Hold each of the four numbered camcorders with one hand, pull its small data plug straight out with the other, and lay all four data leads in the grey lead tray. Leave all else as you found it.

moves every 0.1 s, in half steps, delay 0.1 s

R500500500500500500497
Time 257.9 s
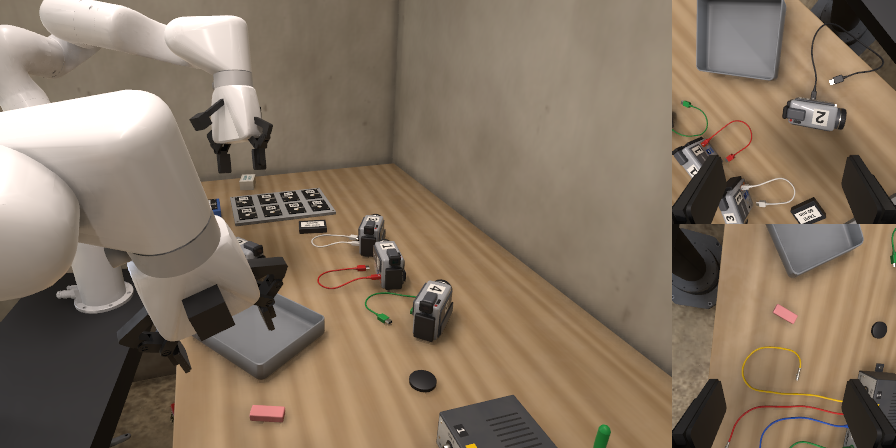C524 R467582353509593535588476540089e363517289 L450572472507594467417524551089e339516500

R496502510501502501500 L500502500500496500500
R491506524504508501482 L497506500497492500496
R479514552506514503500 L496514502494484503500
R472522577510524504477 L492520503490474505497
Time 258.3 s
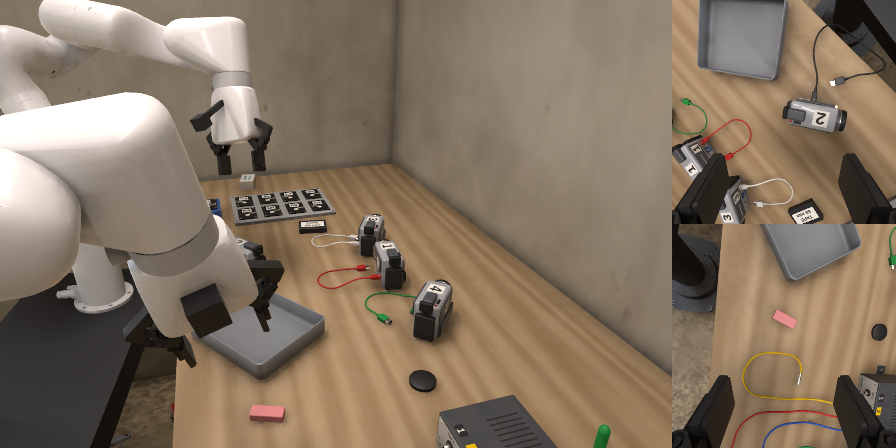C524 R465583357510592537591476535071e362517289 L449573472508594466414524545085e338517500

R464528600512530505500 L492528503487464505500
R457532610516534507476 L487532505486456503496
R456532618517534505500 L489538503485452505500
R453536618517536505477 L487538505483450506496
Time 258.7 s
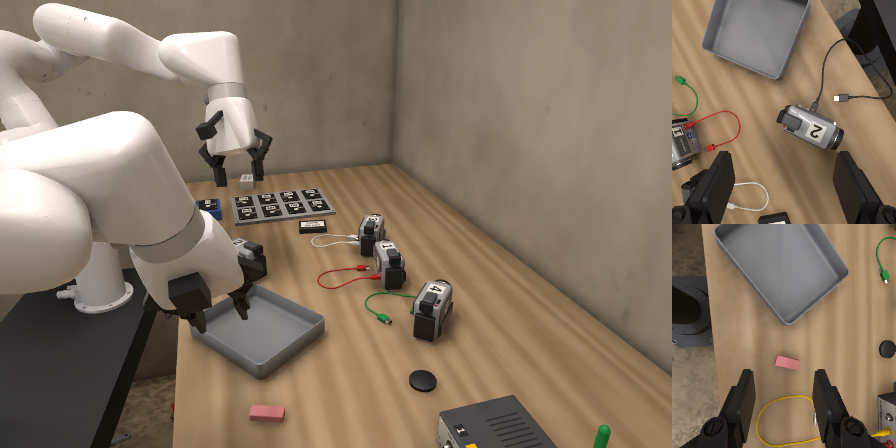C524 R457589379515589542597478512039e364516292 L447579473515591461404523517078e331519499

R455534619517536505500 L487538505483450506500
R455534616516536507500 L487538505485450505500
R456532618517536505500 L487538505485450505500
R455534619517536505500 L486540506483450506500
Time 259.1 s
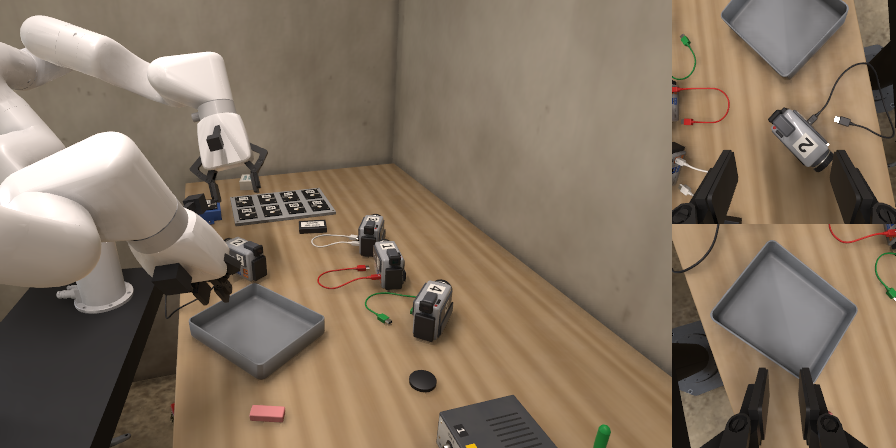C524 R449595402522586547597482486025e370512301 L445587474525587458404519481074e324522496

R455534619517536505500 L486538506483452506500
R456532620517536505500 L489538506483450506500
R458528606517532505500 L490534505486456503500
R468522585514524505500 L492528503489466503500
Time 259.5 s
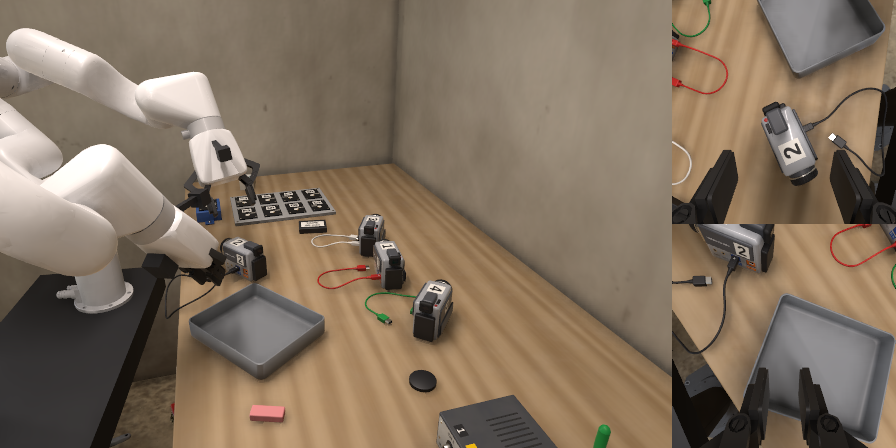C524 R441602425531582549592489461025e376510318 L443595475535584458415510449074e317526492

R475518567511520502500 L492520503492474503500
R478516562509518503500 L494518503492476503500
R475514559509516503500 L494516503493478502500
R481510556510514504500 L494518503493480502500
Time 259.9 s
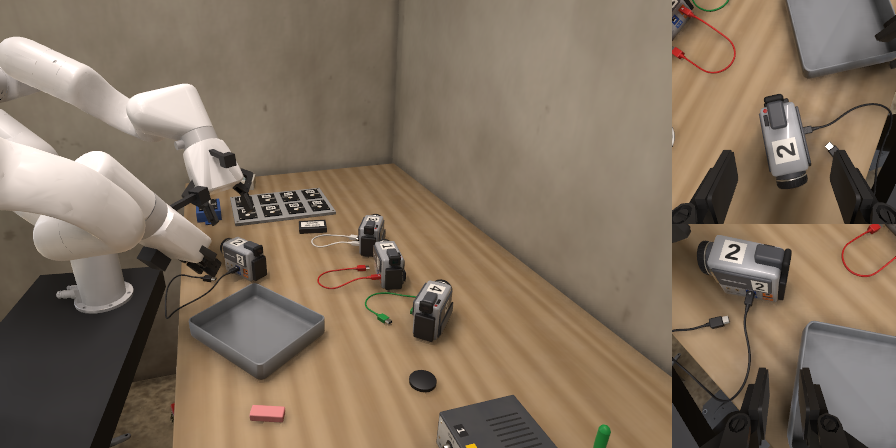C524 R436605438536579550586493449025e380511328 L441599476541582460425505434074e314528489

R482514552509514503500 L494514503494482500500
R482516552509516503500 L496514502494482503500
R480516547506514503500 L496512502494484503500
R487514543506514503500 L496510502496486502500
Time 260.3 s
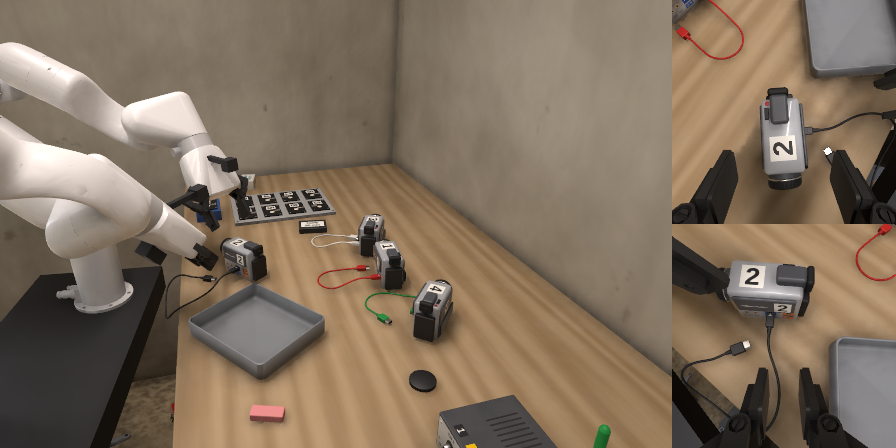C524 R432608448539578550580498440025e374514339 L441601476544581462434501425074e312529486

R493508529 L497508500497490500500
R495504514503504500500
hold
hold
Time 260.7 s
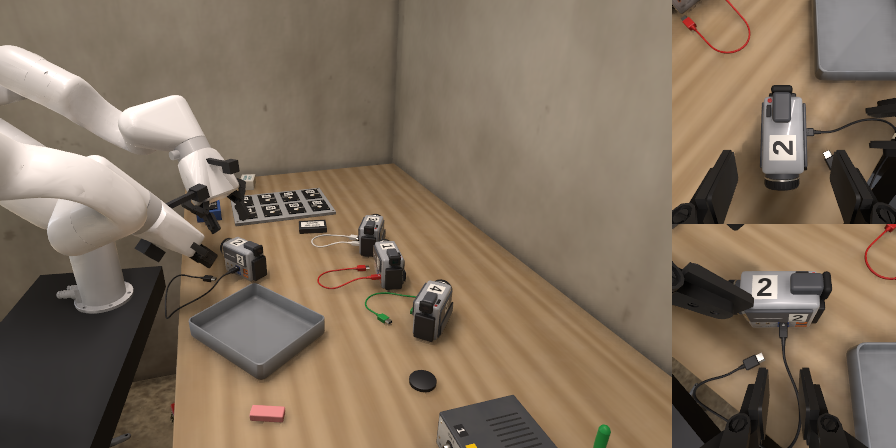C524 R431609451541577549577500437025e372516343 L440602476546581463437500422074e311530485

hold
R503508503 L504512496
R507516510 L511522491
R513526518 L519538485
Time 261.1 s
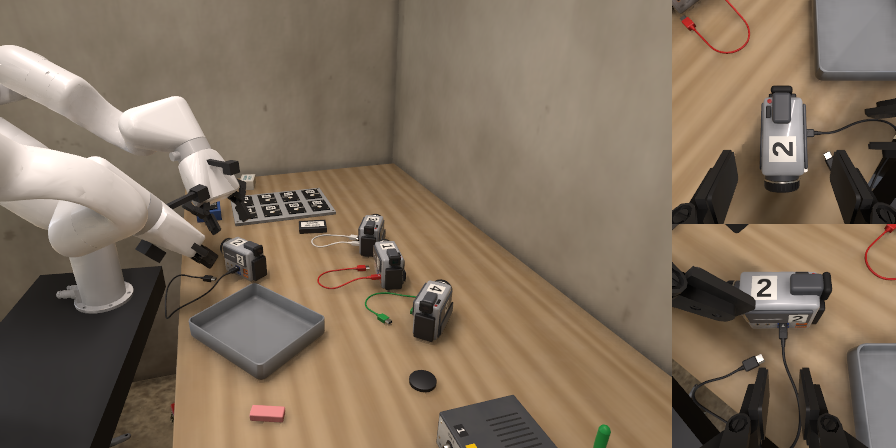C524 R432611452541577549578500437024e372517344 L441604475546581463437500422074e313528487

R518532522 L526542481
R519536523 L526546481
R518534522 L523540484
R516530521 L518530487
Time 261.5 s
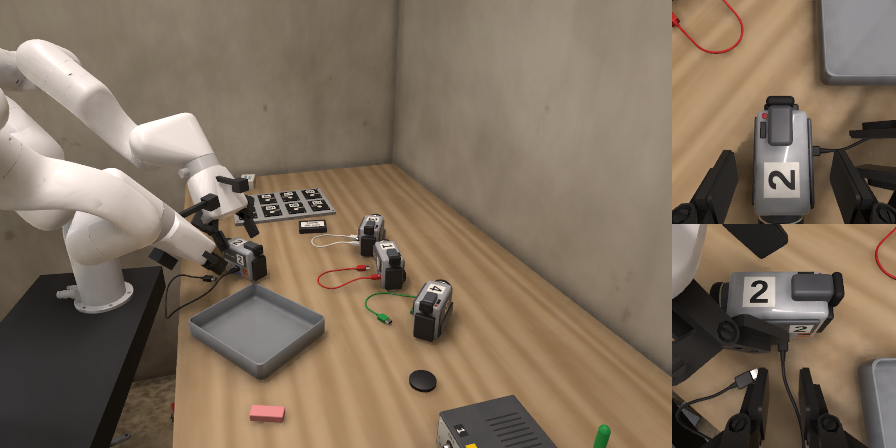C524 R435617457541577549577499437025e374520352 L446613472545581463437500422074e325520493

R516530518 L512522490500500500486
R515524516 L508512494
R510522515 L504506498500500500467
R506514511
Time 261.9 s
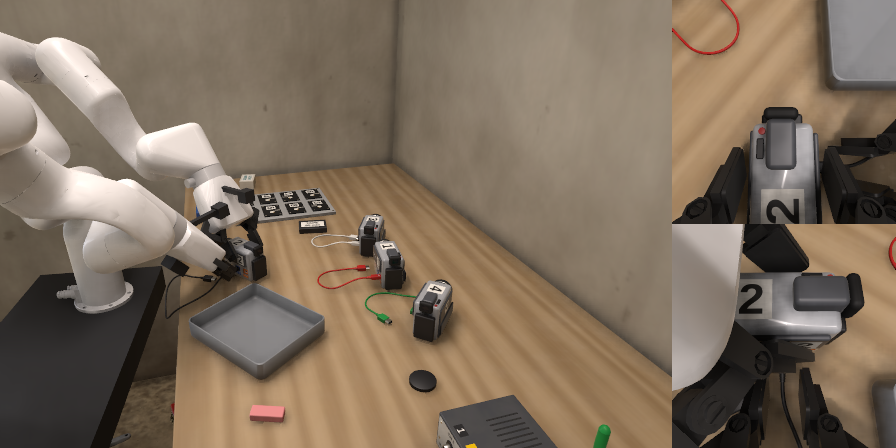C524 R438622460541577549577500437025e377524358 L448616470545581463437500422051e331518496

R504512504500498500500
R503504503
hold
hold
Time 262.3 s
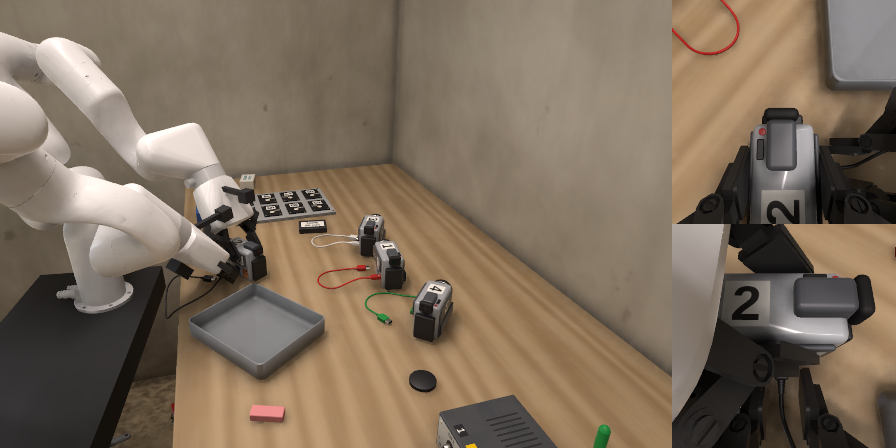C524 R439624461540577550578500437025e377525359 L448616470545581463437500422051e331518496

R501500499500500500494
hold
R500500500
hold
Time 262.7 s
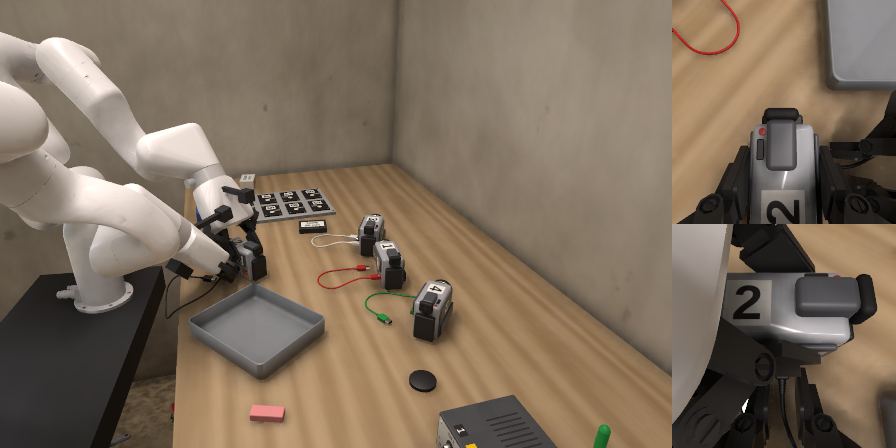C524 R439624461540577550578500437019e378525359 L448616471545581463437500422051e331518496

hold
R500500500500500500482
hold
hold
hold
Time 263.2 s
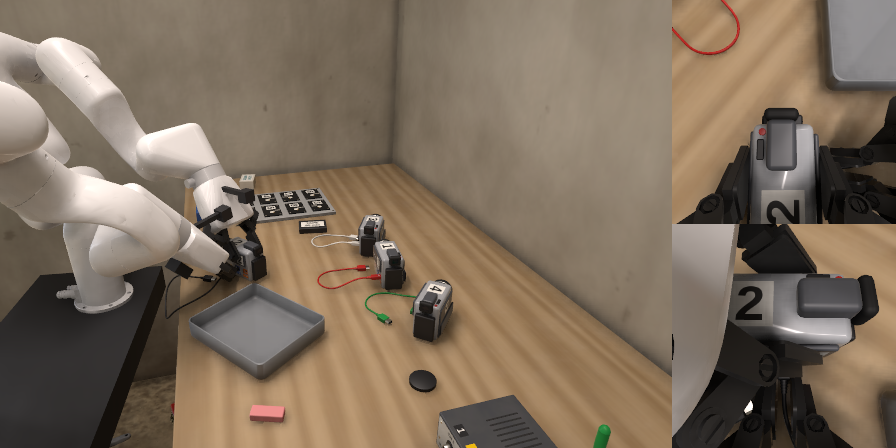C524 R439624461540577550578500437010e378525359 L448616471545581463437500422051e331518496

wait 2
R498500496
R494500492
R490500485
R485500481
R484500479 L502500504
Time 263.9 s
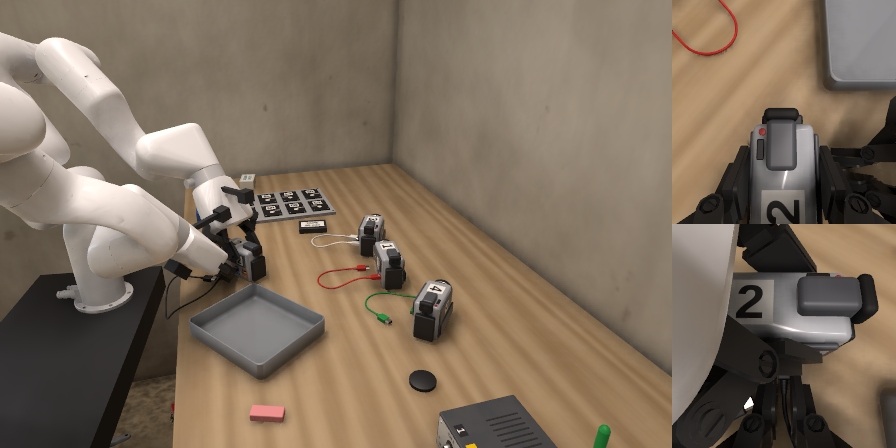C524 R438624460540577550578500438010e376524358 L448616470545581463437499422051e331518496

R490500485
hold
hold
hold
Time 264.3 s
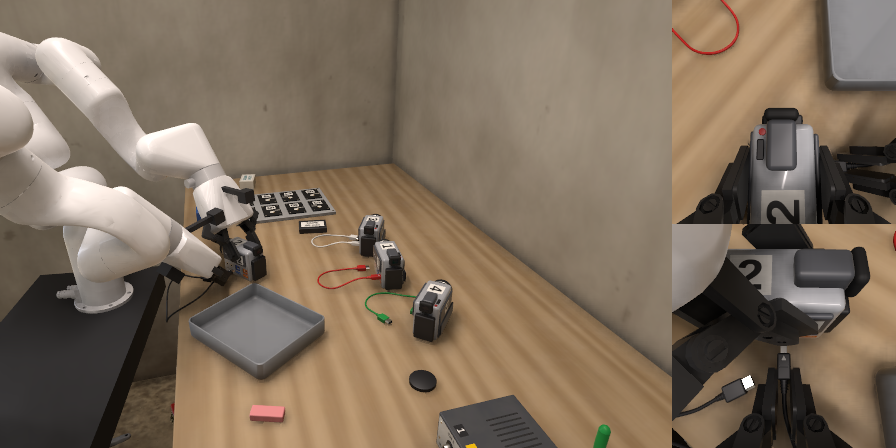C524 R436624457540577550578500437010e375523357 L448616470545581463437500422051e331518496

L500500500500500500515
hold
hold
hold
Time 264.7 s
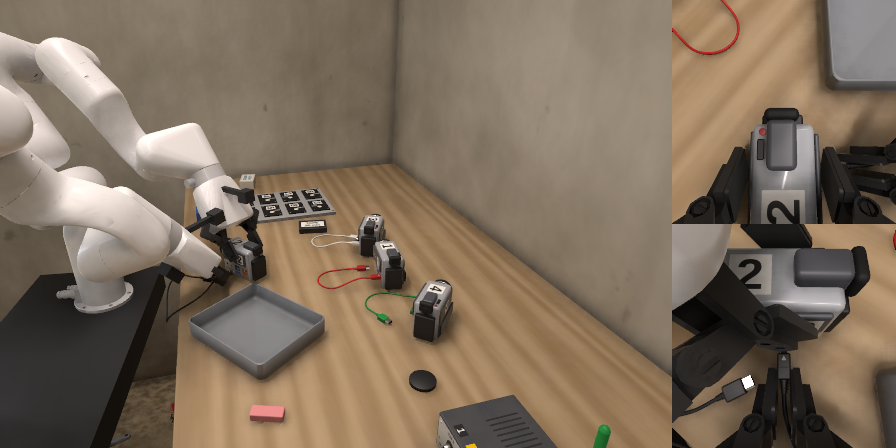C524 R436624457540577550578500437010e375523357 L448616471545581463437500422066e331518496

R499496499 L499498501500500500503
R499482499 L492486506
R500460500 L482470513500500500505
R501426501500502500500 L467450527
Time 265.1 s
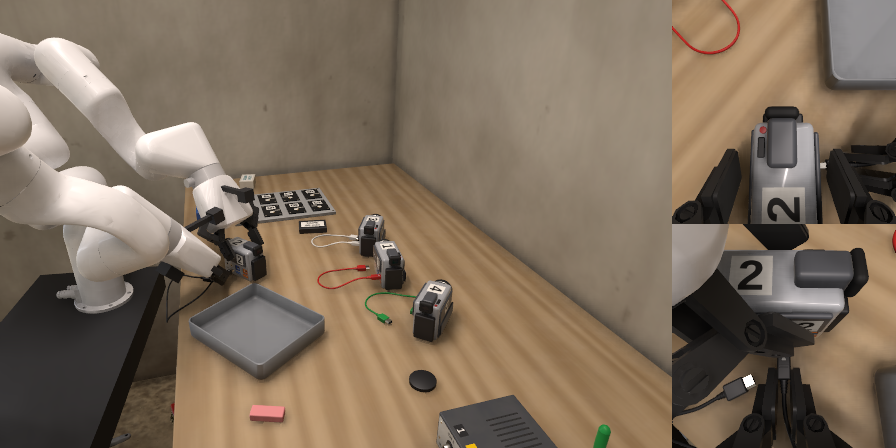C524 R436622457540577550578500437010e375522354 L447614471545581463437500422071e326520494

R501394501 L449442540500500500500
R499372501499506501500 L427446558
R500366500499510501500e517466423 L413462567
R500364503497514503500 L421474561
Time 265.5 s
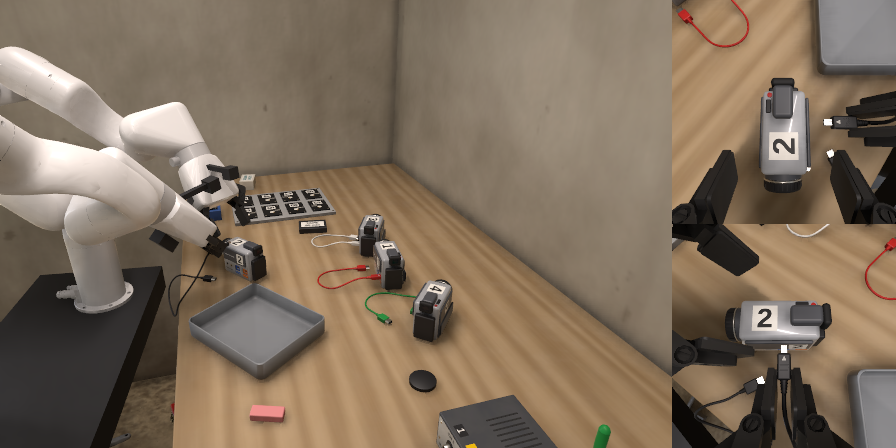C524 R436601457541577549577500436010e376514341 L436604480546581463438501422074e304537479

R503362503497518503500 L442482544
R502360504497520506500 L467490527
R500360503497522506500
R502362504496522504500e504498496
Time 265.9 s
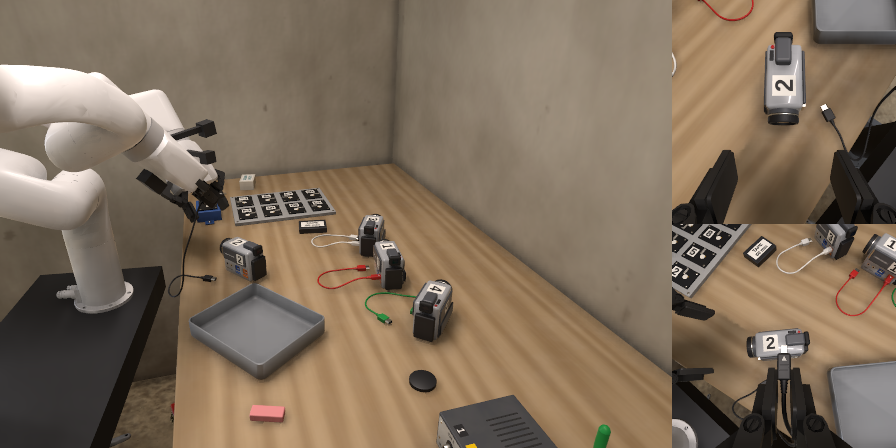C524 R436573458544578544569502428010e381511331 L426600488546581463437500422074e299544470

R497360506496522504500e484504515
R497360506497522503500 L499500499
R497360506499520504500
R496360504497518503500
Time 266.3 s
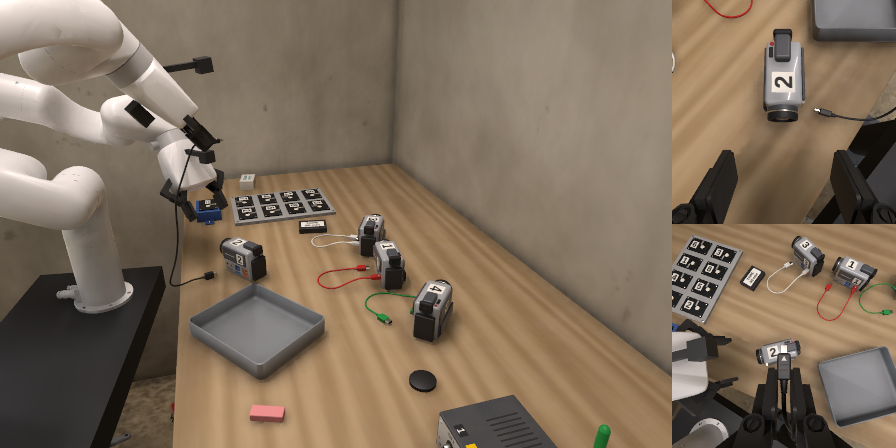C524 R436546459548580537557503418010e377513336 L425601488546581463437500422074e299544470

R497364503497514503500
R500380497497512503500
R514400488497512503500
R537432469497514503500
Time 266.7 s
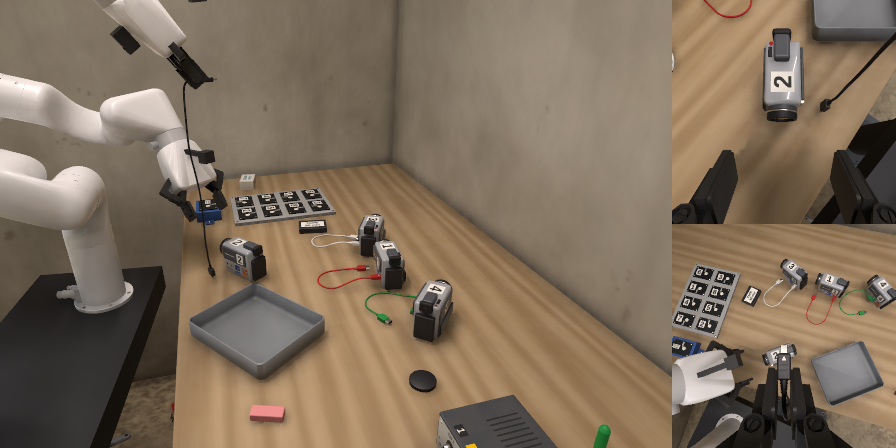C524 R437520458550581531549504413010e376519351 L425601488546581463437500422074e299544470

R558464453497514503500
R583486432500514503500e522480468
R596494420500512503500e519470447
R598500416500512503500e519474450
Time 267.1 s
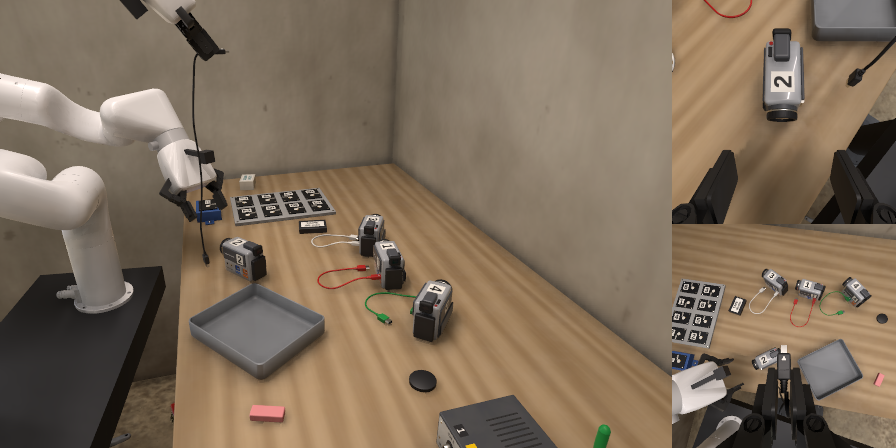C524 R449512448551582526540504409010e381517348 L425601488546581463437500422074e299544470

R587502428500512503500e520482464
R574502435499514501500
R571500438499514501500
R560500447499512501500
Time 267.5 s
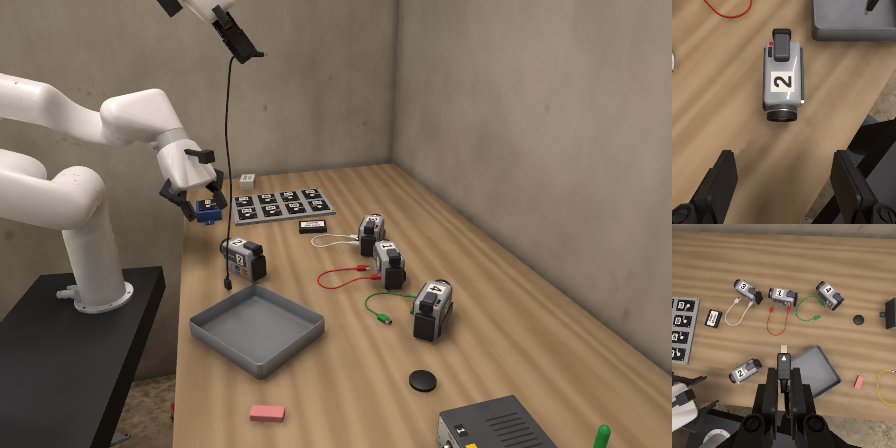C524 R466513433551583521532504405010e384515343 L425601488546581463437500422074e299544470

R551500457499512501500
R540500466500512503500
R532500475500510503500
R523498481499508501500
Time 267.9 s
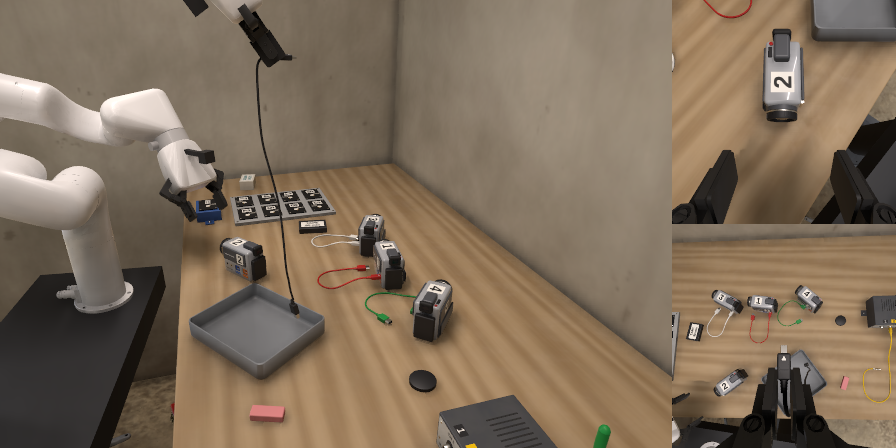C524 R476513424551584517524504403010e386515343 L425601488546581463437500422074e299544470

R514500488
R504500496500502500500
R501500499500502500500
R501500499
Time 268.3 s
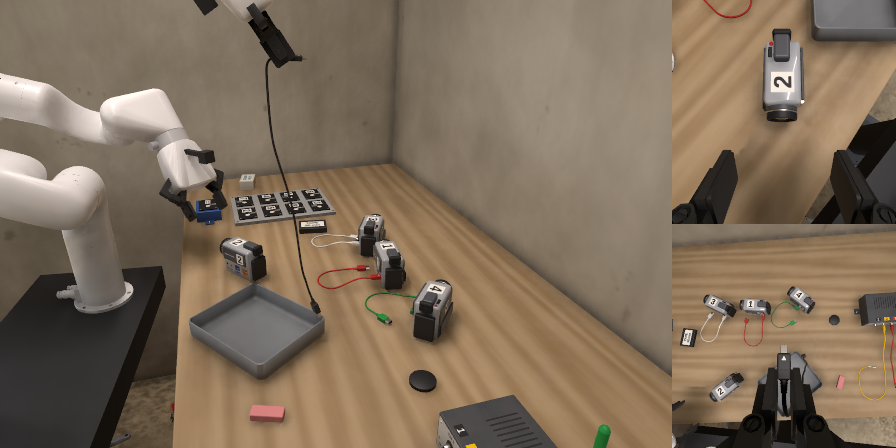C524 R478513422551584515521504402010e387515344 L425601488546581463437500422074e299544470

hold
hold
hold
hold
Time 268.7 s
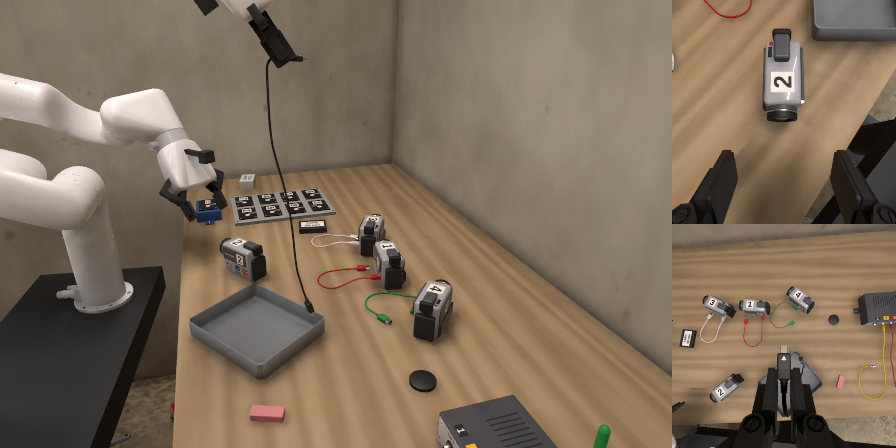C524 R478513422551585514521504402010e387515344 L425601488546581463437500422074e299544470

hold
hold
hold
hold
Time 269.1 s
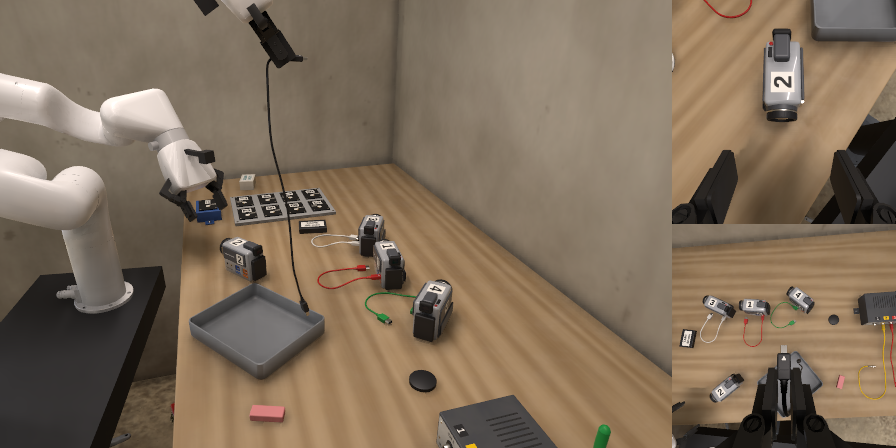C524 R478513422551585514521504402010e387515344 L425601488546581463437500422074e299544470

hold
hold
hold
hold
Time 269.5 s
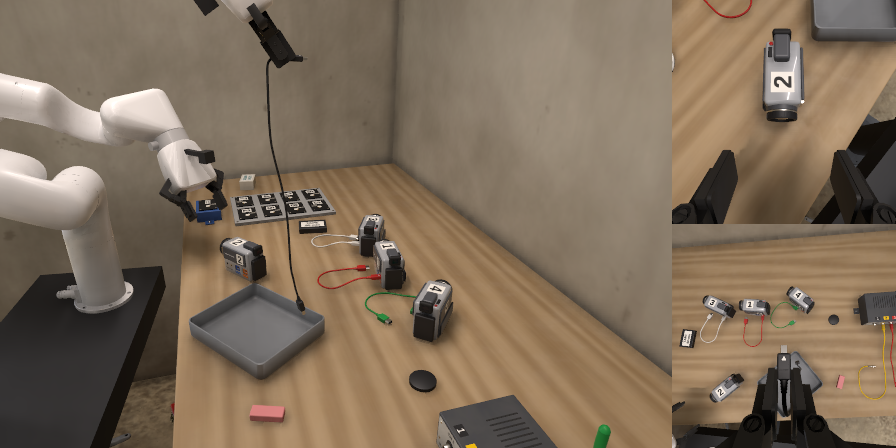C524 R478513422551585514521504402010e387515344 L425601488546581463437500422074e299544470

hold
hold
hold
hold
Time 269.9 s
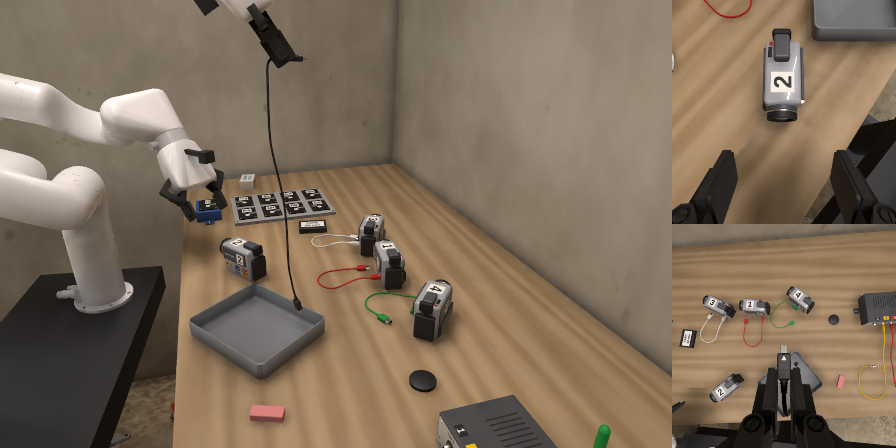C524 R478513422551585514521504402010e387515344 L425601488546581463437500422074e299544470

hold
hold
hold
hold
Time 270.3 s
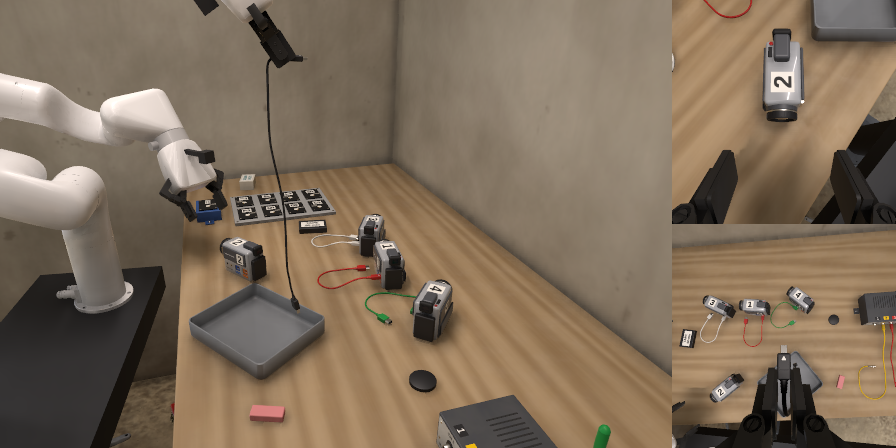C524 R478513422551585514521504402010e387515344 L425601488546581463437500422074e299544470

hold
hold
hold
hold
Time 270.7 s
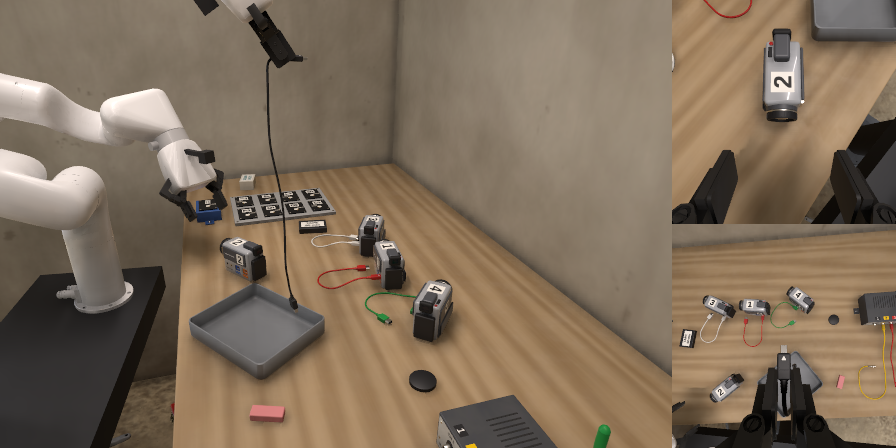C524 R478513422551585514521504402010e387515344 L425601488546581463437500422074e299544470

hold
hold
hold
hold
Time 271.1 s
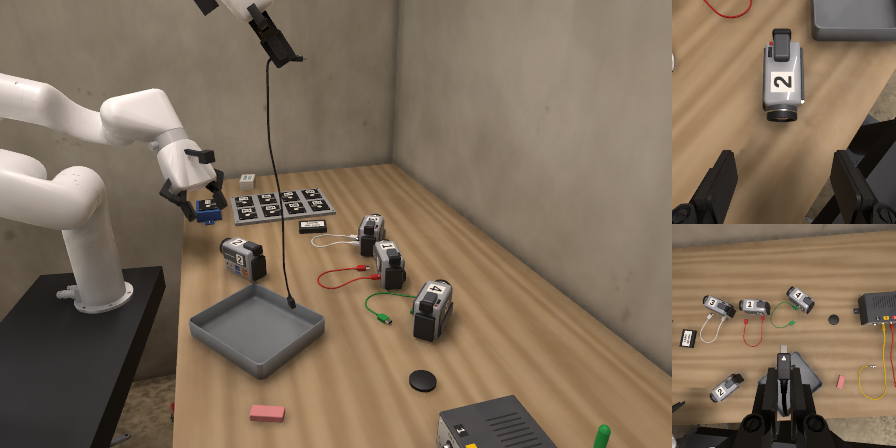C524 R478513422551585514521504402010e387515344 L425601488546581463437500422074e299544470

hold
hold
hold
hold
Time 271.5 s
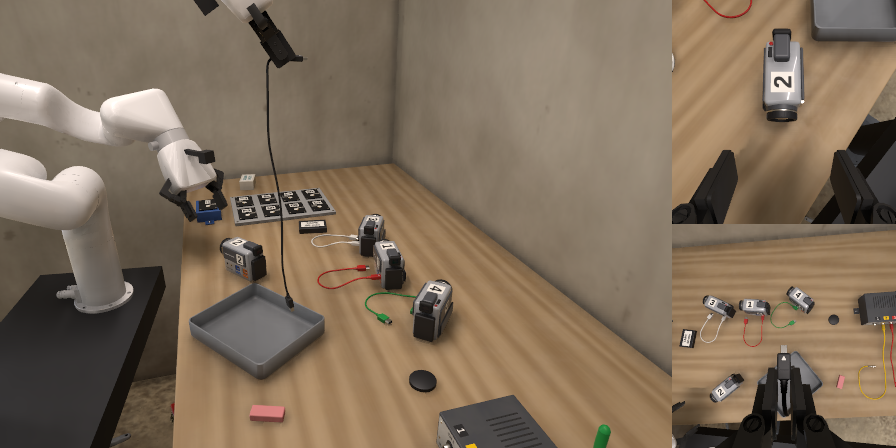C524 R478513422551585514521504402010e387515344 L425601488546581463437500422074e299544470

hold
hold
hold
hold
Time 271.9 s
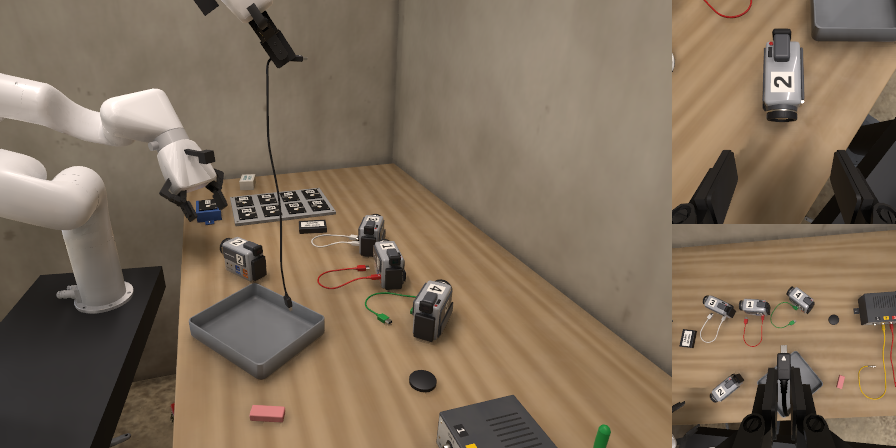C524 R478513422551585514521504402010e387515344 L425601488546581463437500422074e299544470

hold
hold
hold
hold
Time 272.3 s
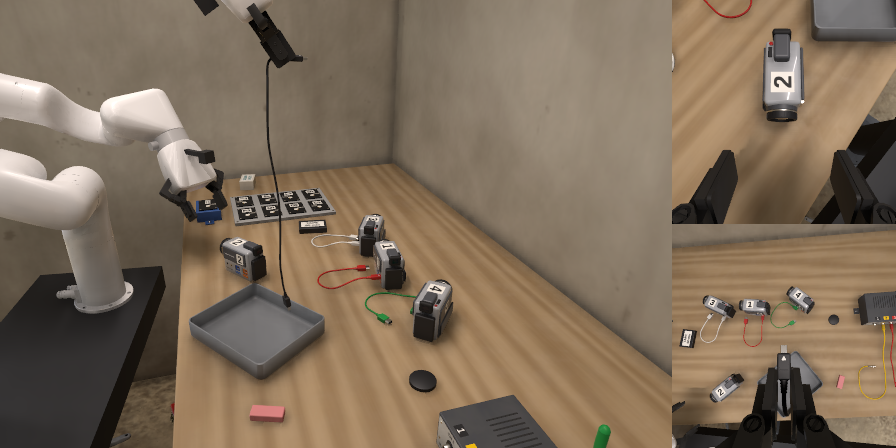C524 R478513422551585514521504402010e387515344 L425601488546581463437500422074e299544470

hold
hold
hold
hold
hold
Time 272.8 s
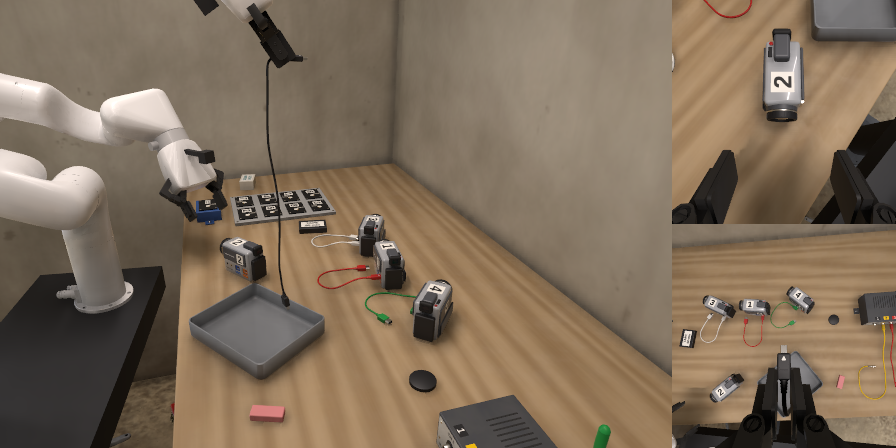C524 R478513422551585514521504402010e387515344 L425601488546581463437500422074e299544470

hold
hold
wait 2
R492502488506512497500
R491512478512524492500e486476433
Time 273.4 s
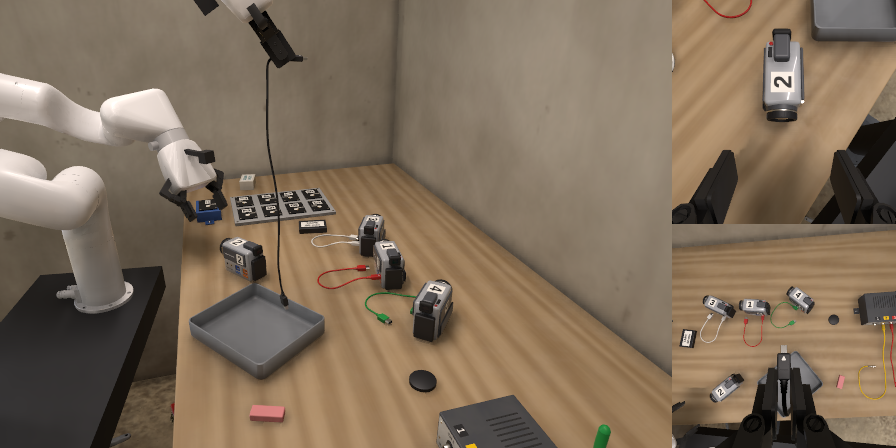C524 R478513422552584514518505402010e386515343 L425601488546581463437500422074e299544470

R507524469515538492500
R527536468514550497500
R523536478510556501500
R512532484507556504500 L500500500
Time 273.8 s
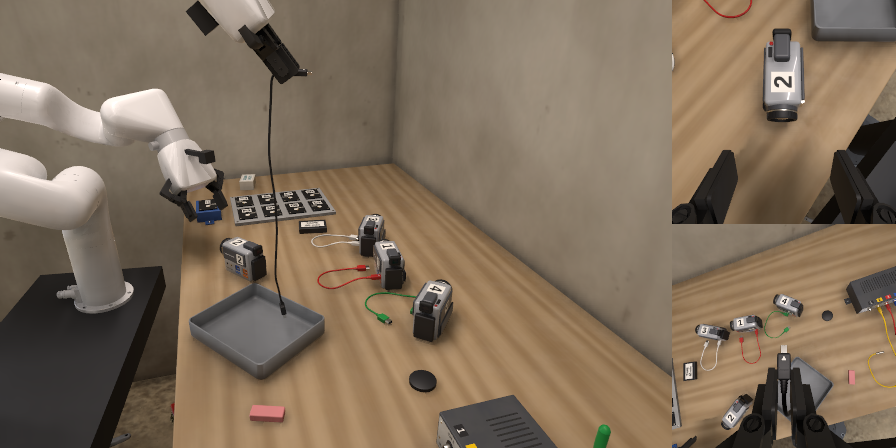C524 R480518416558581505488515402010e383513338 L425601488546581463437500422074e299544470

R508540486506556511500
R499544483508554515500
R481556477506540514500
R457570470503528511500e475484463
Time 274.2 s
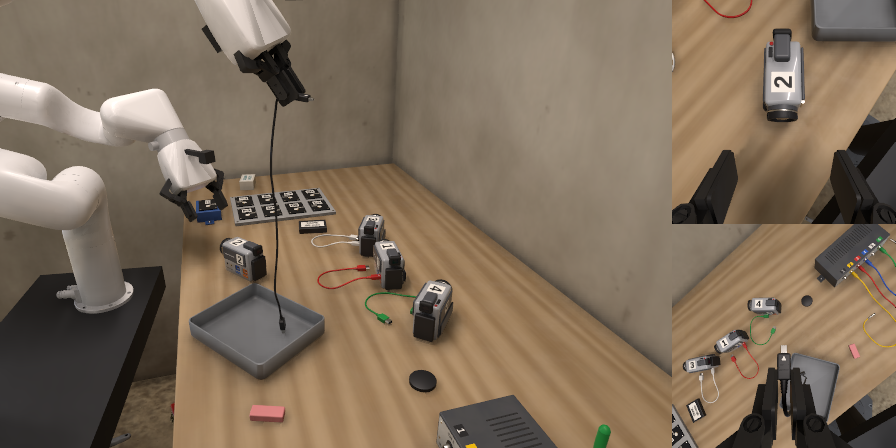C524 R480527412550586489453516413010e382518349 L426601488546581463437500422074e299544470

R427576473503522511500e464474436
R406580486503524514500
R400584519505532518500
R415588547508542521500
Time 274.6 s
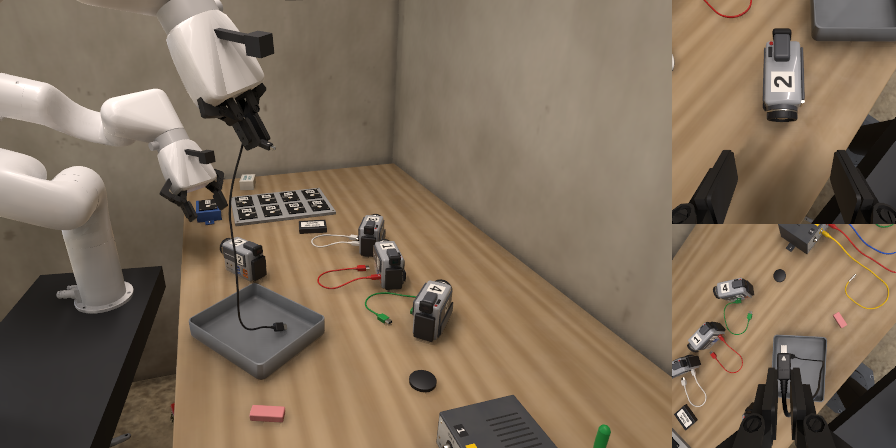C524 R464543410540590485437515424010e375514340 L425601488546581463437500422074e299544470

R447594568511548524500
R479600581512552522500 L500500500
R516606580513554521500
R545612566513556518500
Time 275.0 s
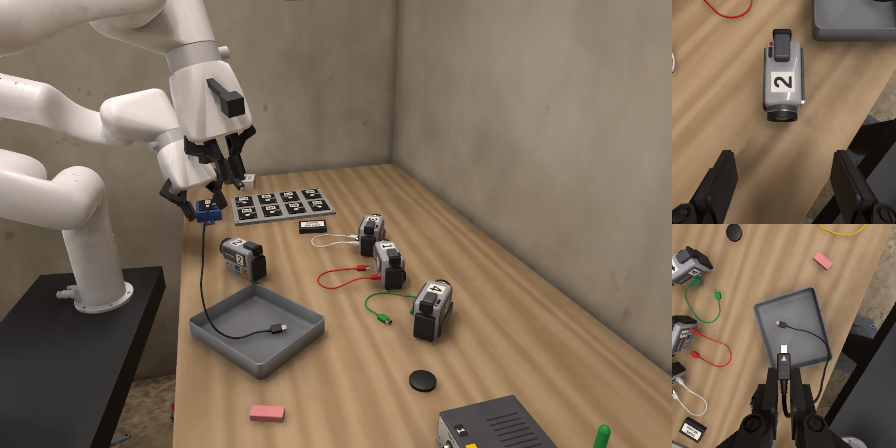C524 R458562425521596480413509452010e378524359 L425601488546581463437500422074e299544470

R571608536510558512500
R582606506507558510500
R581606474503556506500e552536532
R572604447500556506500
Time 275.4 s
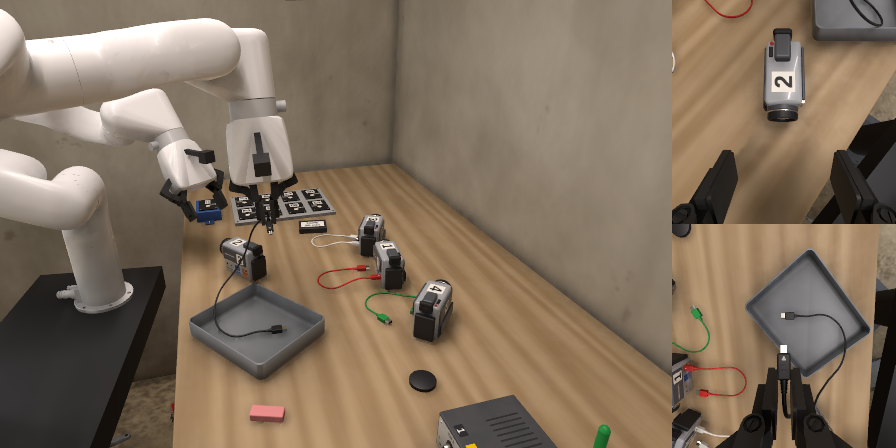C524 R472583427506598479401504490010e390535370 L426601488546581463437500422074e299544470

R550602426499556504500
R524604418499558504500
R494604421497558503500
R474604432497554503500
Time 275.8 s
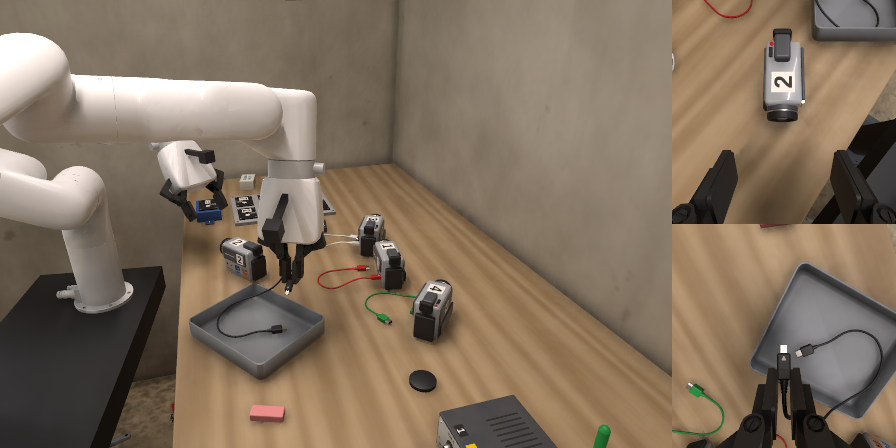C524 R477603412494597478405500530010e390537372 L426601488546581463437500422074e299544470

R460594446497542503500
R459580459499528501500e462498500
R465558476500514500500
R476538488
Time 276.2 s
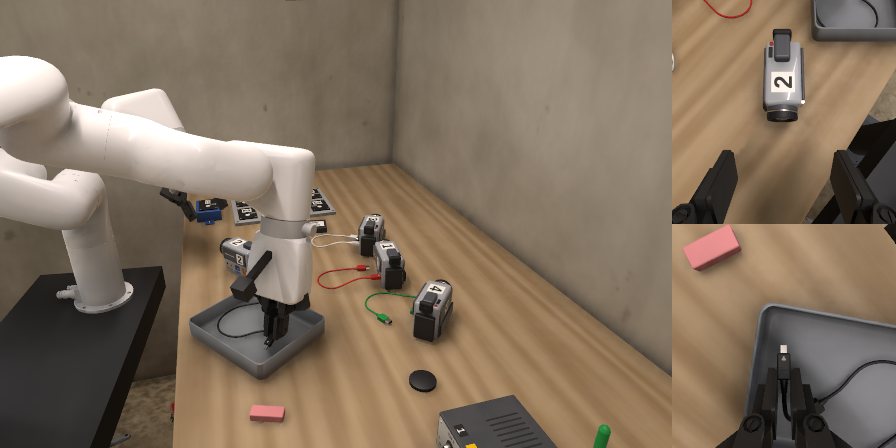C524 R470620404487597479413500550010e383538373 L426601488546581463437500422074e299544470

R488518495
hold
hold
hold
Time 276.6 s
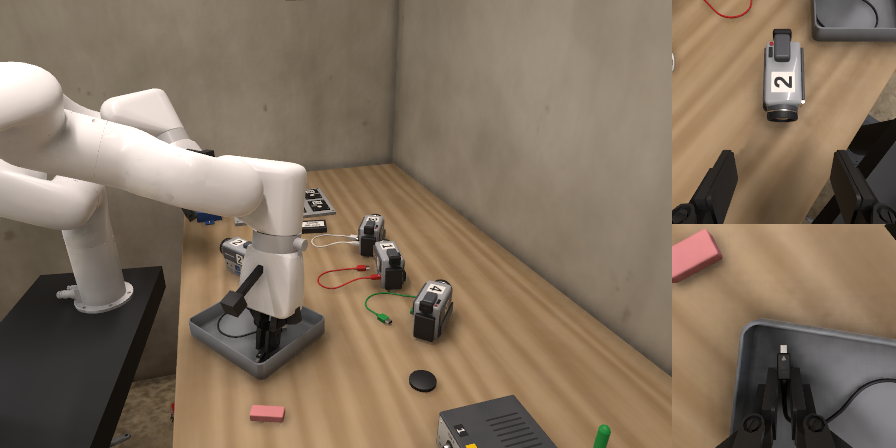C524 R468622403488597479413500550010e381538373 L425601488546581463437500422074e299544470

R500500500500500500514
hold
hold
hold
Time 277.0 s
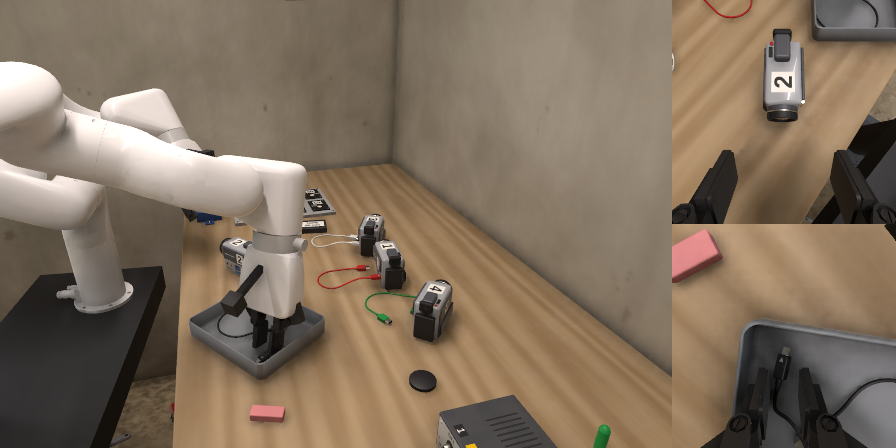C524 R468622403488597479413500550024e381538373 L425601488546581463437500422074e299544470

hold
hold
hold
R501482501 L517500497500504500500
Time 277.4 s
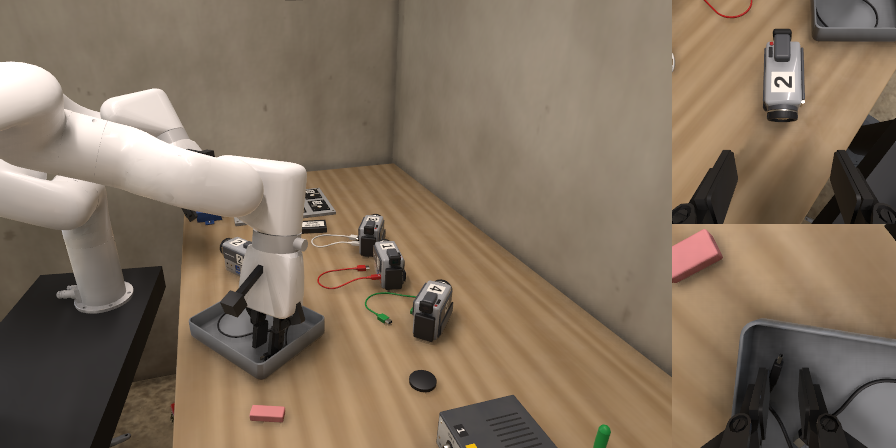C524 R468622403488597479413500550024e381538373 L425601488546581463437500422074e299544470

R501462501499498499500 L541500491501508501500
R507442510497488497500 L573500486501516501500
R511440521494474497500 L598500480503522500500
R521454536491458495500 L619504477504528501500
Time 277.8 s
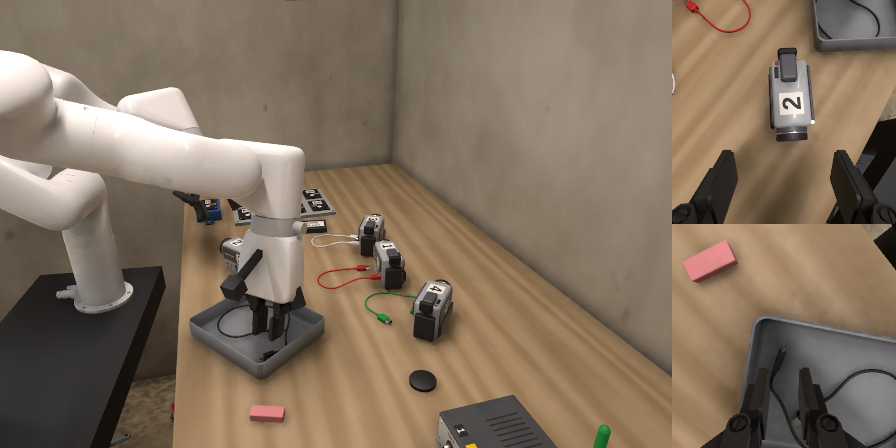C524 R469613405491597477410502543024e381536372 L438600486541582459430500429074e313528485

R528476546488442492500 L629504473504530501500
R533494555484432491500 L634504474504530501500
R533498558483430489500e508524518 L632502473503528500500
R537500560484428488500 L635500473503530500500
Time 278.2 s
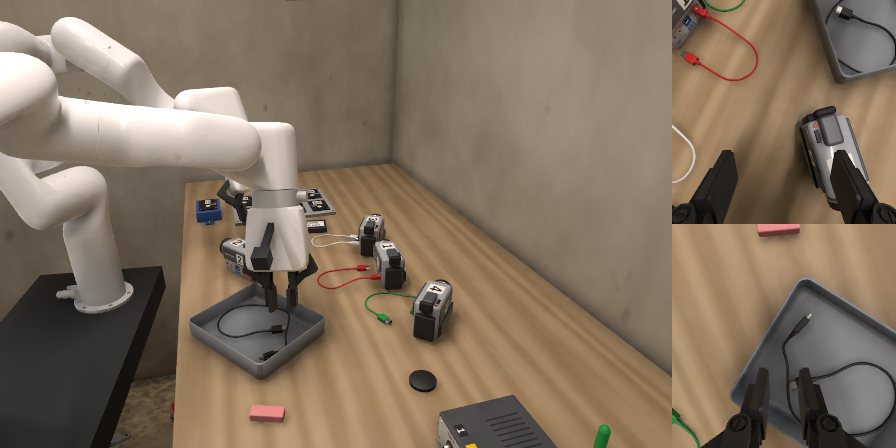C524 R476609415509594467400509500024e383540375 L464601480530583454416500445074e348512493

R539502558484428488500 L635500475503530500500
R536500561485428489500 L635500475503530500500
R535500562485428489500 L635500475504530498500
R537500560485428489500 L635500470503530500500e659554421
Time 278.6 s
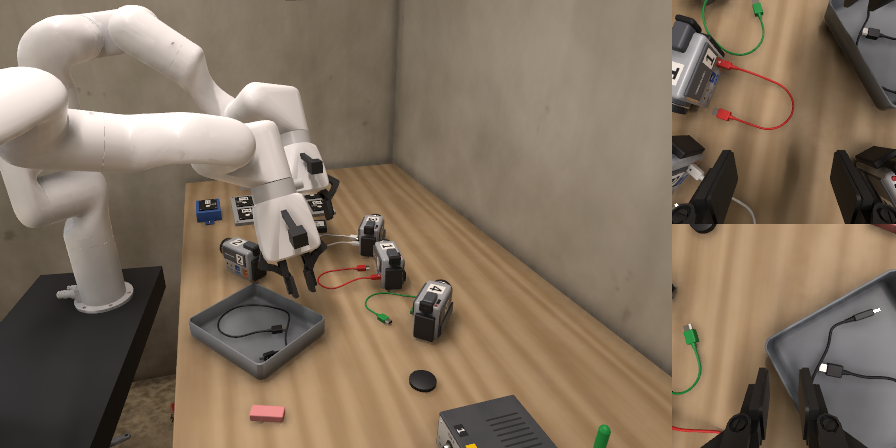C524 R483609426532589468413513452024e383544377 L490601475520585451407501464074e383512475

R535500562484426488500 L632502473503530500500
R535498562484426488500 L627504476501528501500
R533500561485428489500e499498499 L614504478501526501500
R535500562487426488500e507494496 L590502486501520501500
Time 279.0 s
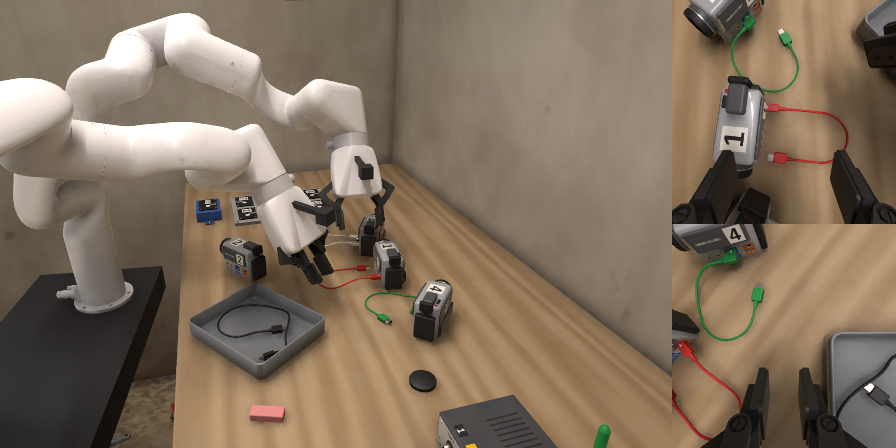C524 R490609439551583479449510415024e382546378 L515601469509586450401500483074e410528468

R536500561487426488500e513492495 L562502492501514501500
R533502558485430489500e517494497 L530500498
R532500554488436489500e524494495 L513498501
R524498542491450492500
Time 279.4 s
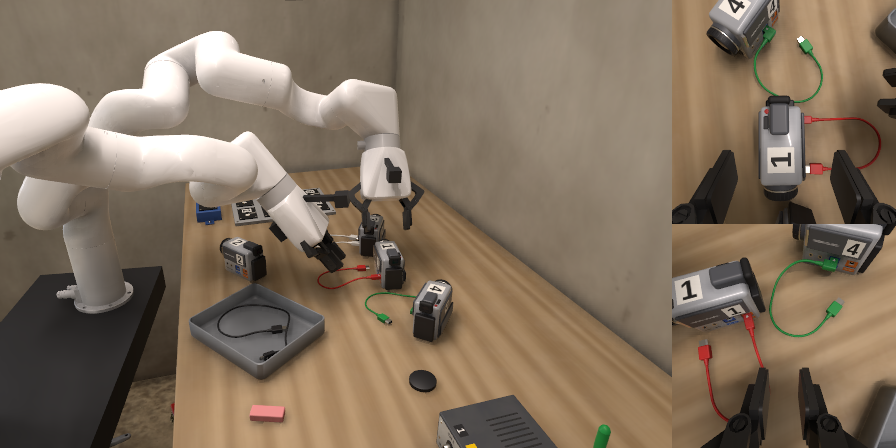C524 R497609450562578498494502400024e386545378 L523602467505587451401499490074e418536470

R515498531494464495500
R508500515499482499500
hold
hold
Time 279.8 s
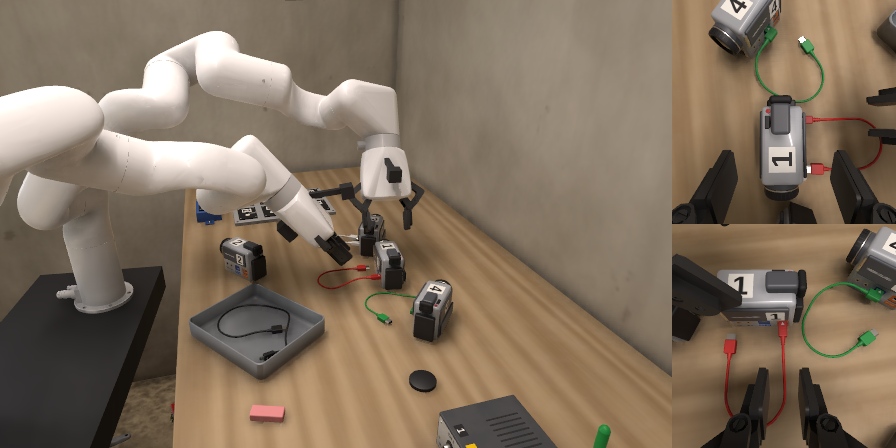C524 R500609454564577506511499401024e389544377 L523602468505587451401500489074e418536470

hold
R500500500
L500506497
L501516493
L504530484
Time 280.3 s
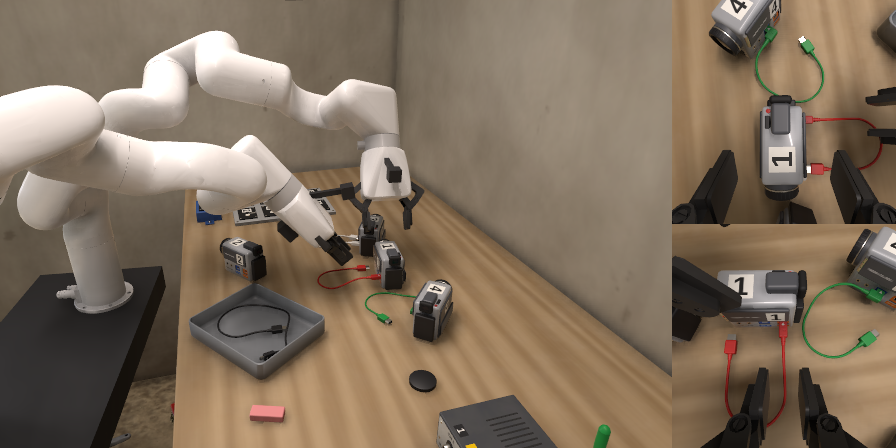C524 R500609454564577507511500401024e389544377 L523602467505587451401500489074e418536470

L505542477
R503504500 L505548474500498500500
R510510501 L503546476
R517522502 L503538479
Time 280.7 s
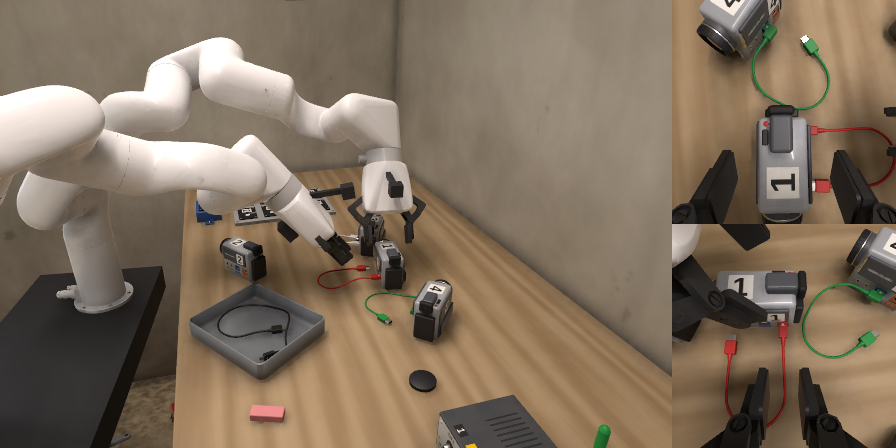C524 R500610454564577507511500401024e389544377 L524610463505587450401499489074e419538468

R527530503500498500500 L502530483
R530534503 L500518489500500500486
R531536502 L501508496
R526532505 L500502500500500500469
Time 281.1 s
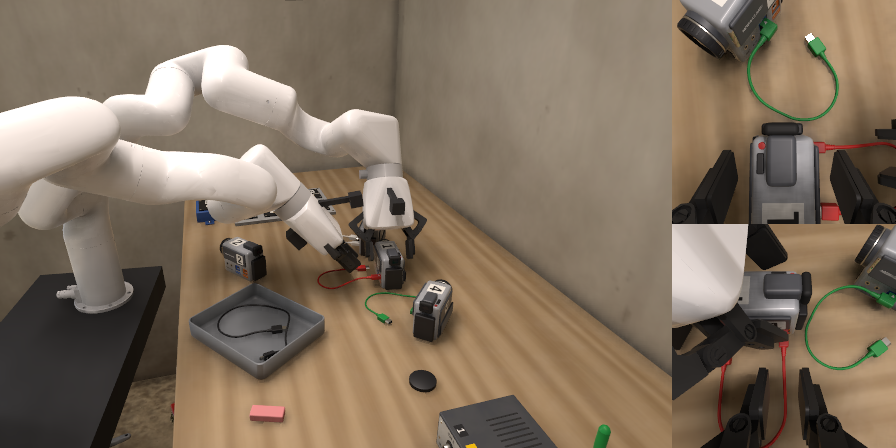C524 R505616455563577507511500401024e394549380 L524616460505587450401499489065e420539467

R523530505 L500500500
R523526502
R520524502
R514518502
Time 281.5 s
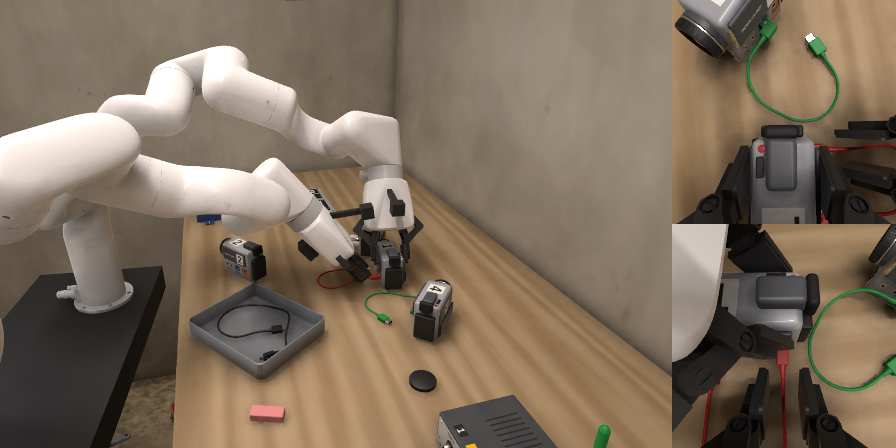C524 R510621455563577507511500401024e398553381 L525616460505587450401500489051e420539467

R513512501
R507508501
hold
hold
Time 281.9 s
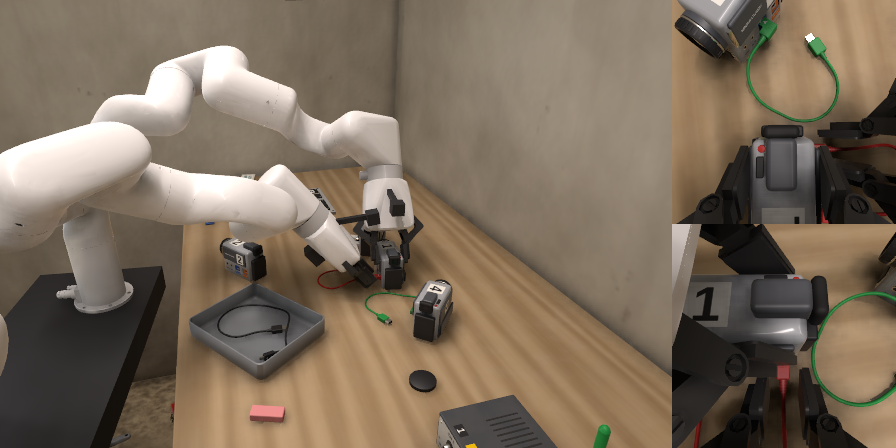C524 R512624456563577507511500401024e399555382 L524616460505587450401500489051e420539467

hold
R500498500501500499494
hold
R500500500500500500500
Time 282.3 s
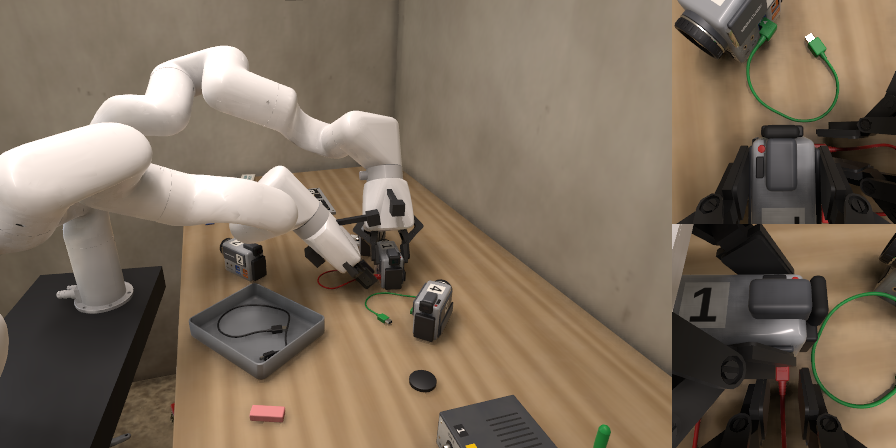C524 R512624456564576508512500401018e399555382 L524616460505587450401500489051e420539467

R500500500
R500500500500500500482
hold
hold
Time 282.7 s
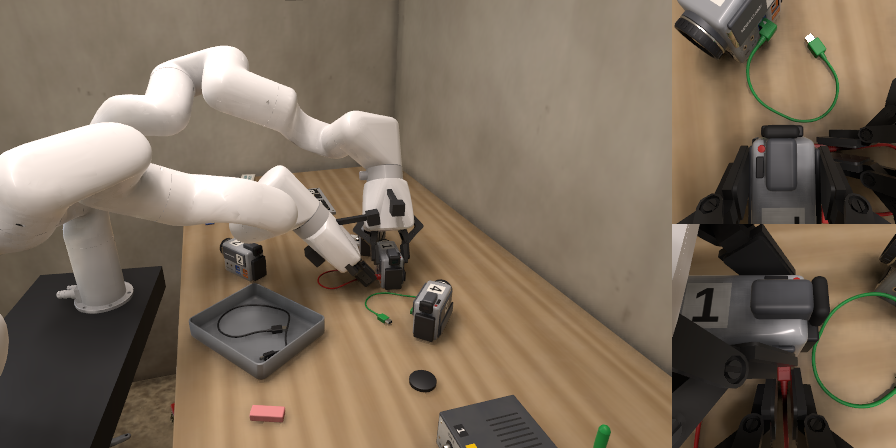C524 R512624456564577508512500401010e399555382 L524616460505587450401500489051e420539467

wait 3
R496500499
R490500499
R481500496
R474500498
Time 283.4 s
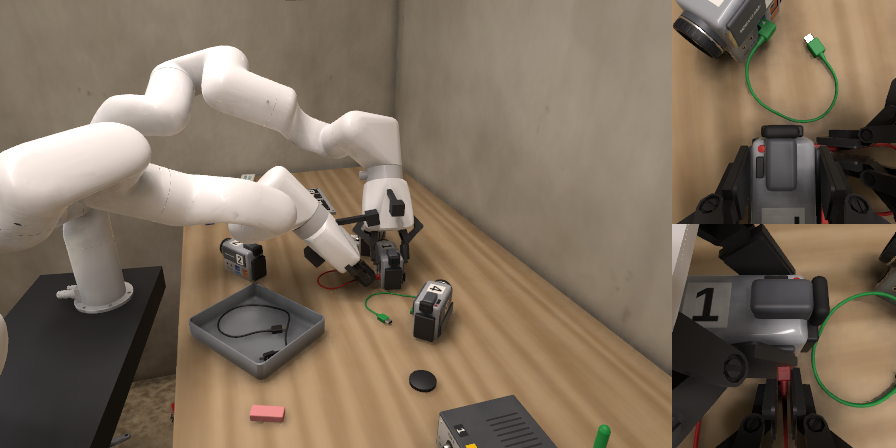C524 R511624455564576508512500401010e398554382 L524616459505587450401499489051e420539467

R473502500
R477500501
R491498497
hold
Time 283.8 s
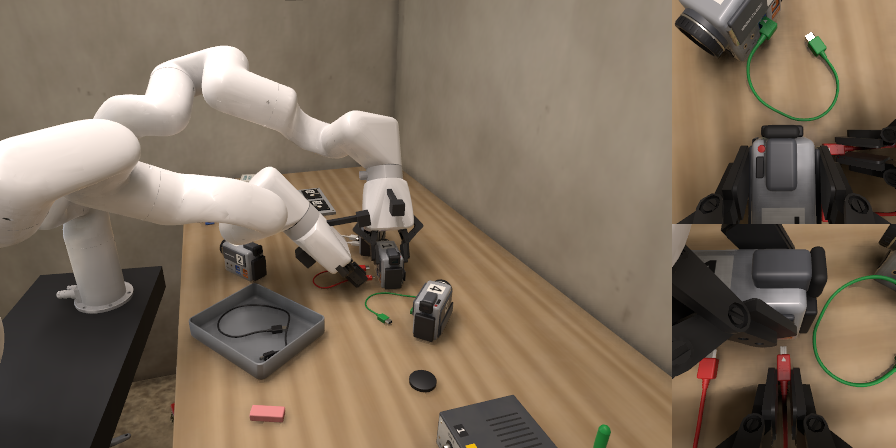C524 R507624455564576507511500401010e395553381 L524616460505587450401500488051e420539467

hold
hold
hold
hold
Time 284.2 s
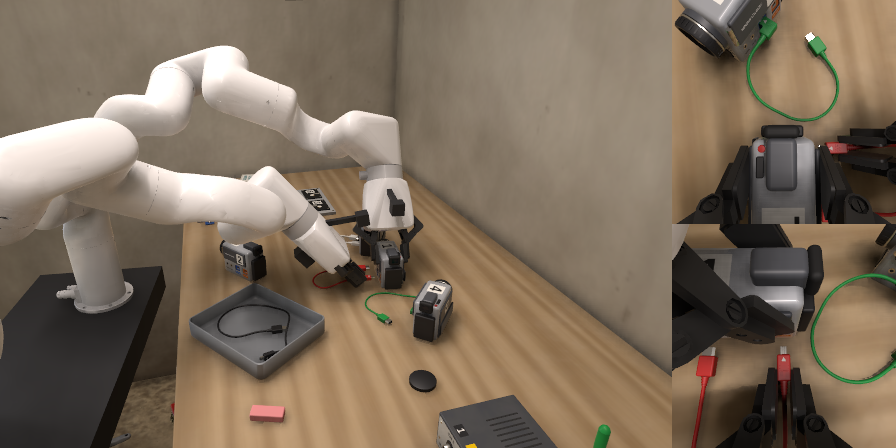C524 R507624455564577507511500401010e395553381 L524616460505587450401500488051e420539467

L500500500500500500515
hold
hold
hold
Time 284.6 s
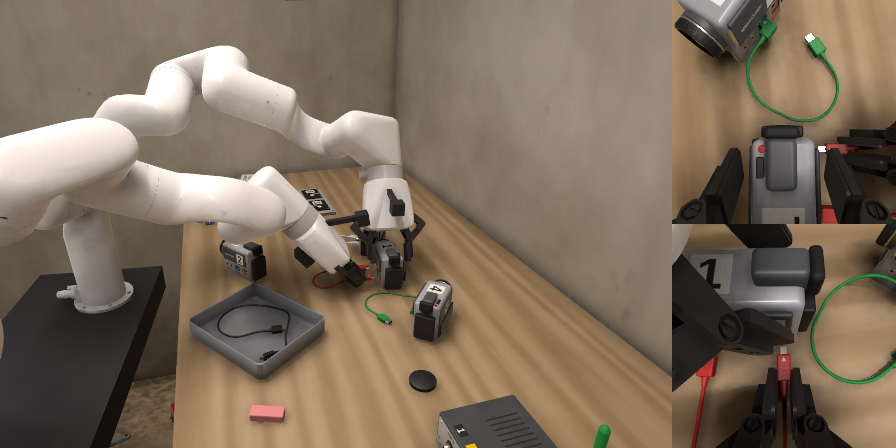C524 R507624455564577507511500401010e395553381 L524616460505587450401500489066e420539467

R500496500
R500480500 L500490506
R500456500 L499478513500500500507
R500418500 L497456527
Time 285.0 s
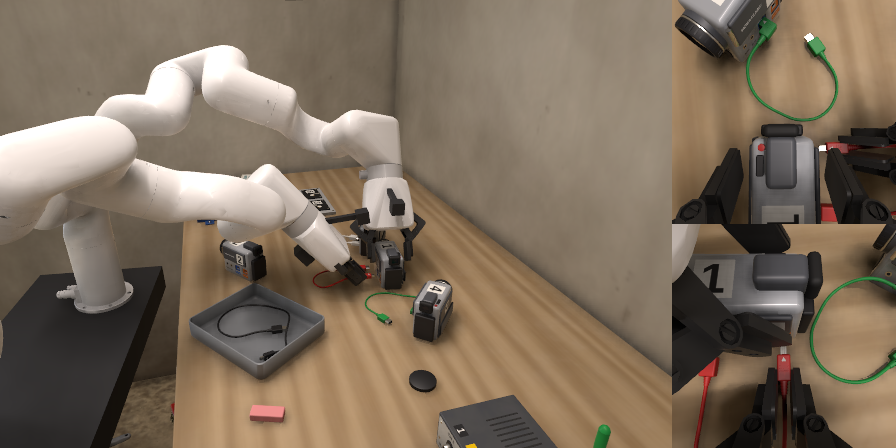C524 R507620455564576508512500401010e394551381 L524614461505587450401500489066e420538467

R499390504500498500500e500452473 L494446538500500500508e493488513
R496364516503492500500 L493440554e495490517
R495362526503488500500 L494448560
R492360541506482500500 L494462560500500500500
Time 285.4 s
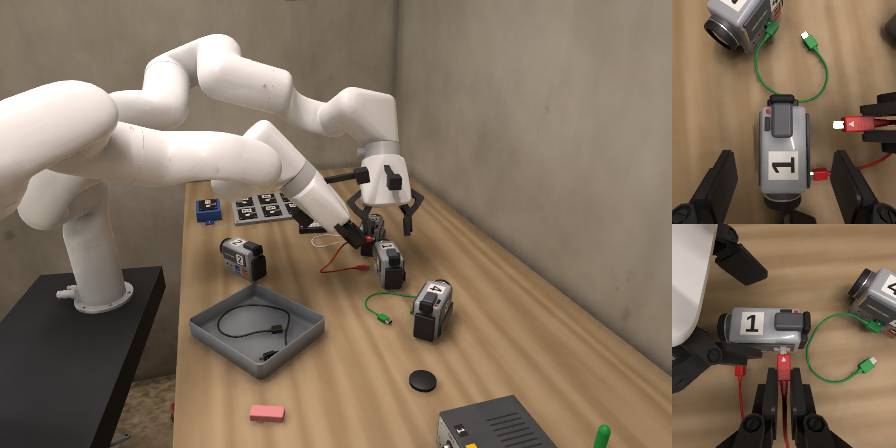C524 R507596458564576512516502401010e395542375 L523603470506587451401500488074e418536471

R489356553507478498500 L495472547
R492356541507478498500 L497486521
R489362523506480500500
R476380497506484500500
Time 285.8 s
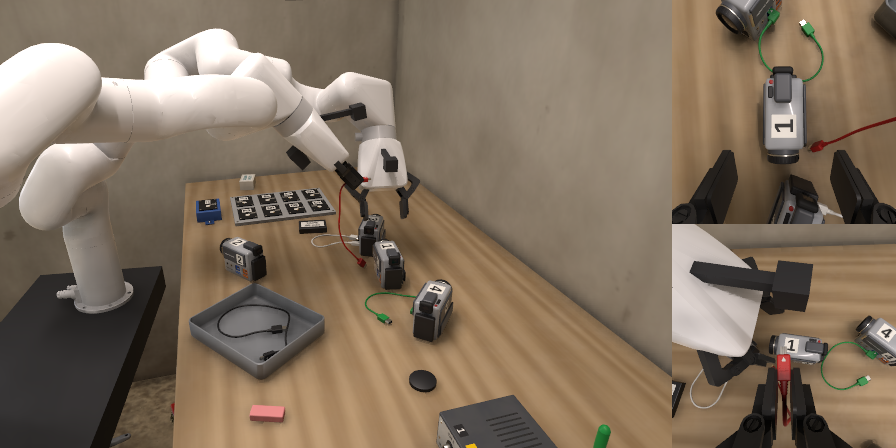C524 R505567466562575524530505405010e399537371 L523599477506587451401500488074e418536474

R459404467504488498500e471436446
R435444434e441414420
R415472412499496501500 L500500500
R405496406495496506500
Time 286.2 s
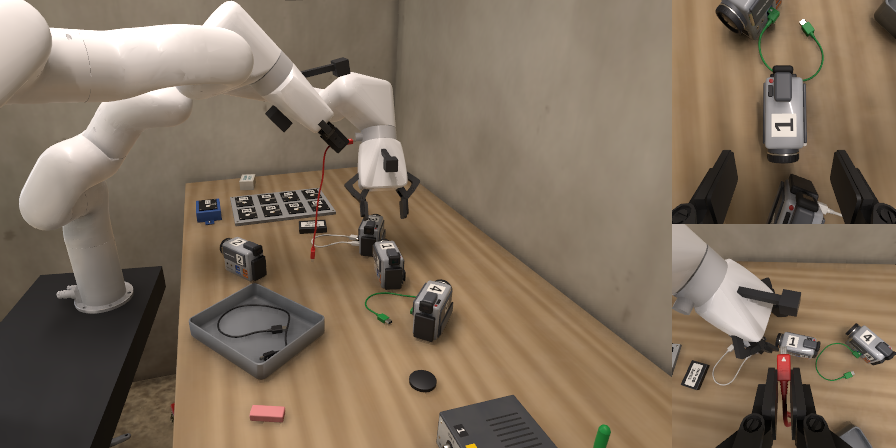C524 R492553455561573530537507407010e389522356 L523600477506587451401500489074e419536474

R412506404490494510500
R423510412485490516500
R432508426482486519500
R444506443479486519500
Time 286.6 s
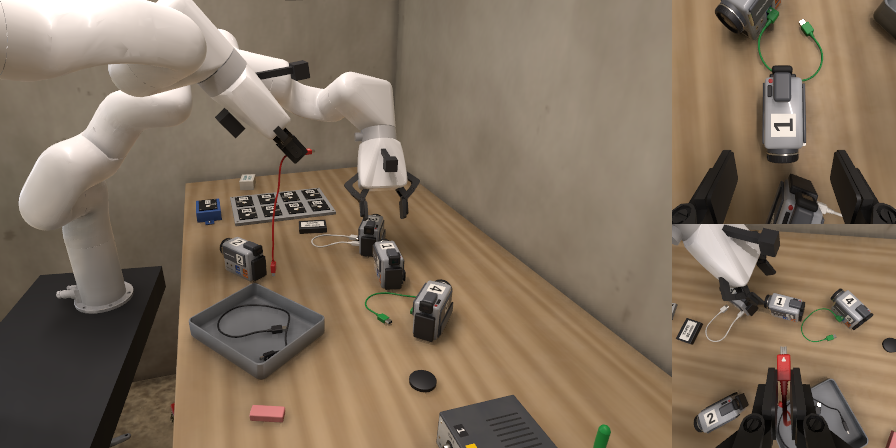C524 R476554439552580529543504410010e388511332 L523599477506587451401500489074e419536474

R454502452482488516500
R468502467485490513500
R479502478490494510500
R488500492495496506500
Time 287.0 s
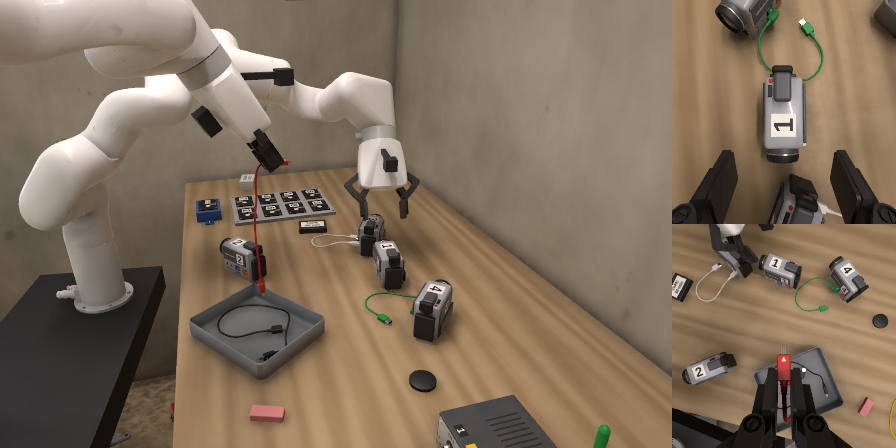C524 R469554432543587525550500413010e393510323 L523600477506587451401500489074e418536474

hold
hold
hold
hold
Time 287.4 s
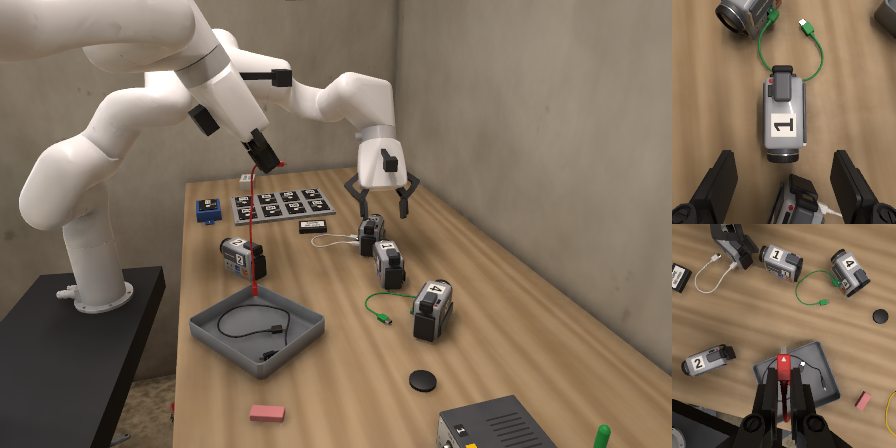C524 R469554431542588524550500413010e393510323 L523599477506587451401500488074e418536474

hold
hold
hold
hold
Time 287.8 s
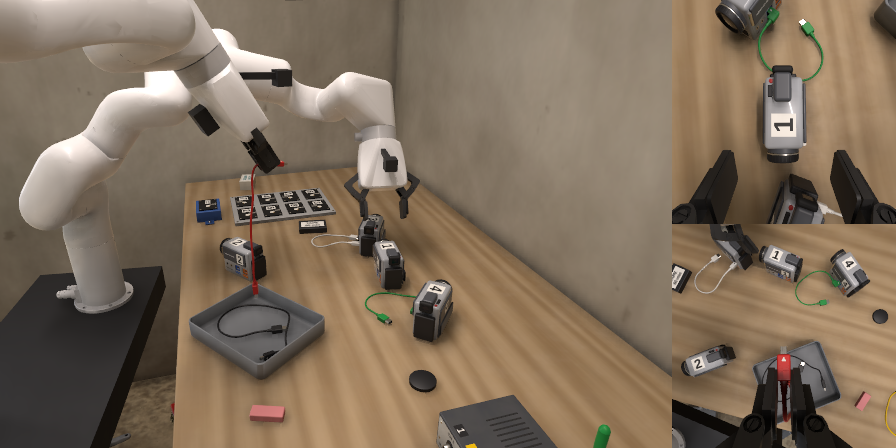C524 R469554431542588524550500413010e393510323 L523599477506587451401500488074e418536474

hold
hold
hold
hold
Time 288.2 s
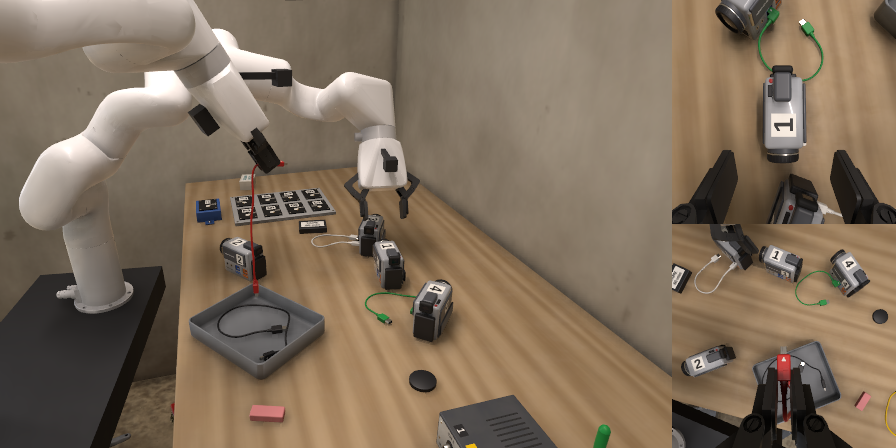C524 R469554431542588524550500413010e393510323 L523599477506587451401500488074e418536474

hold
hold
hold
hold
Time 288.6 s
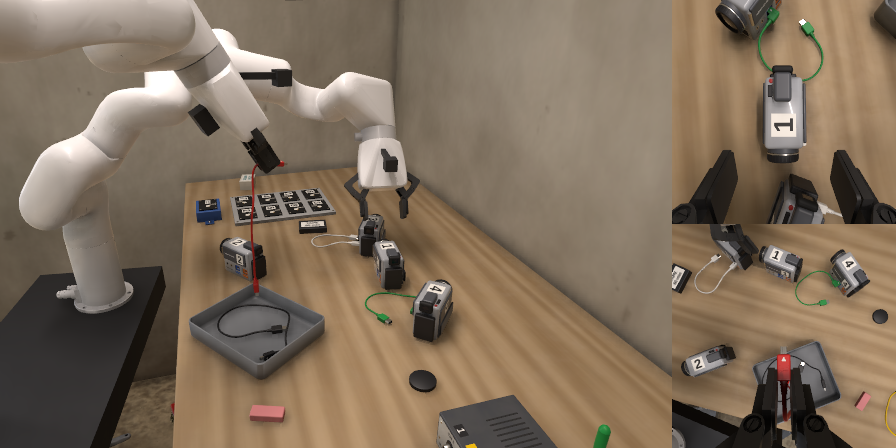C524 R469554431542588524550500413010e393510323 L523599477506587451401500488074e418536474

hold
hold
hold
hold
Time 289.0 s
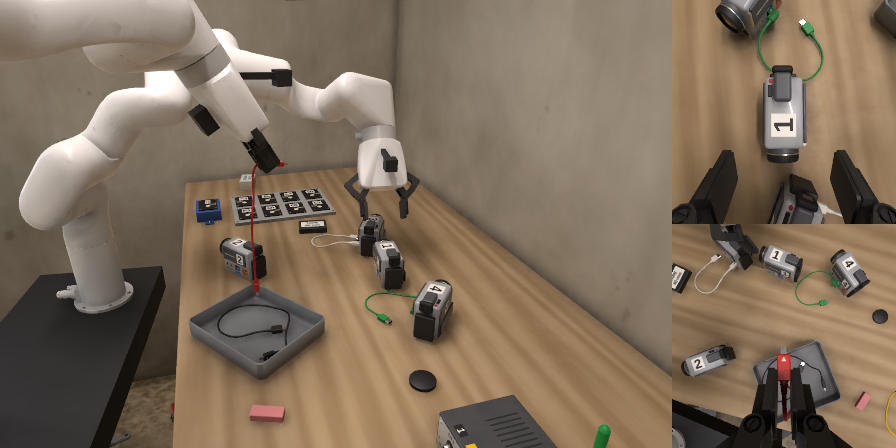C524 R469554431542588524550500413010e393510323 L523599477506587451401500488074e418536474

hold
R500524500
R499552499
R493590496
R481606494e505500486
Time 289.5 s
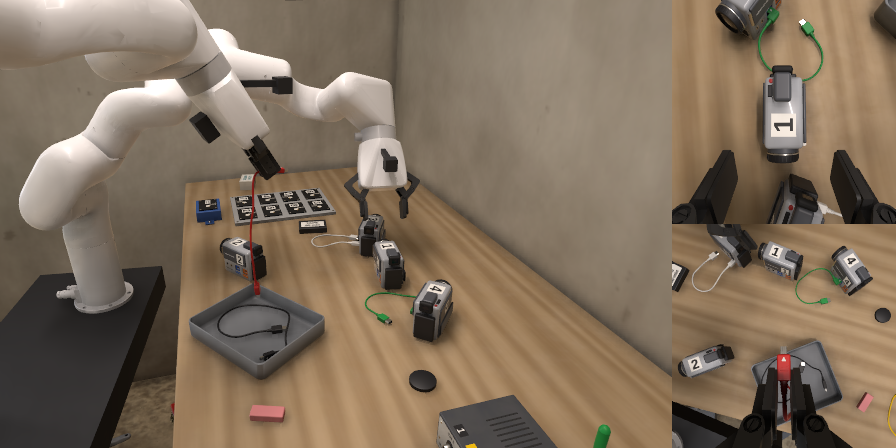C524 R469561431542588524550500413010e394510322 L523600477506587451401500488074e418536474

R455612480e516500465
R431598468
R433592449
R454594435
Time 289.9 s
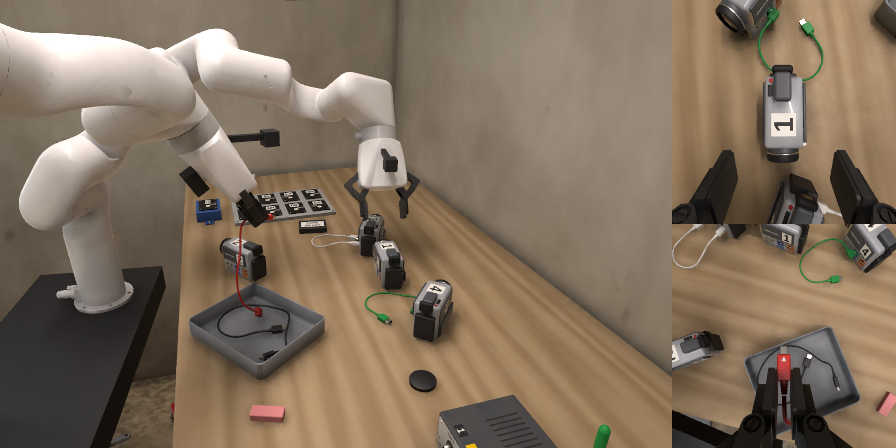C524 R459582427542587524550500413010e398511312 L523599477506587451401500488074e418536474

R493598431
R525602438
R552604461e476492555
R563602488500500503500
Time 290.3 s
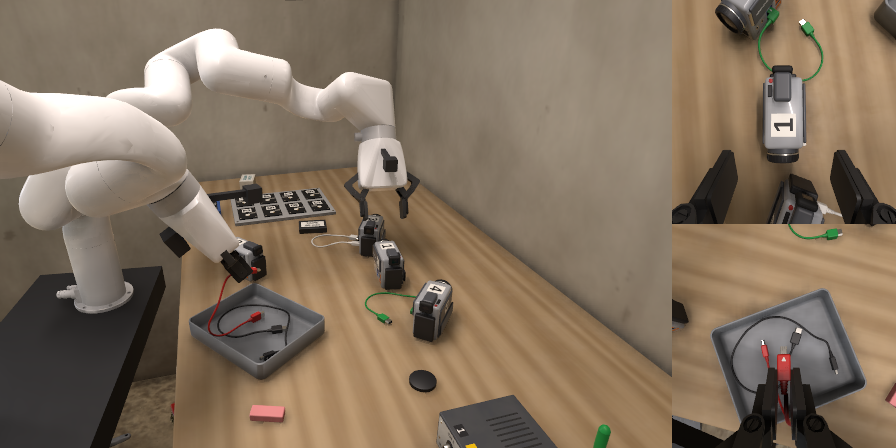C524 R459601414542588524550500413010e399511311 L523600477506587451401500488074e418536474

R566584512500500500500e429504655
R564564522e440520649
R553554522e473528614
R537546516
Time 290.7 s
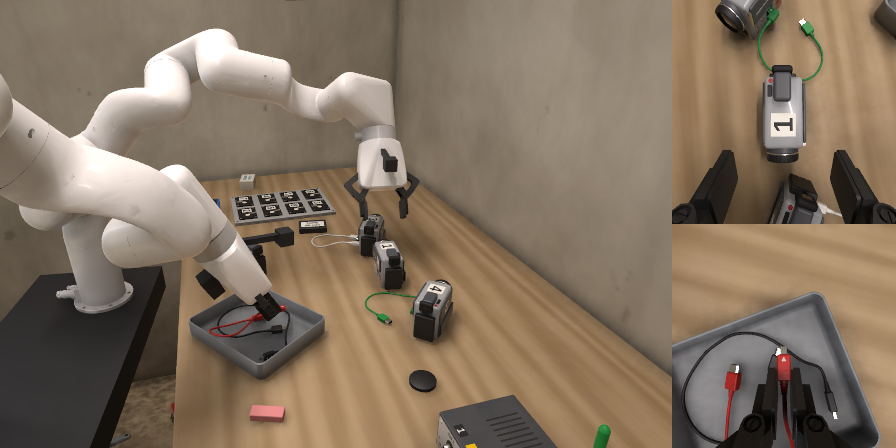C524 R470617416541588523550500413010e389513338 L523599477506587450401500488074e418536474

R522526512503500497500
R509512508
R503504503501500499514
hold
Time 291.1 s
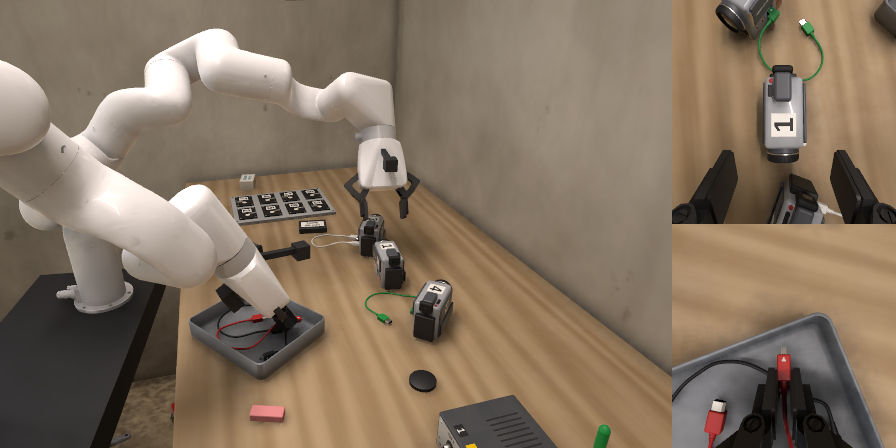C524 R474622417542588524550500413010e389515344 L522599477506587451401500488074e418536474

hold
hold
hold
hold
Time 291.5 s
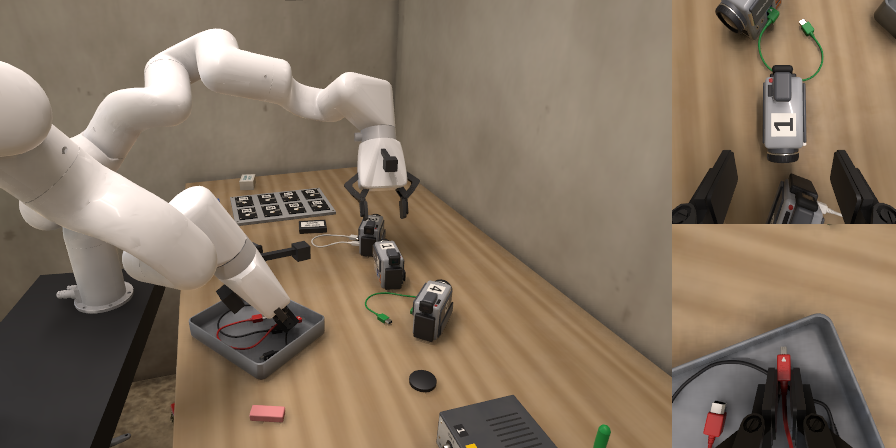C524 R474622417542587524550500413018e389515344 L522599477506587451401500488074e418536474

hold
hold
hold
hold
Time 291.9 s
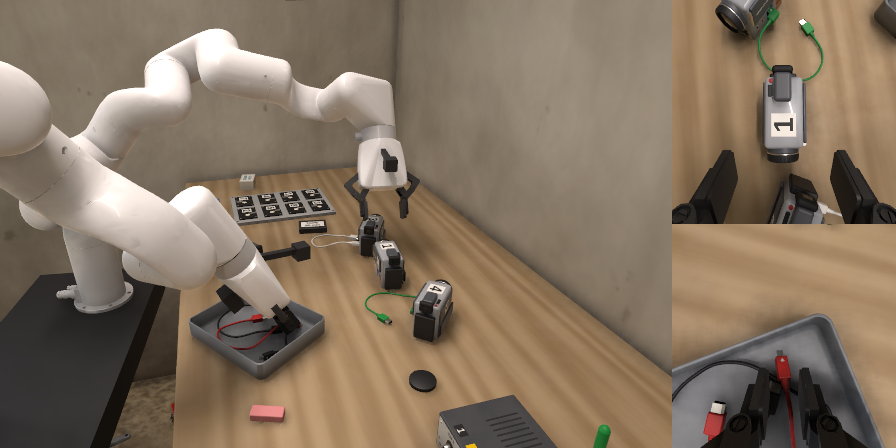C524 R474622418542587524550500413024e389515344 L523599477506587451401500488074e418536474

hold
hold
hold
R500496500
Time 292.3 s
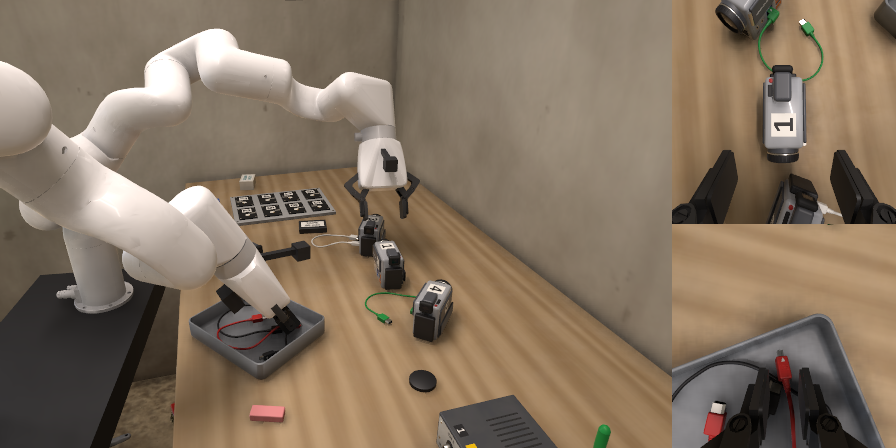C524 R474622418542587524550500413024e389515344 L522599477506587451401500488074e418536474

R500482500 L494500503500494500500
R503464503500498500504 L489500509499486499466
R510446515501494499500 L478498515499474499500
R521438533506488497520 L470500521499462499460
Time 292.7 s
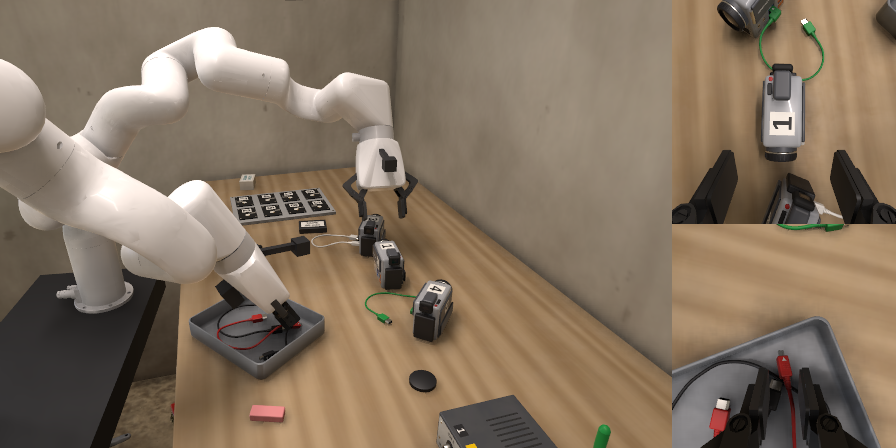C524 R475618418542587525551500414028e389514340 L521599478510586451402501482071e415532473

R536446561510478493500 L458500524497452497460
R554464583514468491529 L453498533497444497477
R562482601517462488500 L450500536497442497500
R569488608518458487520 L450500533497442497500e415452497
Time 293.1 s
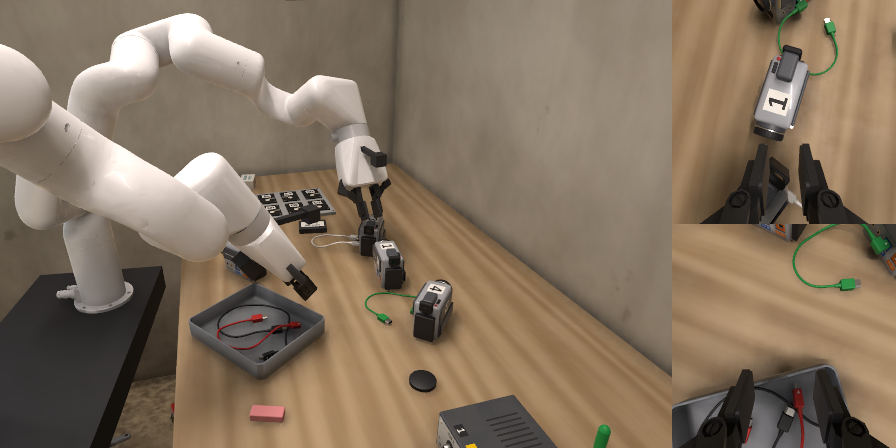C524 R483608431541583538565503424062e396517345 L513599484527585455413501450024e399520471

R570492612519458485500e587548548 L450502533499442499500e414458507
R572490614521458487500e580558552 L450504536500442497500
R569492614522458488500e570568557 L450512533500442497500
R569494611521458487500e563578559 L452522531497444497500
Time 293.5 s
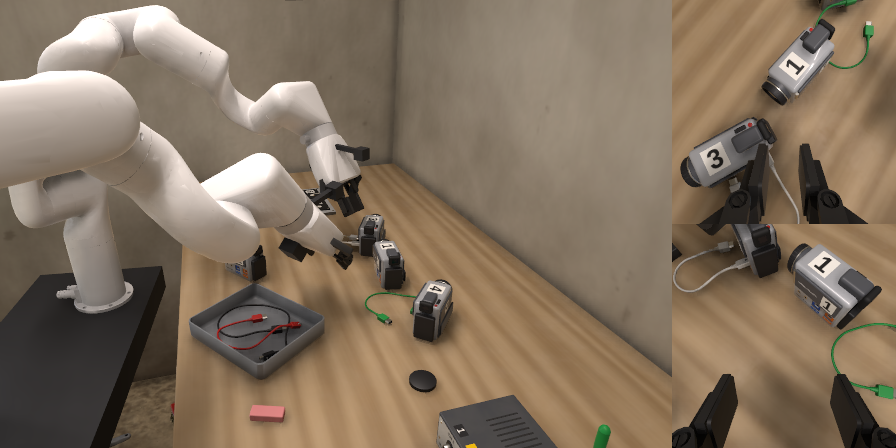C524 R497606453534574558584504446074e411528355 L503600491545583468440501420024e382512475

R566494605521458487500e559586557 L456532530497448497500
R561492598518462487500e553594555 L461536527499454499500
R548494575515472490500e540582542 L472534518500466500500
R529496551511480494500e525562529 L483524512501478499500
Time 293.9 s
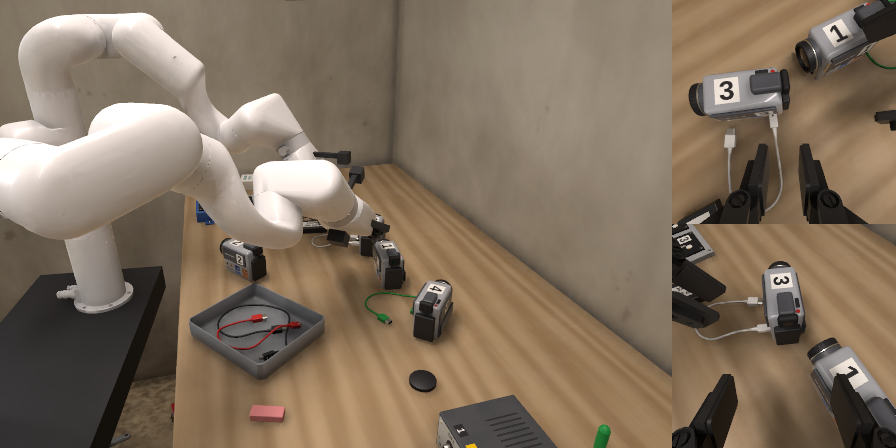C524 R510605473522564574596501471074e422545366 L494606497554582483470500405024e375511480

R512498528 L492514506
R505500510503496497500 L497506503500496500500
hold
L503500500500500500500
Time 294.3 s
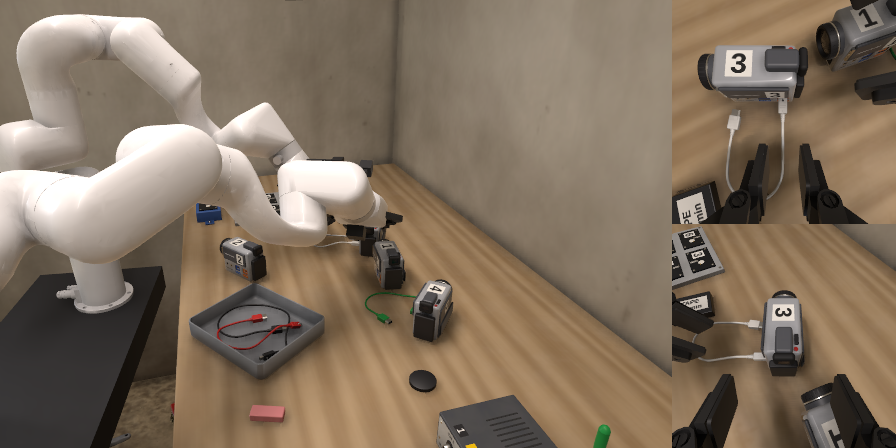C524 R513604478518560578597500477074e423549368 L493609498556582487477500403024e375511479

R500500500
hold
hold
R503508511
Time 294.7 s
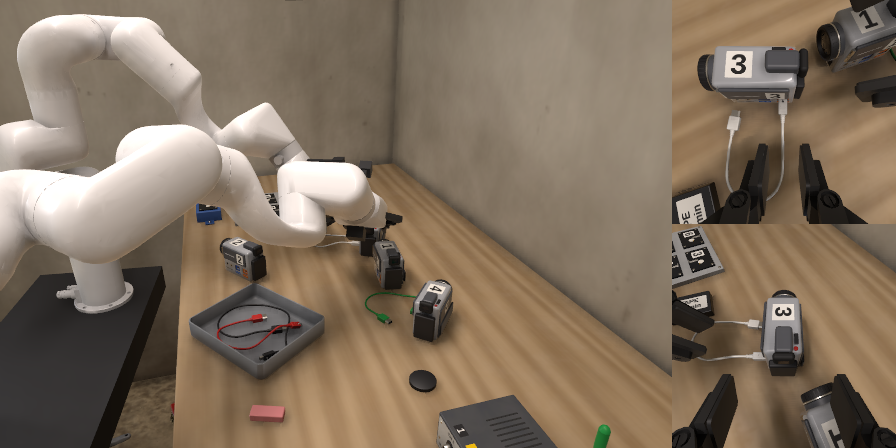C524 R513604478518560578597500477074e423549368 L493608498556582487477500403024e375511479

R504516523e501534520
R507530534e501556528 L499500501
R509530541e505572530 L500500500
R511530543500502500500e512580525 L504508498
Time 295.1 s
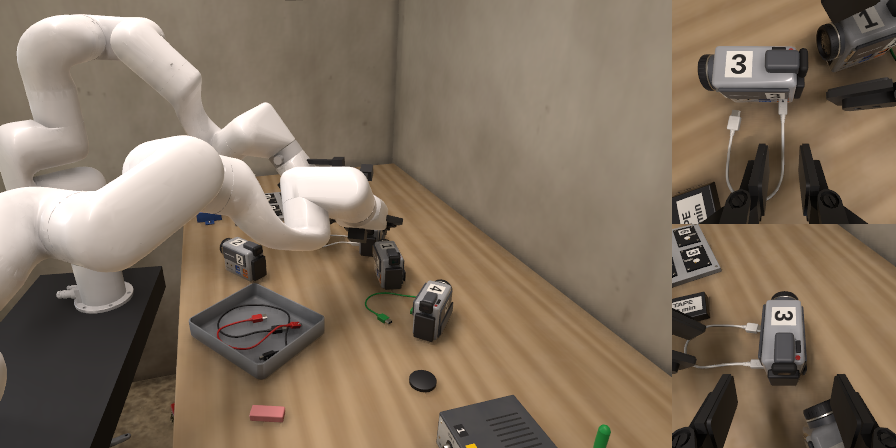C524 R514609484518561577597500477074e424559372 L493608498556582487477500403024e375511479

R507530539e515582516 L511516497
R505524532e516574509 L518526495
R504518523501500499486 L524534498
R502510513 L527538495
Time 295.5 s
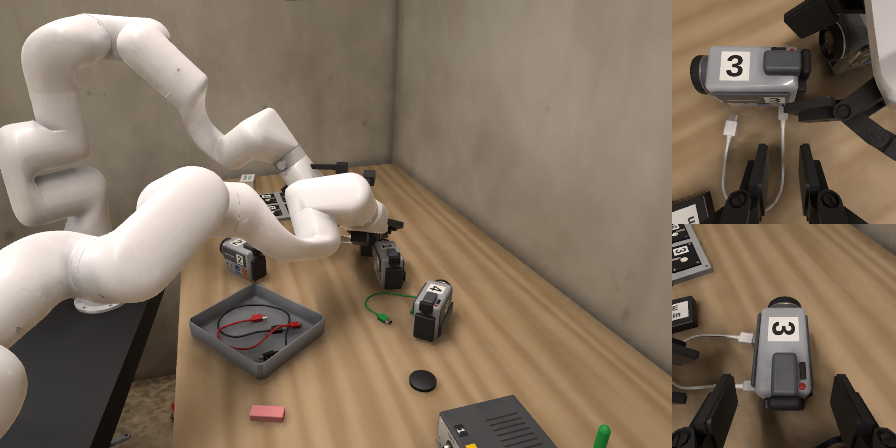C524 R515614490519561577597500477071e427574374 L496613497556582487477500403024e382512473

R502504504503500500469 L524538495
L521532495
L520530496
L518526495
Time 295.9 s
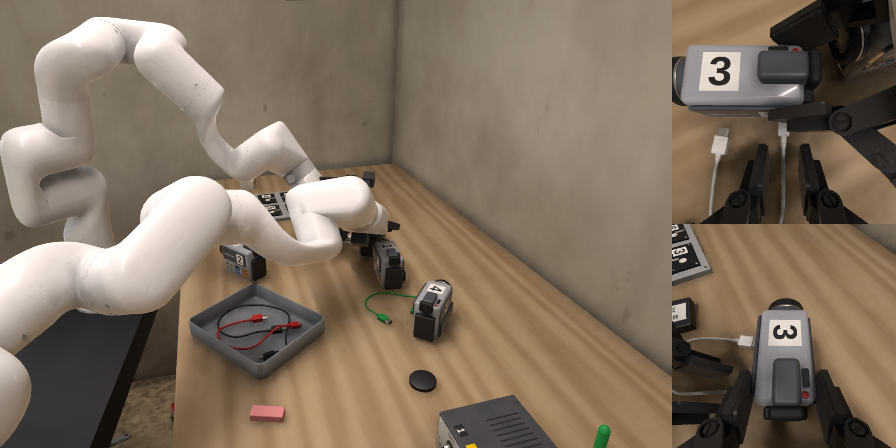C524 R515614491518560578597500477051e428575374 L501620496556582487477500403024e391516468

L514524497
L511516497
L507510498
L504504501
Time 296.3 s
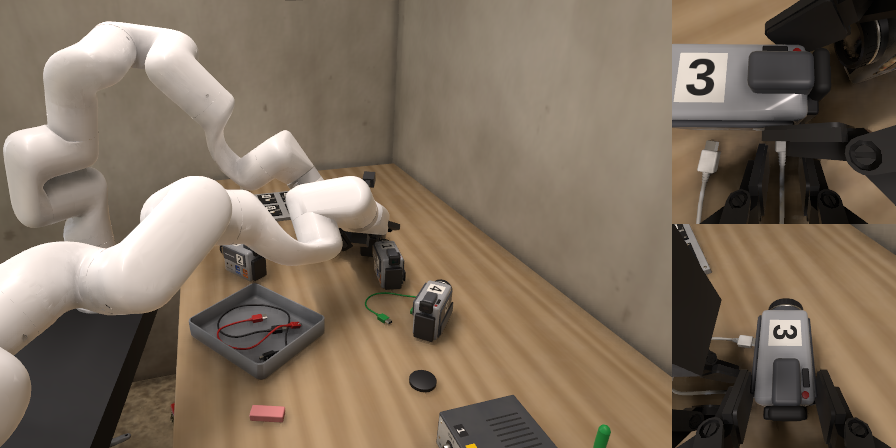C524 R516614491518560578597500477051e428575374 L503624496556582487477500403024e395518466

hold
hold
L500500500500500500494
hold
hold
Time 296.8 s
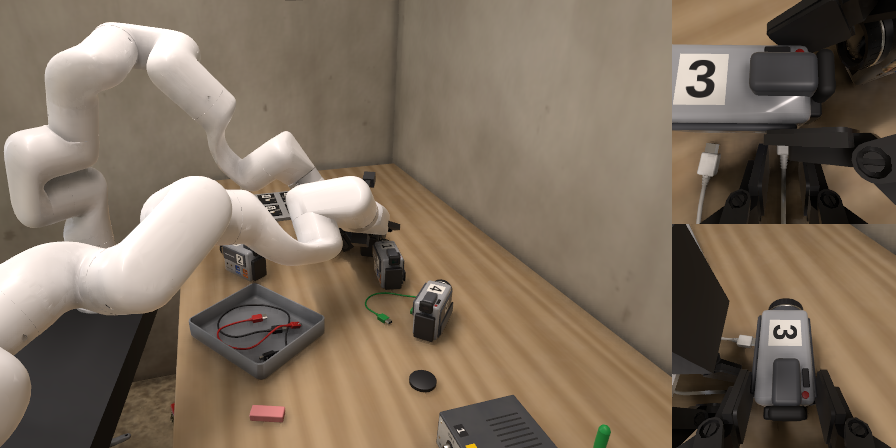C524 R516614491518560578597500477051e428575374 L503624496556582487477500403022e395519465

hold
L500500500500500500481
hold
hold
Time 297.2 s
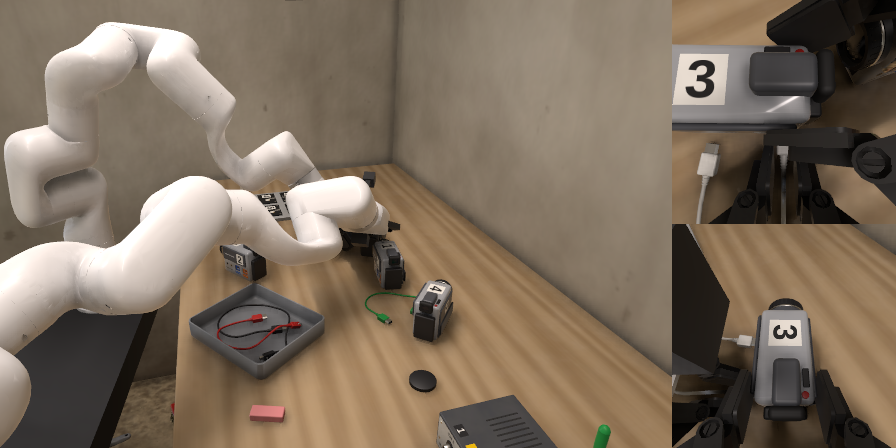C524 R516614491518560578597500477051e428575374 L503624496556582487477500403010e395519465

hold
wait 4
R501498501
hold
hold
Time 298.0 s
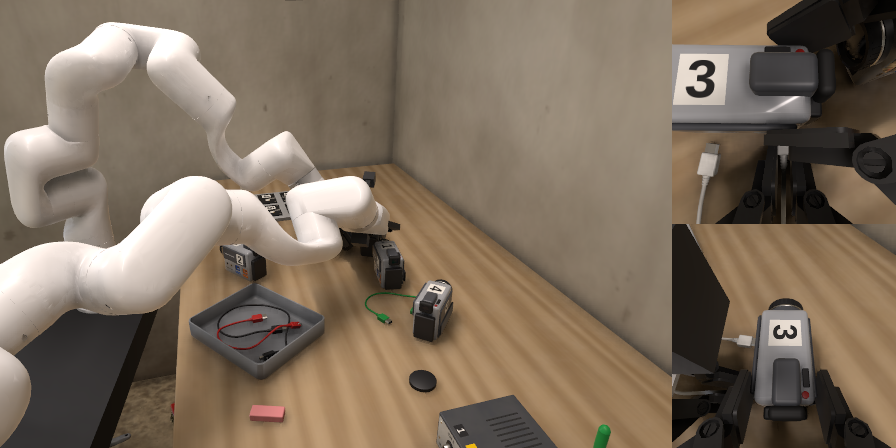C524 R516614491518560578597500477051e428576374 L503624496556582487477500403010e395519465

L499500499
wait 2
L494500500
L489500500500502500500
L480500504
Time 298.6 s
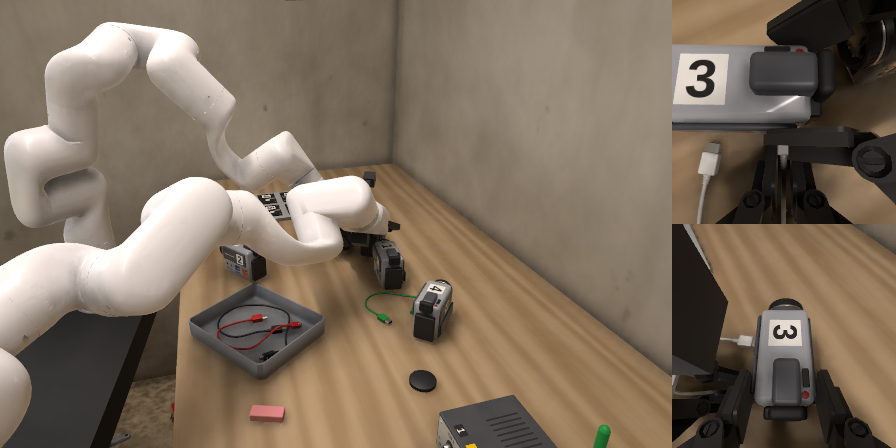C524 R515614491518560578597501477051e428576374 L503624496556582487477500403010e395518466

R504498498 L476500502
L475500504
L479502502
L492498503
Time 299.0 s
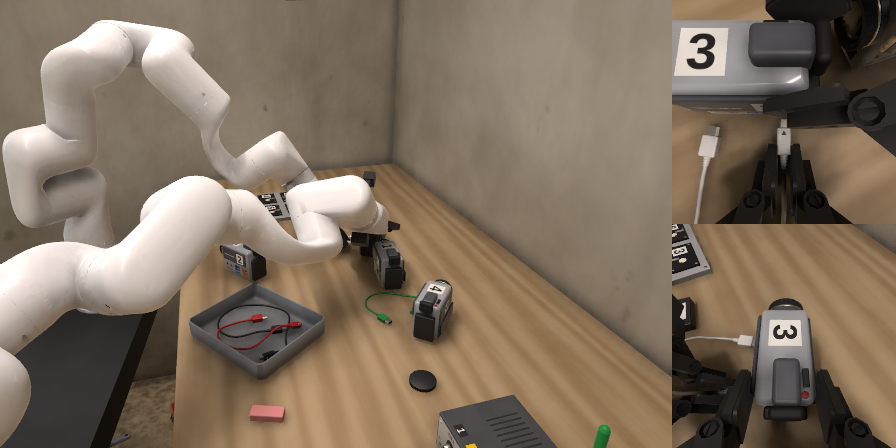C524 R516614491519560578597500477051e428576374 L499624497556582487477500403010e392517468

hold
hold
L500500500
hold
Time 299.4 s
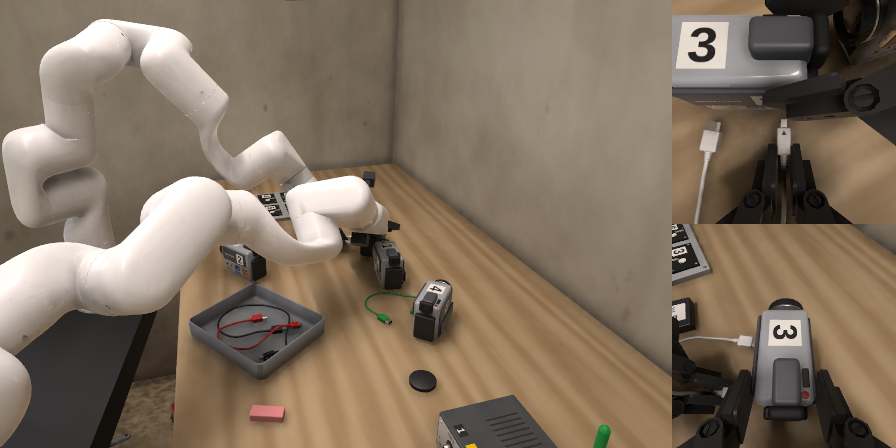C524 R516614491519560577597500477051e428576374 L498624497556582487476500403010e392516468

R500498500500500500515
hold
hold
hold
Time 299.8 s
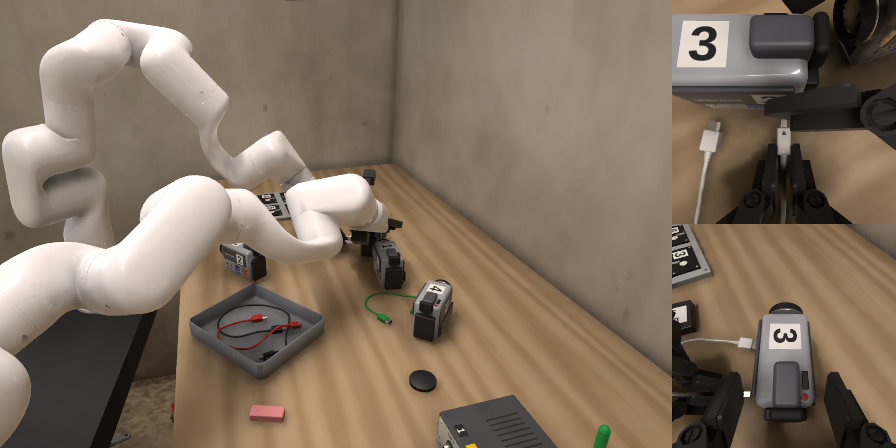C524 R516613491519560578597500477066e428575374 L498624497556582487477500403010e392516468

R500500494 L500490500
R497486483 L500472500
R492468465500500500506 L500440500
R487456444 L500408500
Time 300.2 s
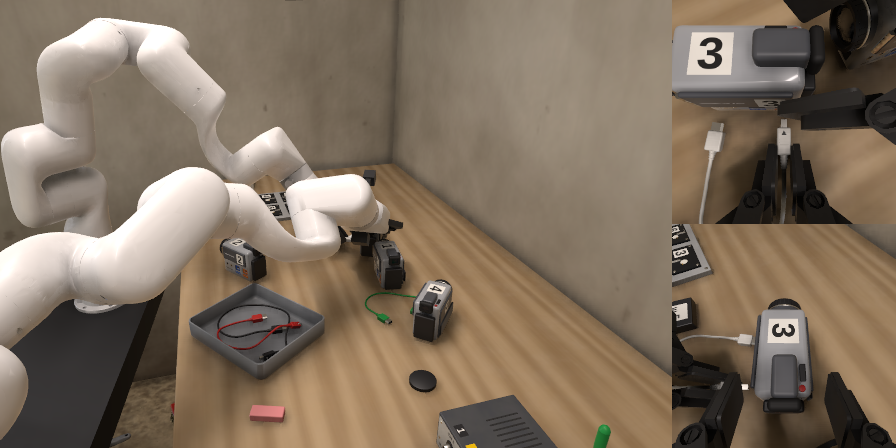C524 R515611488519560578597500477067e425567375 L498618497556582487476500403010e388514470

R489450427500502500508 L503382503
R496446414499504501500 L507368504500502503500
R508450403496506502500 L514364508500506503500
R523460390496508502500 L519362512502506504500
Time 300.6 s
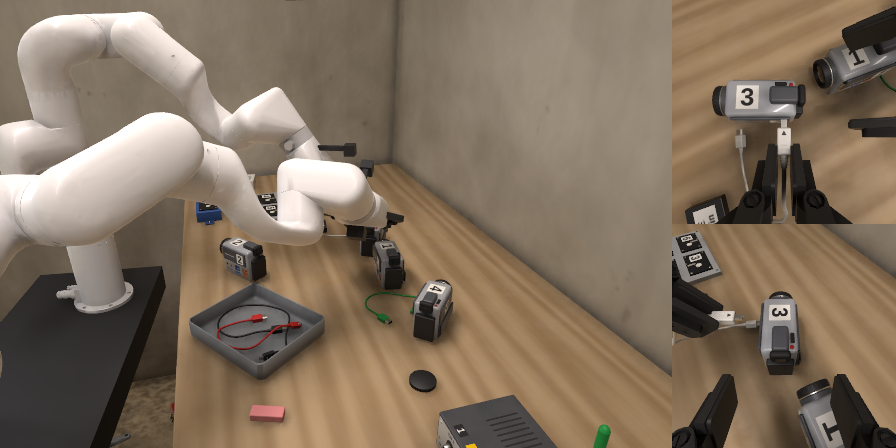C524 R514601472521560577597500474075e417545369 L500593497555582486475500403010e373510482

R531478379496510502500 L520362516502506507500
R532494374494512503500 L519358512502506507500
R532500374496512502500 L510366498502508507500
R532502374496512502500 L499382477500506506500
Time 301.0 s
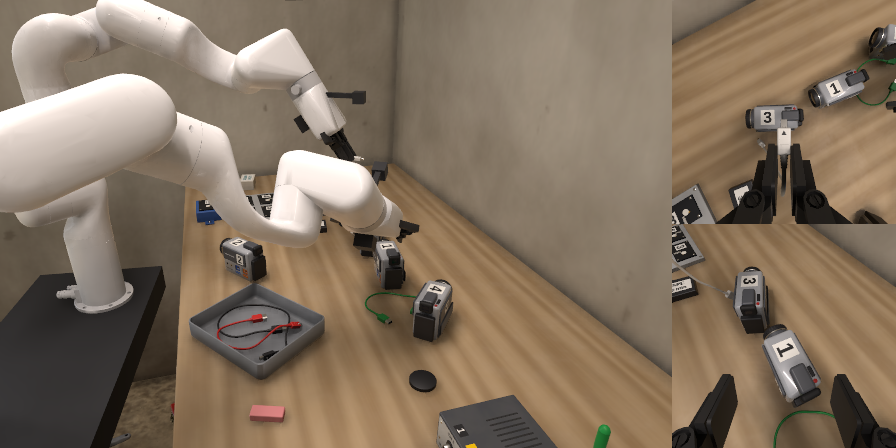C524 R519597448526561574594500467075e414533360 L503566499551584485471500404010e369510485

R535506371496512502500e498462455 L487412450502506504500e479500519
R534504373497512503500e501466455 L477444416502504504500
R534512376497512503500e503474459 L471474388502504504500
R530526380496512502500e506482467 L463492367
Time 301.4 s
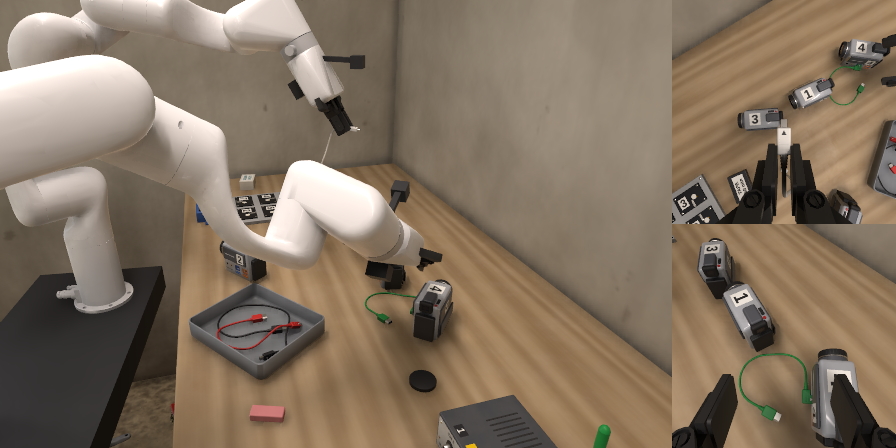C524 R526599423532563571591500459075e413526352 L499553484548586484468500405010e364510489

R527532394496510502500 L461498360500504503500
R520528420499508501500 L460500358500504503500
R511520453 L461500357502504504500
R505512477 L458502357502504504500
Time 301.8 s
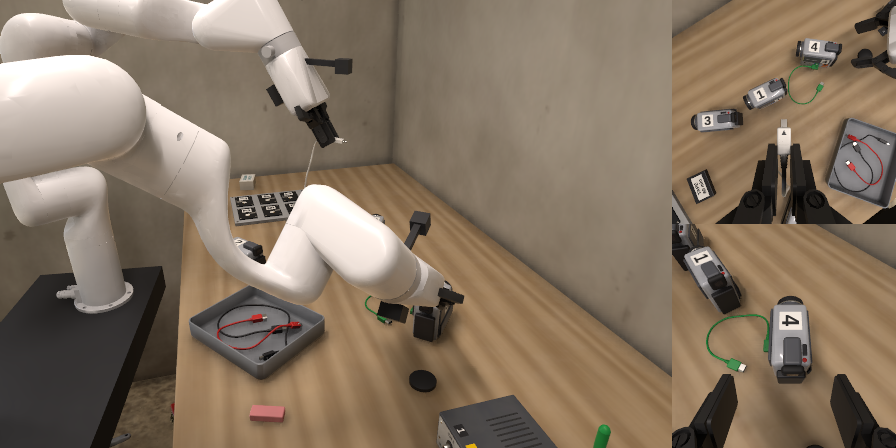C524 R529604406535564568589500454075e414525348 L491553456547587484466500406010e359510490

L461500366500504503500
L465502377500504503500
L469500389500504503500
L474500405500504503500
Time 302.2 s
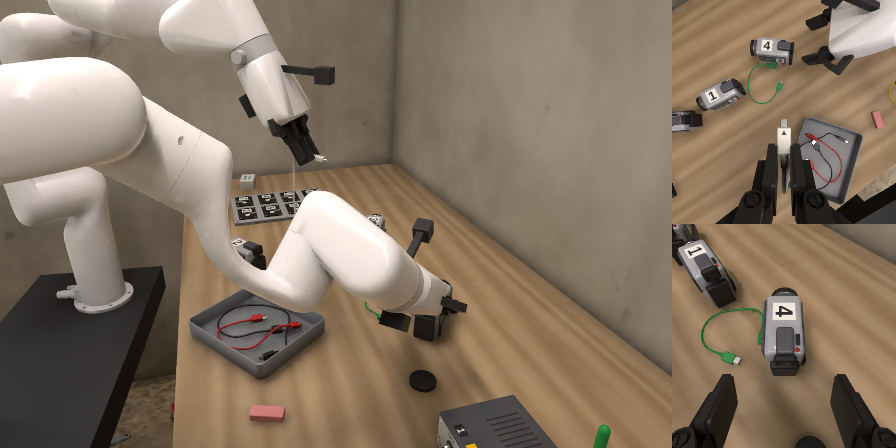C524 R530605405535564568589500454075e415525348 L483553431545588483464500407010e360510486

L479500423500504503500
R500500500 L482500437
L487500455
L491502472501502501500
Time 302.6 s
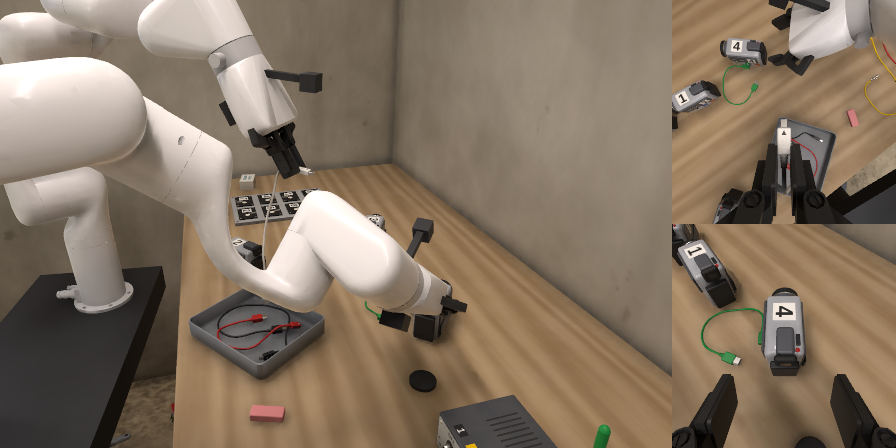C524 R530605405535564568589500454075e415525348 L479553418543589482462500407010e362509483

L495500485
hold
hold
hold
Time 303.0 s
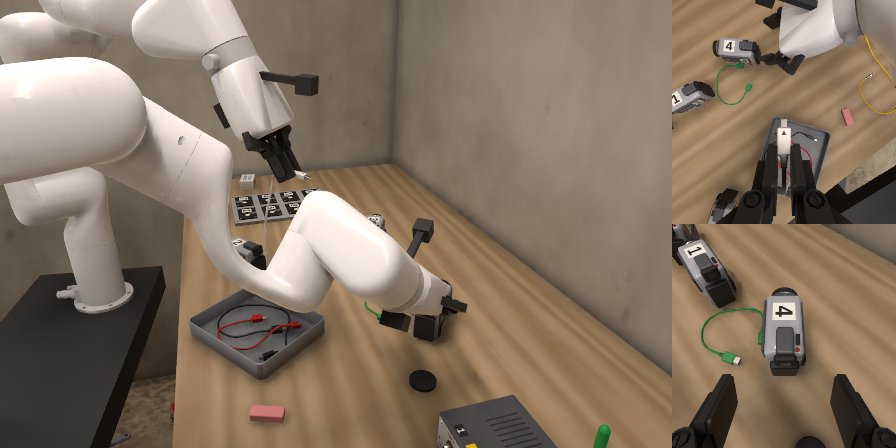C524 R530605405535564568589500454075e415525348 L479553416543589483462500408010e362509482

hold
hold
hold
hold
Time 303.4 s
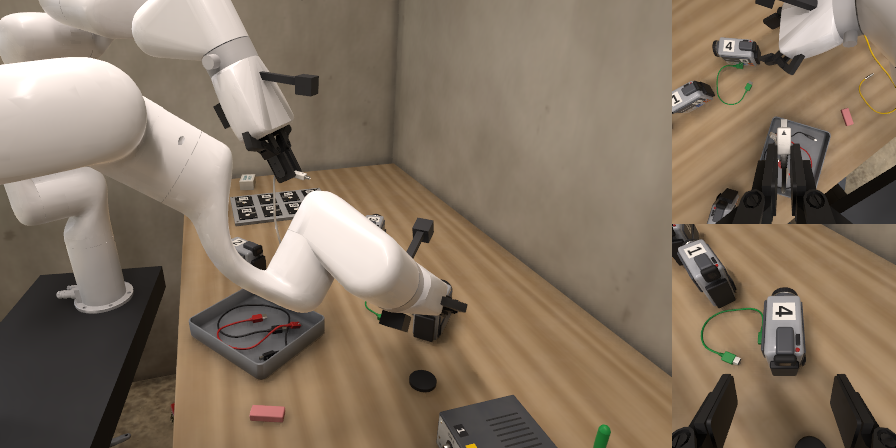C524 R530605405535564568589500454075e415525348 L479553416543589483462500408010e362509482

hold
hold
hold
hold
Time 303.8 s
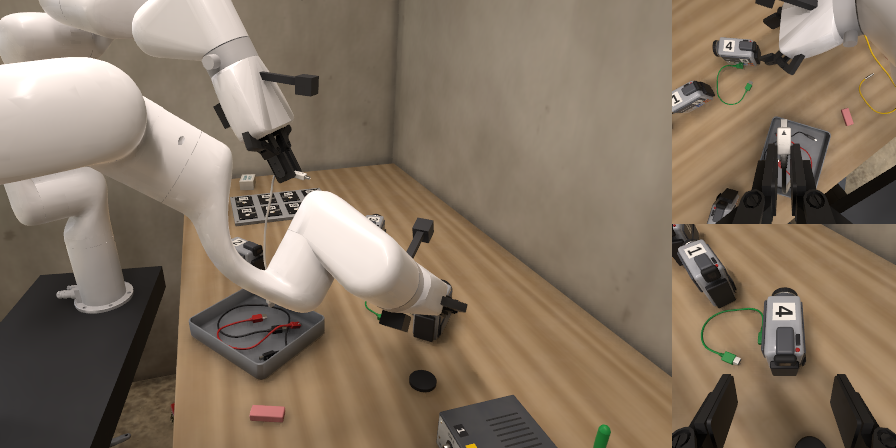C524 R530605405535564568589500454075e415525348 L479553416543589483462500408010e362509482

hold
hold
hold
hold
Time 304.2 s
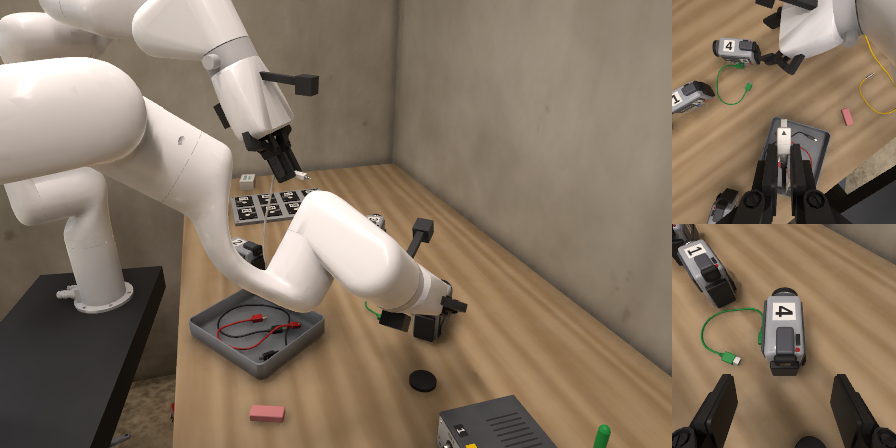C524 R530605405535564568589500454075e415525348 L479553416543589483462500408010e362509482

hold
hold
hold
hold
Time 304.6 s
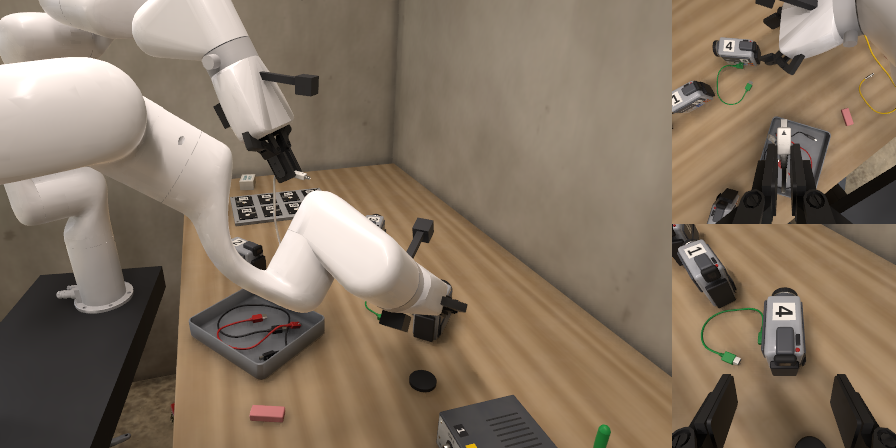C524 R530605405535564568589500454075e415525348 L479553416543589483462500408010e362509482

hold
hold
hold
hold
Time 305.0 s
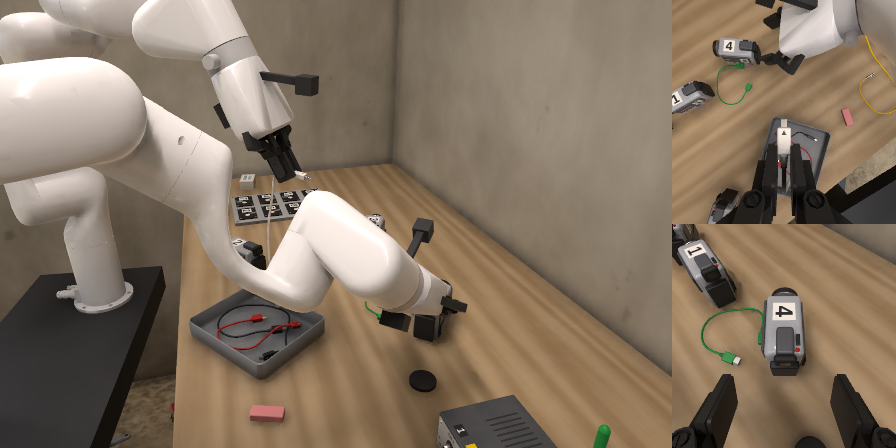C524 R530605405535564568589500454075e415525348 L479553416543589483462500408010e362509482

hold
hold
hold
hold
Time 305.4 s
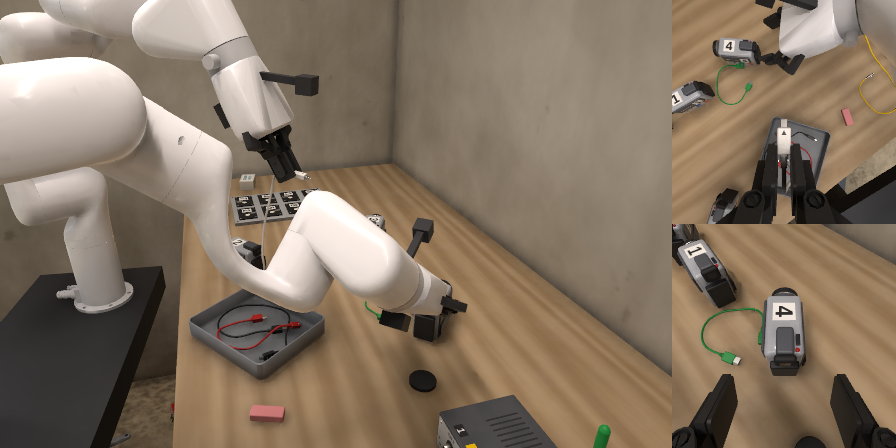C524 R530605405535564568589500454075e415525348 L479553416543589483462500408010e362509482

hold
hold
hold
hold
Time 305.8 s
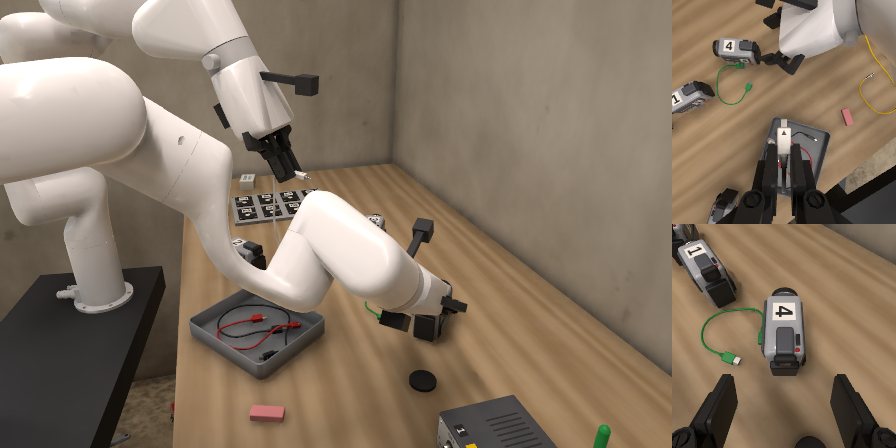C524 R530605405535564568589500454075e415525348 L479553416543589483462500408010e362509482

hold
hold
hold
hold
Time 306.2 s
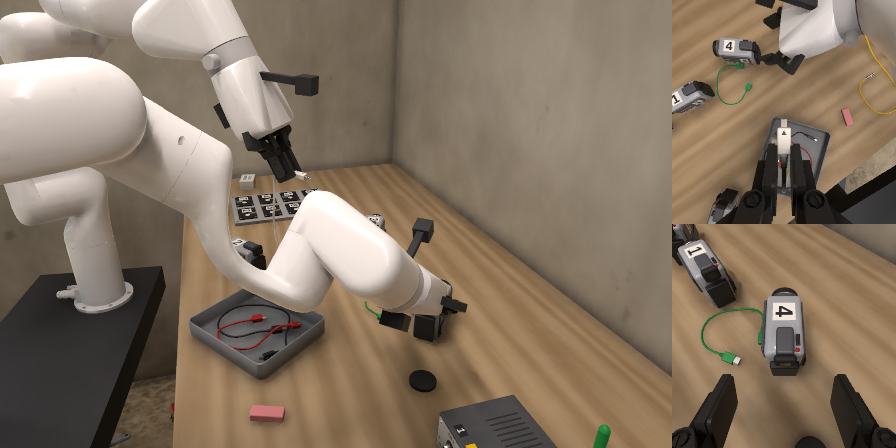C524 R530605405535564568589500454075e415525348 L479553416543589483462500408010e362509482

hold
hold
hold
hold
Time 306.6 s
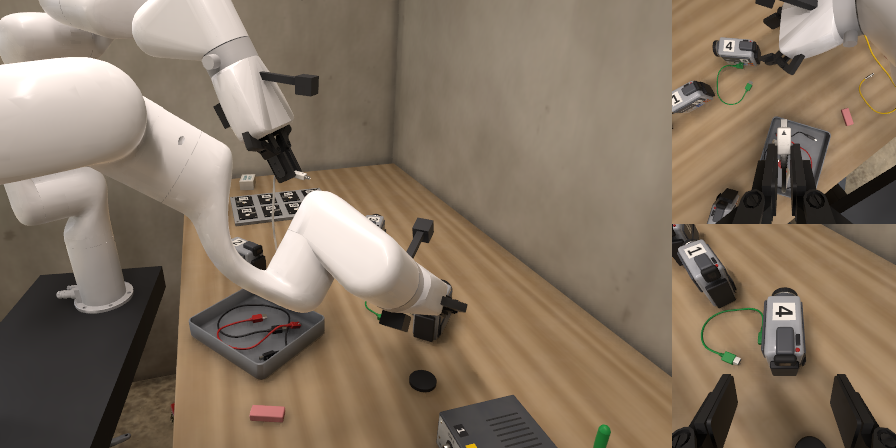C524 R530605405535564568589500454075e415525348 L479553416543589483462500408010e362509482

hold
hold
hold
L500526500
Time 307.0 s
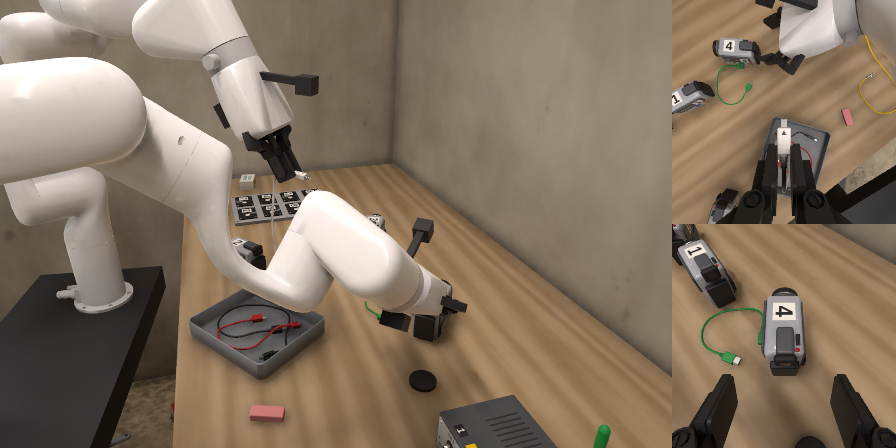C524 R530605405535564568589500454075e415525348 L479553416543589483462500408010e362509482

L499556501
L490592507
L477606519
L446602537e463506545
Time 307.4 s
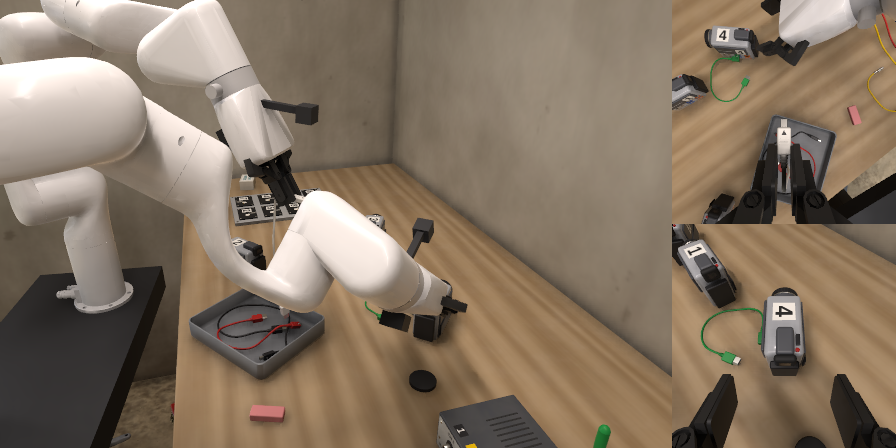C524 R530605405535564568589500454075e415525348 L477569418542589483462500408010e361509484

L420586548
L404580539
L407588515
L424598479
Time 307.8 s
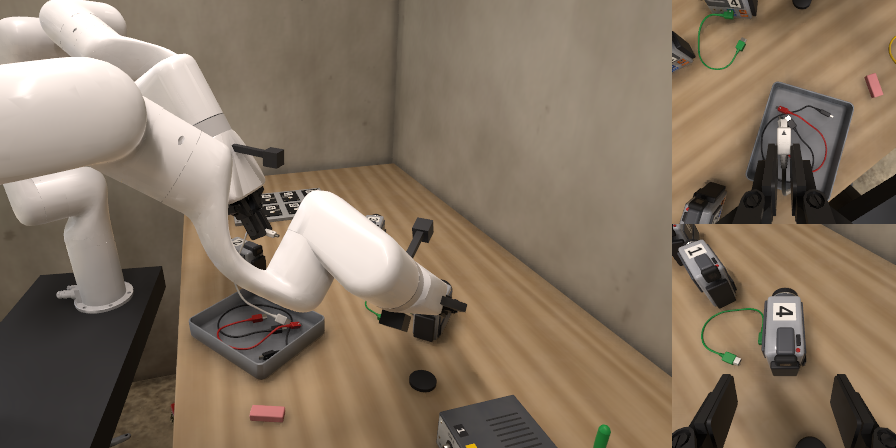C524 R530605405535564568589500454075e415525348 L460586425543589482462500408010e350512495

L452602452
L488612437
L521610440
L546602453
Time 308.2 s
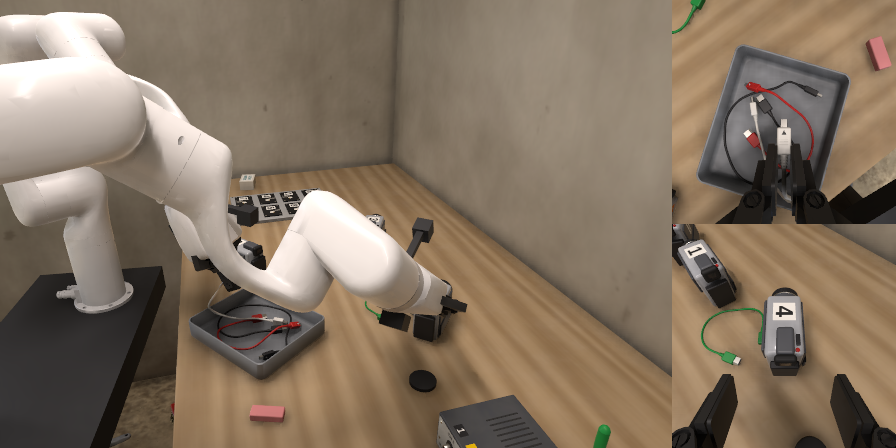C524 R530605405535564568589500454074e415525348 L456607414542589483462501408010e358510483

L555590467
L549566480
L534542487
L520518494
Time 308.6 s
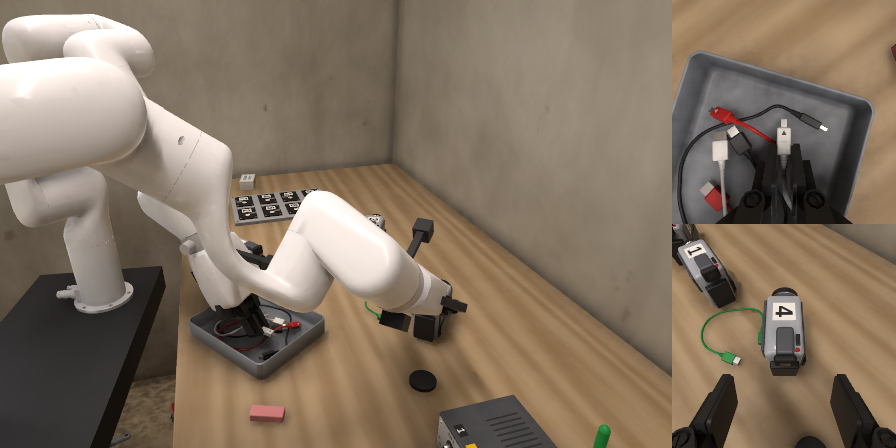C524 R530605405535564568589500454075e415525348 L464621409542589483462500408010e374511470

L508506500499500499514
L503498500
hold
hold
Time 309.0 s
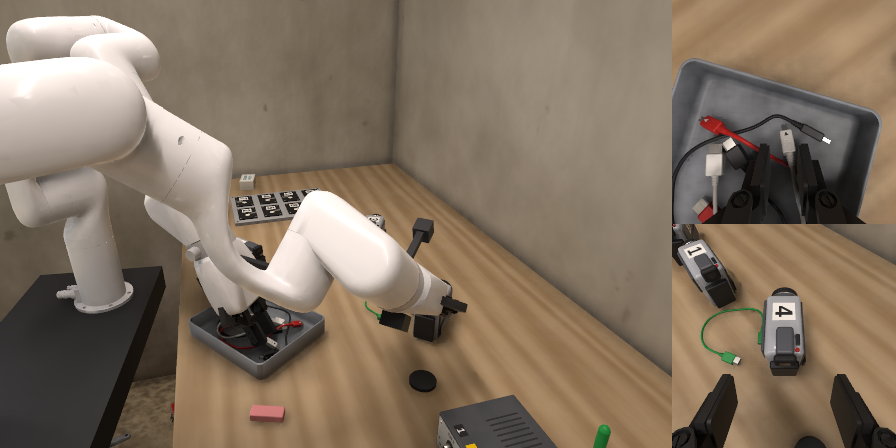C524 R530605405535564568589500454074e415525348 L465622409543589482462500408024e375511469

hold
hold
L500484500
L504464501
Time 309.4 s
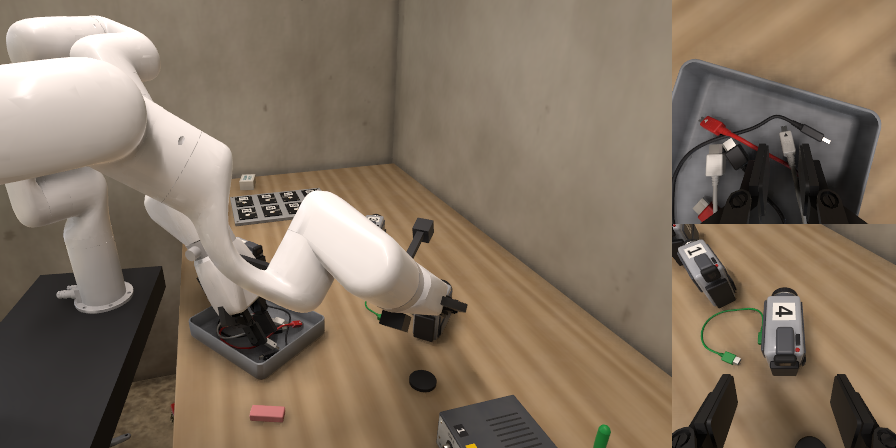C524 R530605405535564568589500454074e415525348 L465621409543589482462500408024e375511470

L517444508
L536442517499500499504
L565452533498502496500
L591472546498504496505
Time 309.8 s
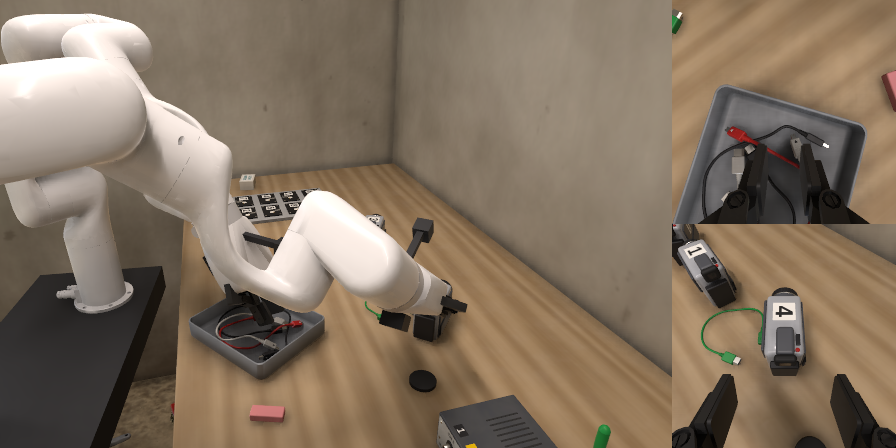C524 R530605405535564568589500454075e415525348 L472611412544588481461500408028e371510473

L611486554498506493500
R501500501497500500500 L617494557497506492500
R503498506494500503500 L617496557495506490500
R506496514486500506500 L617498560495504490500
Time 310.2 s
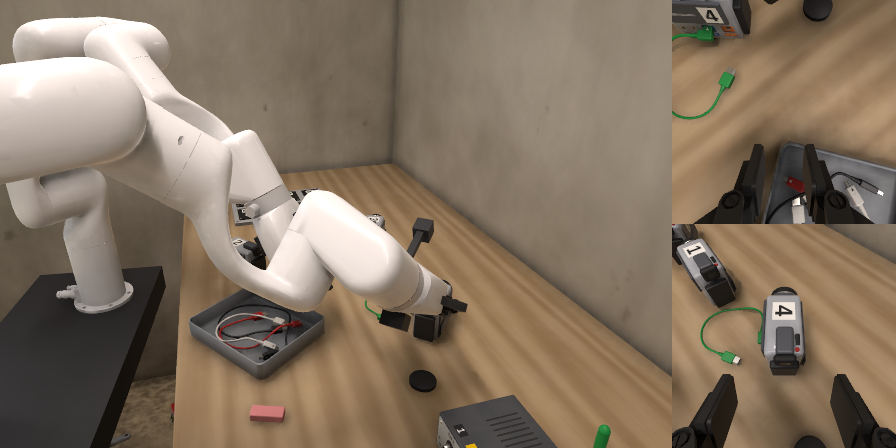C524 R530604405535566567589500454074e415525349 L494608423547586477457499410031e382513468

R511492524475500512500 L614498557497504492500
R517486532465500517500 L605498551497504492500
R520484535460500520500 L581498540498504493500
R517486532460500520500 L550500525498504496500
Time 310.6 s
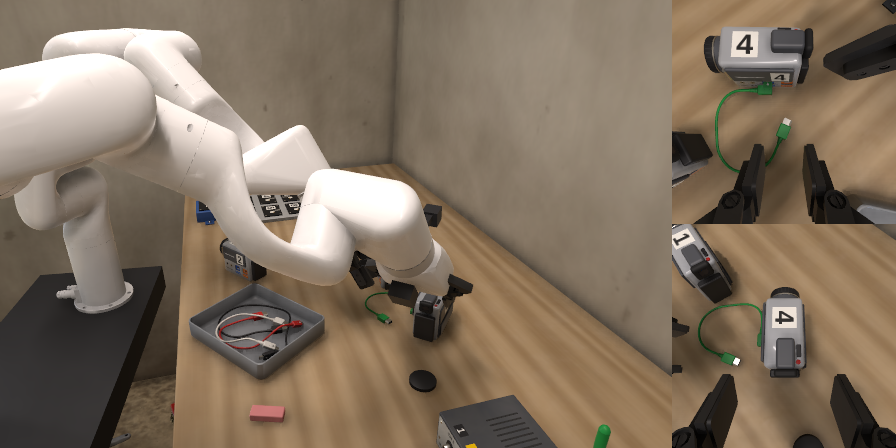C524 R533602411527581552589500454075e417531356 L515608433550583474455500411031e395518468

R511490527469500515500 L526498510
R509494517479500511500
R507498504489500506500
L499502499
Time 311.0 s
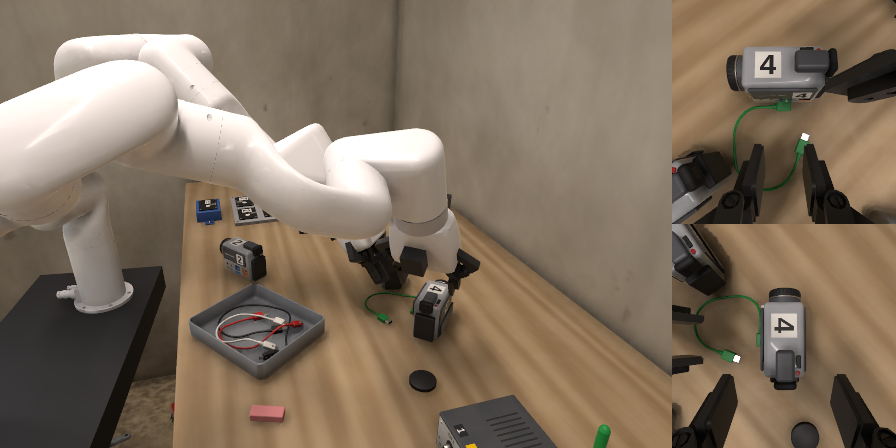C524 R535601415520591538589500454075e422538360 L518608434550582473453500412031e397519468

hold
hold
hold
hold
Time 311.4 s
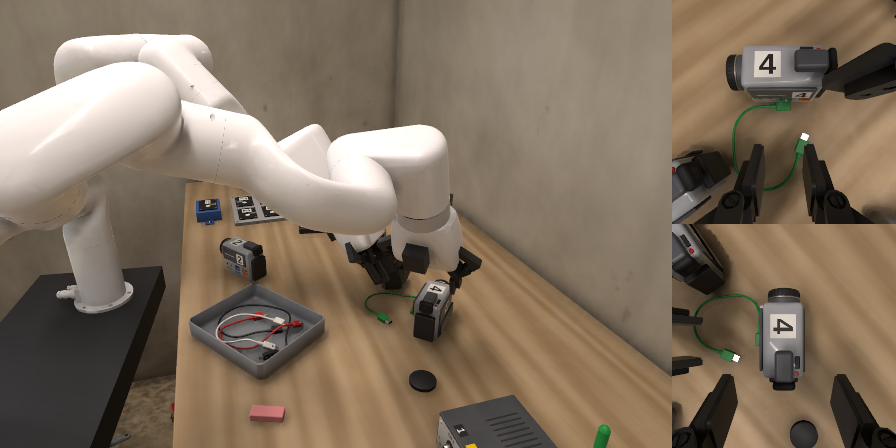C524 R535601414519591537589500454075e422539360 L518608434550582473454500411031e397519468

R499500501
R497500500
hold
hold
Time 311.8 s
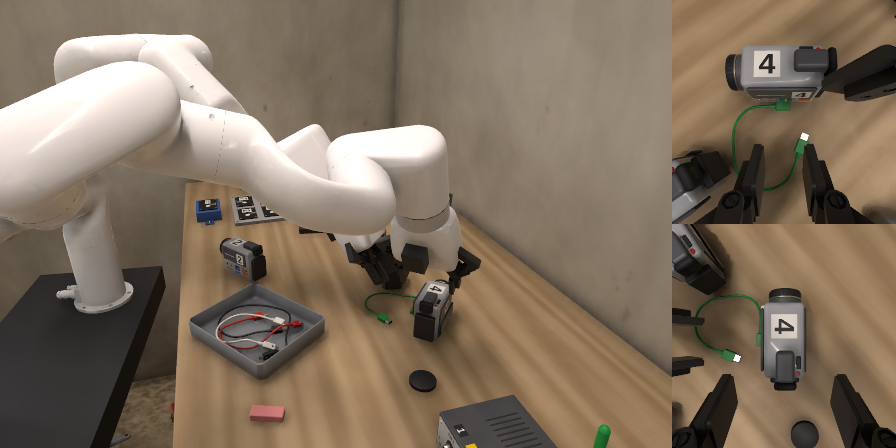C524 R535601415519591537589500454075e421538360 L518608434550582473454500411031e397519468

hold
R503512506
R505526510
R508542515 L504508498
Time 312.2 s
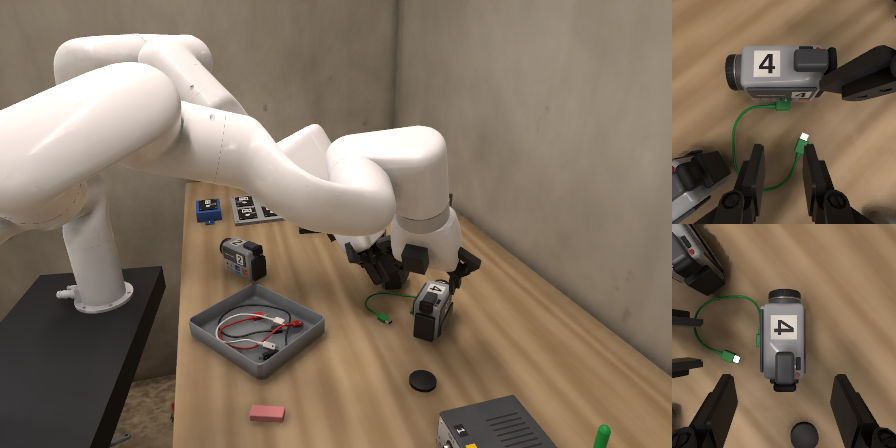C524 R535603415519591537589500454074e422540361 L518608434550582473454500411031e397519468

R511546518e516522507 L510516495e514508488
R511548521 L517528491
R509546519 L524534486
R508536515 L525536488
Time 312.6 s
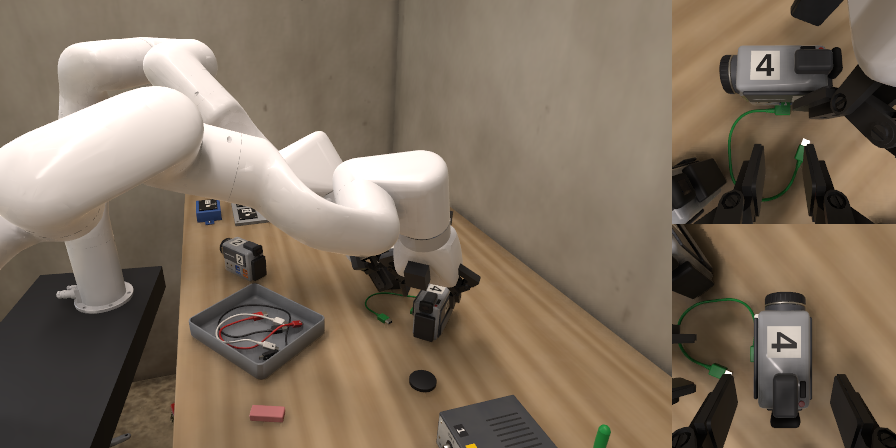C524 R537612419519591537589500454075e426545363 L521613433550582473454500411031e401522466

R506524511501500499486 L522538488
L521530489
R500506503500500500466 L519532491
R500500500 L517526494
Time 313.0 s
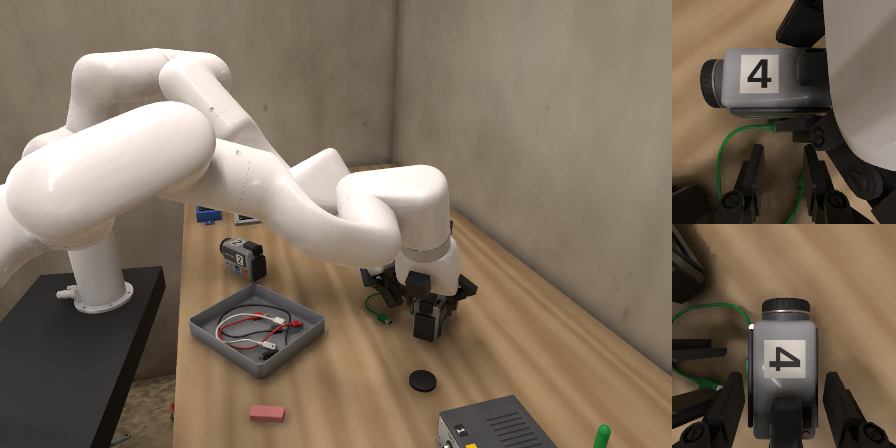C524 R538616421519591538589500454051e427547363 L525620430550582474454500411031e407526465

L515522492
L510516495
L507512496
hold
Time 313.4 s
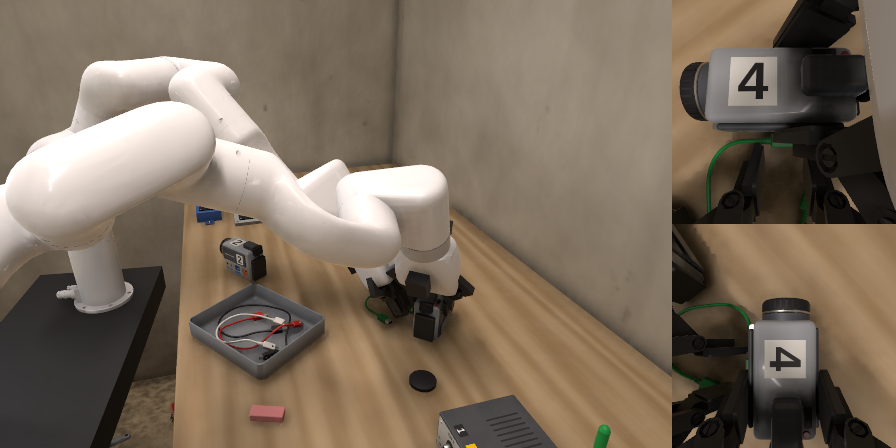C524 R538616421519591538589500454051e426547363 L528623429550582473454500411031e410529464

hold
L500500500
L500500500500500500494
hold
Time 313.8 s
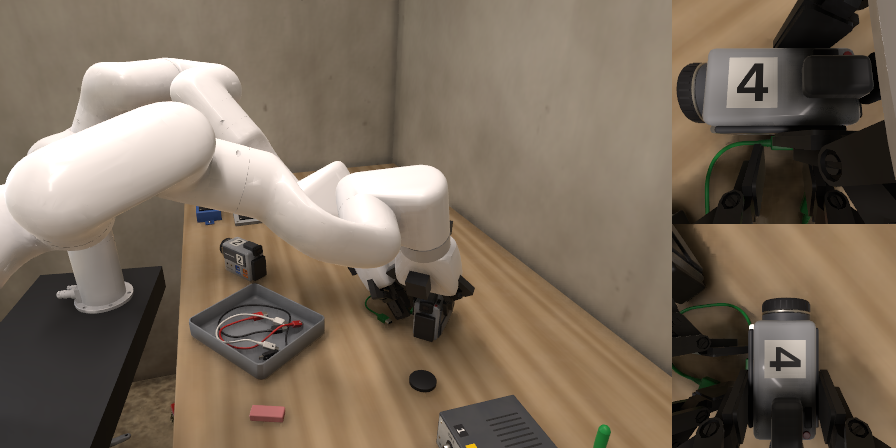C524 R538616421519591538589500454051e426547363 L528623429550582473454500411031e410529464

hold
hold
hold
hold
L500500500500500500474
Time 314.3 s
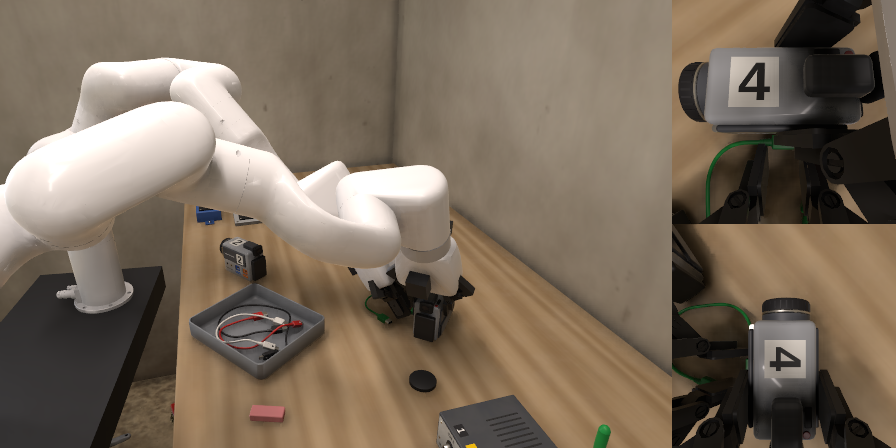C524 R538616420519591538589500454051e427547363 L528623429551582474454500411025e410529464

hold
hold
hold
hold
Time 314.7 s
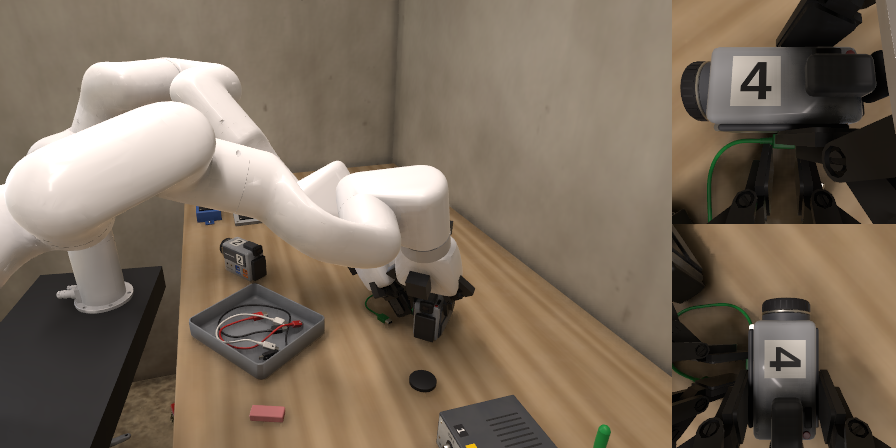C524 R538616420519591538589500454051e427547363 L528623429551582474454500411017e410529464

hold
L494500500
L490500502
L483500506
L479502508
L478502506
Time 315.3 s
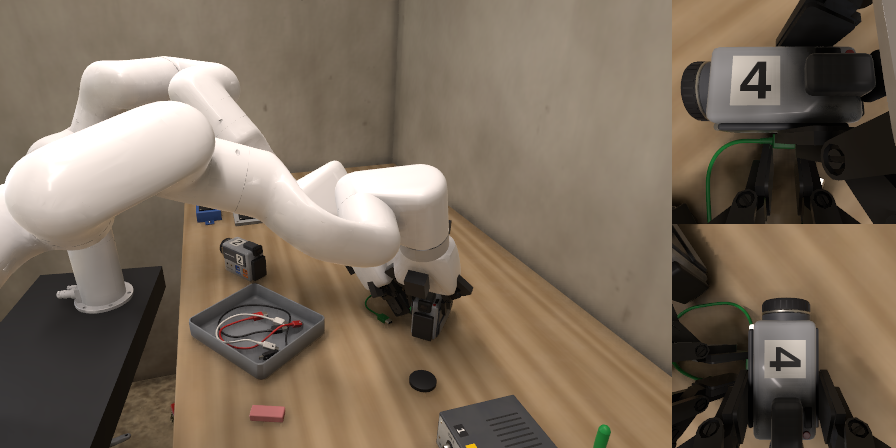C524 R537615421518591538589501455051e426547363 L527623430551582474454500411017e409528465

L479502505
hold
hold
hold
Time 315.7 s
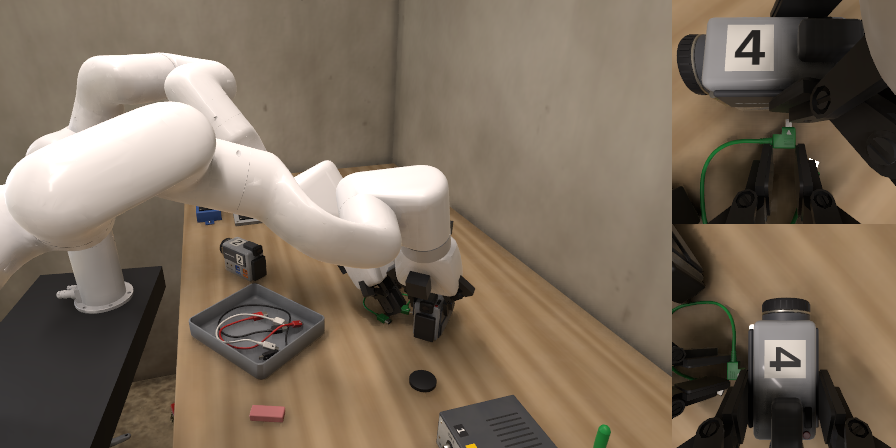C524 R538616420519591538589500454051e426547363 L523623431551582474454500411017e408527466

hold
hold
R500500500500500500515
hold
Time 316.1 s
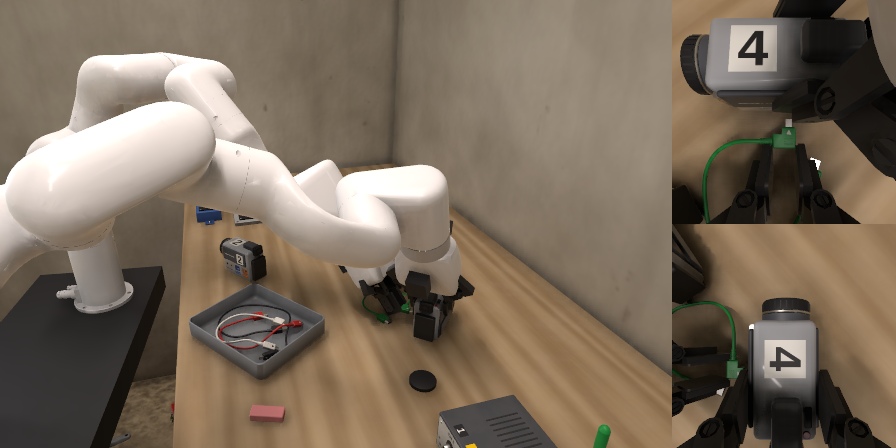C524 R538616421519591538589500454051e426547363 L523623431551582474454500411017e408527466

hold
hold
R498492496500500500503 L500490500
R495478490 L500474500
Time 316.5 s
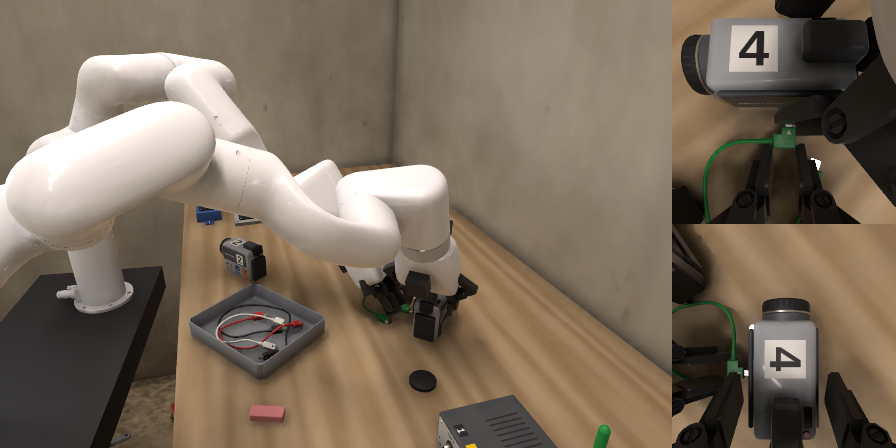C524 R538616421519591538589500454068e426546363 L523623431550582474454500411017e407526466

R491456478500500500505 L500444500
R482440464 L500412500
R471434440 L494384497
R459444415 L483370492501500501500
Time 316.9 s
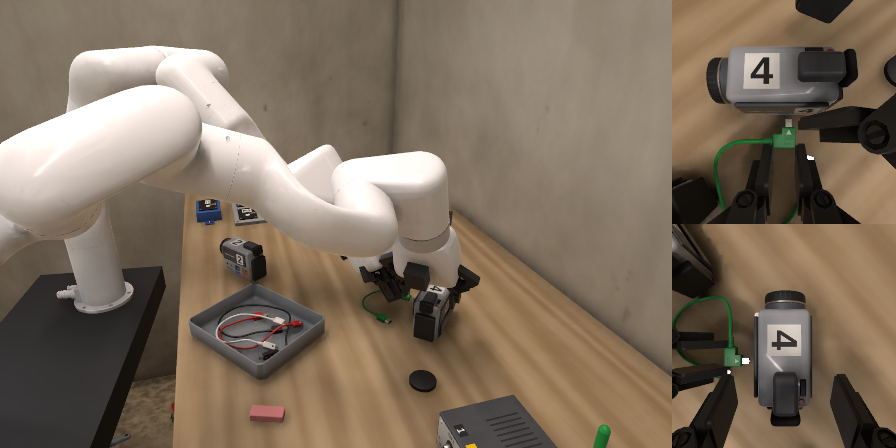C524 R535606415520590538589500454074e421538360 L523611431551582473454500411017e400521466

R456462410e449428455 L463368484502500504500
R461476425e460444458 L444368475503502506500
R473486453499500501500 L432364470503502506500
R487496479 L430368470503502506500
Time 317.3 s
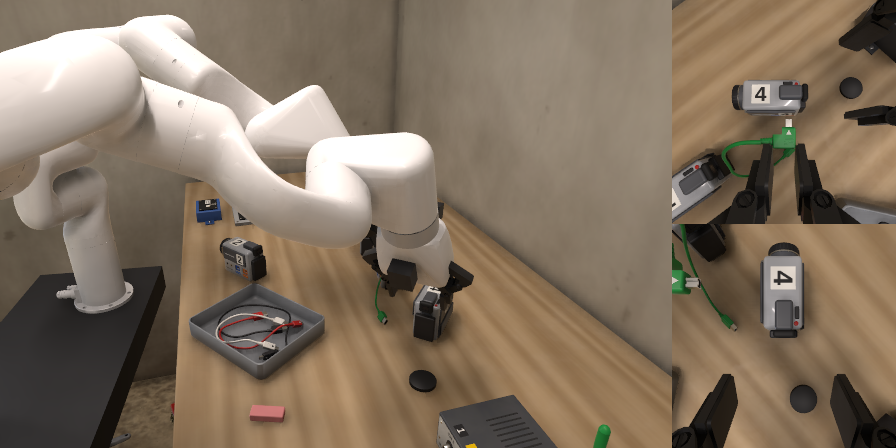C524 R527599399520590538589500454074e412526353 L515584428550583474453500412017e385513469

L434372474502500507500
L438374478502502507500
L438398478503502506500
R501500499 L428432477503502506500
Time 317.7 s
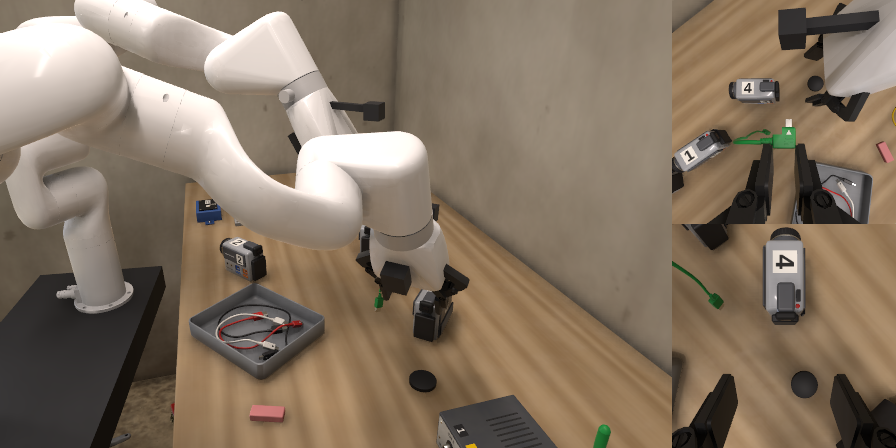C524 R526599398520591538589500454074e412526352 L502559423547585475453500412017e373510474

L415464470
L400486467502502504500
L388496464502502504500
L375500461
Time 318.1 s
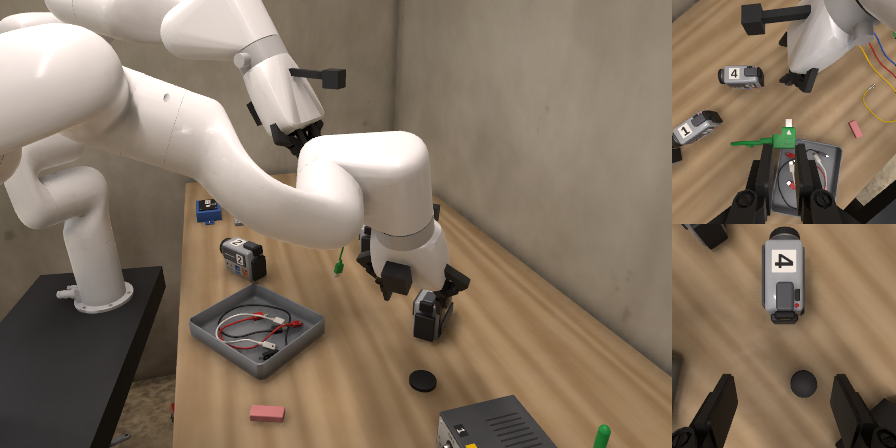C524 R526599398519591537589500454074e412526352 L484552418544586475452500412017e360509480

L377500459503500503500
L384500463504500504500
L397502467e452512531
L411502472502502504500
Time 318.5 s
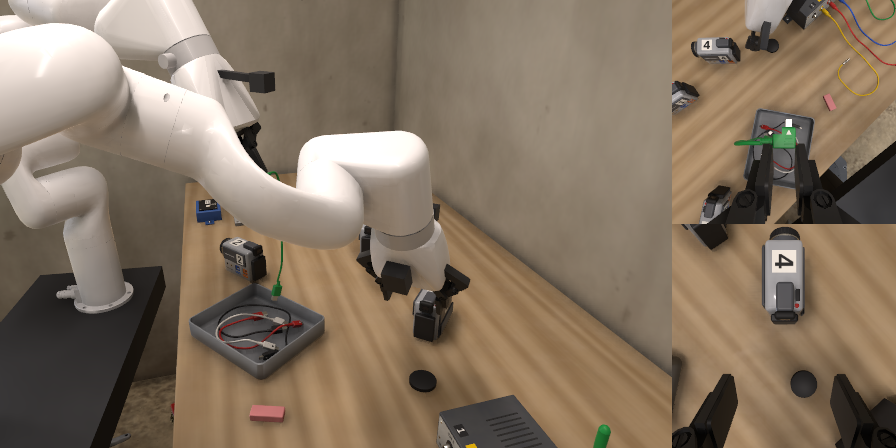C524 R526599398519591537589500454074e412526352 L460552410543587477452500412017e347511486

L427500479502502504500
L443500482
L458500486502500504500
L473500491
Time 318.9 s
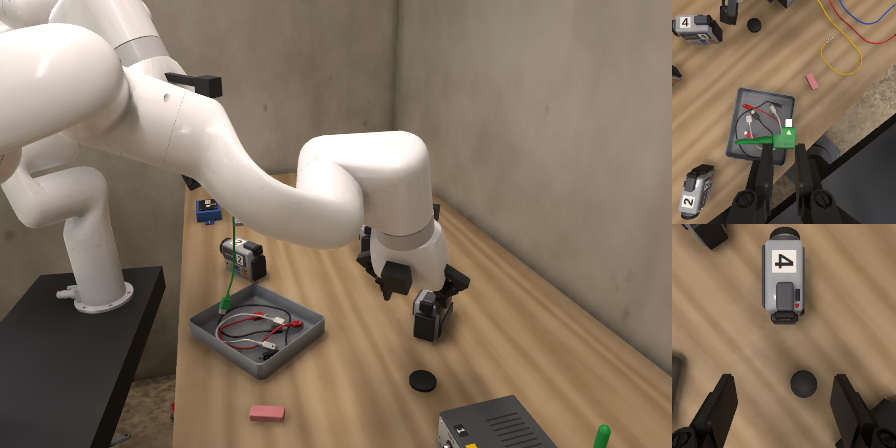C524 R526599398519591537589500454074e412526352 L446552406541588477451500413017e341513490

L486500495
hold
hold
L500500500
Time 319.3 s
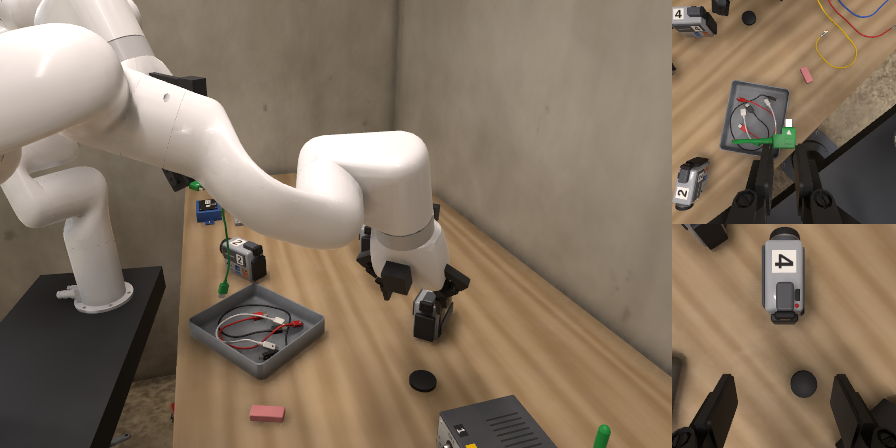C524 R526599398519591537589500454074e412526352 L444552405540589478451500413017e341513490

hold
L500500500
hold
hold
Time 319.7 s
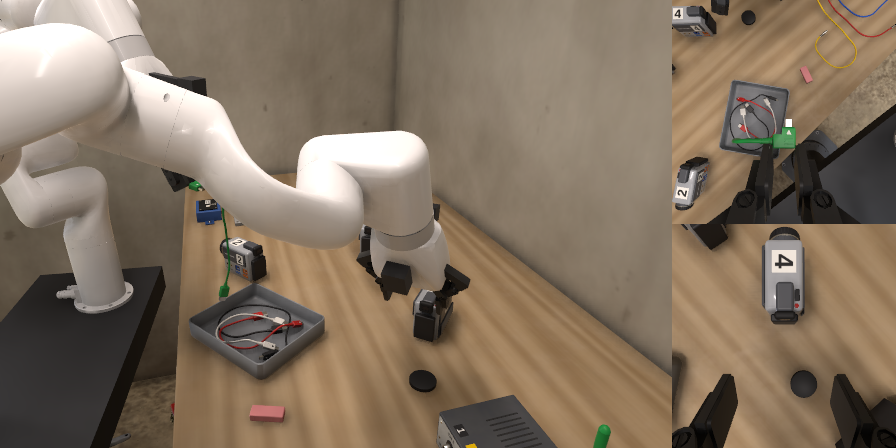C524 R526599398519591537589500454074e412526352 L444552405540589478451500413017e341513490

hold
hold
hold
hold
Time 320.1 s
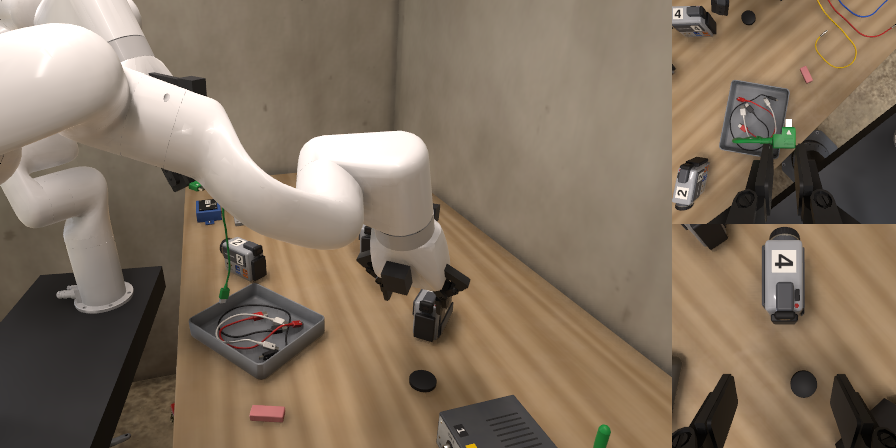C524 R526599398519591537589500454074e412526352 L444552405540589478451500413017e341513490

hold
hold
hold
hold
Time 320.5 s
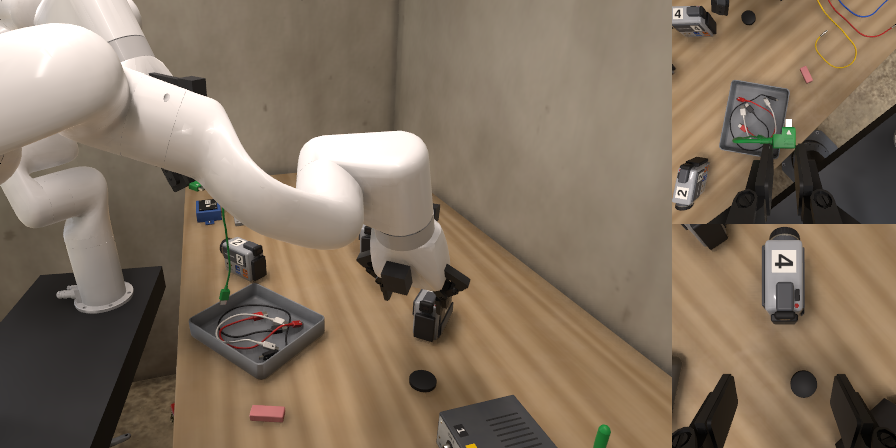C524 R526599398519591537589500454074e412526352 L444552405540589478451500413017e341513490

hold
hold
hold
hold
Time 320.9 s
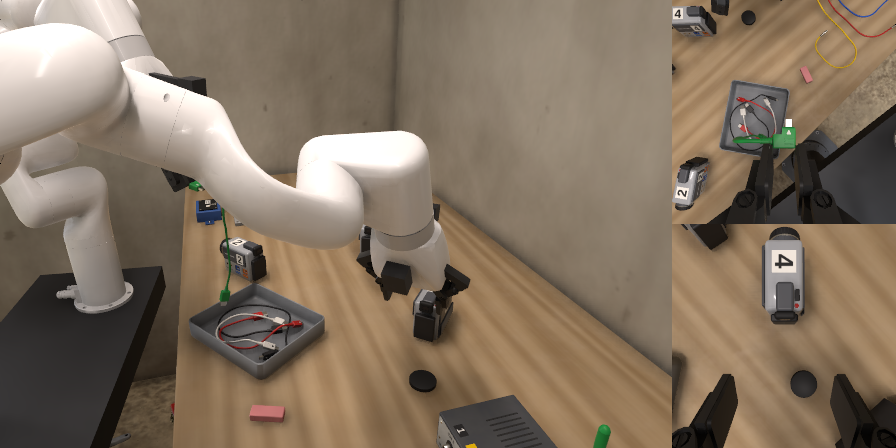C524 R526599398519591537589500454074e412526352 L444552405540589478451500413017e341513490

hold
hold
hold
hold
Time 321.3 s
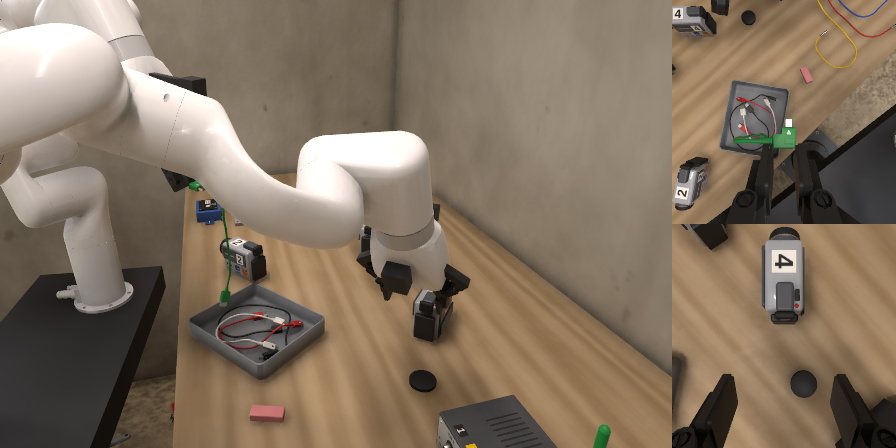C524 R526599398519591537589500454074e412526352 L444552405540589478451500413017e341513490

hold
hold
L500524500
L499552501
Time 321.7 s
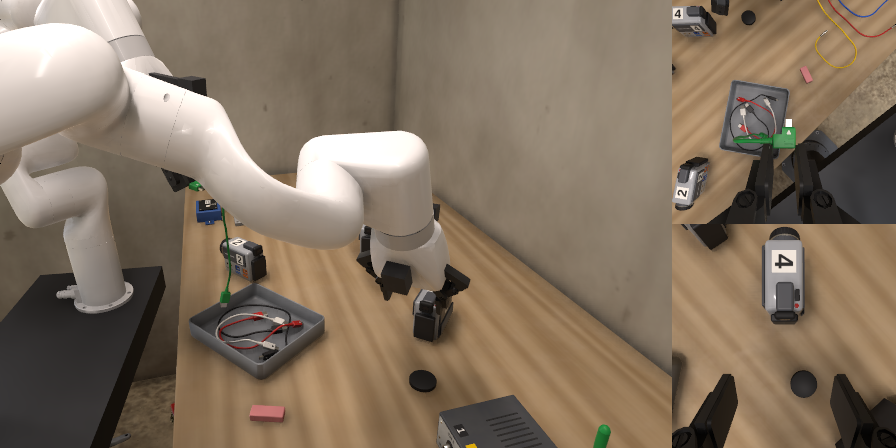C524 R526599398519591537589500454074e412526352 L444553405540589478451500413017e341513490

L495590506
L489608515
L480614539
L481604562
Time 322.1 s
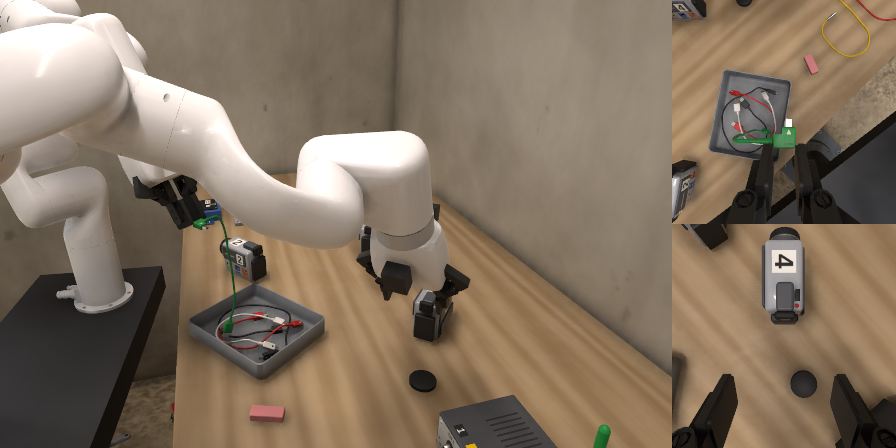C524 R526599398519591538589500454074e412526352 L442573409540589478451500413017e338515492

L502594571
L529600563
L555602538
L570604510
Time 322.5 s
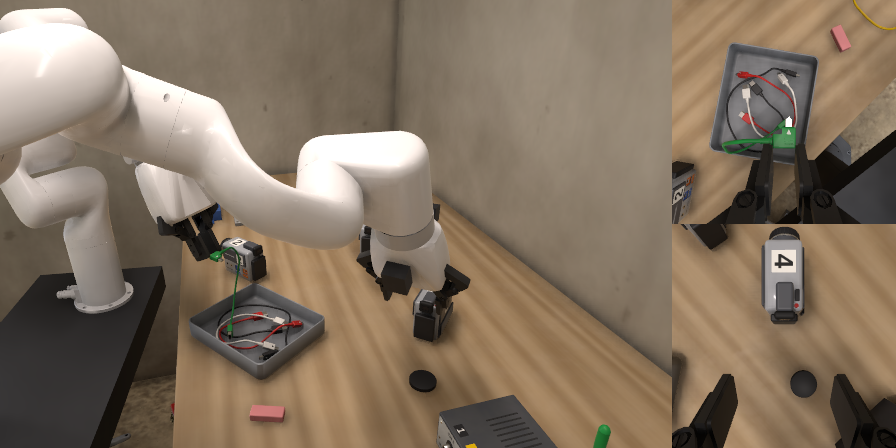C524 R526598398520591537589500454074e412526352 L446593420540589478451500413017e339514492

L571604479
L565602459
L550594446
R500500500 L536582444
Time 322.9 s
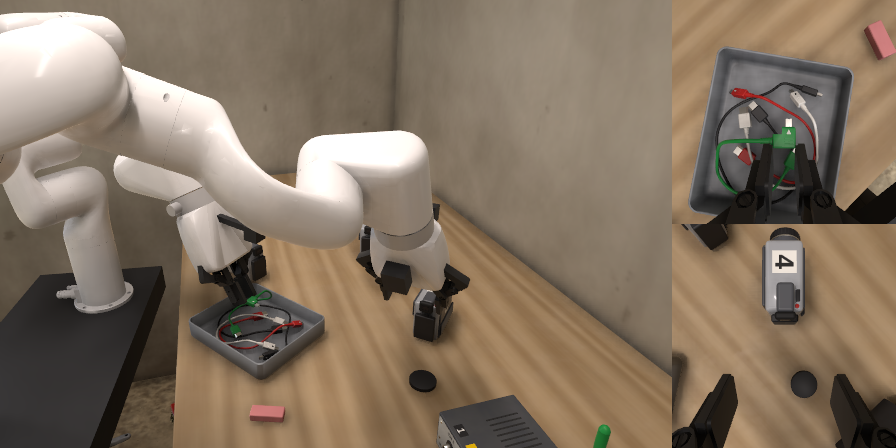C524 R526599398519591538589500454074e412526352 L459613414539589478451500413017e362509477

L521558451
L510538466
L504516481
L501508493500502500514
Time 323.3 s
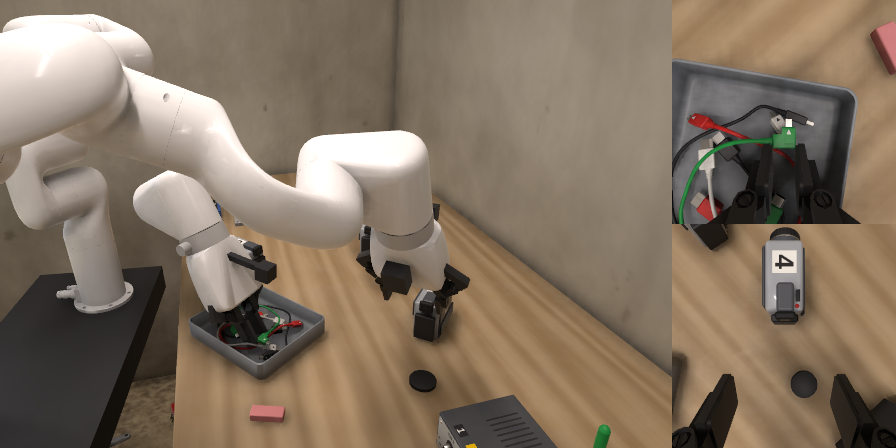C524 R526598398519591537589500454074e412526352 L461621407540589478451500413017e373511470

hold
hold
hold
hold
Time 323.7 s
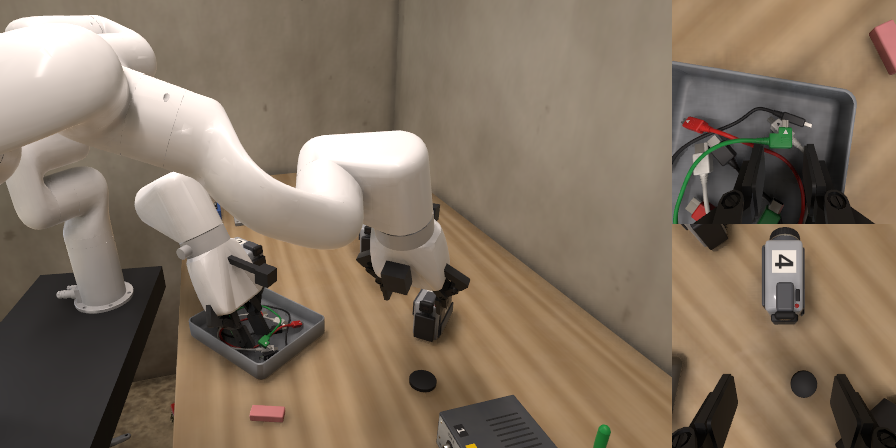C524 R526598398519591537589500454074e412526352 L462622407540589478451500413031e374511470

hold
hold
hold
hold
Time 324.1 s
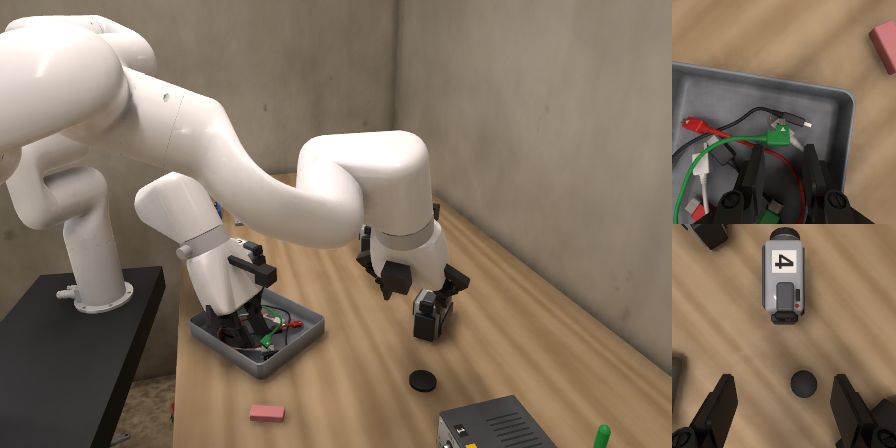C524 R526598398519591537589500454074e412526352 L461622407540589478451500413031e374511470

L500486500
L500470500
L497446500
L492430503500500500528
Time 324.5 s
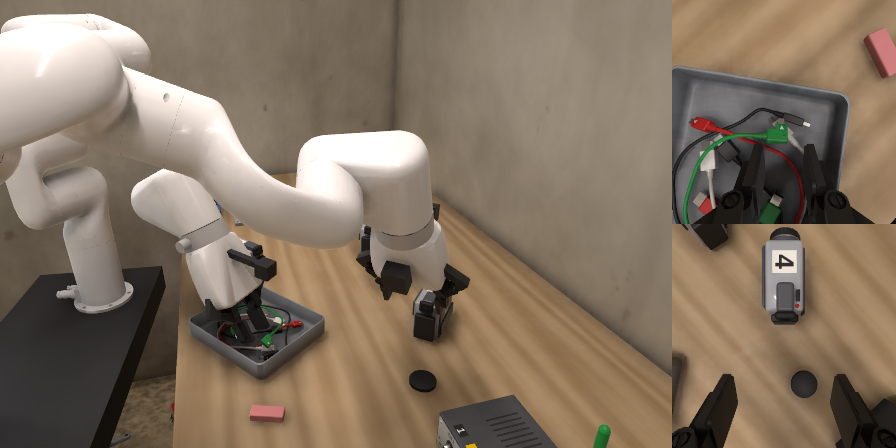C524 R526598398519591537589500454074e412526352 L461617407540589478451500413031e369510472

L483414509
L476412514500498500540
L471418517500500500538
L471430517501500501521e442506544
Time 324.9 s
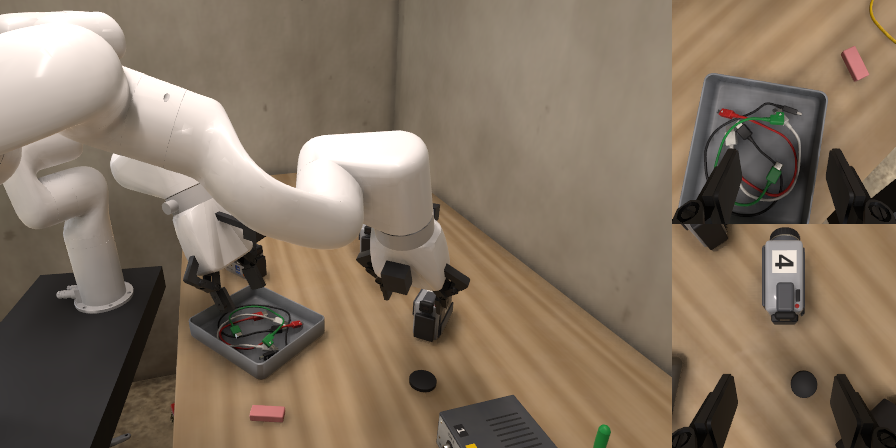C524 R526598398519591537589500454074e412526352 L457599409541588477451500413086e355510480

L476450514
L485466508
L493484504
L497494503
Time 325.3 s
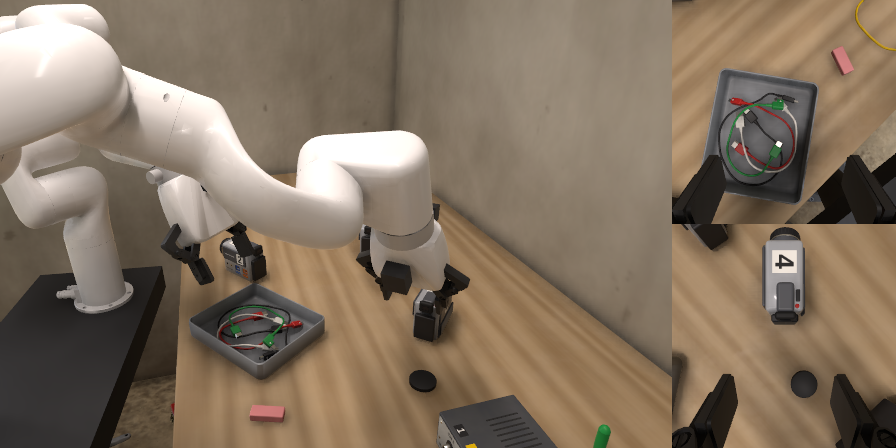C524 R526598398519591537589500454074e412526352 L454592411540589478451500413089e349511485

hold
hold
hold
hold
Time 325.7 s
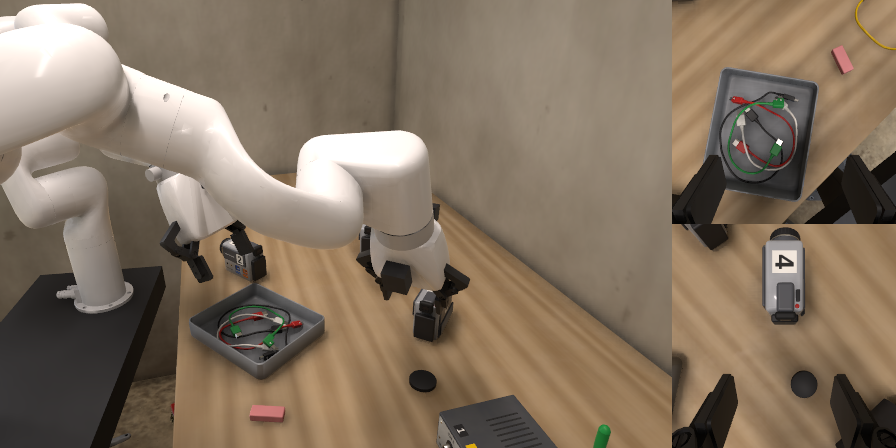C524 R526598398519591537589500454074e412526352 L453592412540589478451500413089e349511485

hold
hold
hold
hold
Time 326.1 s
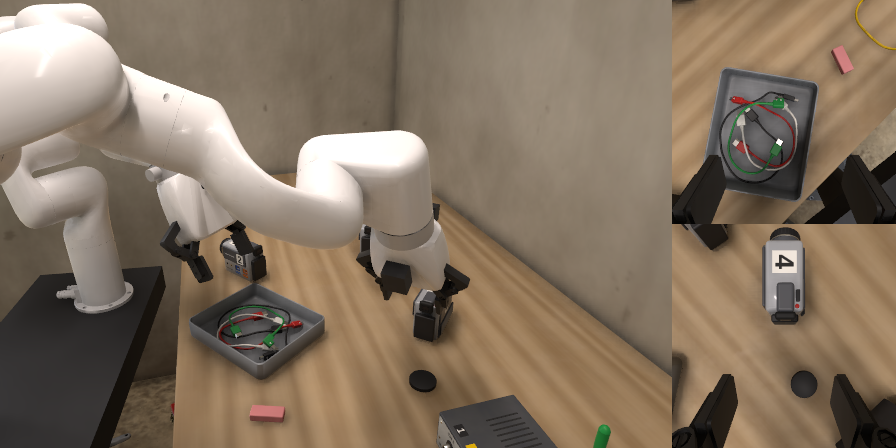C524 R526598398519591537589500454074e412526352 L453592411540589478451500413089e349511485

done
